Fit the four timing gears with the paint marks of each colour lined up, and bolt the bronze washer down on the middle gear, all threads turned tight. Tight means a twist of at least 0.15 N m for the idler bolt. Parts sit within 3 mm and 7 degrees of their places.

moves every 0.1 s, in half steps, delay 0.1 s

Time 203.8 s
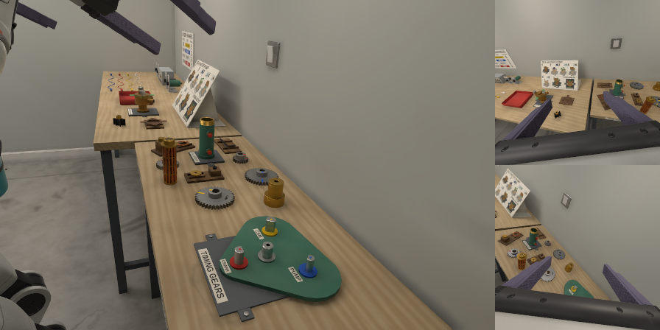C524 R473505396561551561579467449128e440523301 L347508517571545554561498421128e255534505

hold
B503500495
B510500481
B520499464
R504502500 L506502501 B528499449
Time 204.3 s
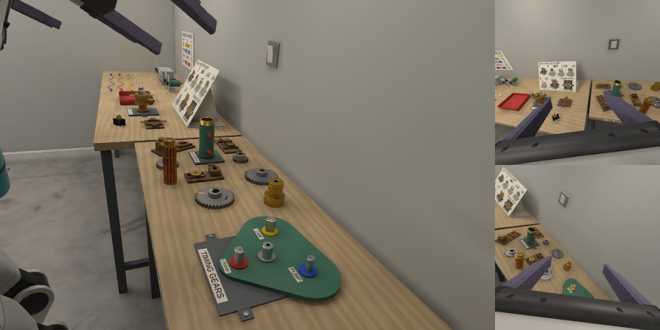C524 R476504391564550558576467445128e437523298 L356508519574545550557498418128e265534512

B533498439
R501500498 B535498436
B533498439
B528499448
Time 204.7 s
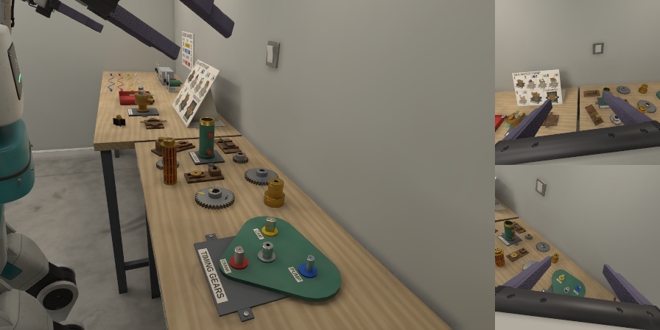C524 R485505373573551545565467431128e430523290 L392508522582545536541498409128e300533532

B520499463
B510500481
R497500501 L496498500 B503500495
R496498502 B503500501
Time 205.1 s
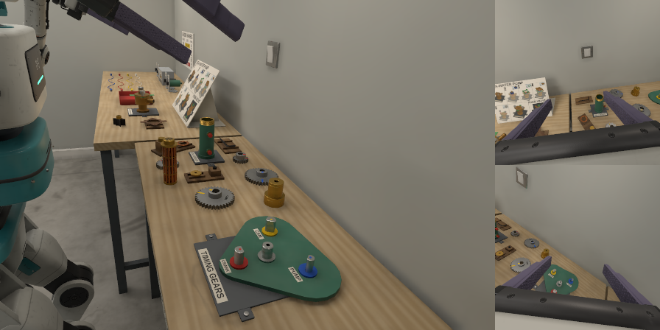C524 R488505366577551540560467427128e427523287 L406508521584545530534498406128e315533538

B504500501
B504500503
L500500500 B505500514
B510500531
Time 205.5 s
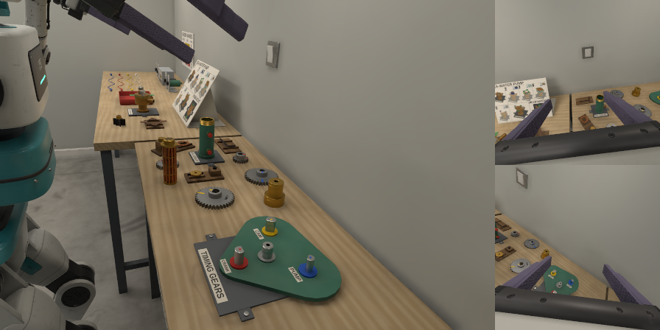C524 R490504370576551541561467428128e430523289 L405508523584545531536498407128e314533538

R502500504 L499502502 B515500548
L502502504 B518501558
L499500502 B518501561
B517501558
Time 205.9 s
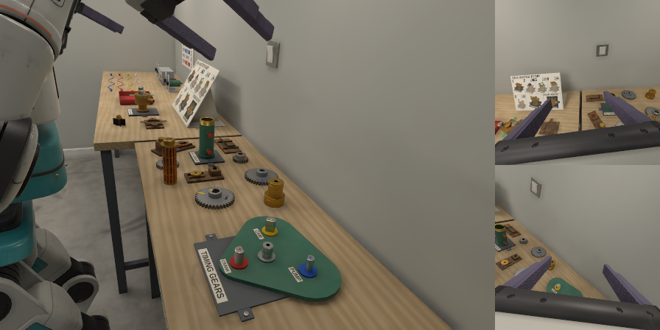C524 R501505396568551553572467439128e454522306 L391508533578545544550498414128e299534533

B515501548
B510501533
B504500515
R497498494 L501498498
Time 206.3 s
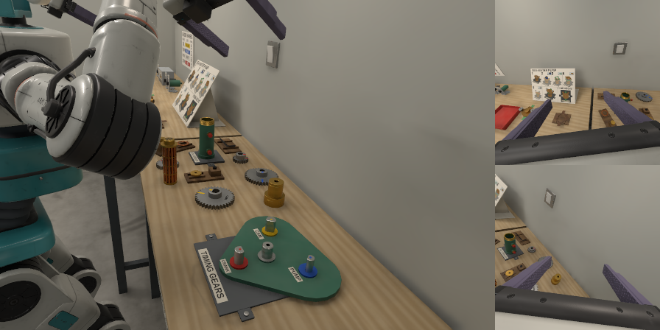C524 R505505414562551560578467447128e468522319 L382508538572545552559498420128e290534529

hold
hold
hold
R499500502
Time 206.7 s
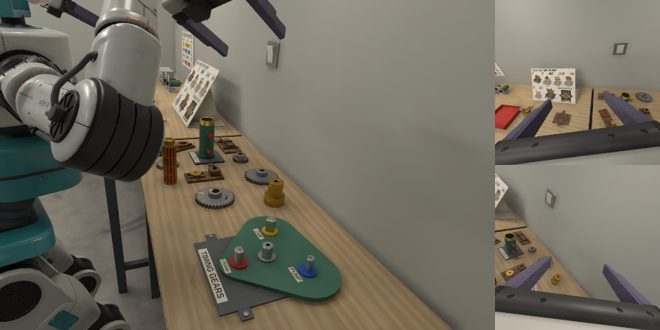C524 R505504412562551560578467447128e468523319 L382508538573545552559498419128e290533528

hold
hold
R505522515501496503500
R512548532500492507500
R516574548499488509500
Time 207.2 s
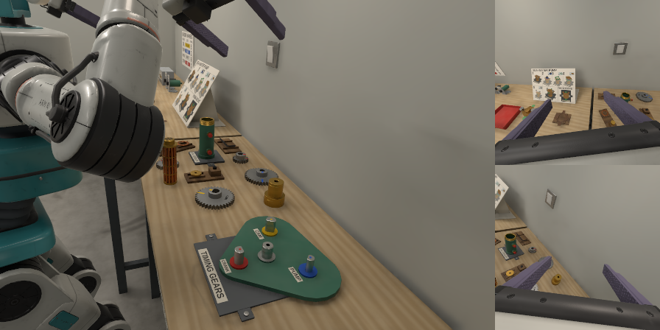C524 R505508415560551561579468448128e470526320 L382508538573545552559498419128e290533528

R520588558499484511485
R522596563499482513500
R523598564499480513470
R521594560499480513500
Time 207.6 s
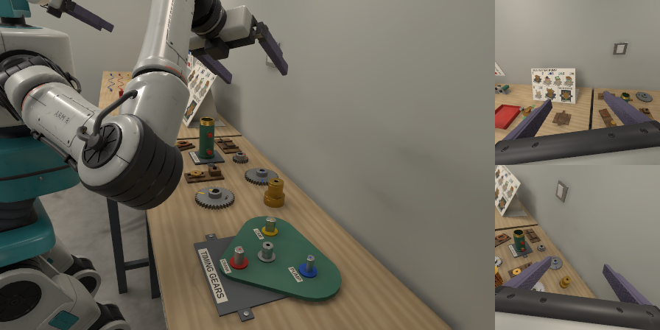C524 R510527427548557567588476458111e473536323 L382508538573545552559498419128e290533528

R518588557499482511483e504506505
R519580552499484511500e513518517
R520576550499484511486e526548543
R519584555496482511500
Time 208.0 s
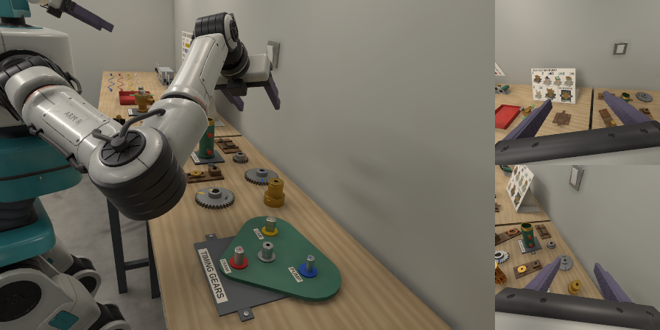C524 R514546439533561572594483471072e476541328 L382508538573545552559498419128e290533528

R521596560495480513485
R522600563495478513500
R522600563495478513500
R520598562494480510500
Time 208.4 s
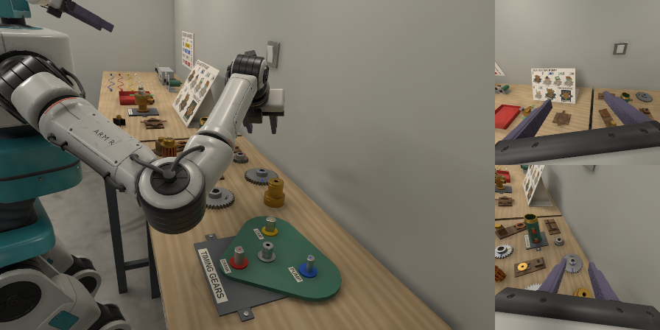C524 R518567452515567573599492487054e481556344 L382508538573545552559498419128e290533528

R521598560494484510500
R518594557495486509500
R514584552497490505500
R508562542497496501500
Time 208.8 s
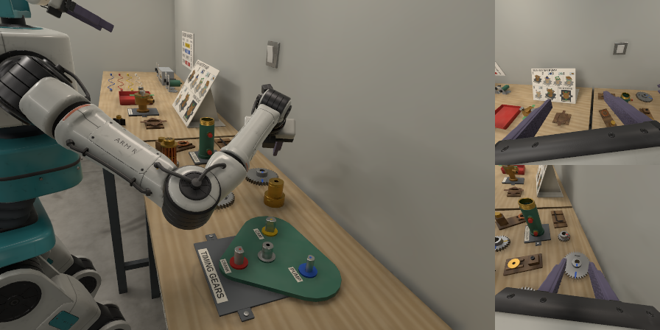C524 R522588466500570571600500501054e483564359 L382508538572545552559498419128e290533528

R505542528498500499500
R502520513500500500500
hold
hold
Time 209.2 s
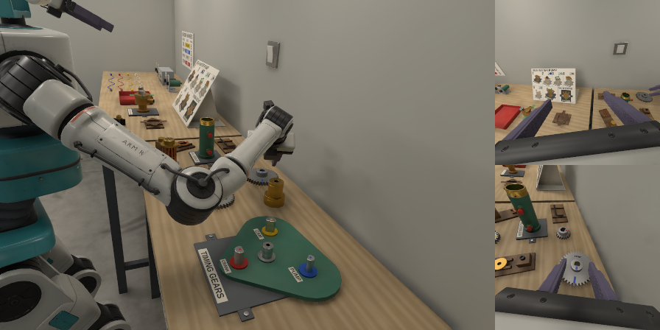C524 R523596471498571571600500502054e483566363 L382508538573545552559498419128e290533528

R500500500
hold
hold
R500516507
R502530517
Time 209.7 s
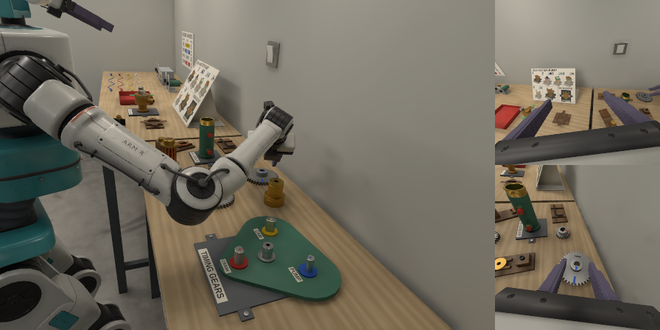C524 R523597471499571571600500502054e482566364 L382508538573545552559498419128e290533528

R499538525
R499536525
R500530521
R501522514
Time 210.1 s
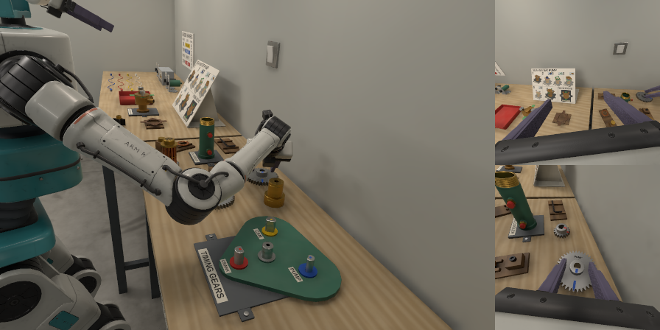C524 R523604477498571571600500502054e481569368 L382508538573545552559498419128e290533528

R499510509
hold
hold
R501500498500500500460
R501502498500500500460
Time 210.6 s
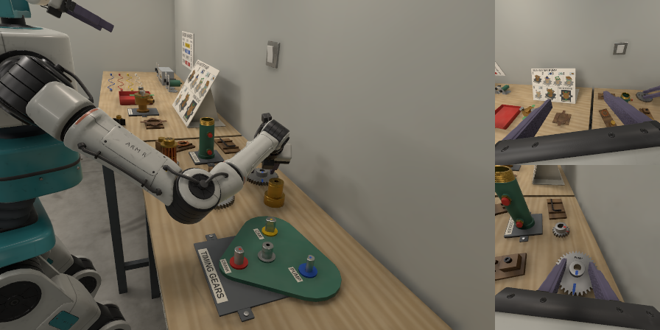C524 R523606478499571571600500502054e481570369 L382508538573545552559498419128e290533528

R500502500500500500460
hold
R500500500500500500463
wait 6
R501470498500502500500
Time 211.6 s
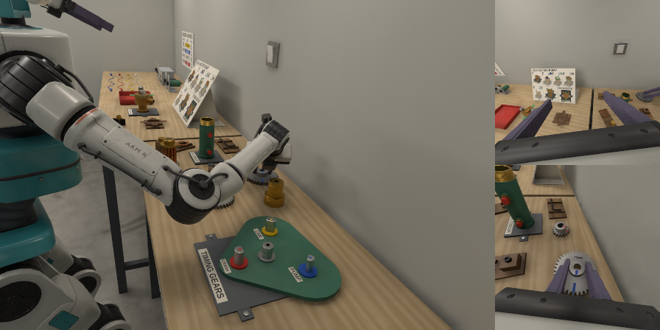C524 R523606478499571571600500502038e481570369 L382508538573545552559498419128e290533528

R502438492500506500500
R510398478503518499500
R513380452503532499500e507470451
R518388425503546499500e500470431
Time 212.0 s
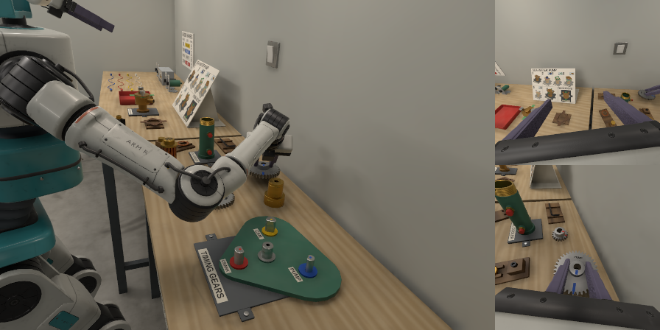C524 R524593474505572570600500492038e483564363 L382508538572545552559498419128e290533528

R521406406503554499500e494466418
R523430391503560499500e487462410
R526448379503562499500
R525468372500562500500
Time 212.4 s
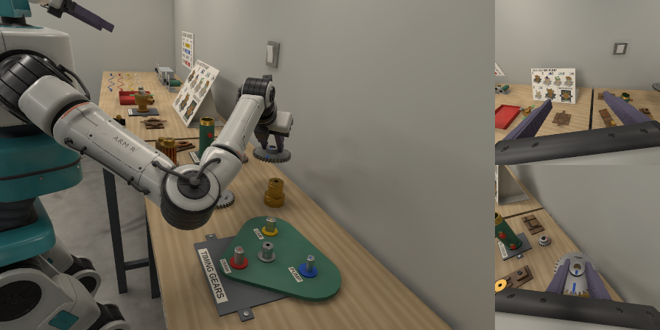C524 R529575452534571562588500452038e481557344 L382508538573545552559498419128e290534529

R528478366500560500500
R526488365500560500500
R524492369501558498500
R519494391501548498500
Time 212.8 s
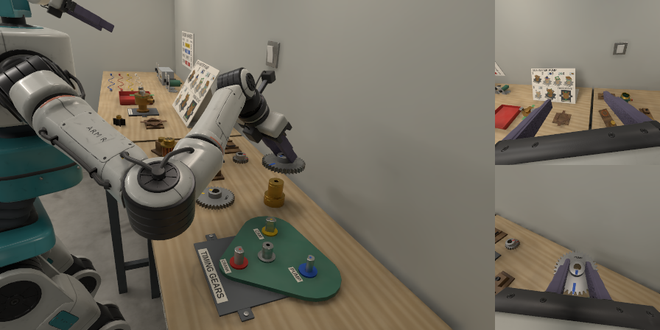C524 R534572424557571541558500418038e473541325 L382508538573545552559498419128e290533528

R512494415498536499500e469344457
R511498412498538499500
R516502387500550500500
R517512369500560500500
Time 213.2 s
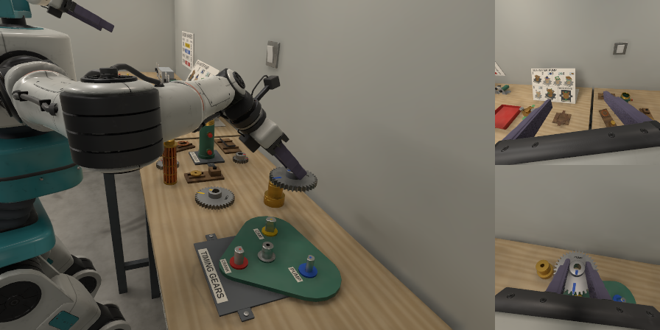C524 R538573403567571521530500404038e466512319 L382508538572545552559498419128e290533528

R516526367498566499500
R513540376499564497500
R509552388501560498500
R504550412500550500500
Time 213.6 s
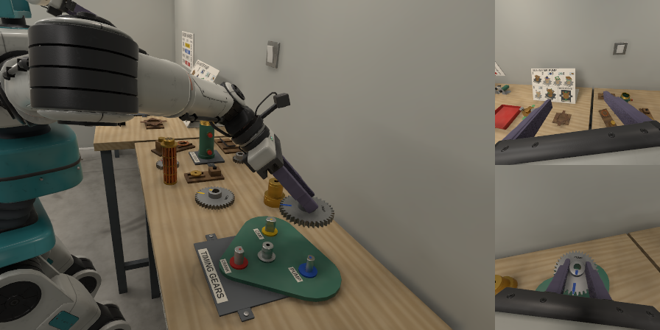C524 R541581376570571489483500401038e465511318 L382508538573545552559498419128e290533528

R502540444497534501500
R501522470498518499500
R499506490
hold
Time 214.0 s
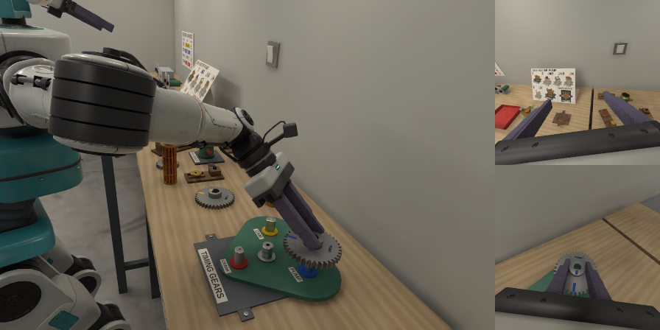C524 R542589365565571473462500407038e468516319 L383508538573545552559498419128e290533528

R497494501
hold
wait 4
R499492502
hold
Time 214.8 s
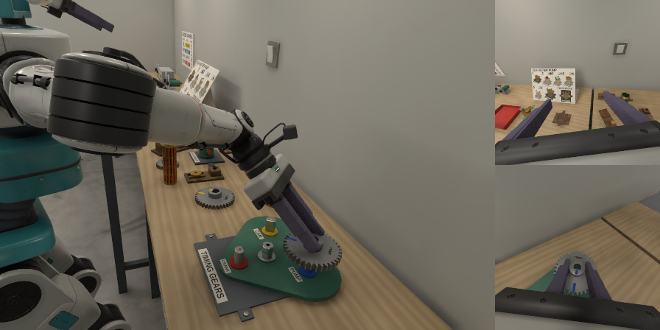C524 R542589365565571473462500407038e468516319 L382508538572545552559498419128e290533528

R497492501499502497500
hold
hold
R499496502
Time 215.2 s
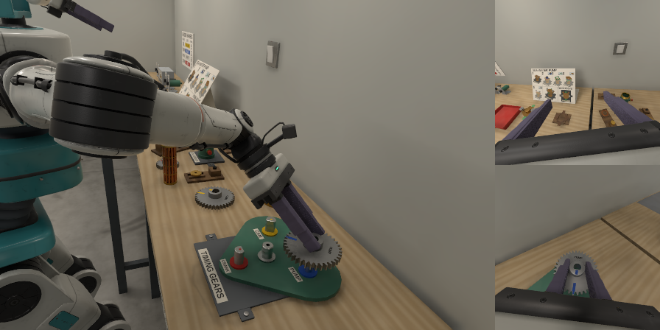C524 R542589365565571473462500408038e468517319 L382508538572545552559498419128e290533528

R500502500
R500508500500498500500
R497512501
R497512501
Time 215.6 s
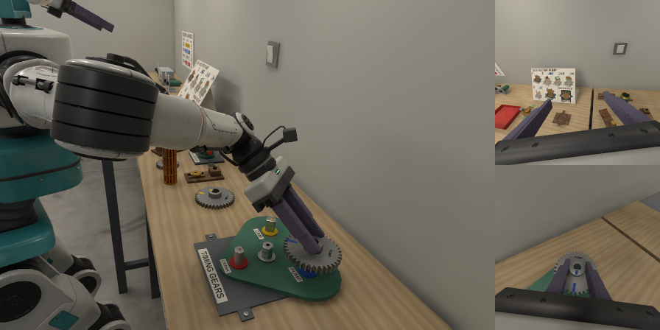C524 R542591365565571474462500407038e468518319 L382508538572545552559498419128e290533528

R497512501
R497510501
R497508501
R499508502
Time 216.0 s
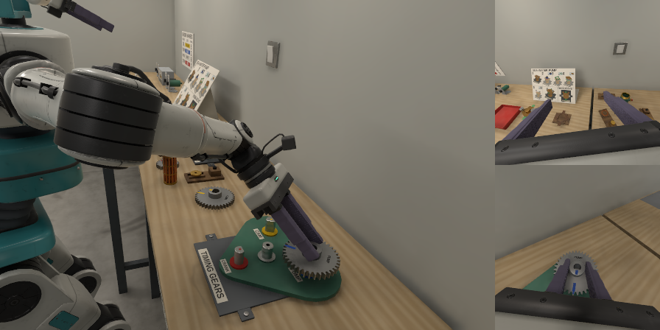C524 R542595365565571473462500407038e469520319 L382508538572545552559498419128e290533528

R499504502
hold
hold
R499502502
R499510502
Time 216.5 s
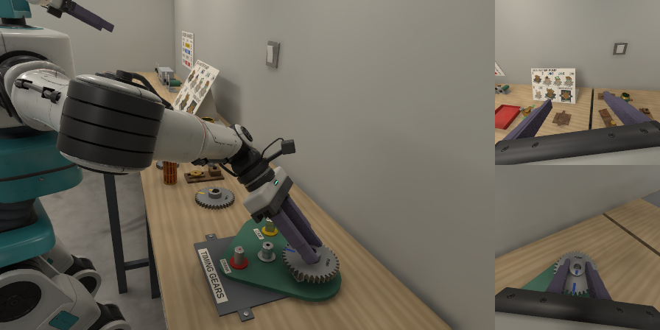C524 R542596365565571473462500407038e469521319 L382508538572545552559498419128e290533528

R499516502
R499514502
R499510502
R499504502
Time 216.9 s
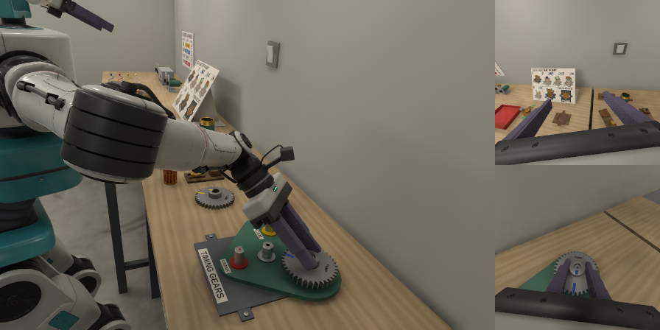C524 R542601365565571473462500407038e470524320 L382508538572545552559498419128e290533528

R499500502
hold
hold
R500500500500500500516
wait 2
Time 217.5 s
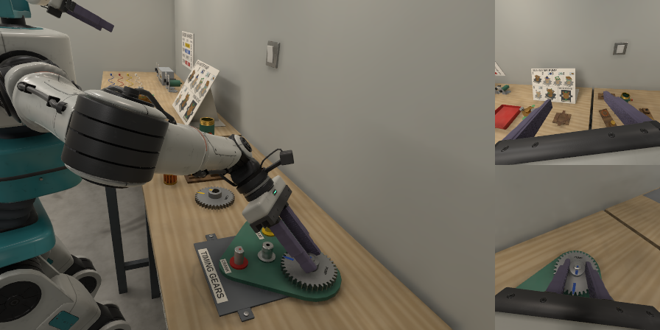C524 R542601365565571473462500407038e470525320 L382508538573545552559498419128e290533528

hold
hold
hold
R497488501
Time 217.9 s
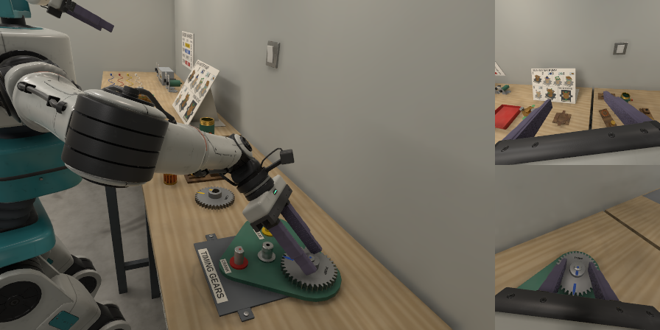C524 R542601365565571473462500407054e470525320 L382508538573545552559498419128e290533528

R496460502
R482444524501500503500
R454452557502500508500
R433470584505498512500
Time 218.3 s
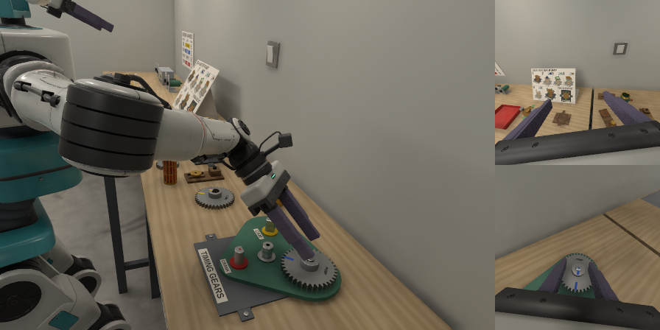C524 R537592371563573474462500407054e470525320 L382508538573545552559498419128e290533528

R426486593506498513500
R426496593505498515500e532632565
R430500589504498514500e537590576
R439500578503498511500e536548574
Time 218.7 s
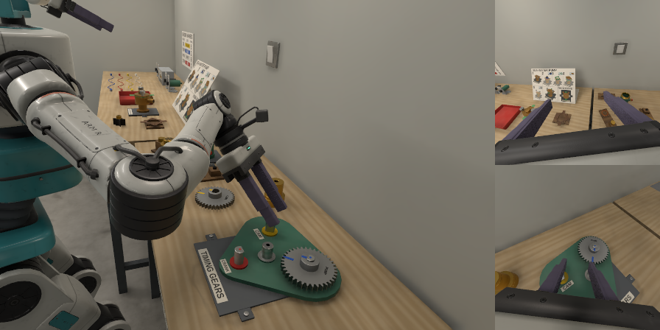C524 R522590391556580479464500407054e476549332 L382508538572545552559498419128e290533528

R450500563504500509500e534506557
R454502557504498509500e535474548
R454502557504498509500e536460546
R448500567505498512500e538458559
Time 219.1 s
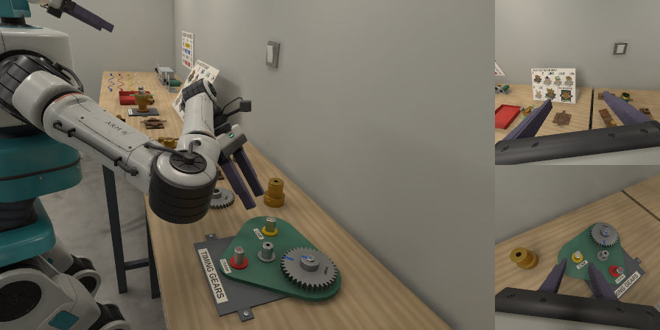C524 R511590404551584481465500406054e484547343 L382508538572545552559498419128e290533528

R437498582505498515500e540458576
R427498592505498515500e537462593
R422498596505498515500e530468600
R425502595505498515500e521472600
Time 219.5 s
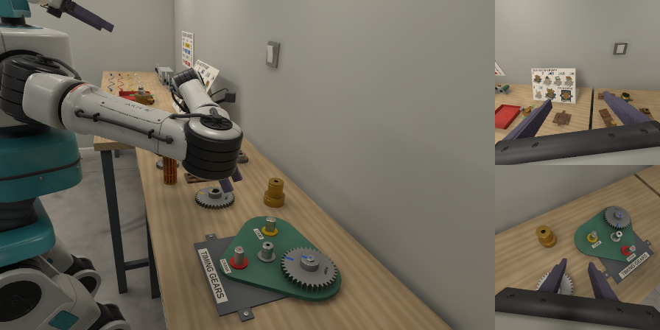C524 R496589423543589485467500406054e492539363 L382508538572545552559498420128e290533529

R431512592505498515500e513466595
R450524571505498512500e505466572
R477534540e503480532
R497532514502500504500e500490507
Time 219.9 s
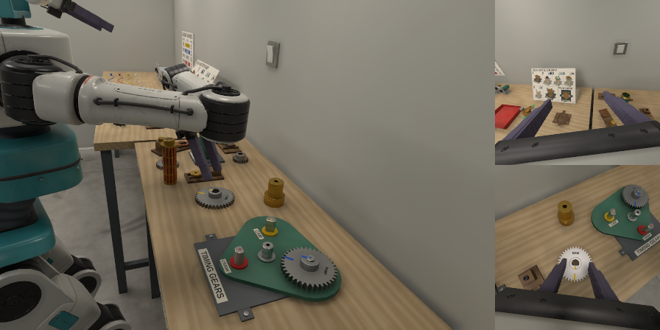C524 R485594438536592487467499405054e493533379 L382508538572545552559498419128e290533528

R502516504e501498494
R502504501e500502496
hold
hold
hold
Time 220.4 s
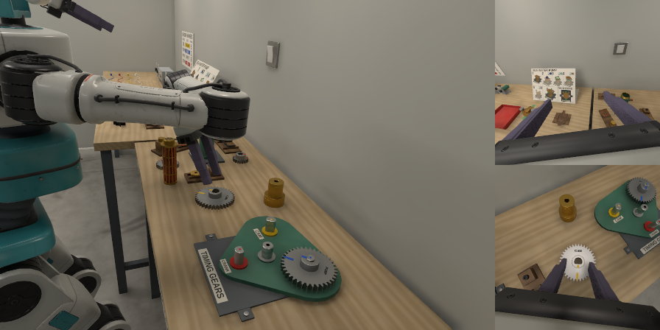C524 R485596438535593487467500406054e493532379 L382508538573545552559498419128e290533528

hold
hold
hold
R500502500
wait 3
R506514497e500494496
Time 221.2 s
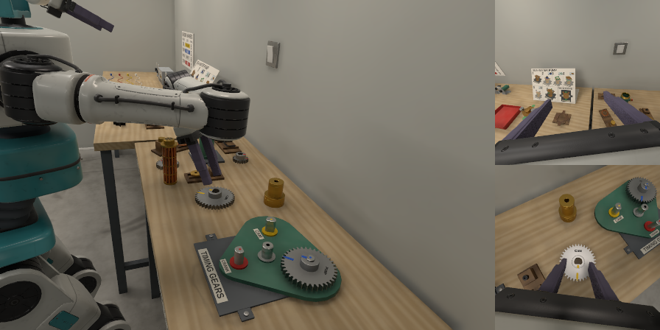C524 R485596438535593487467500405054e493533379 L382508538573545552559498419128e290533528

R511530493e501490491
R514538492e501498487
R513538494
R510532494
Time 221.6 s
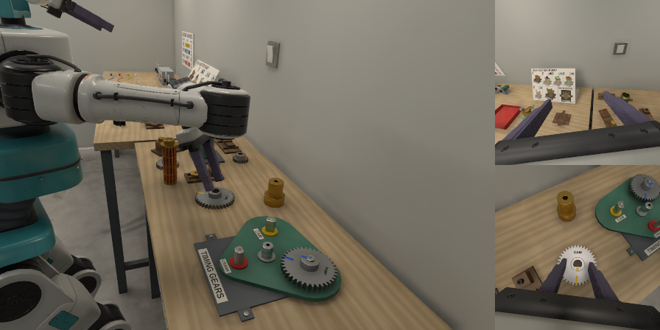C524 R488603437535593487467500406054e493532377 L382508538573545552559498419128e290533529

R507524495
R505512499
hold
hold
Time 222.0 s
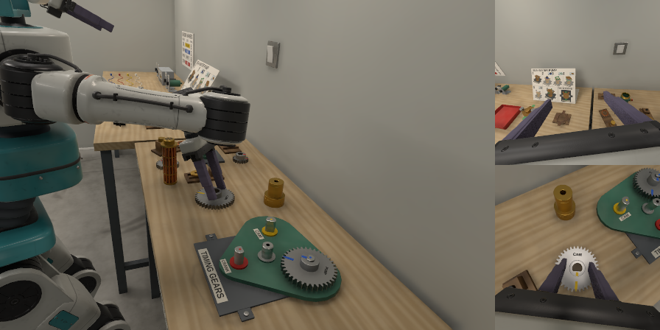C524 R489607436535593487467500405054e493534376 L382508538573545552559498419128e290534529

R500498500500500500460
R500500500500500500460
R499500502500500500460
hold
R499500502500500500463
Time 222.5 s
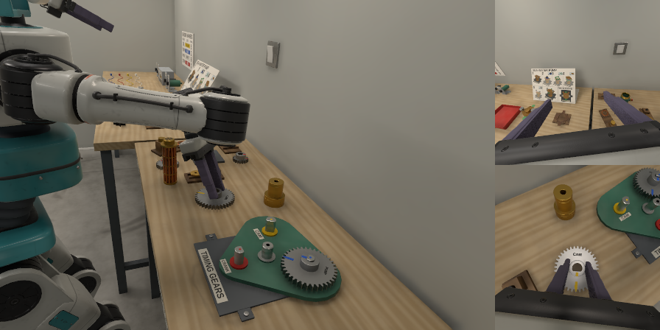C524 R489607436535593487467499406037e493534376 L382508538573545552559498419128e290533529

hold
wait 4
R501472498502498501500
R505444496502492501500
R523420483501476498500
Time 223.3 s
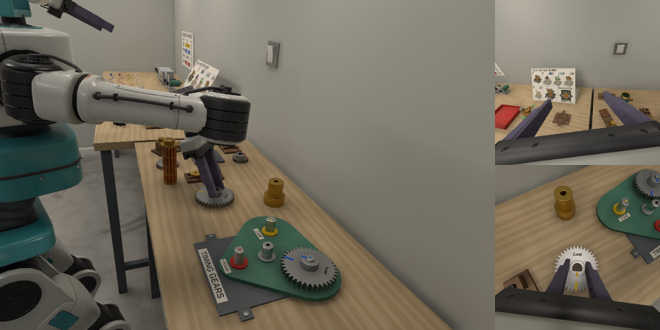C524 R489602436535593489470500405037e493532374 L382508538572545552559498419128e290534529

R536412465499458497500
R547430453501444498500
R550458448500436500500
R550480448498434499500
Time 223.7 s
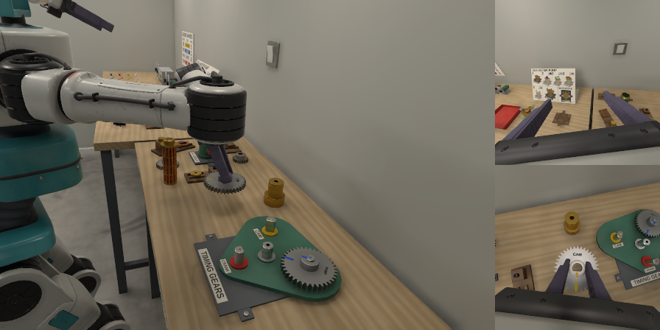C524 R499589427536593504509500400037e489526351 L382508538573545552559498419128e290534529

R546486452499436497500
R541490457499438497500
R538494457498440499500
R538496457498442499500
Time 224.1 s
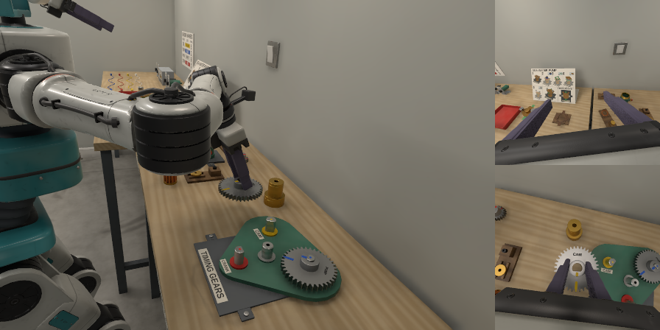C524 R508588417531593520553500415037e478527329 L382508538573545552559498419128e290534529

R538494457499444497500
R537494459499446497500
R536496458499446497500
R535498455499446497500
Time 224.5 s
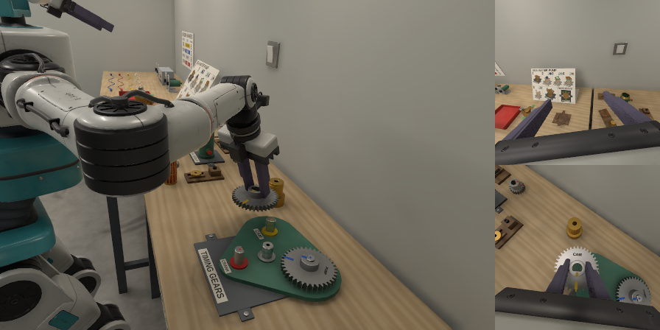C524 R517588408521593531583500444037e470528319 L382508538573545552559498419128e290534529

R536498454499448497500
R531500462498458499500
R522504473498470499500
R510502487499482497500
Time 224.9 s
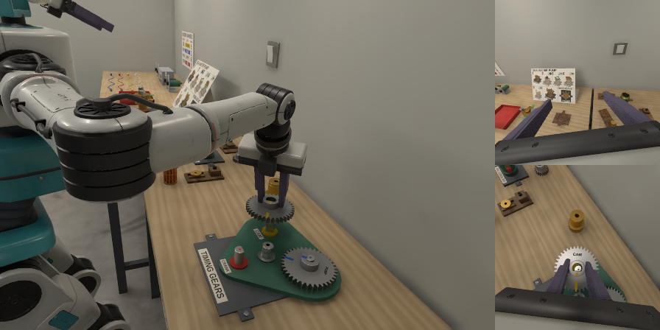C524 R524590400510593536596500472037e468528318 L382508538573545552559498419128e290534529

hold
R497494498500500500500
R498494499
hold
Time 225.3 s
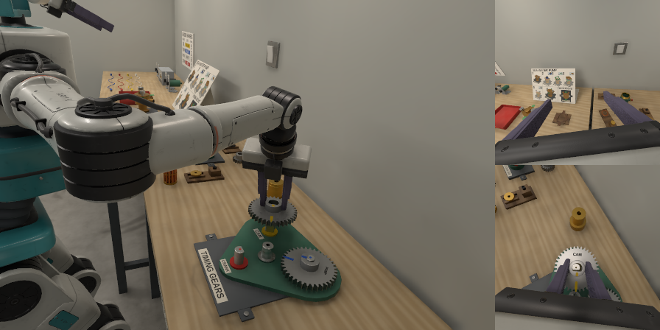C524 R524590399510593536597500475037e468528318 L382508538572545552559498419128e290533529

hold
R497494501500498500500
hold
hold
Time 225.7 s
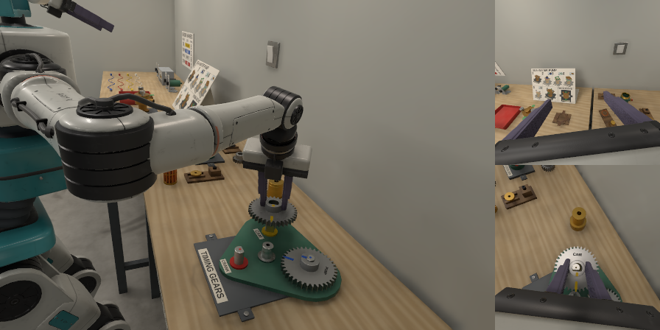C524 R524590399509593536597500476037e468528318 L382508538572545552559498419128e290533529

hold
R498502499
R497510501
R498514499
R500512500
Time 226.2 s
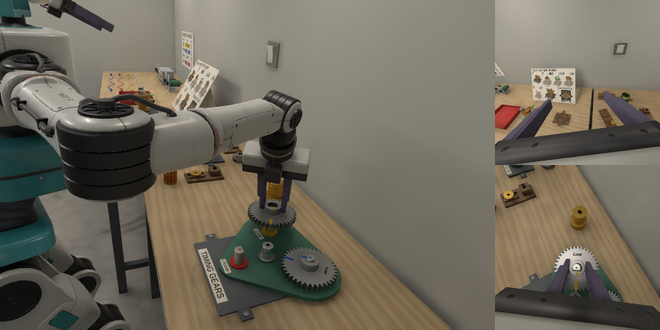C524 R524593399509593536597500476037e468528318 L382508538572545552559498419128e290533529

R498510499
R498508499
R498508499
R500508500
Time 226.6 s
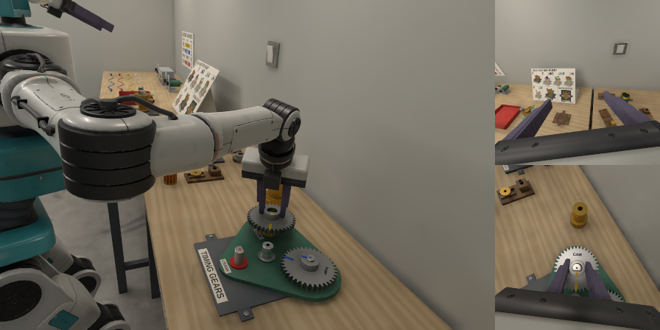C524 R524596399509593536597500476037e468528318 L382508538572545552559498419128e290533529

R500504500
hold
hold
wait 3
R497492501
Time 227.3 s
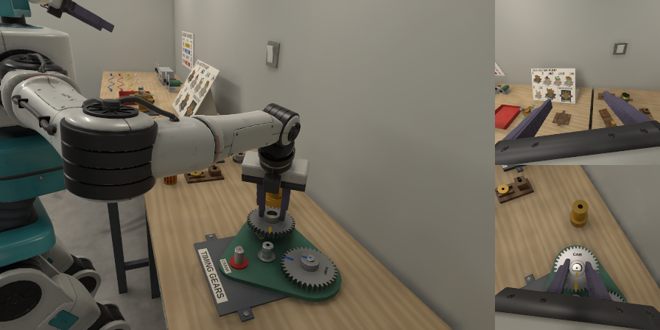C524 R524597399509593536597500476037e468528318 L382508538572545552559498419128e290533529

hold
hold
hold
R499502502
R499512502
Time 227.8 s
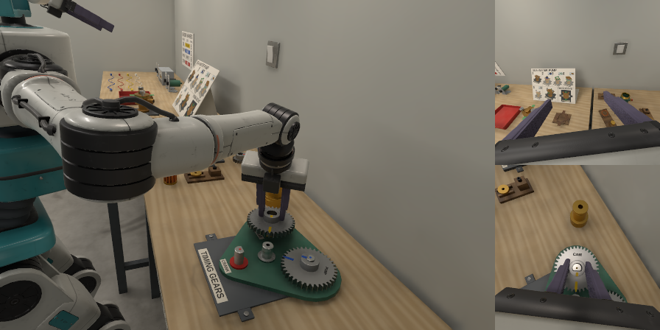C524 R524598399509593536597500476037e468528318 L382508538573545552559498419128e290533529

R497516501
R499514502
R499510502
R499506502
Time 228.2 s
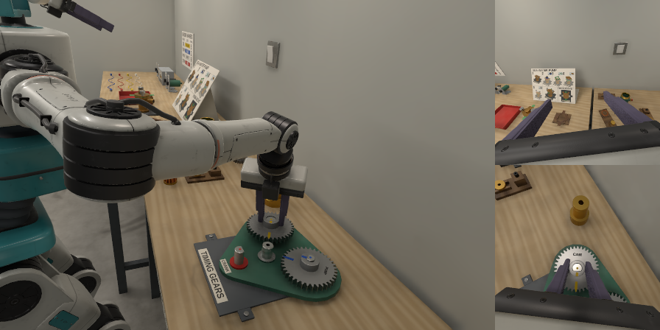C524 R524602399509593536597500476037e469528319 L382508538572545552559498419128e290533529

hold
hold
R499500502502500501517
hold
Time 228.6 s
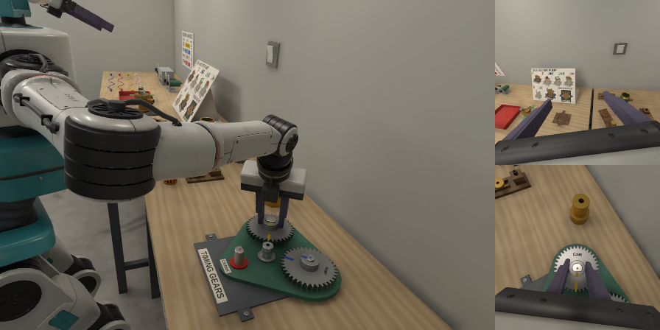C524 R524603399509593536597500476037e469528319 L382508538573545552559498419128e290533529

hold
hold
hold
hold
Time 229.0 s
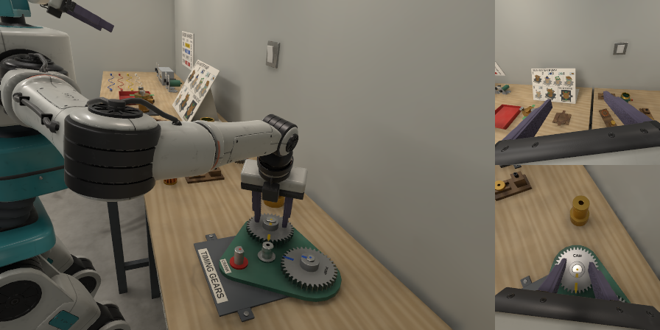C524 R524602400509593537597500476054e469528319 L382508538573545552559498419128e290534529

R499498497
R498474499
R500444504
R500416521501506498500
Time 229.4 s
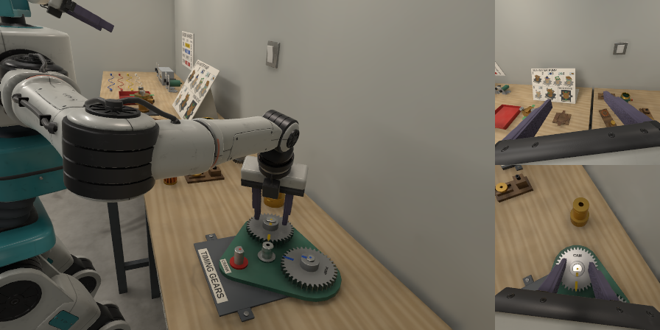C524 R523596400509593537597500476054e468528318 L382508538573545552559498419128e290534529

R498400543503514499500
R493398561503520499500
R484406572504522500500
R470420584505522499500e535486539 Le499500502
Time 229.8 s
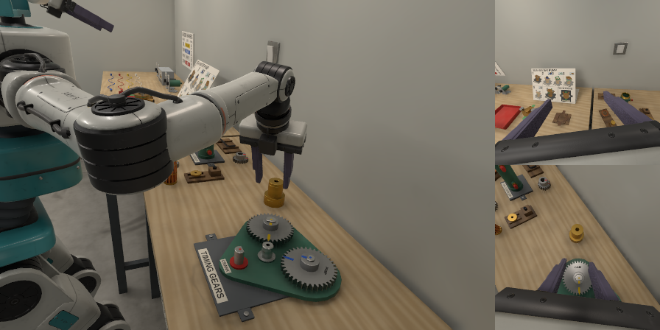C524 R522575412515592537593500463054e473527323 L382508538572545552559498419128e290533529

R457434591506524497500e537480549
R446450594505524496500e539478552
R435466594504522498500e542480563
R427480594505522499500e542478572
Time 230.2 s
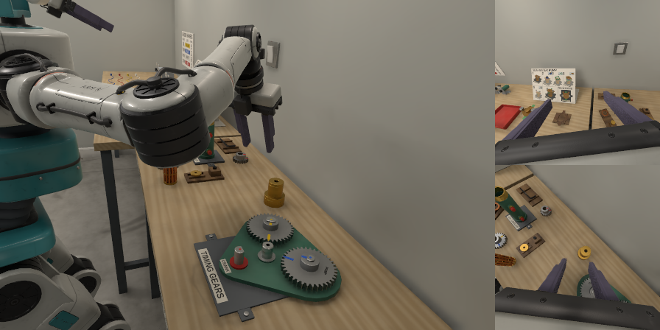C524 R510564432524590537585499448054e482522335 L382508538572545552559498419128e290533529

R424490592505522499500e539474580
R419494589505520499500e536470594
R415496588505520499500e532470606
R413498584505520499500e524470620
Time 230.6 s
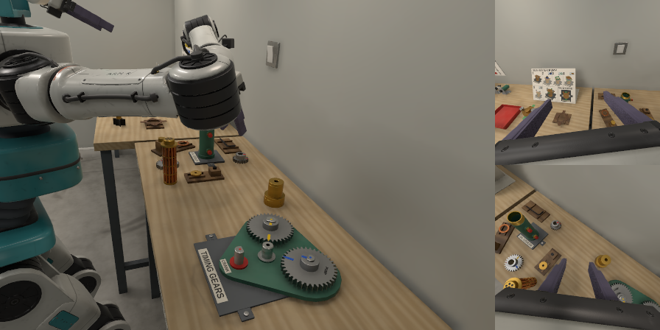C524 R493562451531588535576499435054e490516356 L382508538572545552559498419128e290533528

R412500581504518498500e514468628
R409504579504518498500e502466633
R408508576504520498500
R405514573504522498500
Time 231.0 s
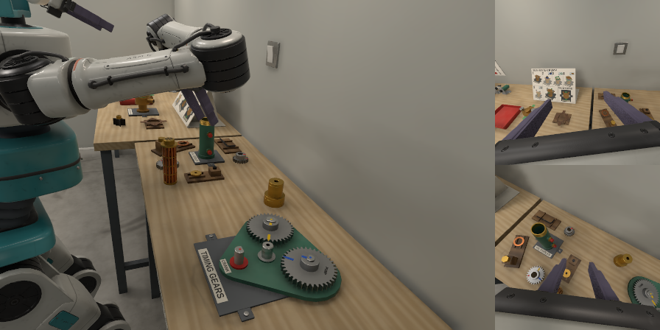C524 R473563468538586532566499424054e490509385 L382508538572545552559498420128e290533528

R404520567504522498500
R403534557505522496500
R405548549505522496500
R409566538505522496500e430508614
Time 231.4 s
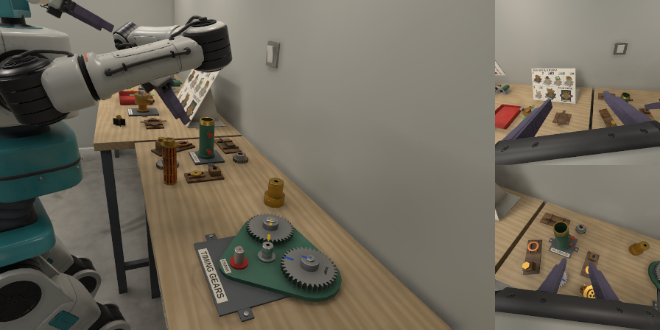C524 R452570481546584527552499414054e479508416 L382508538572545552559498420128e290533528

R418580527505522496500e422502600
R437590517502520497500e434520580
R459592511501516498500
R483576509503510499500
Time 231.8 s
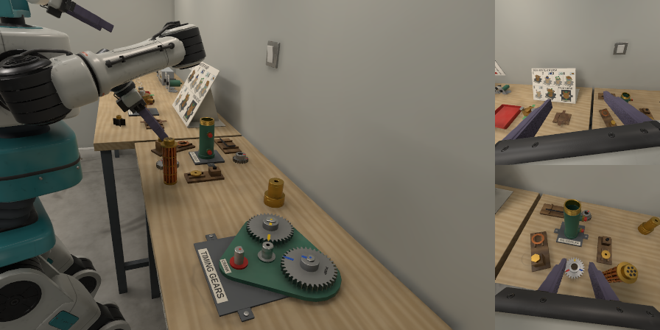C524 R438589486553582521538499407054e465513434 L382508538572545552559498419128e290533528

R500552507
R503526502
hold
R500500500
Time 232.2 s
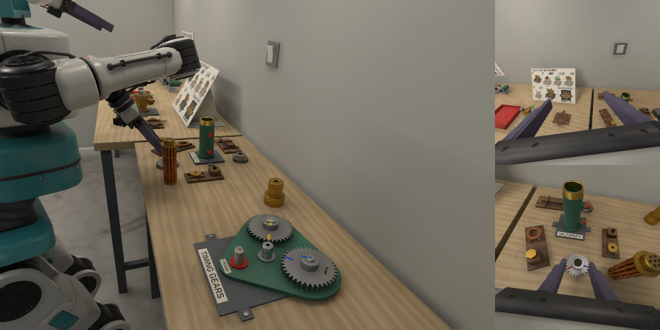C524 R438596486554582521536500407054e464517436 L382508538573545552559498419128e290533528

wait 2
R500500500500502500500
R502502501
R508514502500506500500
R517528503500512500500
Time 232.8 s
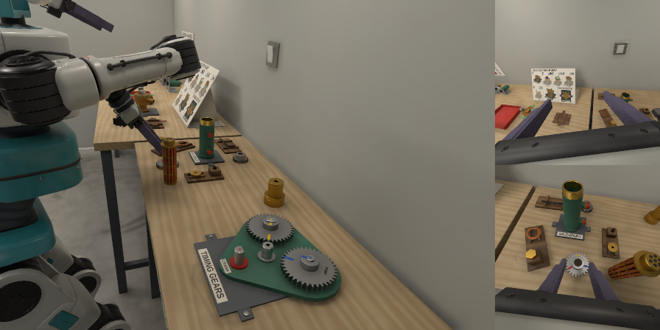C524 R439596487554582520535500406054e464518436 L382508538573545552559498419128e290533528

R522536506500510500500
R522538506
R518532505500502500500
R512522502
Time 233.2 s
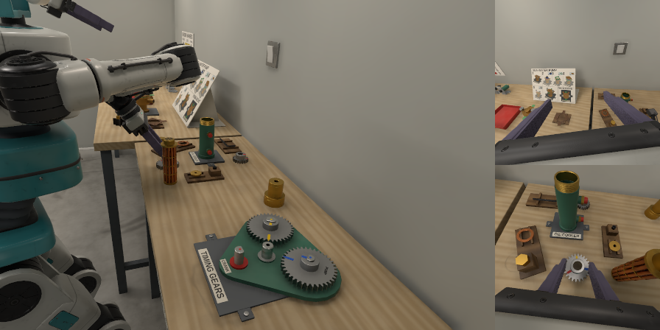C524 R443604488555582517529500404054e464523436 L382508538573545552559498419128e290533528

R506512501
hold
R502500501
R500498500500500500460
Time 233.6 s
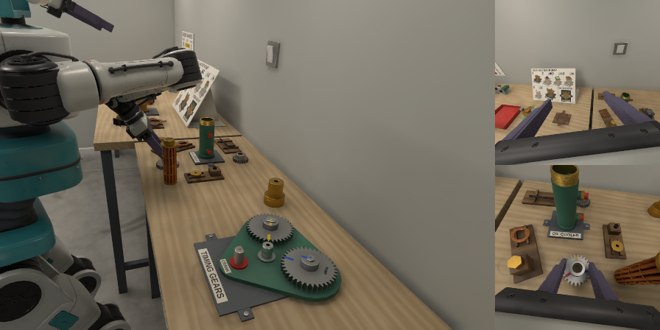C524 R445606488555582517529500404054e464523436 L382508538573545552559498419128e290533528

R500500500500500500460
R500500500500500500460
hold
hold
R500500500500500500460
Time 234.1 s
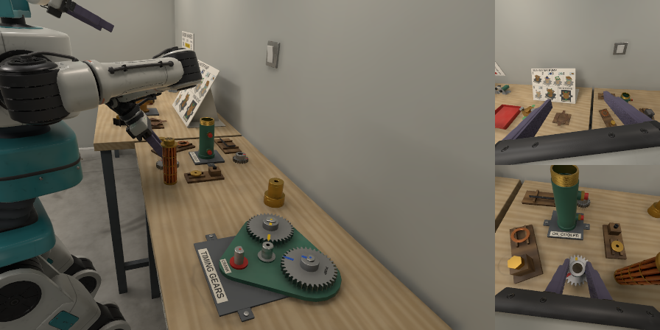C524 R445606488555582517529500404037e464523436 L382508538573545552559498419128e290533528

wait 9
R500502500
hold
hold
R504472500
R513442501500498500500
R539416500500492500500
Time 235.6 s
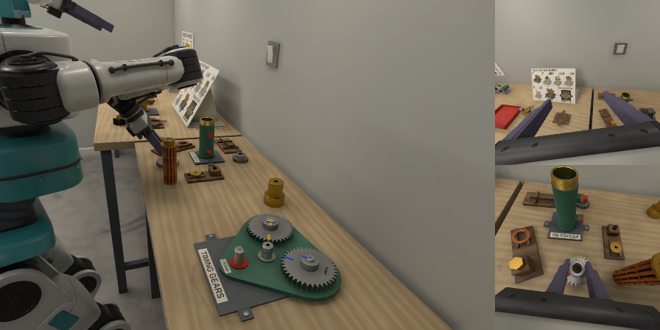C524 R446600488555582517530500404037e466520434 L382508538573545552559498419128e290533528

R562408492500488500500
R586412487500484500500
R598424482501482498500e559450405
R603438474501480498500e557462392
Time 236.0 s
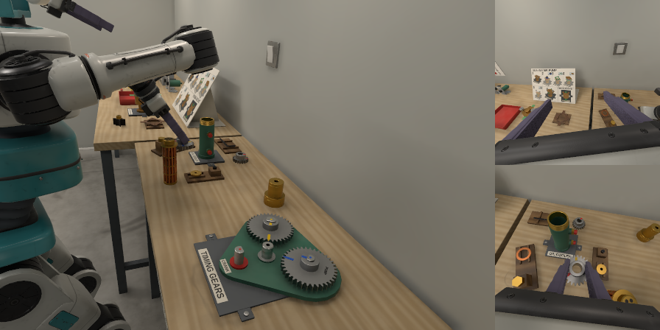C524 R463583486552582523541500409037e478509417 L382508538573545552559498419128e290534529

R604450463501478498500e552474380
R605462449500478500500
R602470439498480499500
R596480428499480497500
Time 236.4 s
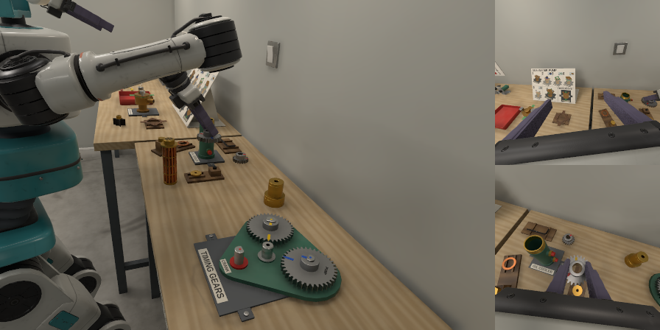C524 R486574475547582531555500417037e489506389 L382508538573545552559498419128e290534529

R592486419499478497500e513518353
R586492411498478499500e499524349
R577494406500480500500e483532352
R569498399500480500500e469538358
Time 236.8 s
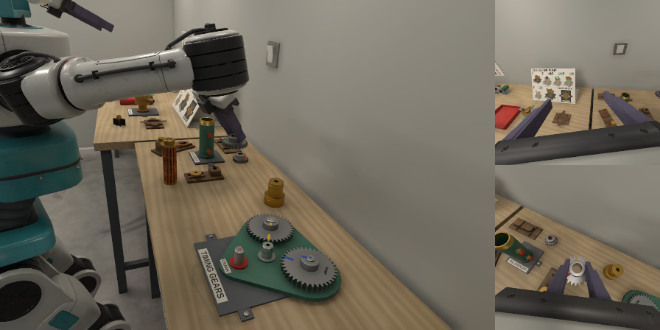C524 R504572457542582539568500427037e489512357 L382508538573545552559498419128e290534529

R565498394499480497500
R558500390498480499500
R550504388498480499500
R542506386498480499500
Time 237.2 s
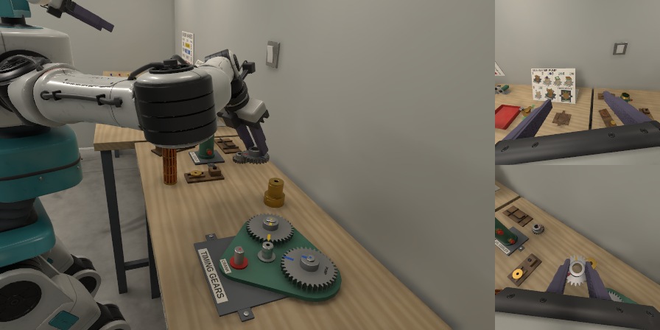C524 R517573433535582545579500438037e478522330 L382508538573545552559498419128e290534529

R534510381498480499500
R523518379498478499500
R516524380499478497500
R506530381499480497500e420548447
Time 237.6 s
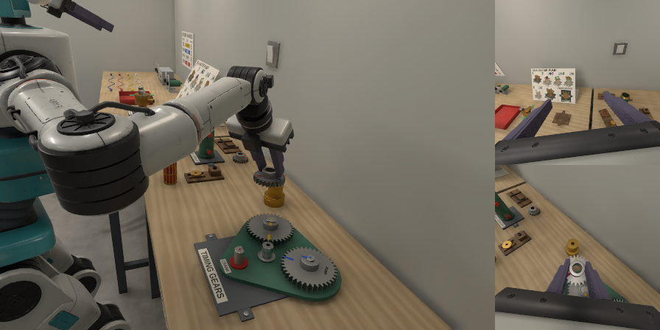C524 R523577407528582550587500451037e461532313 L382508538573545552559498419128e290534529

R498536383498480499500e428548461
R490540393500480500500
R487542402500482500500
R487534426498488499500
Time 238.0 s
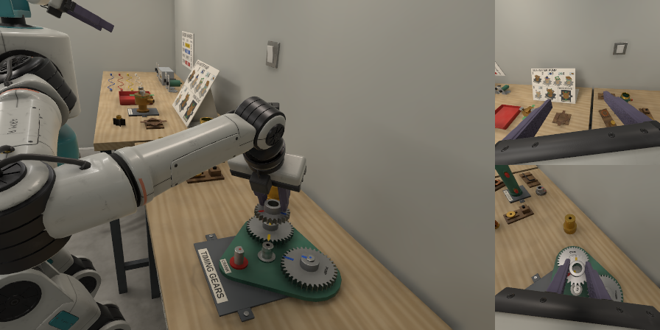C524 R522586384521581554593500464037e446541305 L382508538573545552559498419128e290533529

R490524453497492501500
R496512479
R499504495
hold
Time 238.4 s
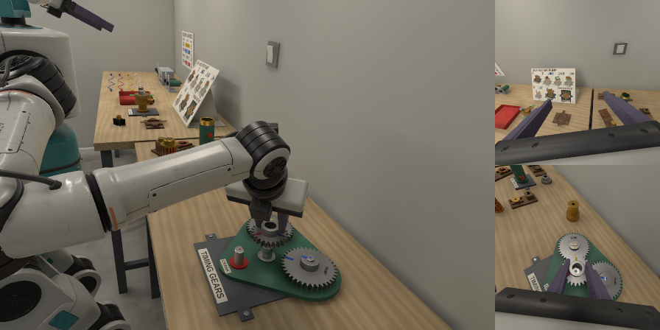C524 R520590377519582554595500467037e443542304 L382508538573545552559498419128e290533529

hold
R500496500
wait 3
R500506500501498498500
R500516500
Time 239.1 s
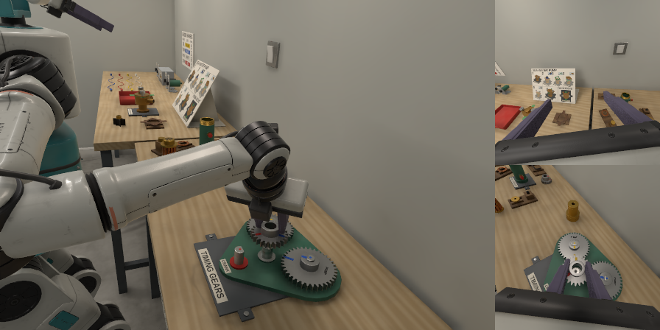C524 R521590377519582554595500468037e443542304 L382508538573545552559498419128e290533529

R499520497
R499518497
R498516499e499508502
R500514500
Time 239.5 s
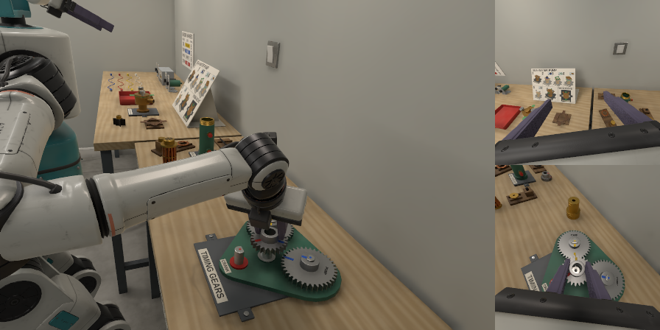C524 R521594377519582554595499468037e442543304 L382508538573545552559498419128e290533529

R500514500
R500514500500500500500
R500508500
hold
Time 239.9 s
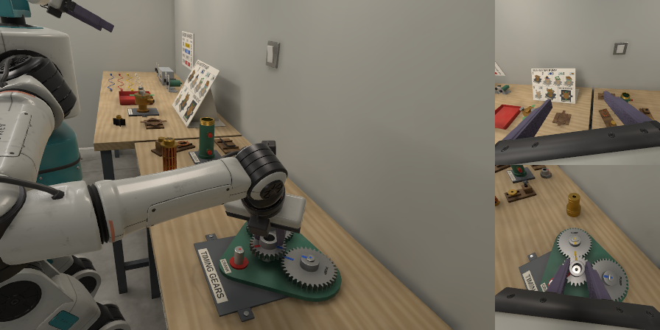C524 R520598377518582554595500468037e442543304 L382508538573545552559498419128e290533529

hold
hold
R500504500
R500510500
R500514500
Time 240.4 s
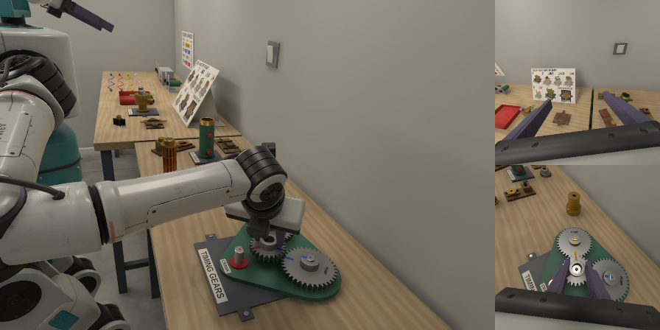C524 R520599377518582554595500468037e442543304 L382508538573545552559498419128e290533529

R500514500
R500510500
R500506500
R500502500
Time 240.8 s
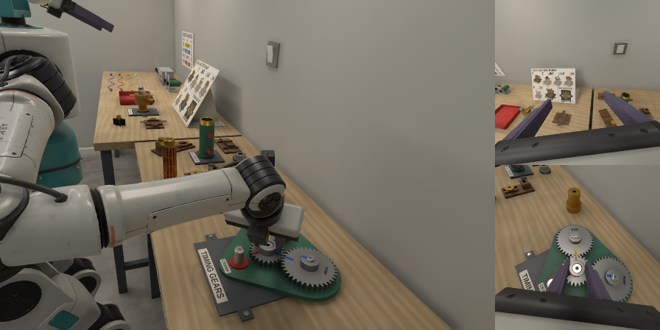C524 R520602377518582554595500468037e442543304 L382508538573545552559498419128e290533529

hold
hold
R500504500500500500517
hold
hold
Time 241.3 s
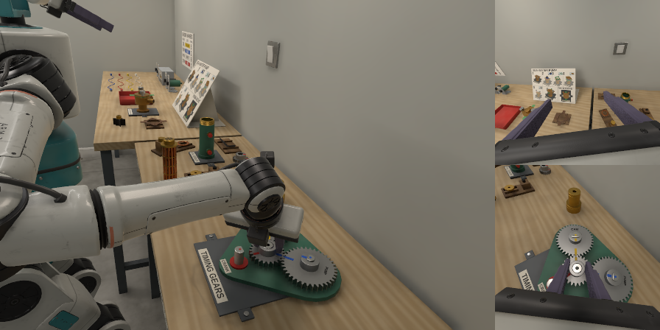C524 R520602377519582555595500468038e442543304 L382508538573545552559498419128e290533529

hold
R500500500
hold
R499484502
R496456502e502500501
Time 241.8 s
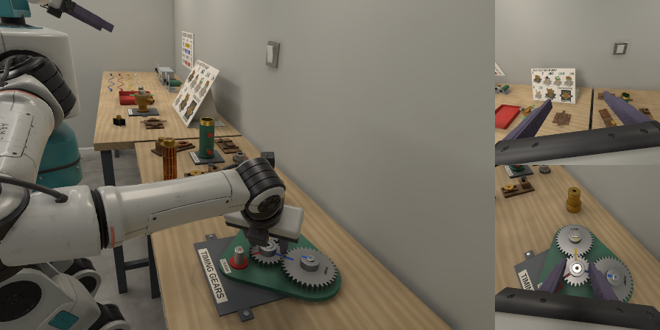C524 R521602377519582554595500468054e442543304 L382508538573545552559498419128e290533529

R482444527503498499500e499506502
R459454568507492500500e500502500
R445472600511490497500e506496501
R443486615512488495500e518494505
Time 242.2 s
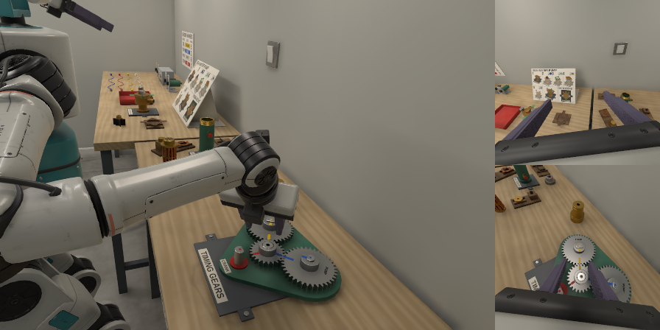C524 R515592387517580558596500472054e443543304 L382508538572545552559498419128e290533528

R447494622514488496500e534488513
R455496624513488498500e553484521
R464496627513486498500
R475494628513488498500
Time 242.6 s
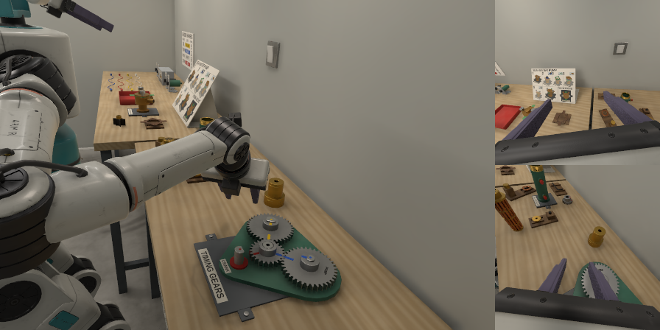C524 R504590414514574566598500480054e454539309 L382508538573545552559498419128e290533529

R481496630513488498500
R487496631513488498500
R497496630513490498500
R503496631513490498500e587466601
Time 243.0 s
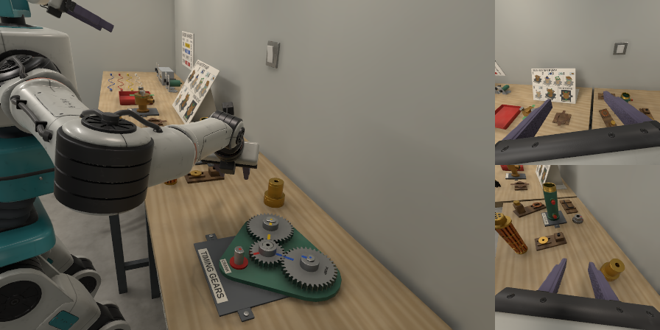C524 R500589442508568573599500489054e475527325 L382508538572545552559498419128e290533529

R508496631512490500500e576478613
R510498632512492500500
R515496631510494499500
R519500628510494499500
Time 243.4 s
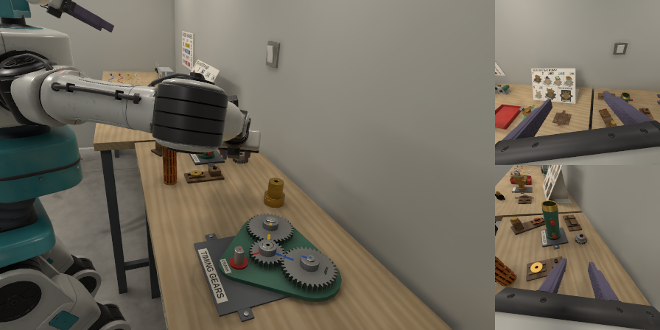C524 R500589470503562578600500496054e489523350 L382508538572545552559498419128e290533528

R521508625508494498500
R520518618508494498500
R516526597
R512532567503500499500
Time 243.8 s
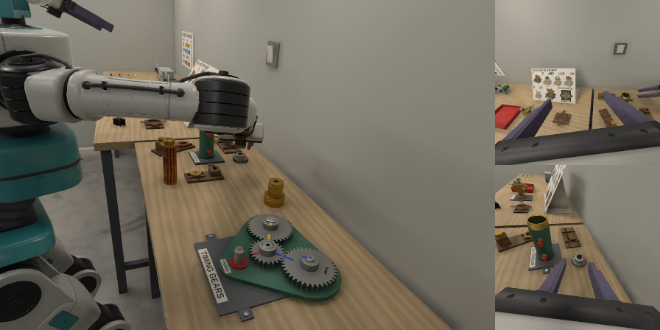C524 R503591496498558582600501502054e493529373 L382508538572545552559498419128e290533528

R509522537
R506512513
hold
hold
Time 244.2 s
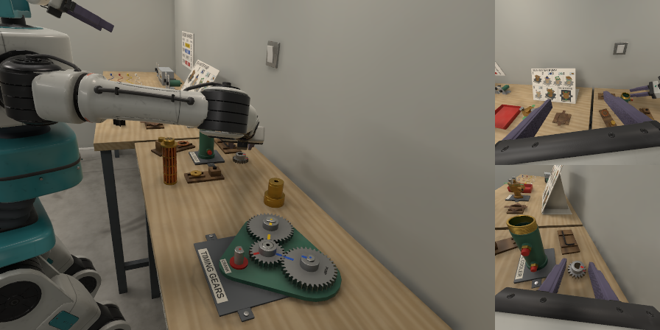C524 R504595503499557582600500501054e493532378 L382508538573545552559498419128e290533528

hold
hold
hold
R503516511
R504532521
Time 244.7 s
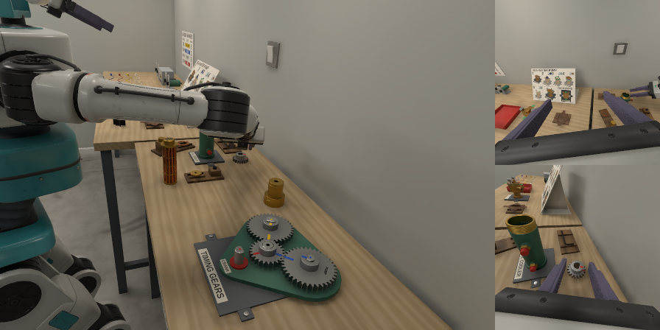C524 R505596504499557582600500501054e493533379 L382508538573545552559498419128e290533528

R503540527
R502538529
R499532525
R501524519
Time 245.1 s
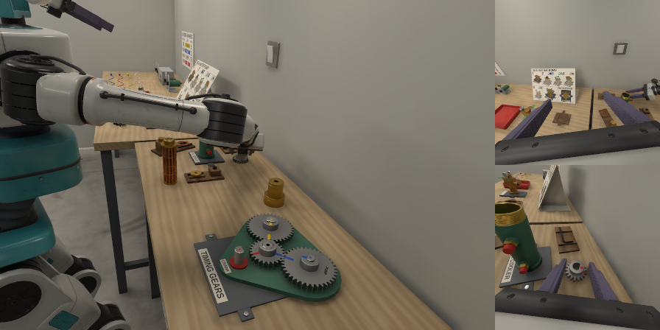C524 R505604510499557582600500501054e492540385 L382508538573545552559498419128e290533528

R501512510
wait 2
R500500500500500500460
R500500500500500500460
R500500500500500500460
hold
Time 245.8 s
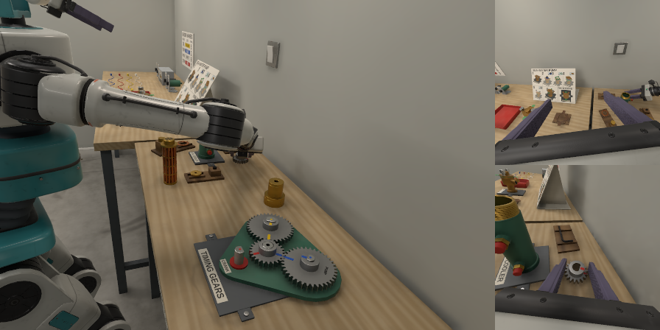C524 R505606511499557582600500501054e492541387 L382508538573545552559498419128e290533528

hold
hold
hold
hold
R500500500500500500463
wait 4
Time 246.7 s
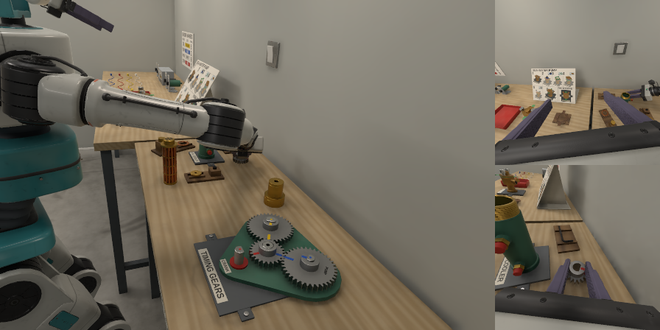C524 R505606511499557582600500501036e492541387 L382508538573545552559498419128e290533528

hold
R499472495500498500500
R500444484
R503426451503496499500
R498432416502490501500
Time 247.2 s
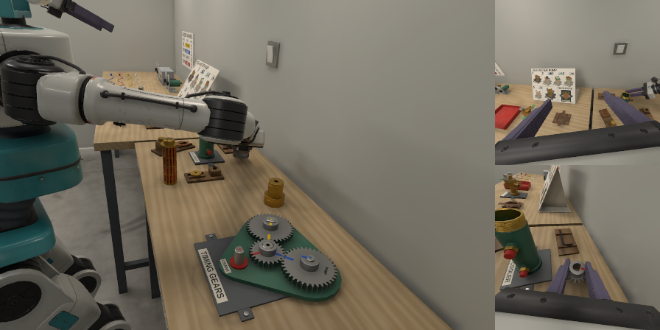C524 R505597506498557582600500503036e493535380 L382508538573545552559498419128e290533528

R500446392502486501500e497484388
R499464382500486500500e486498384
R497478376500486500500e476510385
R499484373500484500500e469506393
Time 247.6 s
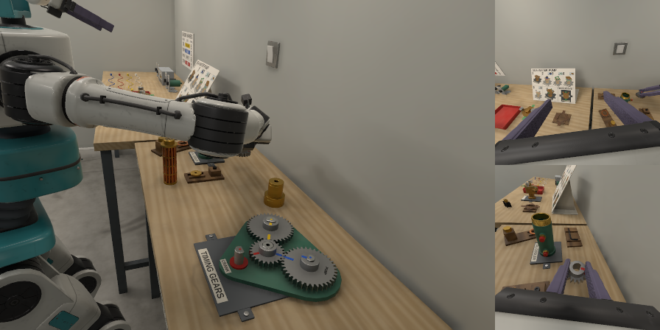C524 R505588481490557581599500512036e491534356 L382508538573545552559498419128e290533529

R497490372502482501500e462502398
R496492373502484501500
R497496372500484500500
R497498372500482500500
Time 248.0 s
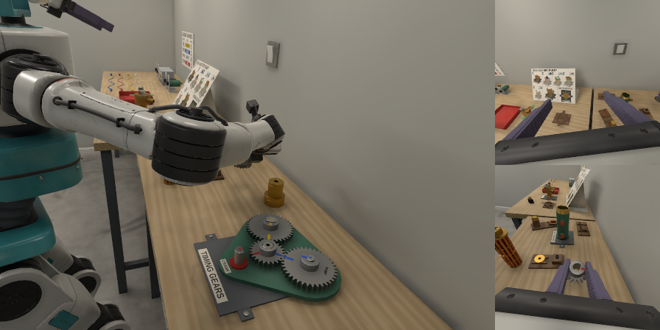C524 R505587453480557580597500524036e482533335 L382508538573545552559498419128e290534529

R497498372500482500500
R499500373500484500500
R500500371500484500500
R498500370500482500500
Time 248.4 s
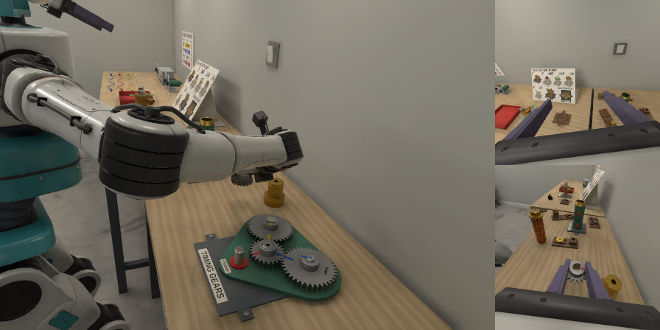C524 R504587426471557577593500536036e472530322 L382508538573545552559498419128e290534529

R498500370500484500500
R498500370500484500500
R498500370500484500500
R499502373502484501500
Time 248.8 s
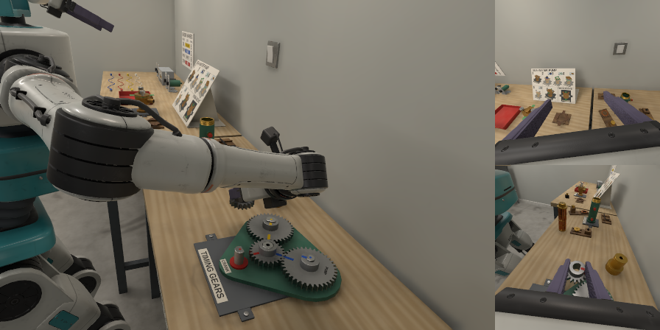C524 R504587398462557573589499546036e466527316 L382508538573545552559498419128e290534529

R499504377500486500500e488500489
R499504389500488500500e493502492
R499506414500490500500e498502499
R499506442499492502500e505502503
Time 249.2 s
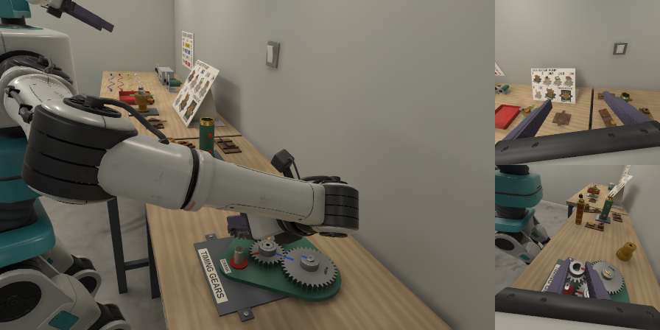C524 R504588375456557570584499554036e463526314 L382508538573545552559498419128e290533529

R500506472e505504503
R501502491
hold
hold
hold
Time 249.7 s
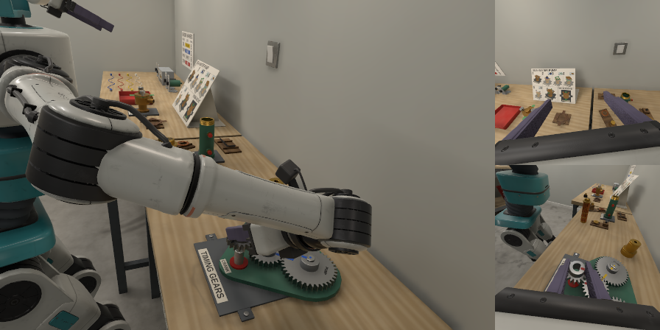C524 R504589371454557568583500556036e464527315 L382508538573545552559498419128e290533529

hold
R500498500
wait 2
R500506500
R498514499
R498518499
R500518500
R500516500
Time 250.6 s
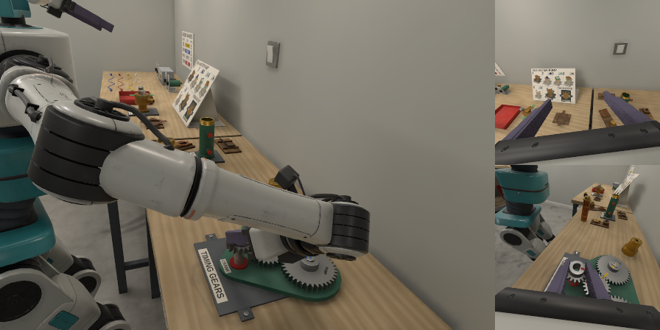C524 R504592371454557568583500555036e465527315 L382508538573545552559498419128e290533529

R500514500
R500514500
R500514500
R501508498
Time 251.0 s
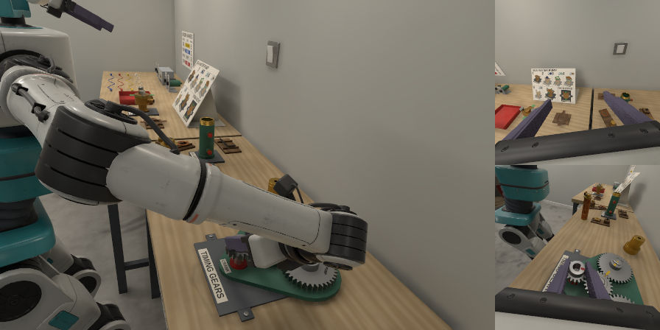C524 R504595371454557568583500556036e466528316 L382508538573545552559498419128e290533529

hold
hold
R501508498
R501516498
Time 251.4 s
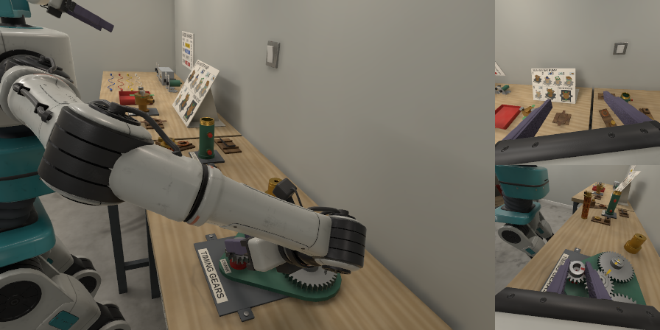C524 R504596371454557568583500556036e466528317 L382508538573545552559498419128e290533529

R501520498
R501520498
R501516498
R501510498
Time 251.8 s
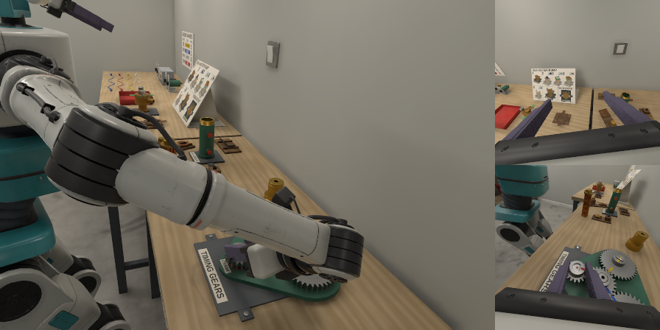C524 R504601371454557568583500556036e468529318 L382508538573545552559498419128e290533529

R501504498
hold
hold
R501502498500500500518
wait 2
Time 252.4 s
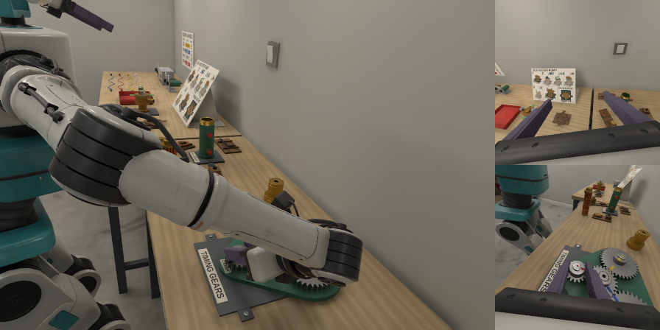C524 R504601371454557569583500556036e468529318 L382508538573545552559498419128e290533529

hold
R500502500
hold
R499486502
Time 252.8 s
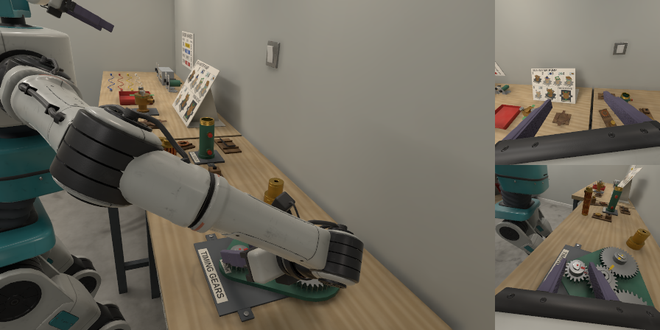C524 R504602371454557568583500555054e468529318 L382508538573545552559498419128e290533529

R499460502
R493446524500496500500
R485450563500490500500
R477466593498484499500
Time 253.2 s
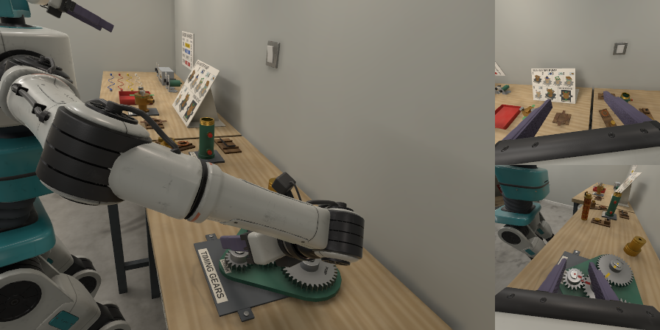C524 R502592377452557567581500558054e466528316 L382508538573545552559498419128e290533529

R473480607498482499500
R473490611500482500500
R473494611501480498500
R473496611501480498500
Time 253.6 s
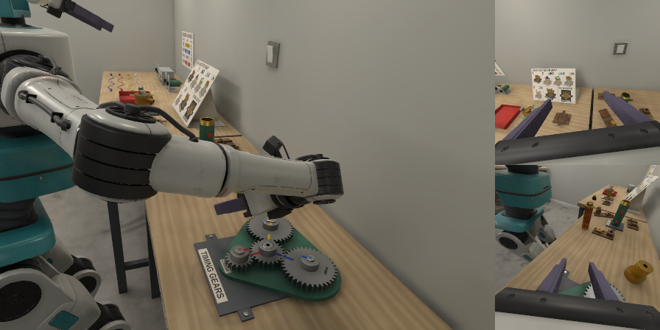C524 R496589401443558558572500570054e473531323 L382508538572545552559498419128e290533529

R473498611500480500500
R473498611500480500500e552514571
R473498611500480500500
R473494611501480498500
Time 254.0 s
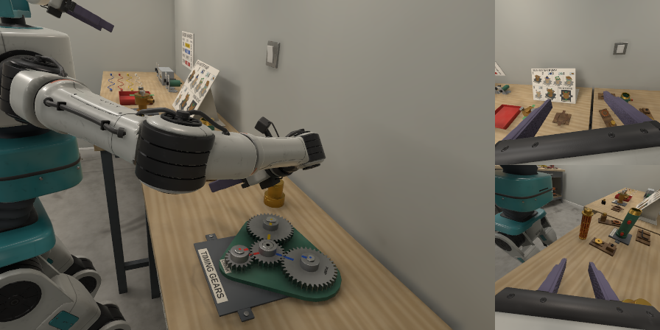C524 R490589425435558549560500580054e484534339 L382508538572545552559498419128e290533528

R471496610501480498500
R473496611499482497500
R473500611499482497500
R468508604501484498500
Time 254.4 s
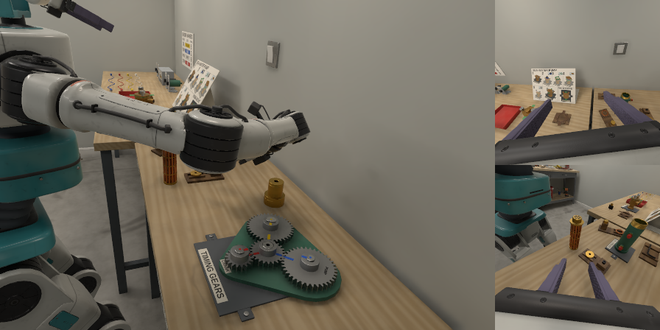C524 R484588450429559538547500588054e492538361 L382508538572545552559498419128e290533528

R463518592500488500500e509510593
R463528569500492500500e502510568
R470530540
R480524519
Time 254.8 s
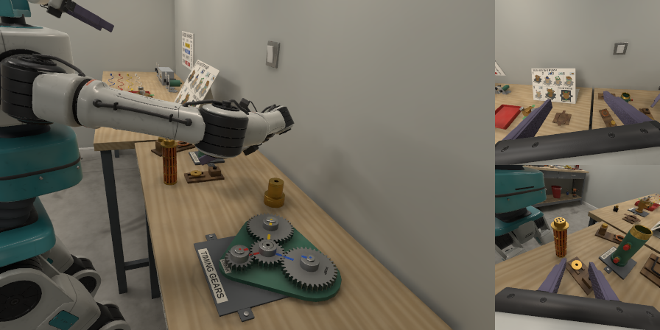C524 R476593465426559532541500591054e492540377 L382508538572545552559498419128e290533529

R492512507501500498500
hold
R501500498500500500500
hold
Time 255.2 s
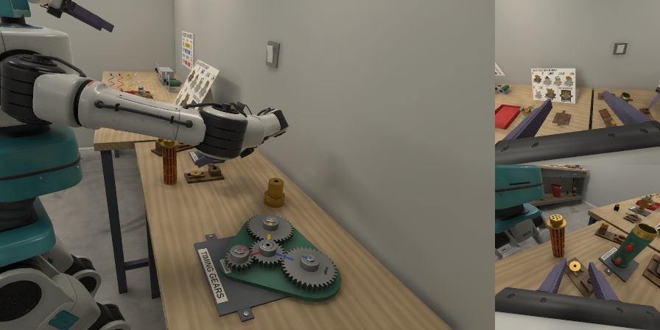C524 R475595466427560532540500591054e492541377 L382508538573545552559498419128e290533529

hold
hold
R489516503
R477530503
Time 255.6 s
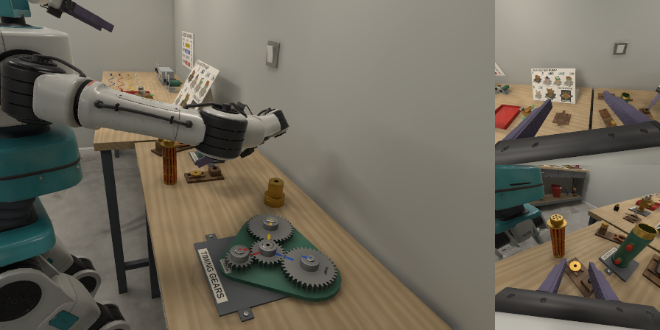C524 R474596466427560533541500591054e492542377 L382508538573545552559498419128e290533529

R471538506
R472538509
R478532510
R483522509
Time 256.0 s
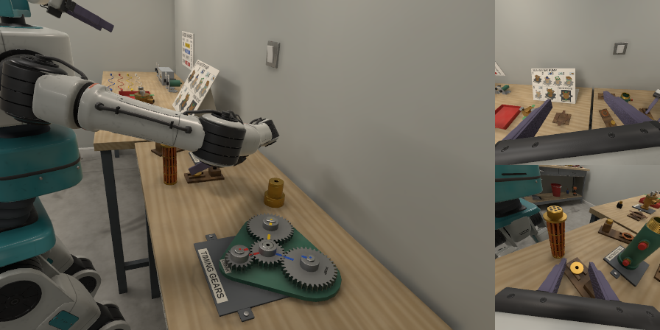C524 R469604468427560532540500591054e491545378 L382508538573545552559498419128e290533529

R491510504
R497504501
hold
R500500500500500500460
R500500500500500500460
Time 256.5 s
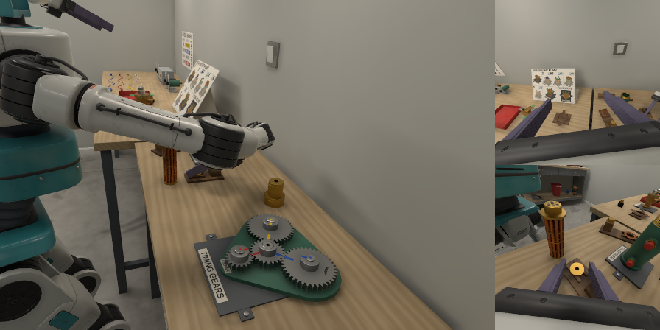C524 R467605468427560532540500591054e491546378 L382508538573545552559498419128e290533529

R500500500500500500460
R502500501500500500460
R502500501500500500466
R500500500
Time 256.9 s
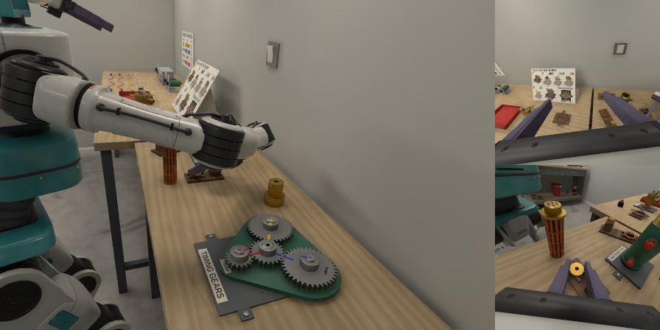C524 R467605468427560532540500591033e491546378 L382508538573545552559498419128e290533529

hold
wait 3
R503474495500502500500
R509450484500508500500
R524442458500520500500
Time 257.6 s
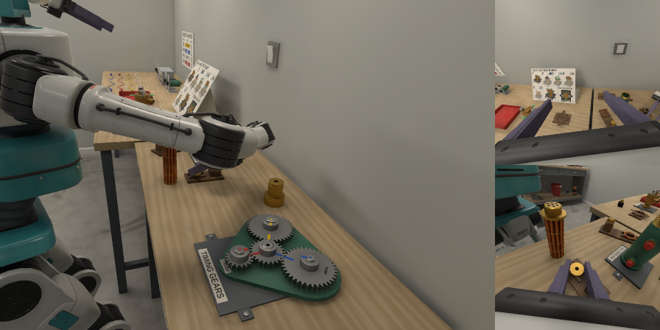C524 R468602467427560534542500591033e492544374 L382508538573545552559498419128e290533529

R537450431500532500500e493464383
R549462415502542501500e477464360
R552474410501544503500
R554486406501546503500
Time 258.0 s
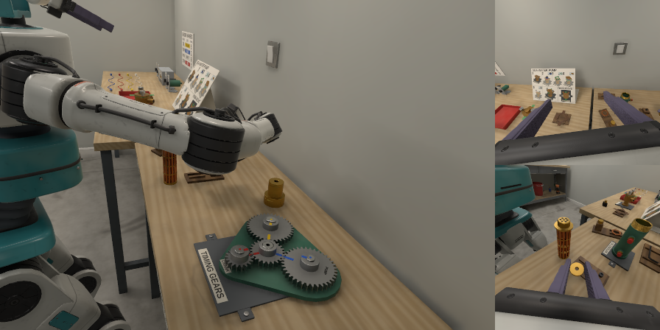C524 R477592452439560552564499577033e487536346 L382508538573545552559498419128e290533529

R557492404499550502500
R559494400500552500500
R560496399500554500500
R561498397500554500500
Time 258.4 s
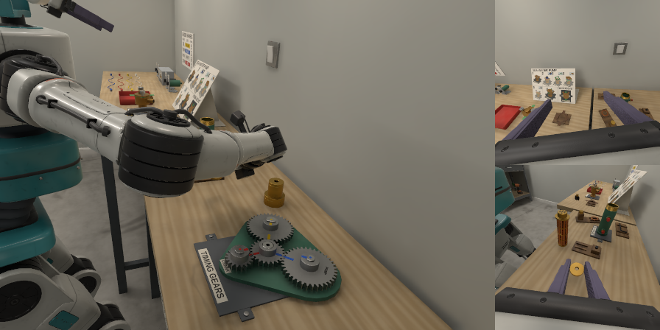C524 R489590431462559571588499547033e471530321 L382508538573545552559498419128e290534529

R562500395499554502500
R563502393499554502500e411470438
R563502393500552500500
R563500393500552500500
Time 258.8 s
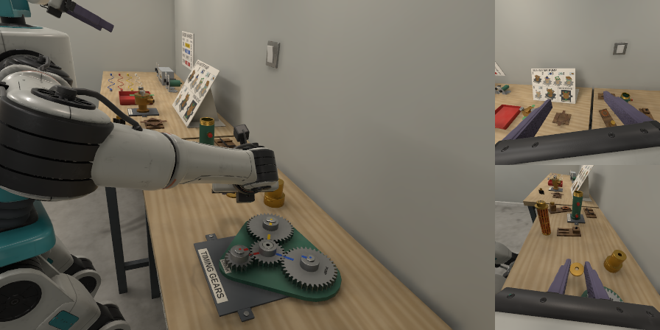C524 R503590408494559580600500508033e452523307 L382508538573545552559498419128e290534529

R562504392498550499500
R557504397498546499500
R551506407500540500500
R540508431500530500500
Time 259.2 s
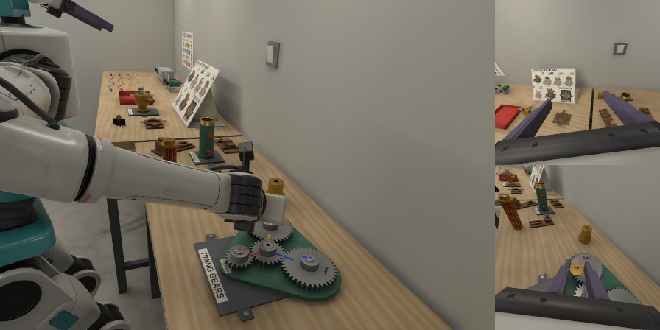C524 R516591386523559577596500472033e439519302 L382508538573545552559498419128e290534529

R526508455500520500500
R513506477498510499500
R504502493498504499500
hold
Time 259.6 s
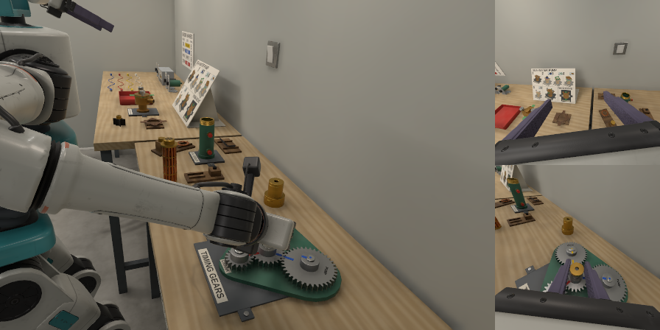C524 R521592377533560573592500460033e437518301 L382508538573545552559498419128e290534529

hold
hold
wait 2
R498510499
R498520499
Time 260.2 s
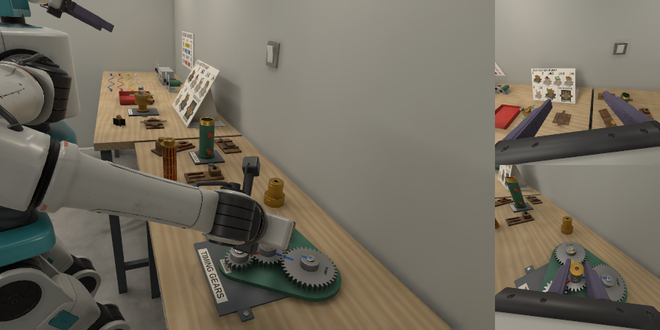C524 R520593377533560573591499460033e437519301 L382508538573545552559498419128e290534529

R499522497
R500518500
R500514500
R500510500
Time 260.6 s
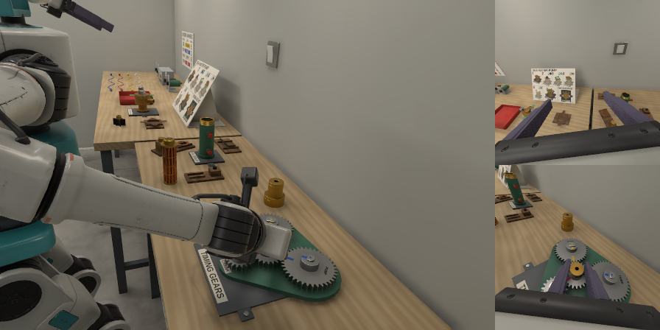C524 R520597377533560573591500459033e438521301 L382508538573545552559498419128e290534529

hold
hold
R500500500500500500521
hold
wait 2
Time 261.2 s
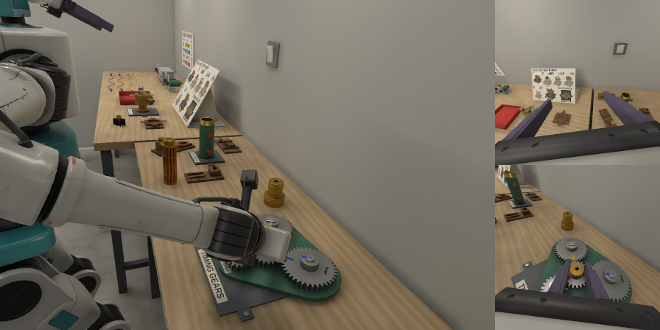C524 R520598377533560573591500459042e438521301 L382508538573545552559498419128e290534529

hold
hold
R499496502
R498476508499496502500
R491456520496490502500
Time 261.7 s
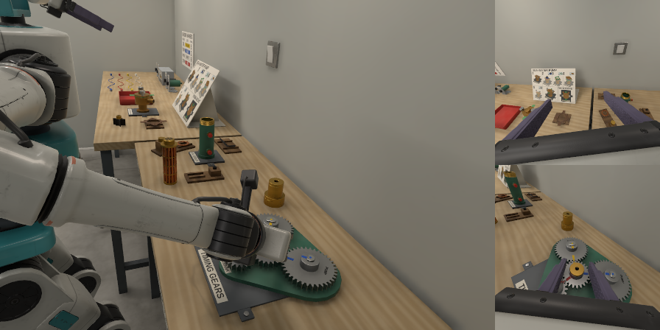C524 R520597377532560573592500460054e438520302 L382508538573545552559498419128e290534529

R475456555488474505500
R462466587478458506496e556480523
R455478603474448506500
R455488603473446503492
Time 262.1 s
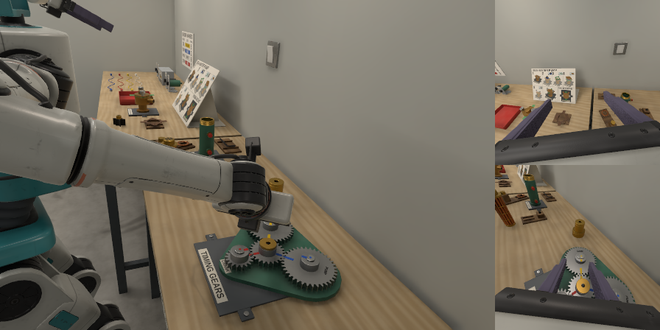C524 R514588391513569571598500482054e448515306 L382508538572545552559498419128e290533529

R454494600474446501500
R459496596473448498497
R462500591475448495500
R464502590474448492496
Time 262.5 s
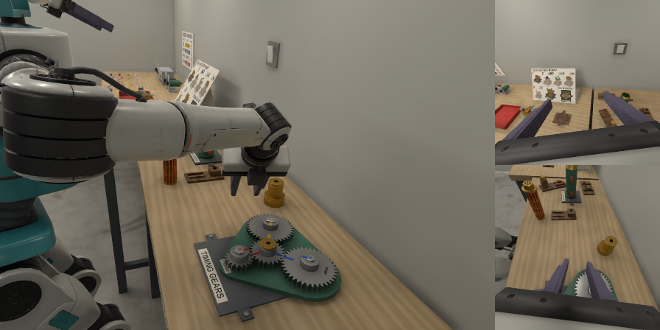C524 R504587412487582555597500523043e469526319 L382508538572545552559498419128e290533529

R465502589476448489500
R466502587477448487497
R466502587478448485500e568538631
R468500588478446483500e557520638
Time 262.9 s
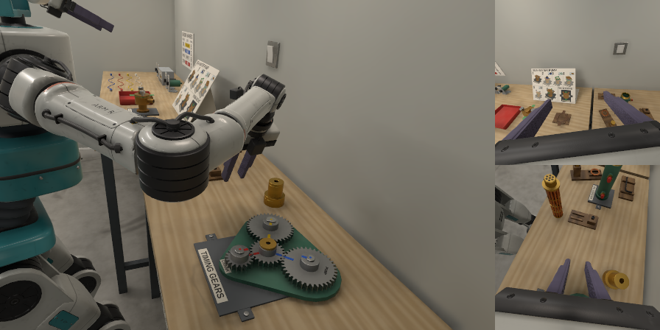C524 R497587431477592532581500558036e486539345 L382508538572545552559498419128e290533529

R469500591481446480500
R470500593484448479500
R470498596485448478500
R471500599489448475497
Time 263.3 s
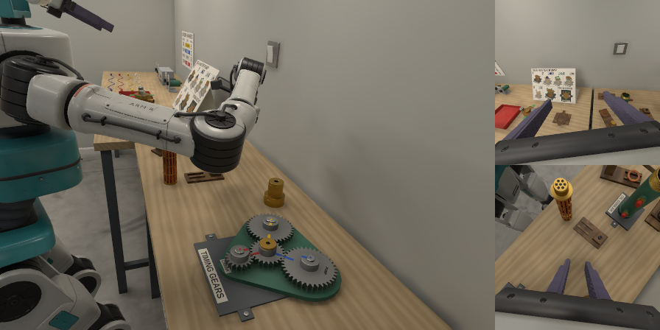C524 R491587451483598510552500585036e493540376 L382508538572545552559498419128e290533528

R472508597492450474500
R474518589494456478500
R483528562497470485500
R492534534501484491500
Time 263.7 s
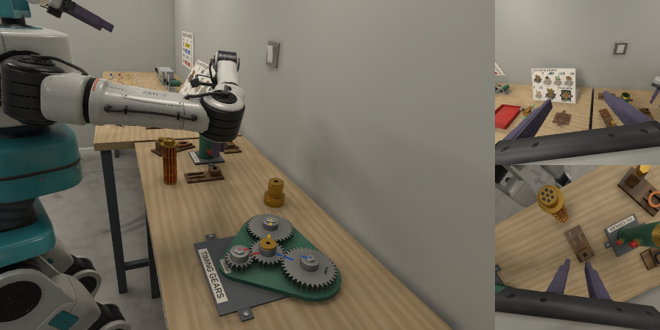C524 R485590471498600500519501598036e489538398 L382508538572545552559498420128e290533528

R498524512
hold
hold
hold
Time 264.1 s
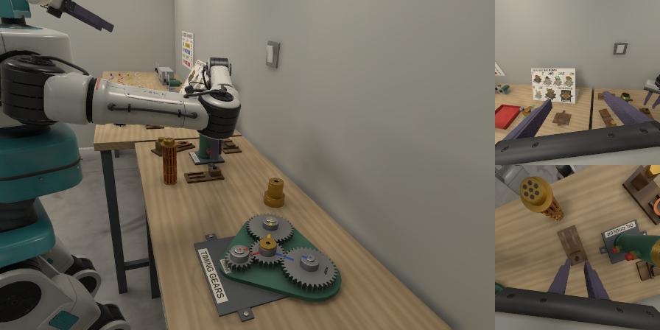C524 R484594473501600500515500599033e489539400 L382508538573545552559498419128e290533529

hold
R498516499
R497532498
R498538499
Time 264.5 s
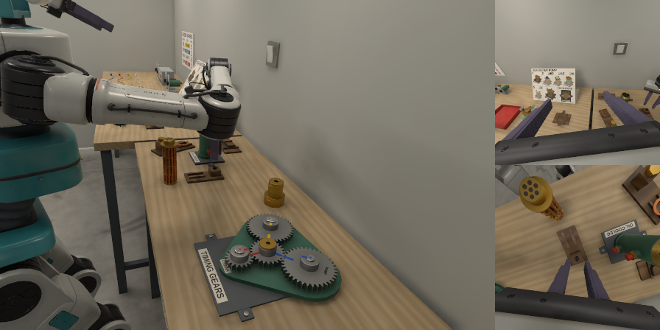C524 R484596473500600500515500599033e489541399 L382508538573545552559498419128e290533529

R497536501
R500530500
R500524500
R500512500
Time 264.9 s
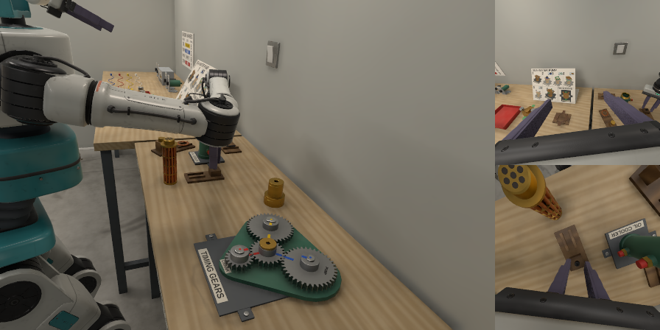C524 R484603473500600500515500599033e488544398 L382508538573545552559498419128e290533529

hold
hold
R500500500500500500467
hold
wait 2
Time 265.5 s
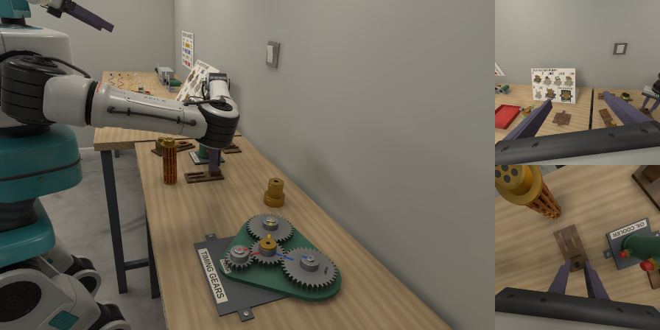C524 R484604473500600500515500599033e488544398 L382508538573545552559498419128e290533529

hold
hold
hold
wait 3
R500474500
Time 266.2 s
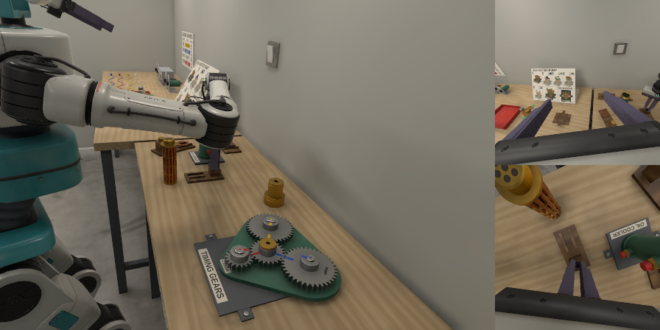C524 R484604473500600500515500599012e488544398 L382508538573545552559498419128e290533529

R502448492500498500500
R514438460500494500500
R527444425500490500500
R537462404499486502500
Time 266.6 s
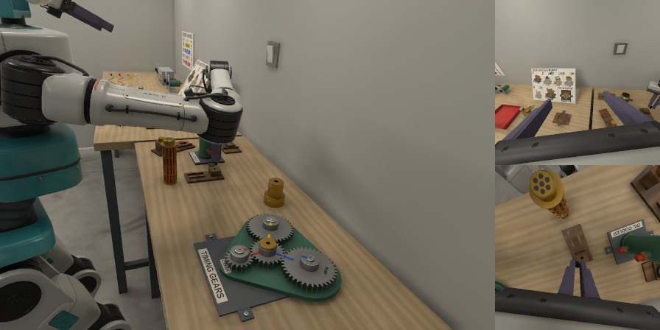C524 R487592465501600501511499599012e491539391 L382508538573545552559498419128e290533529

R539480391499484502500
R540492387499484502500
R540496387497484501500
R541498388497482501500
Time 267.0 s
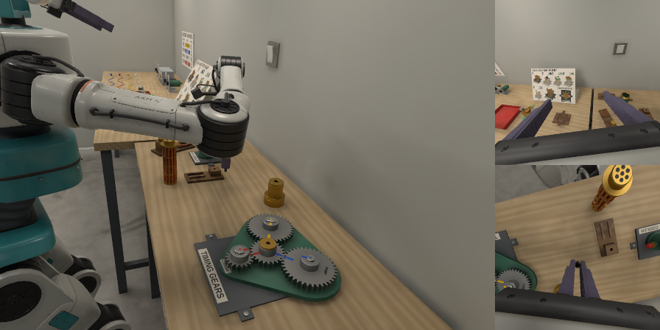C524 R496589441500600501499499600012e493537367 L382508538573545552559498419128e290534529

R541498388498482499500
R541500388498482499500
R540500387497482501500
R541500388499482502500
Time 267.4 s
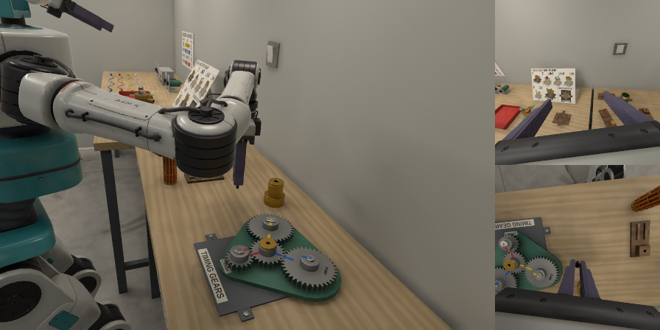C524 R505589416500600500485500599012e487535344 L382508538573545552559498419128e290534529

R540502389500482500500
R541502388498482499500
R540502389498482499500
R537502395498484499500
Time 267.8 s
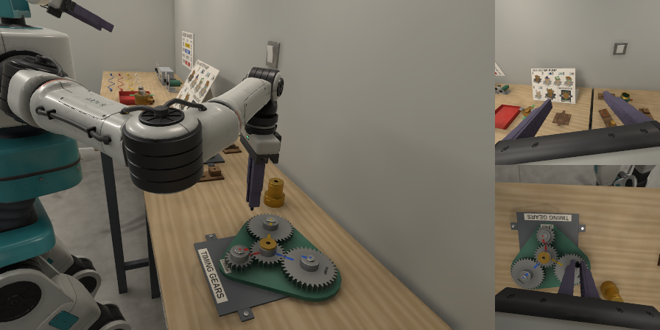C524 R514590392500600500472500596012e476530327 L382508538573545552559498419128e290533529

R533504406500486500500
R527508428500490500500
R518510453498494499500
R508506477
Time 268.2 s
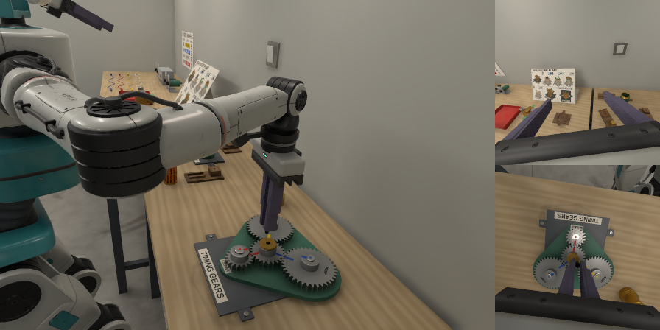C524 R519591376500600501464499593012e470527320 L382508538573545552559498419128e290533529

hold
hold
hold
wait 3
R500504500
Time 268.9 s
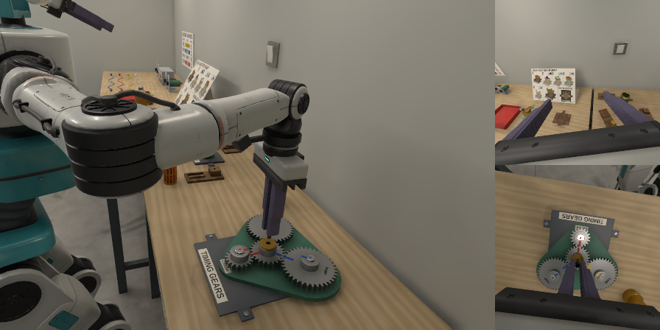C524 R520591375500600500464500593012e469527319 L382508538573545552559498419128e290533529

R498510499
R498512499
R500512500
R500512500
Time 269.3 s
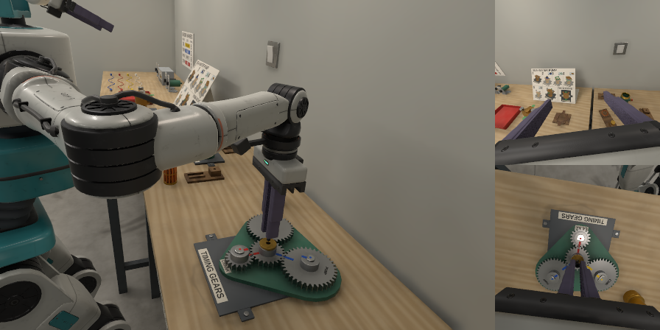C524 R520594375500600500464500593012e469527319 L382508538573545552559498419128e290533529

R500514500
R500514500
R500514500
R500510500
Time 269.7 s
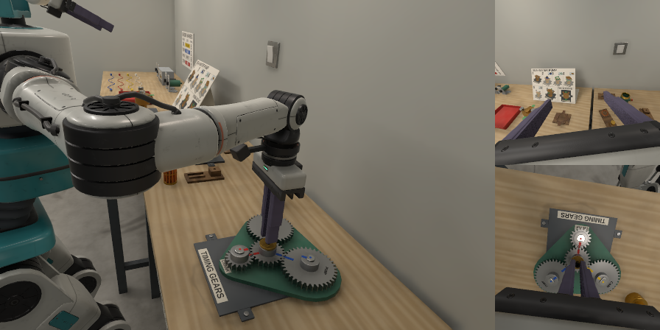C524 R520597375500600500464500593012e469527319 L382508538573545552559498419128e290533529

hold
hold
R500502500500548500500
R500502500500598500500
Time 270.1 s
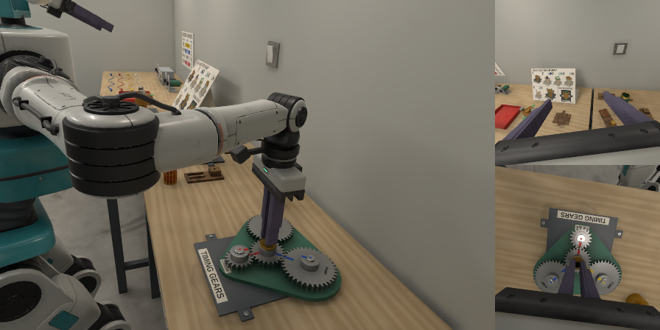C524 R520597375500600500477500597012e469527319 L382508538573545552559498419128e290533529

R500502500500618500500
R499502502500618500500
R499502502500620500500
R499502502500620500500
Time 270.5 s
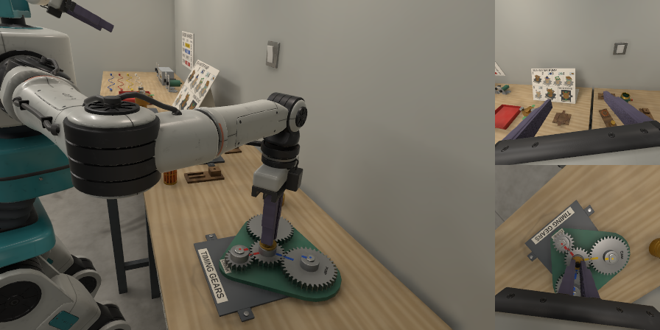C524 R520597375500600499561500579012e469528319 L382508538573545552559498419128e290533529

R499502502500618500500
R499502502500618500500
R499502502500620500500
R499502502501620498500
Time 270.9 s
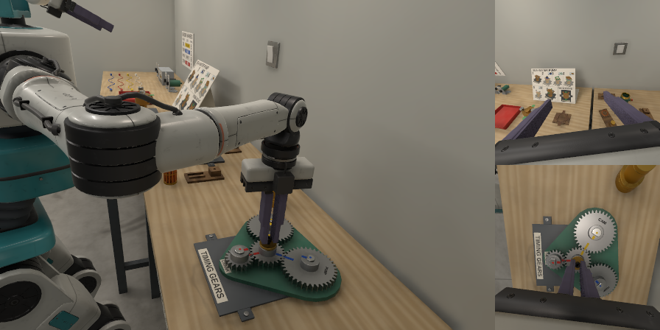C524 R520597375500600499600500502012e470528319 L382508538573545552559498419128e290533529

R499502502501620498500
R501500503502618501500
R501500503502618501500
R501500503501620498500
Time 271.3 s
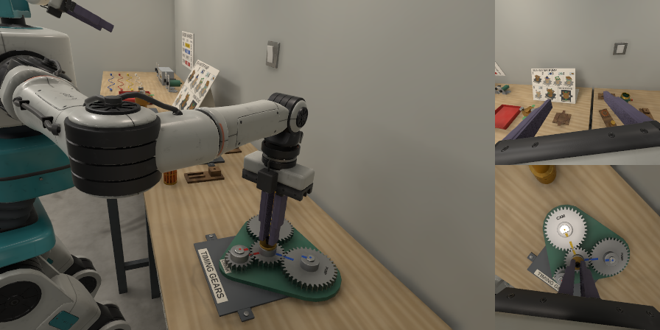C524 R520597375500600500564500423012e470527319 L382508538573545552559498419128e290533529

R502500501501620498500
R502500501500618500500
R502500501500620500500
R502500501501620498500
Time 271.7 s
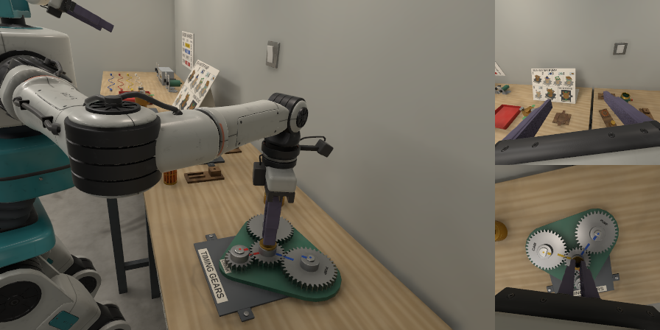C524 R520597375499600500480500402012e469527319 L382508538573545552559498419128e290533529

R502500501501620498500
R502500501500618500500
R502500501500618500500
R500500500500620500500
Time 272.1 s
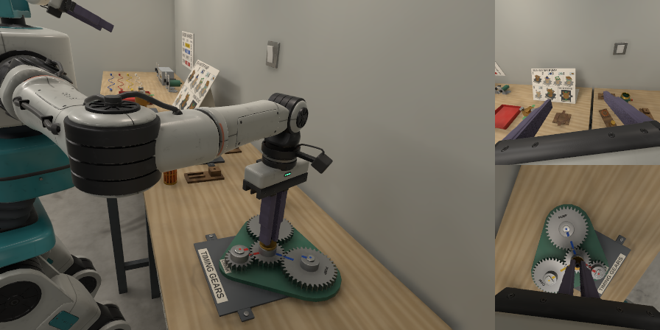C524 R520597375500600500411500454012e469527319 L382508538573545552559498419128e290533528

R500500500500620500500
R500500500500614500510
R500500500500586500500
R500500500500554500500
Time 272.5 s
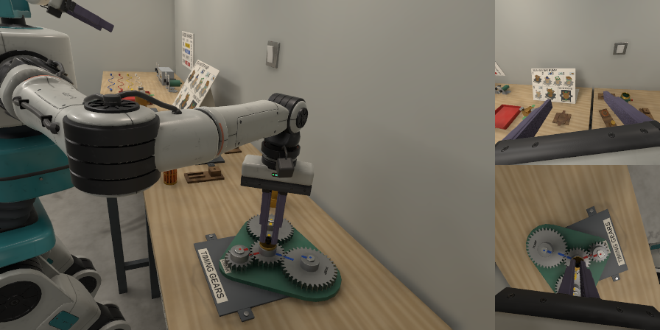C524 R520597375500600500405500531012e469527319 L382508538573545552559498419128e290533528

R500500500500526500500
R500500500
R500500500500502500500
hold
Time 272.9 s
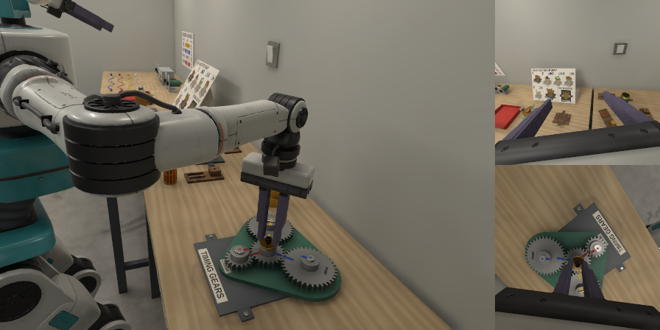C524 R520597375500600500409500542022e469527319 L382508538573545552559498419128e290533528

hold
hold
R500500500500450500500
R500500500500400500500
R500500500500382500500
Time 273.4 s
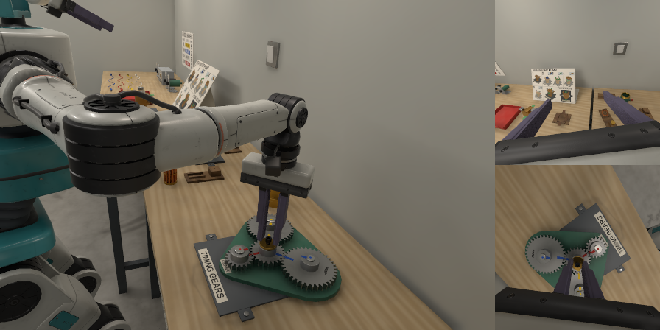C524 R520597375500600500402500518022e469527319 L382508538573545552559498419128e290533529

R500500500500382500500
R500500500500382500500
R500500500500382500500
R500500500501382498500
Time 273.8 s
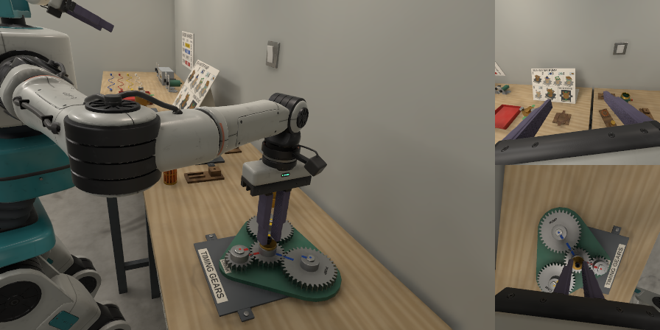C524 R520597375499600500423500436022e470527319 L382508538573545552559498419128e290533529

R500500500501382498500
R500500500500380500500
R500500500500380500500
R500500500500382500500
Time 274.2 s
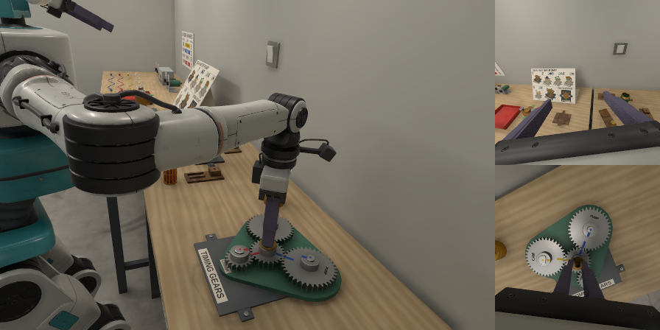C524 R520597375500600500502500400022e469527319 L382508538573545552559498419128e290533528

R500500500500382500500
R500500500500382500500
R500500500500382500500
R500500500500382500500
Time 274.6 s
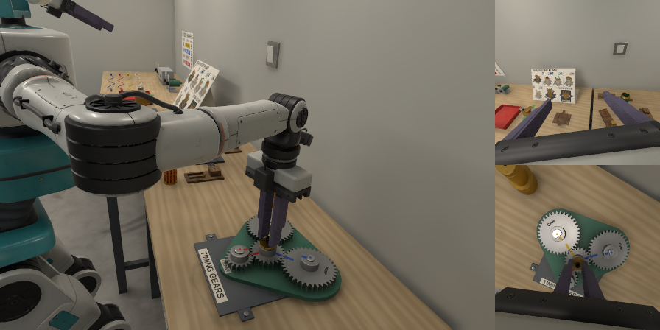C524 R520597375500600500579500438022e470527319 L382508538573545552559498419128e290533529

R500500500500380500500
R500500500500380500500
R500500500500382500500
R500500500500382500500
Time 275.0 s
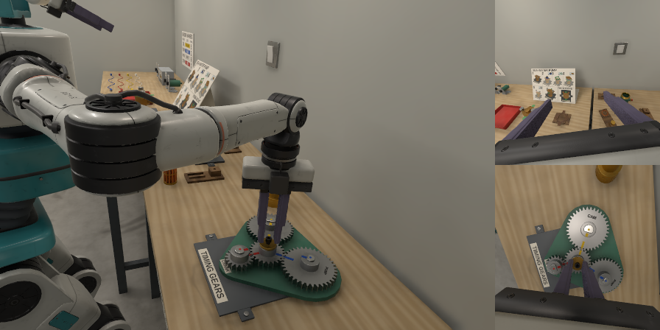C524 R520597375500600500597500522022e469527319 L382508538573545552559498419128e290533529

R500500500500382500500
R500500500500382500500
R500500500500382500500
R500500500500382500500
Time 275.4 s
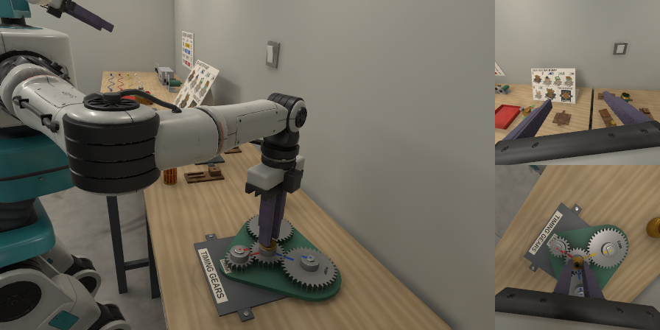C524 R520597375500600500544500590022e469527319 L382508538573545552559498419128e290533529

R500500500500380500500
R500500500500380500500
R500500500500390500478
R500500500500426500500
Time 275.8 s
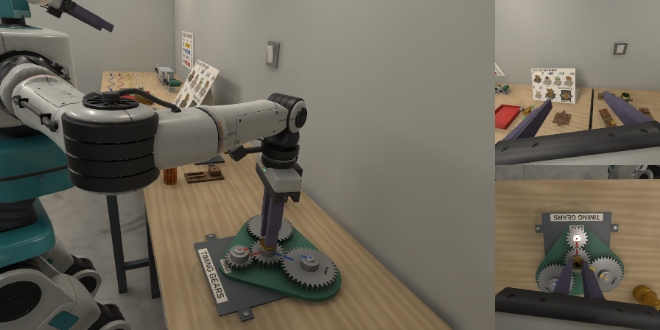C524 R520597375500600501459500591022e469526319 L382508538573545552559498419128e290533529

R501500498498464499500
hold
R500500500500498500500
hold
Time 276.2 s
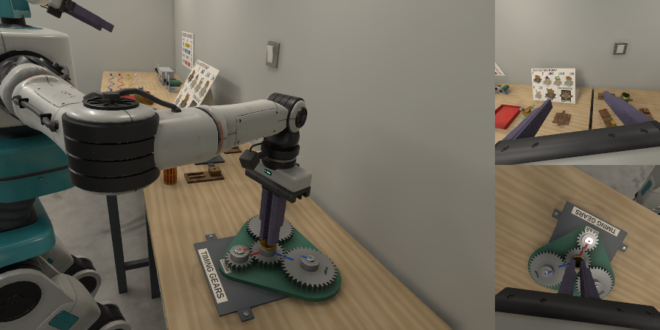C524 R520597375500600500437500578011e469526319 L382508538573545552559498419128e290533529

hold
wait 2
R499500502500550500500
R500500500500598500500
R500500500500616500500
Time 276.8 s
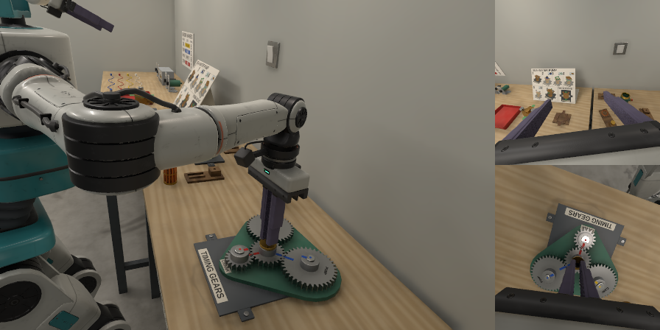C524 R520597375500600500468500595011e469526319 L382508538573545552559498419128e290533529

R499500502500618500500
R499500502502618501500
R499500502502618501500
R499500502500620500500
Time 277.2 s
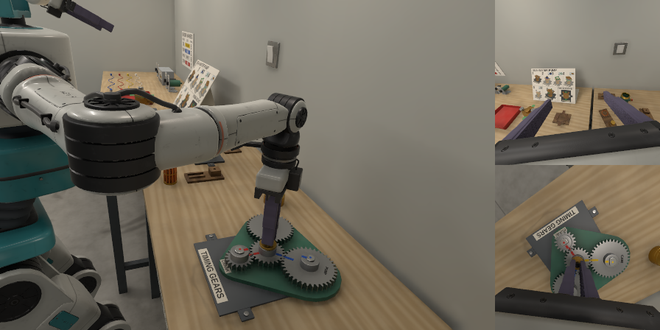C524 R520597375500600500553500585011e469527319 L382508538573545552559498419128e290533529

R499500502500620500500
R499500502500618500500
R499500502500618500500
R501500503501618498500
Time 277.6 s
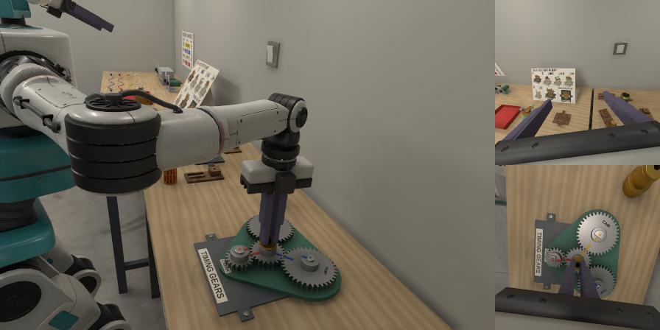C524 R520597375500600499599500512011e470527320 L382508538573545552559498419128e290533529

R501500503501618498500
R501500503501620498500
R502500501501620498500
R502500501501618498500
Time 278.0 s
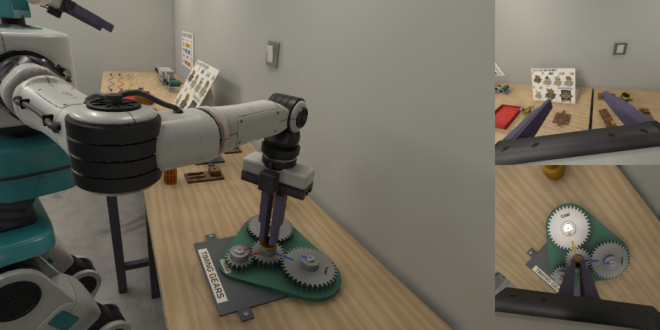C524 R520597375500600500571500430011e470527320 L382508538573545552559498419128e290533529

R502500501501618498500
R502500501500618500500
R502500501500620500500
R502500501501620498500
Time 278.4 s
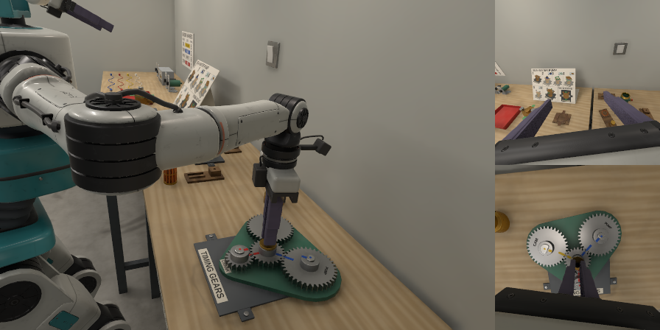C524 R520597375499600500491500400011e470527319 L382508538573545552559498419128e290533529

R502500501500618500500
R500500500500618500500
R500500500498618499500
R500500500498618499500
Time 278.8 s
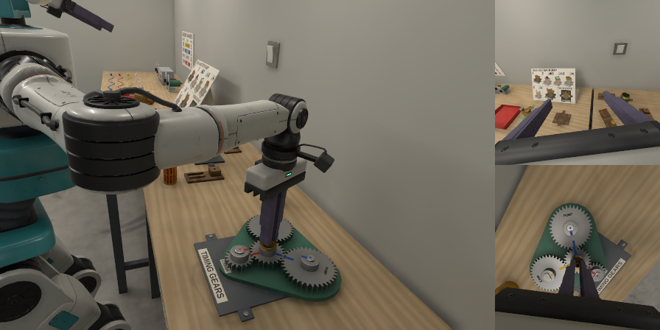C524 R520597375500600500417500444011e469526319 L382508538573545552559498419128e290533529

R500500500500620500500
R500500500500620500500
R500500500500612500511
R500500500500574500500
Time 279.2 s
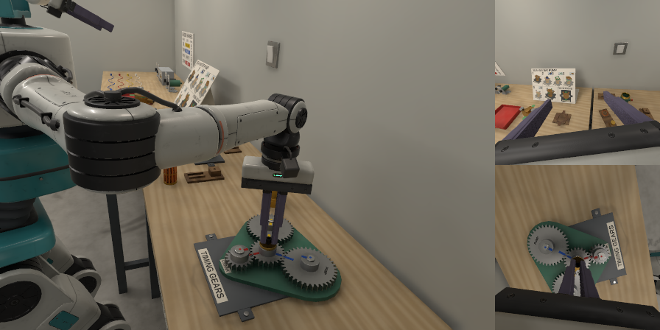C524 R520597375500600500404500528011e469526319 L382508538573545552559498419128e290533529

R500500500500534500500
R500500500500512500500
hold
hold
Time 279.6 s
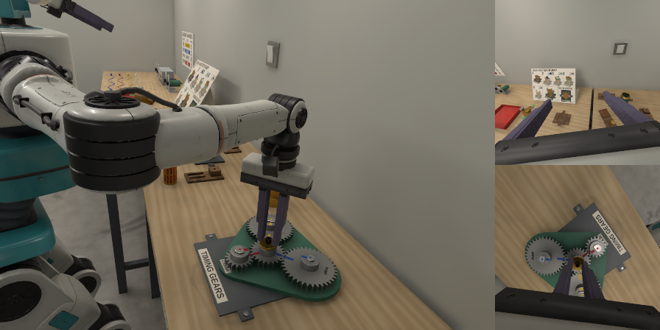C524 R520597375500600500410500543022e469526319 L382508538573545552559498419128e290533528

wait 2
R500500500500450500500
R500500500500402500500
R500500500500384500500
R500500500500382500500
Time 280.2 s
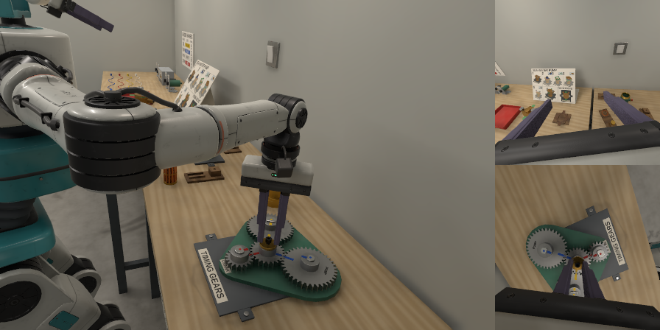C524 R520597375500600500400500498022e469526319 L382508538573545552559498419128e290533529

R500500500500380500500
R500500500500380500500
R500500500500382500500
R500500500500382500500
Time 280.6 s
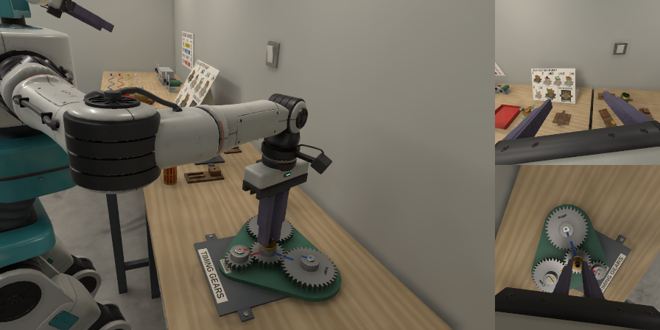C524 R520597375500600500439500421022e469526319 L382508538573545552559498419128e290533529

R500500500500382500500
R500500500500382500500
R500500500500380500500
R500500500500380500500
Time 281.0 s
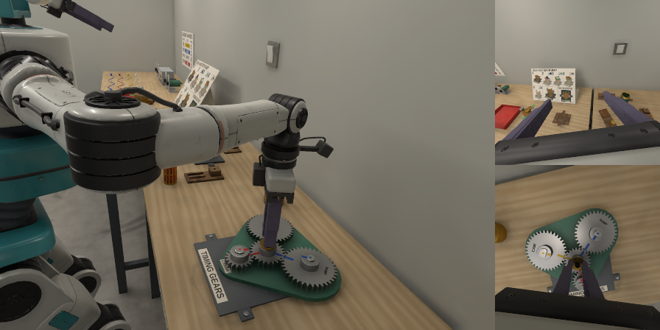C524 R520597375500600500523500403022e469526319 L382508538573545552559498419128e290533529

R500500500500382500500
R500500500500382500500
R500500500500382500500
R500500500500382500500
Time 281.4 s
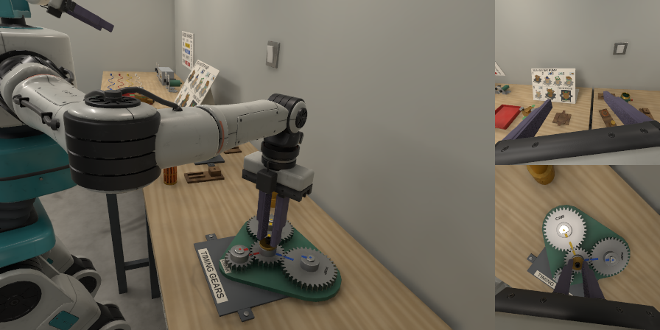C524 R520597375500600500590500457022e469526319 L382508538573545552559498419128e290533529

R500500500500380500500
R500500500500380500500
R500500500500382500500
R500500500500382500500
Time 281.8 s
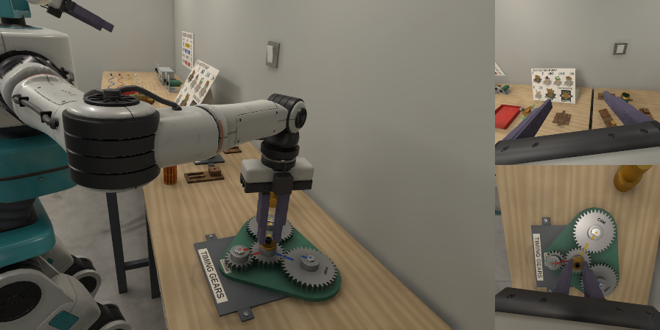C524 R520597375500600500590500543022e469526319 L382508538573545552559498419128e290533529

R500500500500382500500
R500500500500382500500
R500500500500382500500
R500500500498380499500
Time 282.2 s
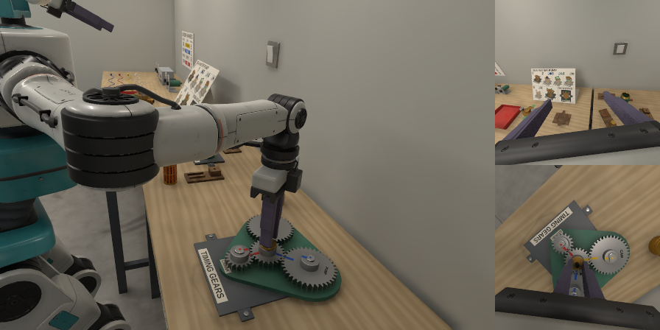C524 R520597375500600501524499597022e469525319 L382508538573545552559498419128e290533529

R500500500498380499500
R500500500499388502478
R500500500499426502500
R500500500500466500500
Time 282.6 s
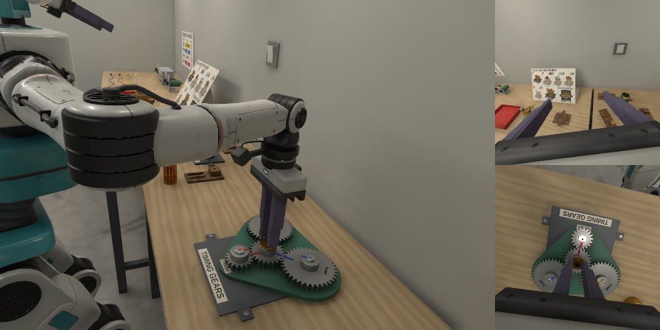C524 R520597375500600500444500583022e469526319 L382508538573545552559498419128e290533529

R500500500500488500500
hold
hold
hold
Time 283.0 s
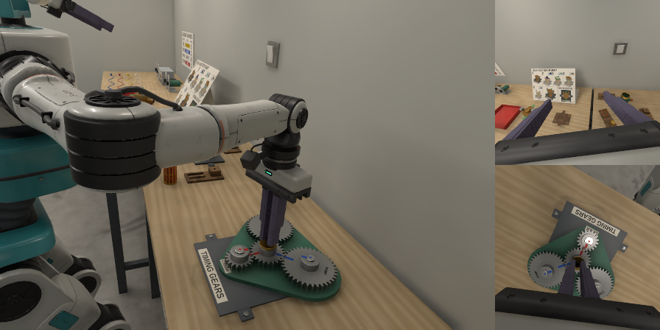C524 R520597375500600500437500578012e469526319 L382508538573545552559498419128e290533529

hold
R500500500500550500500
R500500500500600500500
R500500500500616500500
R500500500500618500500
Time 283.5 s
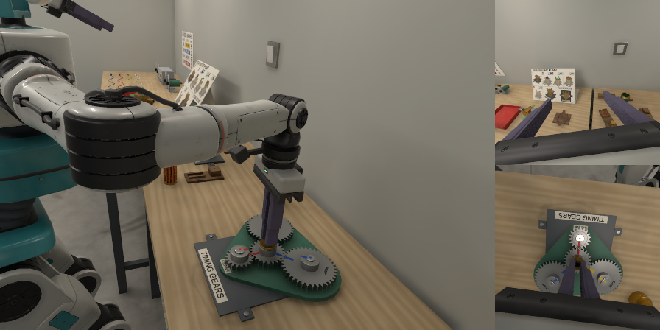C524 R520597375500600500490500600012e469526319 L382508538573545552559498419128e290533529

R499500502500618500500
R499500502500618500500
R499500502500618500500
R499500502500620500500
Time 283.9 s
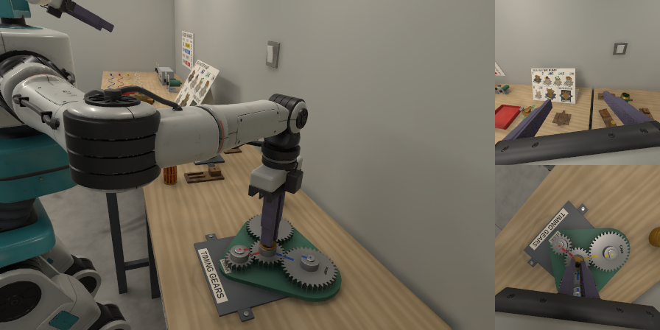C524 R520597375500600500571500571012e469526319 L382508538573545552559498419128e290533529

R499500502500620500500
R499500502500618500500
R499500502500618500500
R501500503500618500500
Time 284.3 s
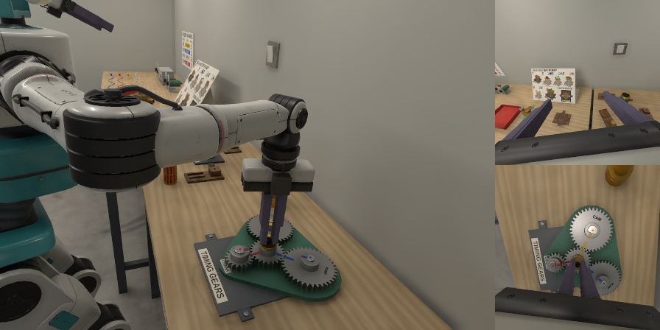C524 R520597375500600500599500489012e469526319 L382508538573545552559498419128e290533529

R501500503500618500500
R501500503500620500500
R501500503501620498500
R501500503501618498500
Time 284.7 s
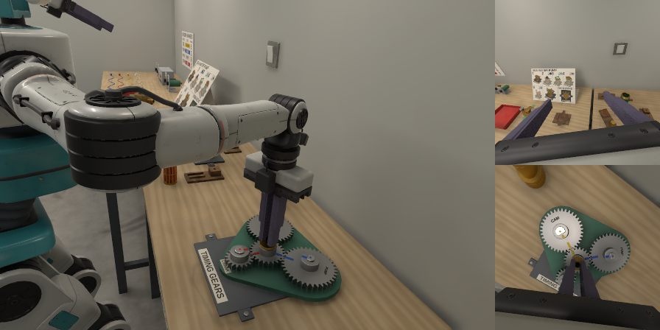C524 R519597375500600500554500416012e469526319 L382508538573545552559498419128e290533529

R502500501500618500500
R502500501500618500500
R502500501500618500500
R502500501500620500500
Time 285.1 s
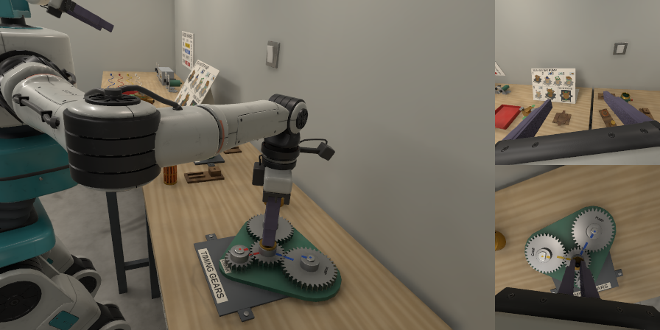C524 R519598375499600500469500405012e469526319 L382508538573545552559498419128e290533529

R502502501500620500500
R502502501500618500500
R502502501500618500500
R500502500500618500500
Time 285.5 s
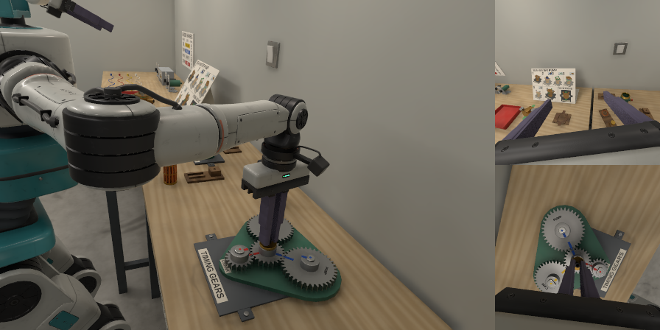C524 R520598375500600500407500464012e469525319 L382508538573545552559498419128e290533529

R500502500500620500500
R500502500500612500510
R500500500500574500500
R500500500500534500500
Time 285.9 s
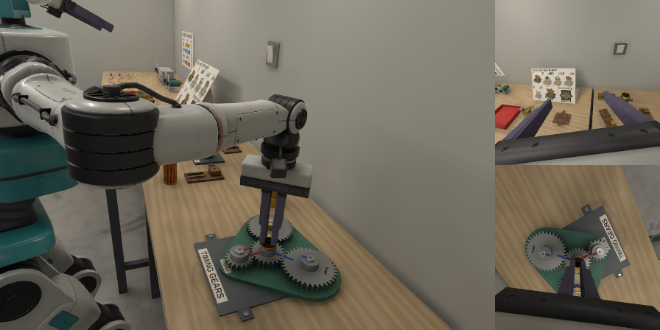C524 R520598375500600500407500538022e469525319 L382508538573545552559498419128e290533529

R500500500500512500500
hold
hold
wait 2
R500500500500450500500
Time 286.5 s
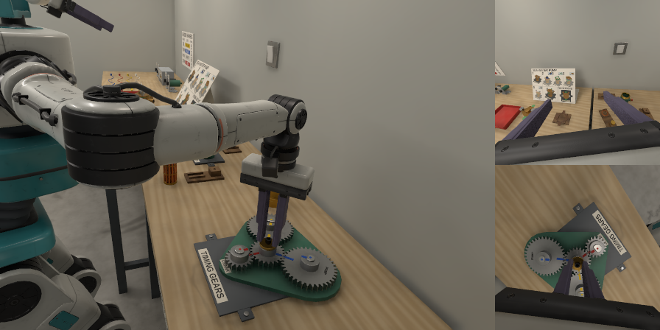C524 R520598375500600500410500543022e469525319 L382508538573545552559498419128e290533529

R500500500500402500500
R500500500500384500500
R500500500500382500500
R500500500500380500500
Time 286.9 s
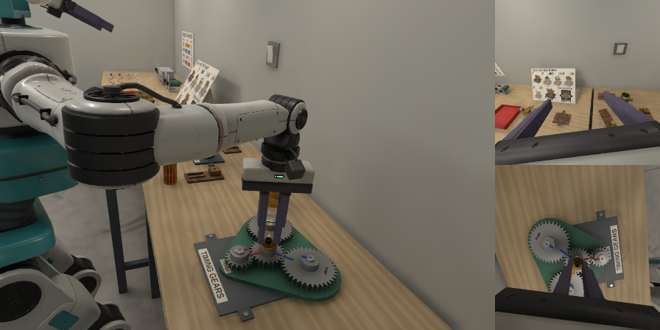C524 R520598375500600501403500476022e469525319 L382508538573545552559498419128e290533529

R500500500498380499500
R500500500498382499500
R500502500500382500500
R500502500500382500500
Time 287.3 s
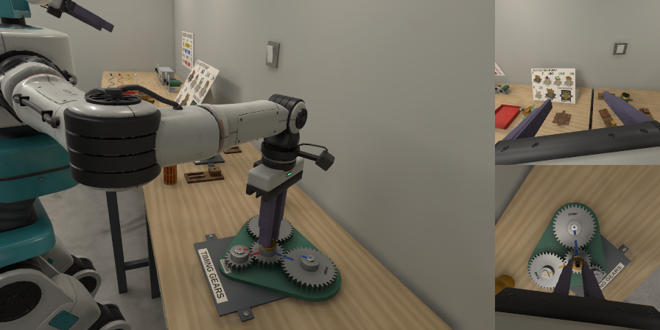C524 R520598375500600500458500409022e470526320 L382508538573545552559498419128e290533529

R500500500500382500500
R500498500500382500500
R500500500500382500500
R500500500500380500500
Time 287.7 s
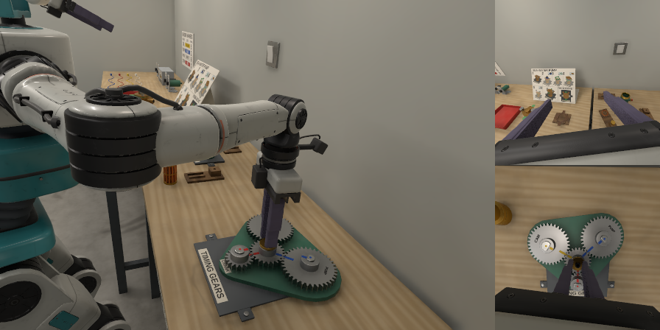C524 R520598375500600500544500410022e469526319 L382508538573545552559498419128e290533529

R500500500500380500500
R501500498500382500500
R500500500500382500500
R500500500500382500500
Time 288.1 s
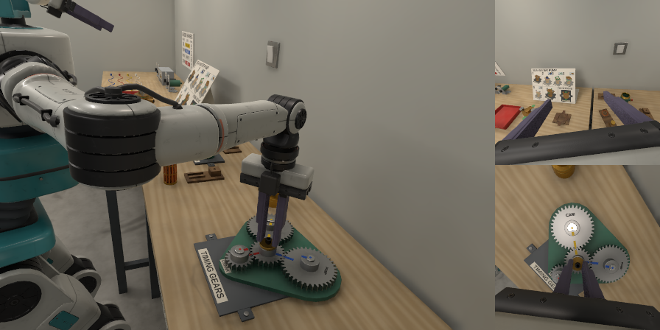C524 R520598375500600500597500477022e469525319 L382508538573545552559498419128e290533529

R500500500500382500500
R500500500500380500500
R500500500499380502500
R500500500499382502500
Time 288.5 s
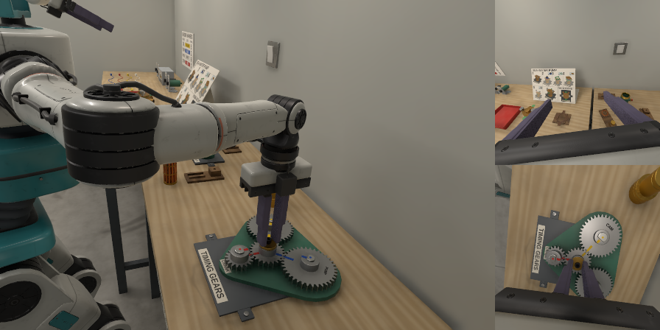C524 R520598375500600500579500562022e469525319 L382508538573545552559498419128e290533529

R500500500500382500500
R500500500500382500500
R500500500500382500500
R500500500500382500500
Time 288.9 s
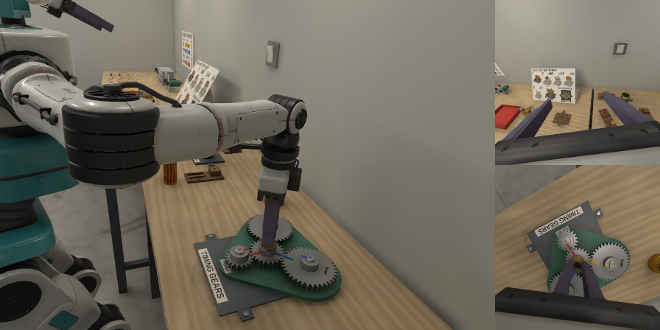C524 R520598375500600500502500600022e469525319 L382508538573545552559498419128e290533528

R500500500500388500478
R500500500500424500500
R500500500500464500500
hold
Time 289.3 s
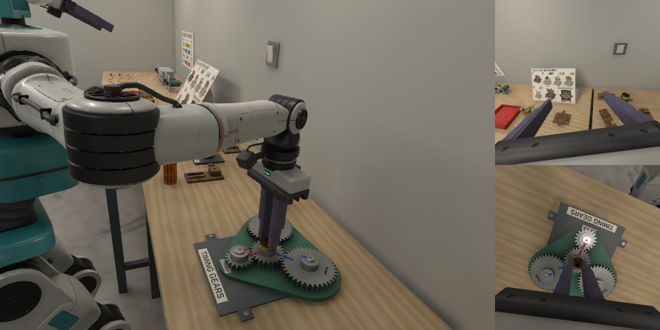C524 R520598375500600500439500580012e469525319 L382508538573545552559498419128e290533529

R500500500500498500500
hold
hold
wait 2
R500500500500550500500
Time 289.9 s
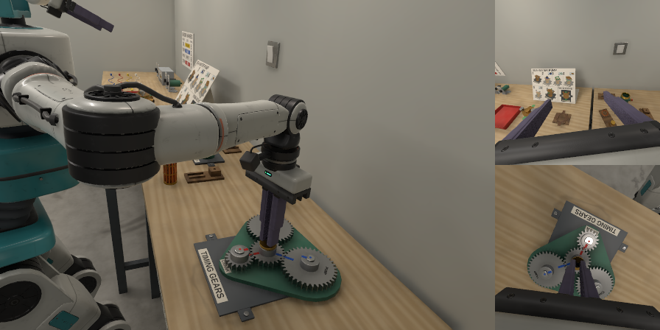C524 R520598375500600500437500578011e469525319 L382508538573545552559498419128e290533529

R500500500500598500500
R500500500500616500500
R500500500500618500500
R499500502500620500500
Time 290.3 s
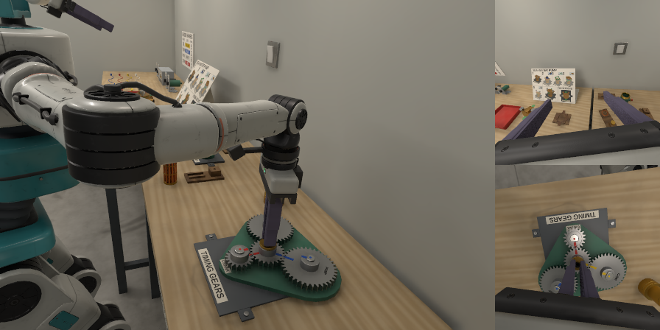C524 R520598375500600500512500599011e469525319 L382508538573545552559498419128e290533529

R499500502500620500500
R499500502500618500500
R499500502500618500500
R499500502500618500500
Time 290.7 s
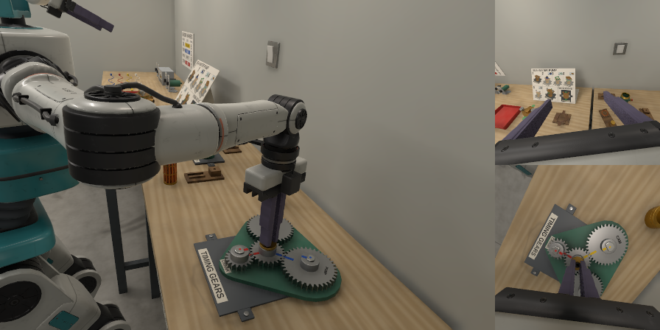C524 R520598375500600500585500553011e469525319 L382508538573545552559498419128e290533529

R499500502502618501500
R499500502502618501500
R499500502500620500500
R501500503500620500500
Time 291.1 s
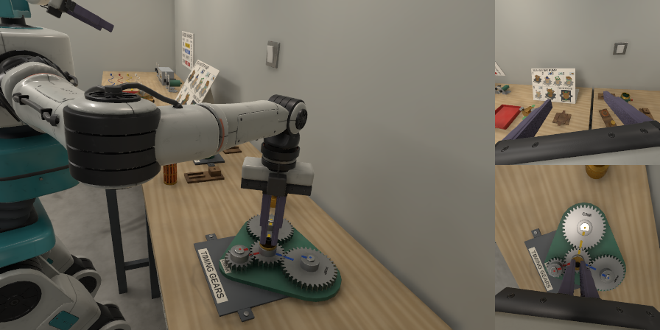C524 R520598375500600499594500467011e469525320 L382508538573545552559498419128e290533529

R501500503500618500500
R501500503501618498500
R501500503501618498500
R501500503501620498500
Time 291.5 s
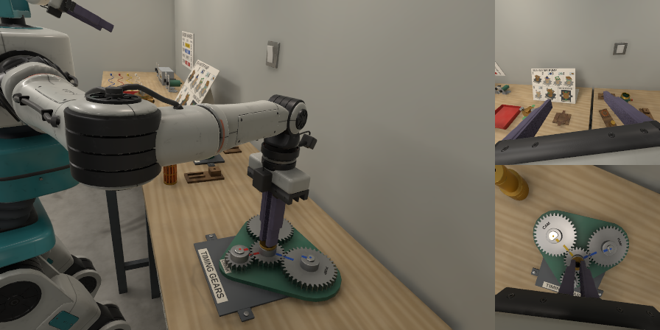C524 R519598375500600500534500406011e469525320 L382508538573545552559498419128e290533529

R502500501500620500500
R502500501500618500500
R502500501501618498500
R502500501501618498500
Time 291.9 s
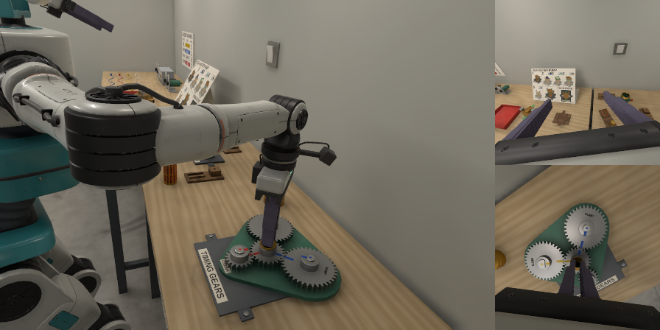C524 R519598375500600500449500414011e469525320 L382508538573545552559498419128e290533529

R502500501500620500500
R502500501500620500500
R502500501500618500500
R500500500500618500500
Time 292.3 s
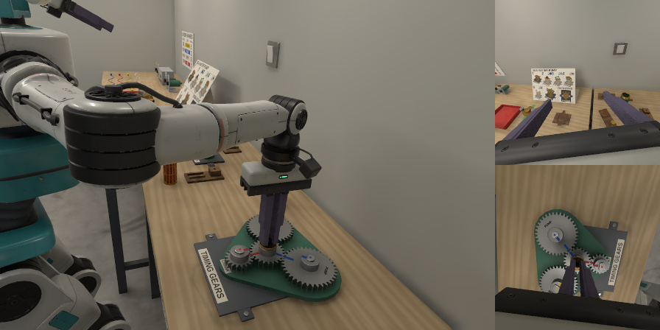C524 R520598375500600500401500486011e469525319 L382508538573545552559498419128e290533529

R500500500500612500511
R500500500500576500500
R500500500500536500500
hold
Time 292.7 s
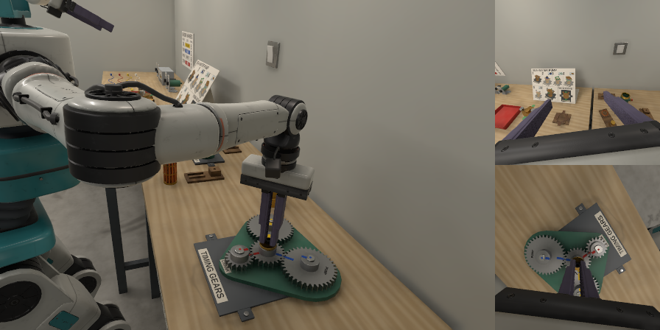C524 R520598375500600500409500542011e469525319 L382508538573545552559498419128e290533529

hold
hold
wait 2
R500500500500452500500
R500500500500402500500
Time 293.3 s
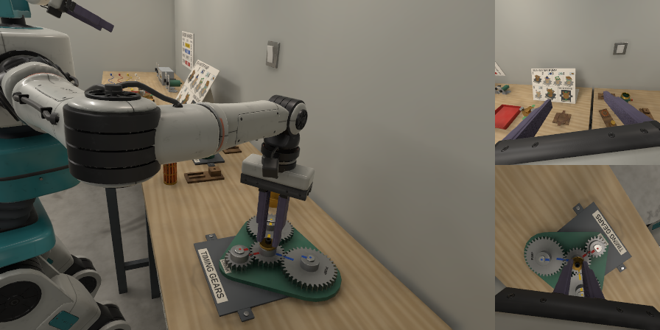C524 R520598375500600500408500539022e469525319 L382508538573545552559498419128e290533529

R500502500500382500500
R500502500500382500500
R500500500500382500500
R500498500500380500500
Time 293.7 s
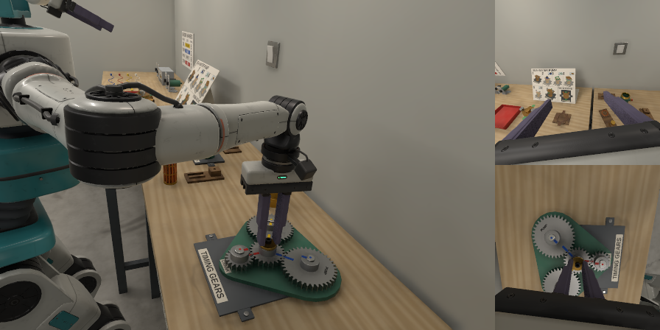C524 R520598375500600500411500455022e470525320 L382508538573545552559498419128e290533529

R500500500500380500500
R500500500500382500500
R500500500500382500500
R500500500500382500500
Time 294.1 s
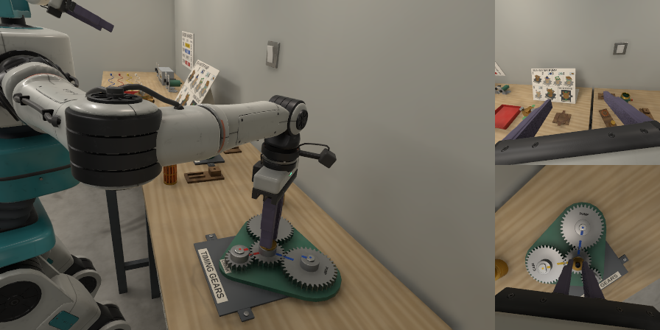C524 R520598375500600500479500402022e470525320 L382508538573545552559498419128e290533529

R500500500500382500500
R500500500500382500500
R500500500500380500500
R500500500500380500500
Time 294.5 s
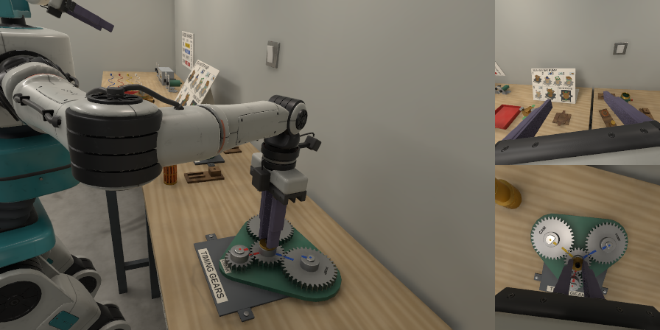C524 R520598375500600499562500422022e470525320 L382508538573545552559498419128e290533529

R500500500502382501500
R501500498502382501500
R501500498500382500500
R500500500500382500500
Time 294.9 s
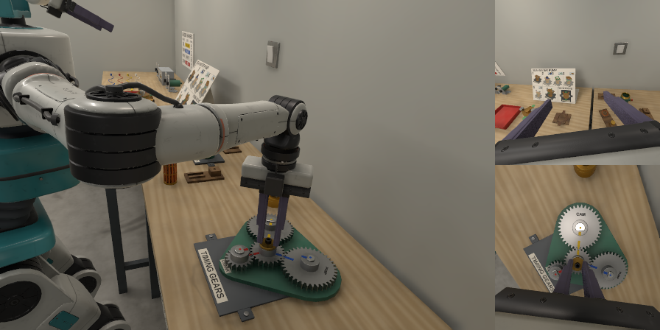C524 R520598375500600500600500499022e469525320 L382508538573545552559498419128e290533529

R499500502500380500500
R500500500500380500500
R500500500500382500500
R500500500500382500500
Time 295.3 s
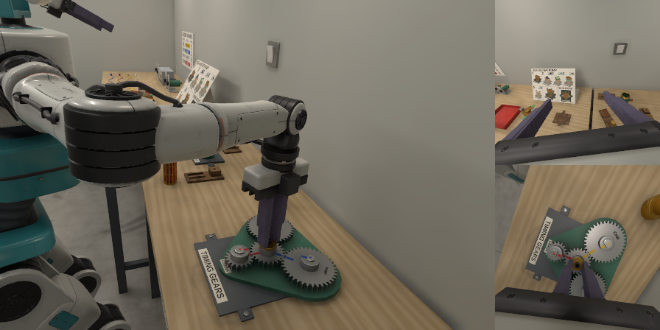C524 R520598375500600500563500577022e469524319 L382508538573545552559498419128e290533529

R500500500500382500500e501506498
R500500500500382500500
R500500500500382500500
R500500500500388500478
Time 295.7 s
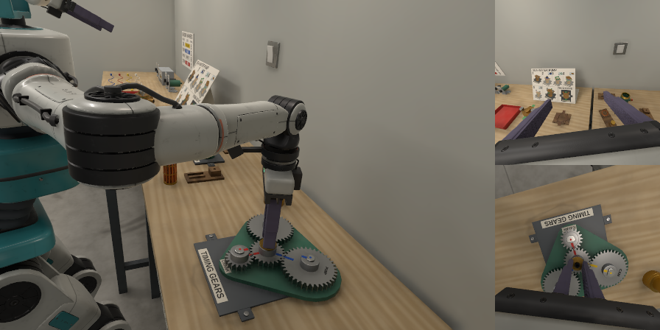C524 R520598375500600500480500598022e469525319 L382508538573545552559498419128e290533528

R500500500500424500500
R500500500500464500500
hold
hold
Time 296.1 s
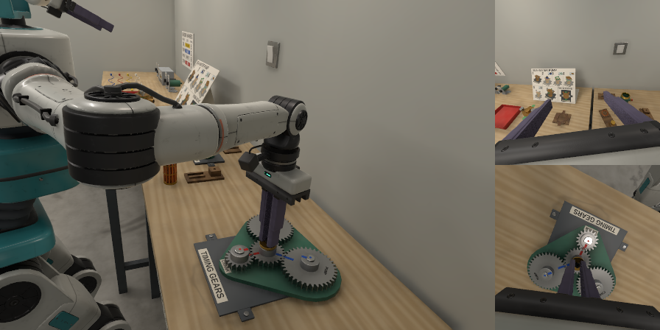C524 R520598375500600500438500578012e469525319 L382508538573545552559498419128e290533528

R500500500500500500500
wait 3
R500500500500550500500
R500500500500598500500
R500500500500616500500
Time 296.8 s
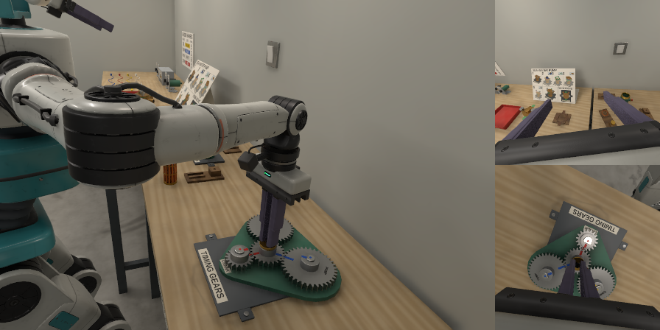C524 R520598375500600500459500591012e469525319 L382508538573545552559498419128e290533528

R500500500500618500500
R500500500500620500500
R500500500500620500500
R499500502500618500500
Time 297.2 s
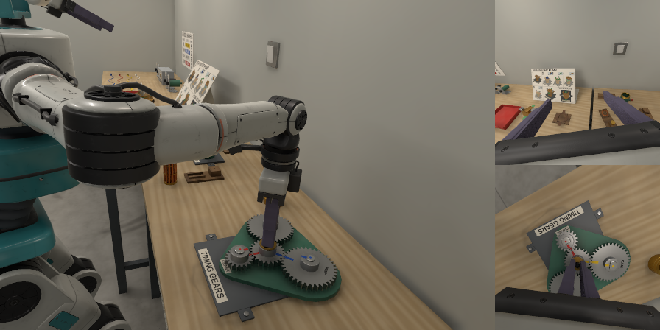C524 R520598375500600500545500589012e469525319 L382508538573545552559498419128e290533528

R499500502500618500500
R499500502500618500500
R499500502500618500500
R500500500500618500500
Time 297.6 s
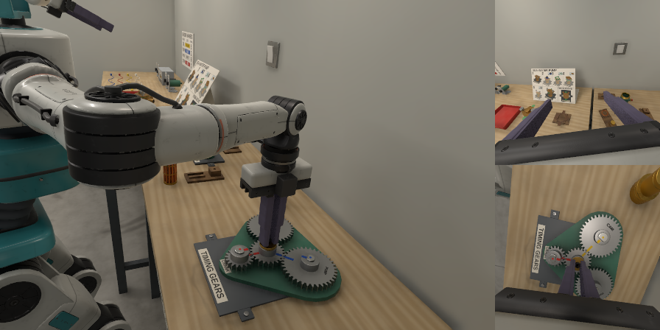C524 R520598375500600500598500522012e469525319 L382508538573545552559498419128e290533528

R499500502500620500500
R499500502500620500500
R499500502500618500500
R501500503500618500500
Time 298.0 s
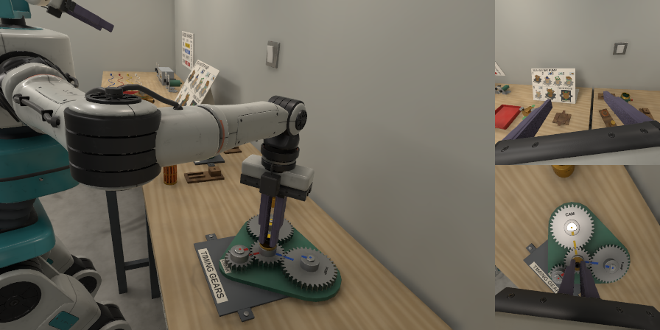C524 R520598375500600499578500438012e470526320 L382508538573545552559498419128e290533528

R502500501500618500500
R502500501501618498500
R502500501501620498500
R502500501500620500500
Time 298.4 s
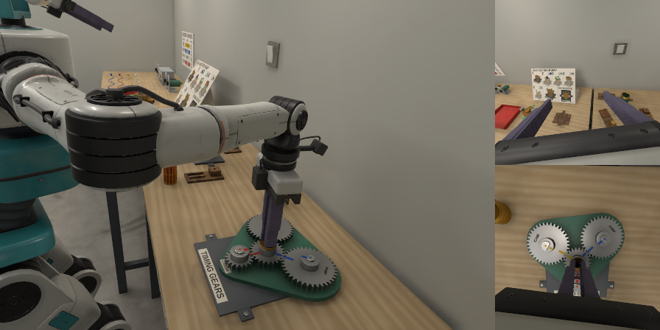C524 R520598375500600500502500400012e469525320 L382508538573545552559498419128e290533528

R502500501500618500500
R502500501501618498500
R500500500501618498500
R500500500500620500500
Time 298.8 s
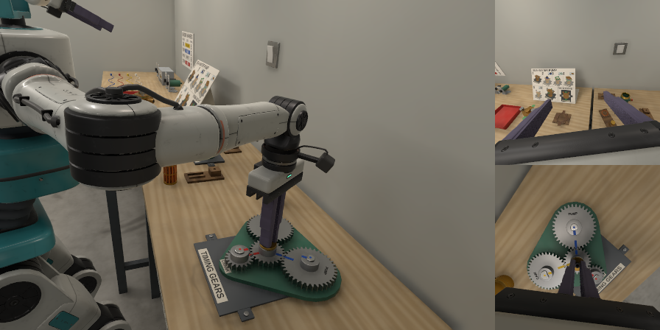C524 R520598375500600500423500436012e469525319 L382508538573545552559498419128e290533528

R502500501500620500500
R502500501500618500500
R500500500500610500510
R500500500500576500500
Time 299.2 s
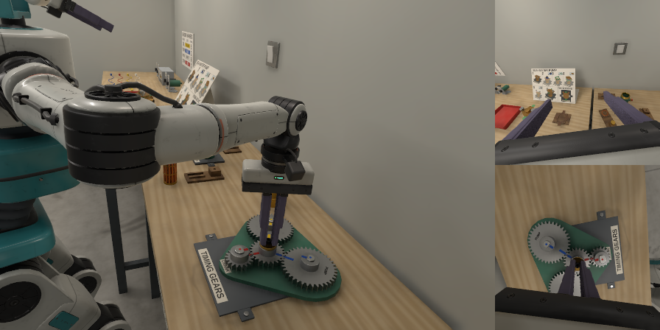C524 R520598375500600500402500518012e469525319 L382508538573545552559498419128e290533528

R500500500500536500500
R500500500500512500500
R500500500
hold
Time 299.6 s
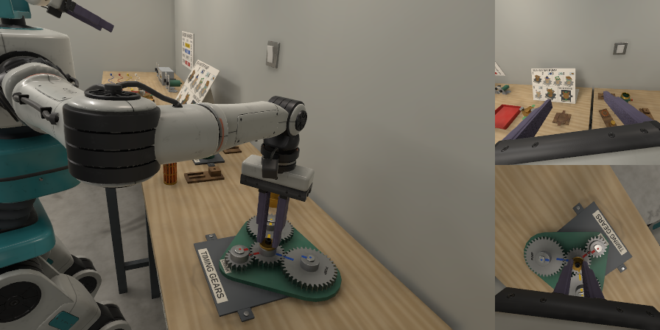C524 R520598375500600500410500544022e469525319 L382508538573545552559498419128e290533528

hold
hold
hold
R500500500500452500500
R500500500500406500500
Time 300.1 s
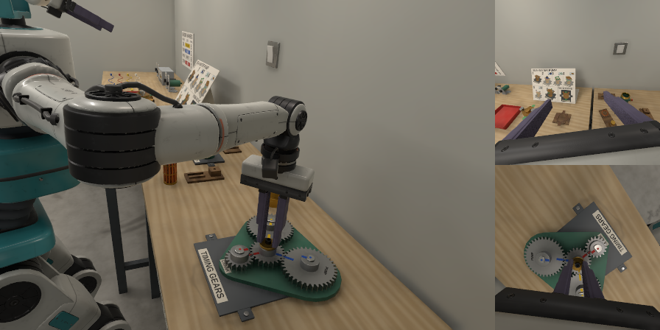C524 R520598375500600500405500530022e469525319 L382508538573545552559498419128e290533528

R500500500500388500500
R500500500500388500500
R500500500500388500500
R500500500500386500500
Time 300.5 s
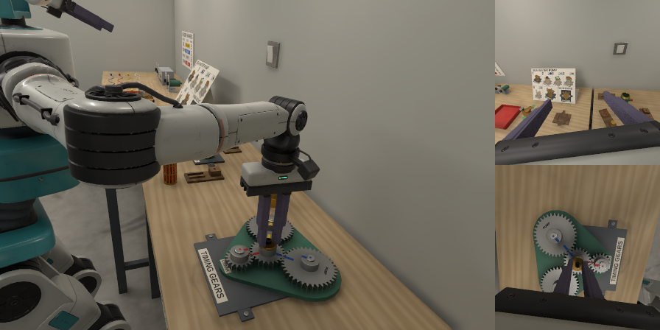C524 R520598375500600500414500450022e469525320 L382508538573545552559498419128e290533528

R500500500500386500500
R500500500500388500500
R500500500500388500500
R500500500500386500500
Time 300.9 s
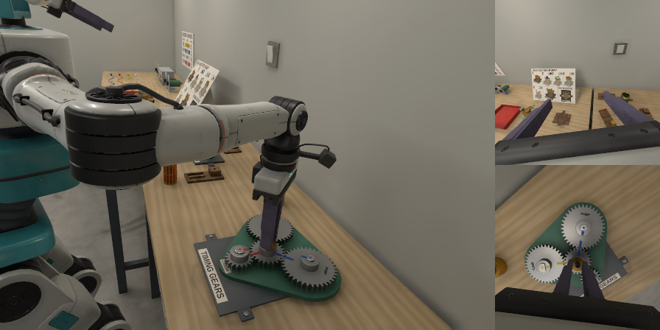C524 R520598375500600500480500402022e470525320 L382508538573545552559498419128e290533528

R500500500500386500500
R500500500500388500500
R500500500500388500500
R500500500500386500500
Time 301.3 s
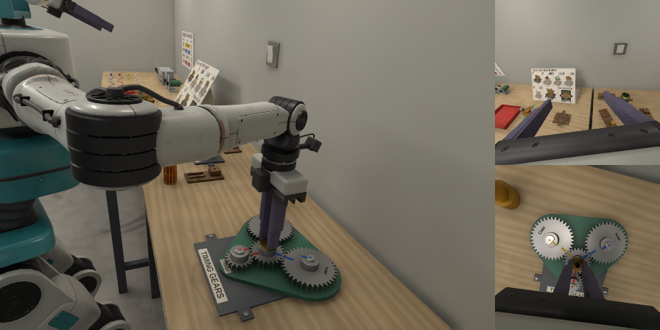C524 R520598375500600500561500420022e470525320 L382508538573545552559498419128e290533528

R500500500500386500500
R500500500500388500500
R500500500500388500500
R500500500500386500500
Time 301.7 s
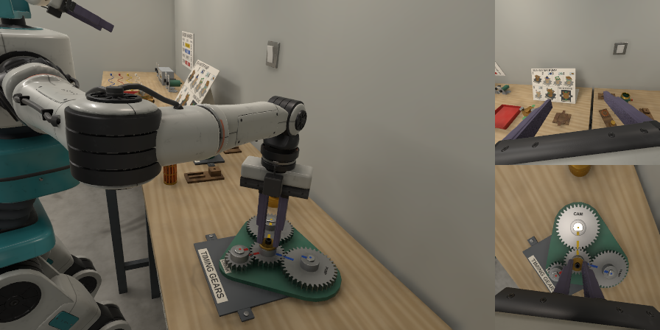C524 R520598375500600500600500493022e470525320 L382508538573545552559498419128e290533528

R500500500500386500500
R500500500500388500500
R500500500500388500500
R500500500499386502500
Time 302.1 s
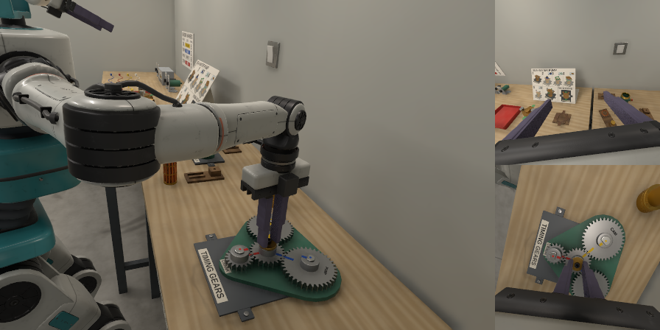C524 R520598375501600500571499570022e469524319 L382508538573545552559498419128e290533528

R500500500499386502500
R500500500500394500478
R500500500500428500500
R500500500500466500500
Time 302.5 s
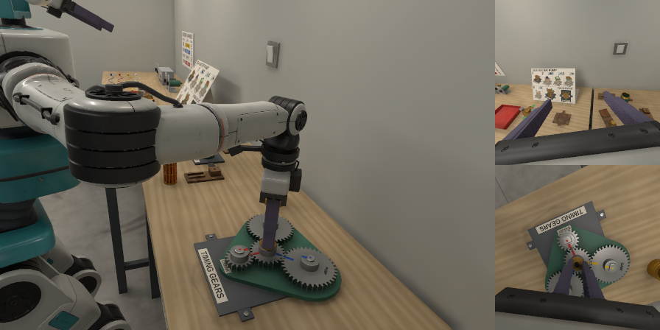C524 R520598375500600500507500600022e469525319 L382508538573545552559498419128e290533528

hold
R500500500500498500500
hold
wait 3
R502500501500546500500
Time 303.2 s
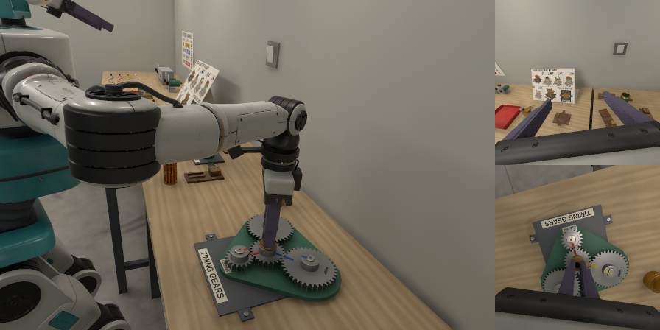C524 R520598375500600500502500600012e469525319 L382508538573545552559498419128e290533528

R502500501500594500500
R500500500500612500500
R500500500501612498500
R500500500500612500500
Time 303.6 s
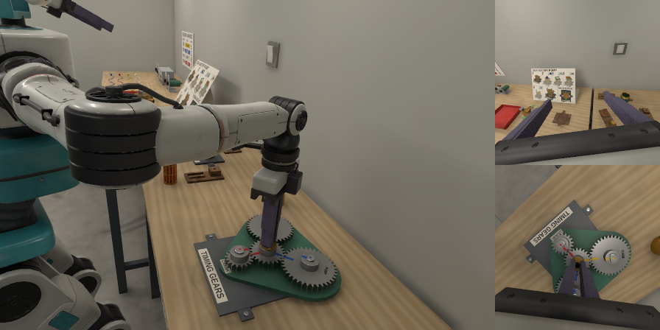C524 R520598375500600500563500578012e469525319 L382508538573545552559498419128e290533528

R500500500500612500500
R500500500500612500500
R500500500500612500500
R500500500500612500500
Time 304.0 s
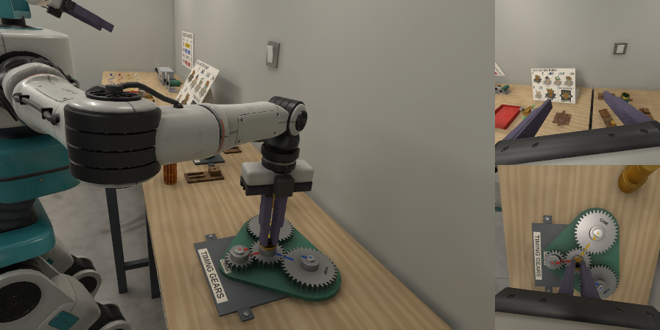C524 R520598375500600500600500506012e469525320 L382508538573545552559498419128e290533528

R500500500500612500500
R500500500500612500500
R500500500500612500500
R500498500500612500500
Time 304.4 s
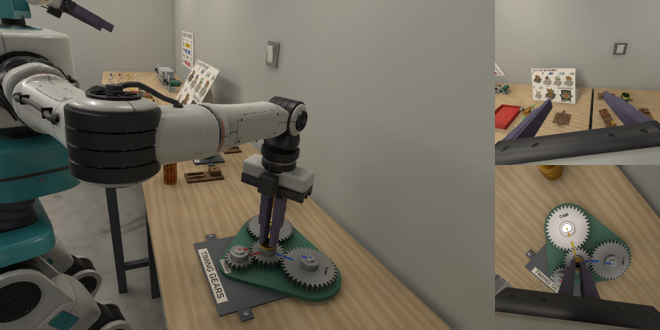C524 R520598375500600500571500429012e469525320 L382508538573545552559498419128e290533528

R500498500500612500500
R500498500500612500500
R500498500500614500500
R500498500500614500500
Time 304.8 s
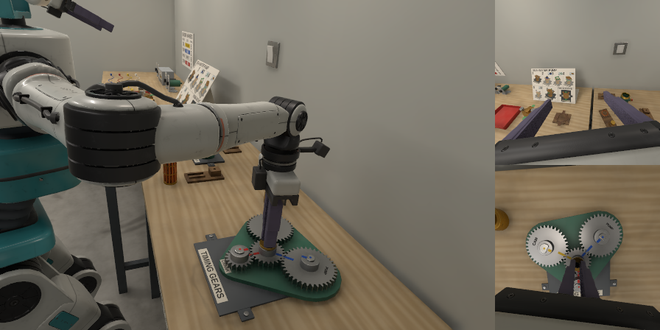C524 R520598375500600500495500400011e469524319 L382508538573545552559498419128e290533528

R500500500500614500500
R499500502500614500500
R499500502500614500500
R502500501500614500500
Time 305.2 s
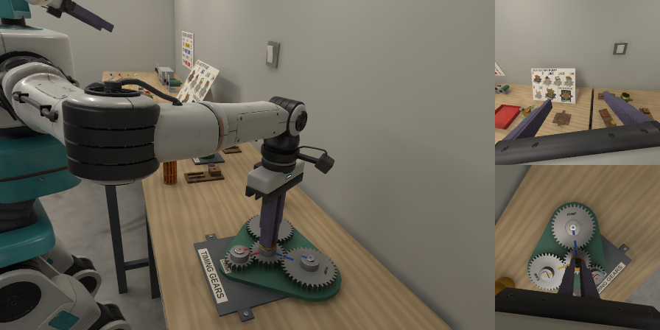C524 R519598375500600500422500437012e469524319 L382508538573545552559498419128e290533528

R501500498500614500500
R500500500500614500500
R500500500500608500500
R500500500500574500500
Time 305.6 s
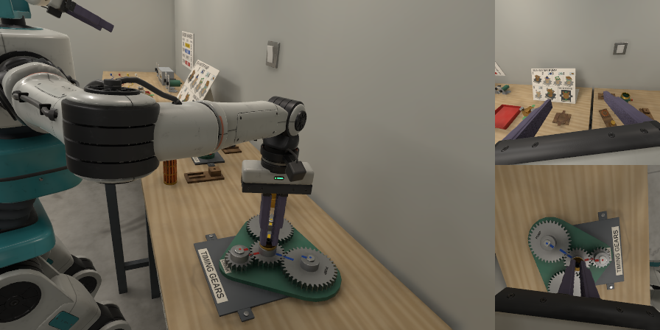C524 R520598375500600500401500515012e469524319 L382508538573545552559498419128e290533528

R500500500499536502500
hold
R500500500500504500500
hold
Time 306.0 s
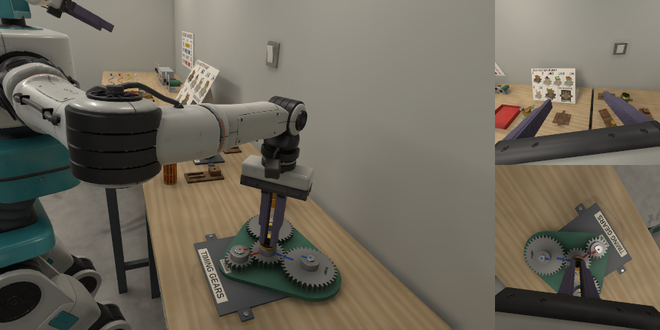C524 R520598375500600500408500539012e470525320 L382508538573545552559498419128e290533528

hold
R500500500500500500528
hold
hold
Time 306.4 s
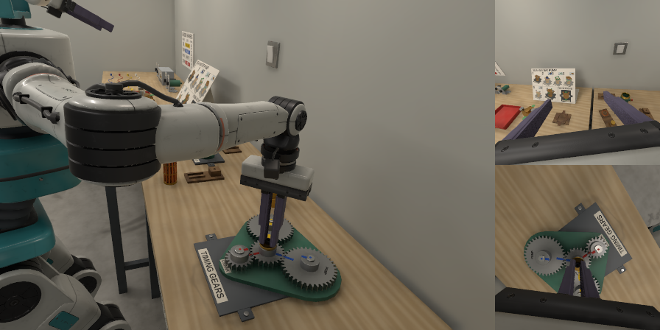C524 R520598375500600500408500540016e469524320 L382508538573545552559498419128e290533528

hold
hold
hold
R500494500500500500530
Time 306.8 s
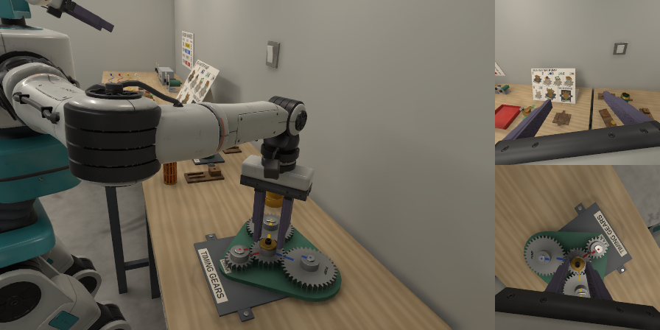C524 R520598375500600500408500540040e469524320 L382508538573545552559498419128e290533528

R500472500500498500500
R496444500500494500500
R481422501500476500500e489478491
R465412501500454500500e482470487
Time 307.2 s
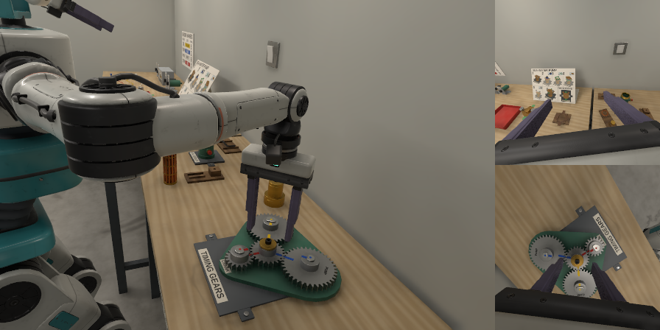C524 R518588375500600500405500532070e468521319 L382508538573545552559498419128e290533528

R456432500500438500500e476458486
R453462498499434502500
R461484500499446502500
R474492501502462501500
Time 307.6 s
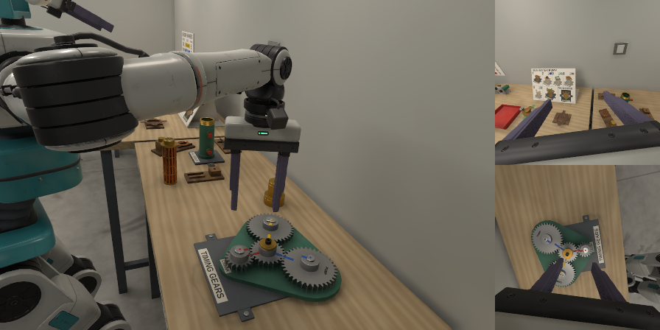C524 R509577375501600500401501489070e463513316 L382508538573545552559498419128e290533528

R487498499502480501500
R496500500
hold
hold
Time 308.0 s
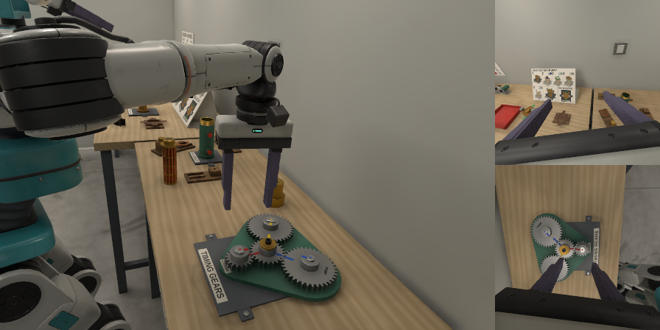C524 R507577375500600501402500480070e461511315 L382508538573545552559498419128e290533528

hold
hold
hold
hold
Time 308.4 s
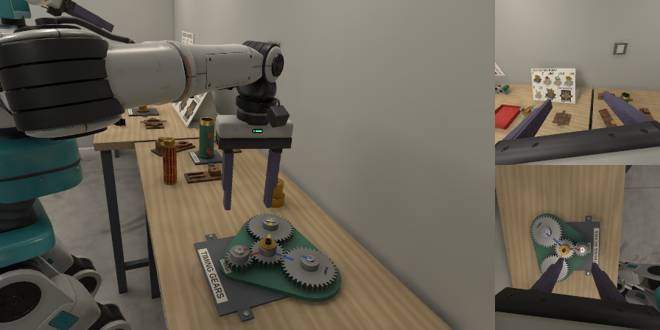C524 R507577375500600501402500480070e461511315 L382508538573545552559498419128e290533528

hold
hold
hold
hold
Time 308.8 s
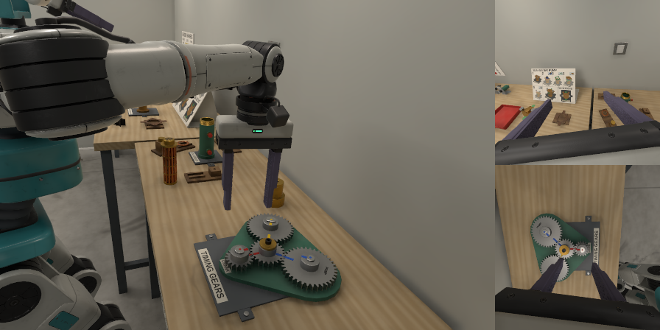C524 R507577375500600501402500480070e461511315 L382508538573545552559498419128e290533528

done
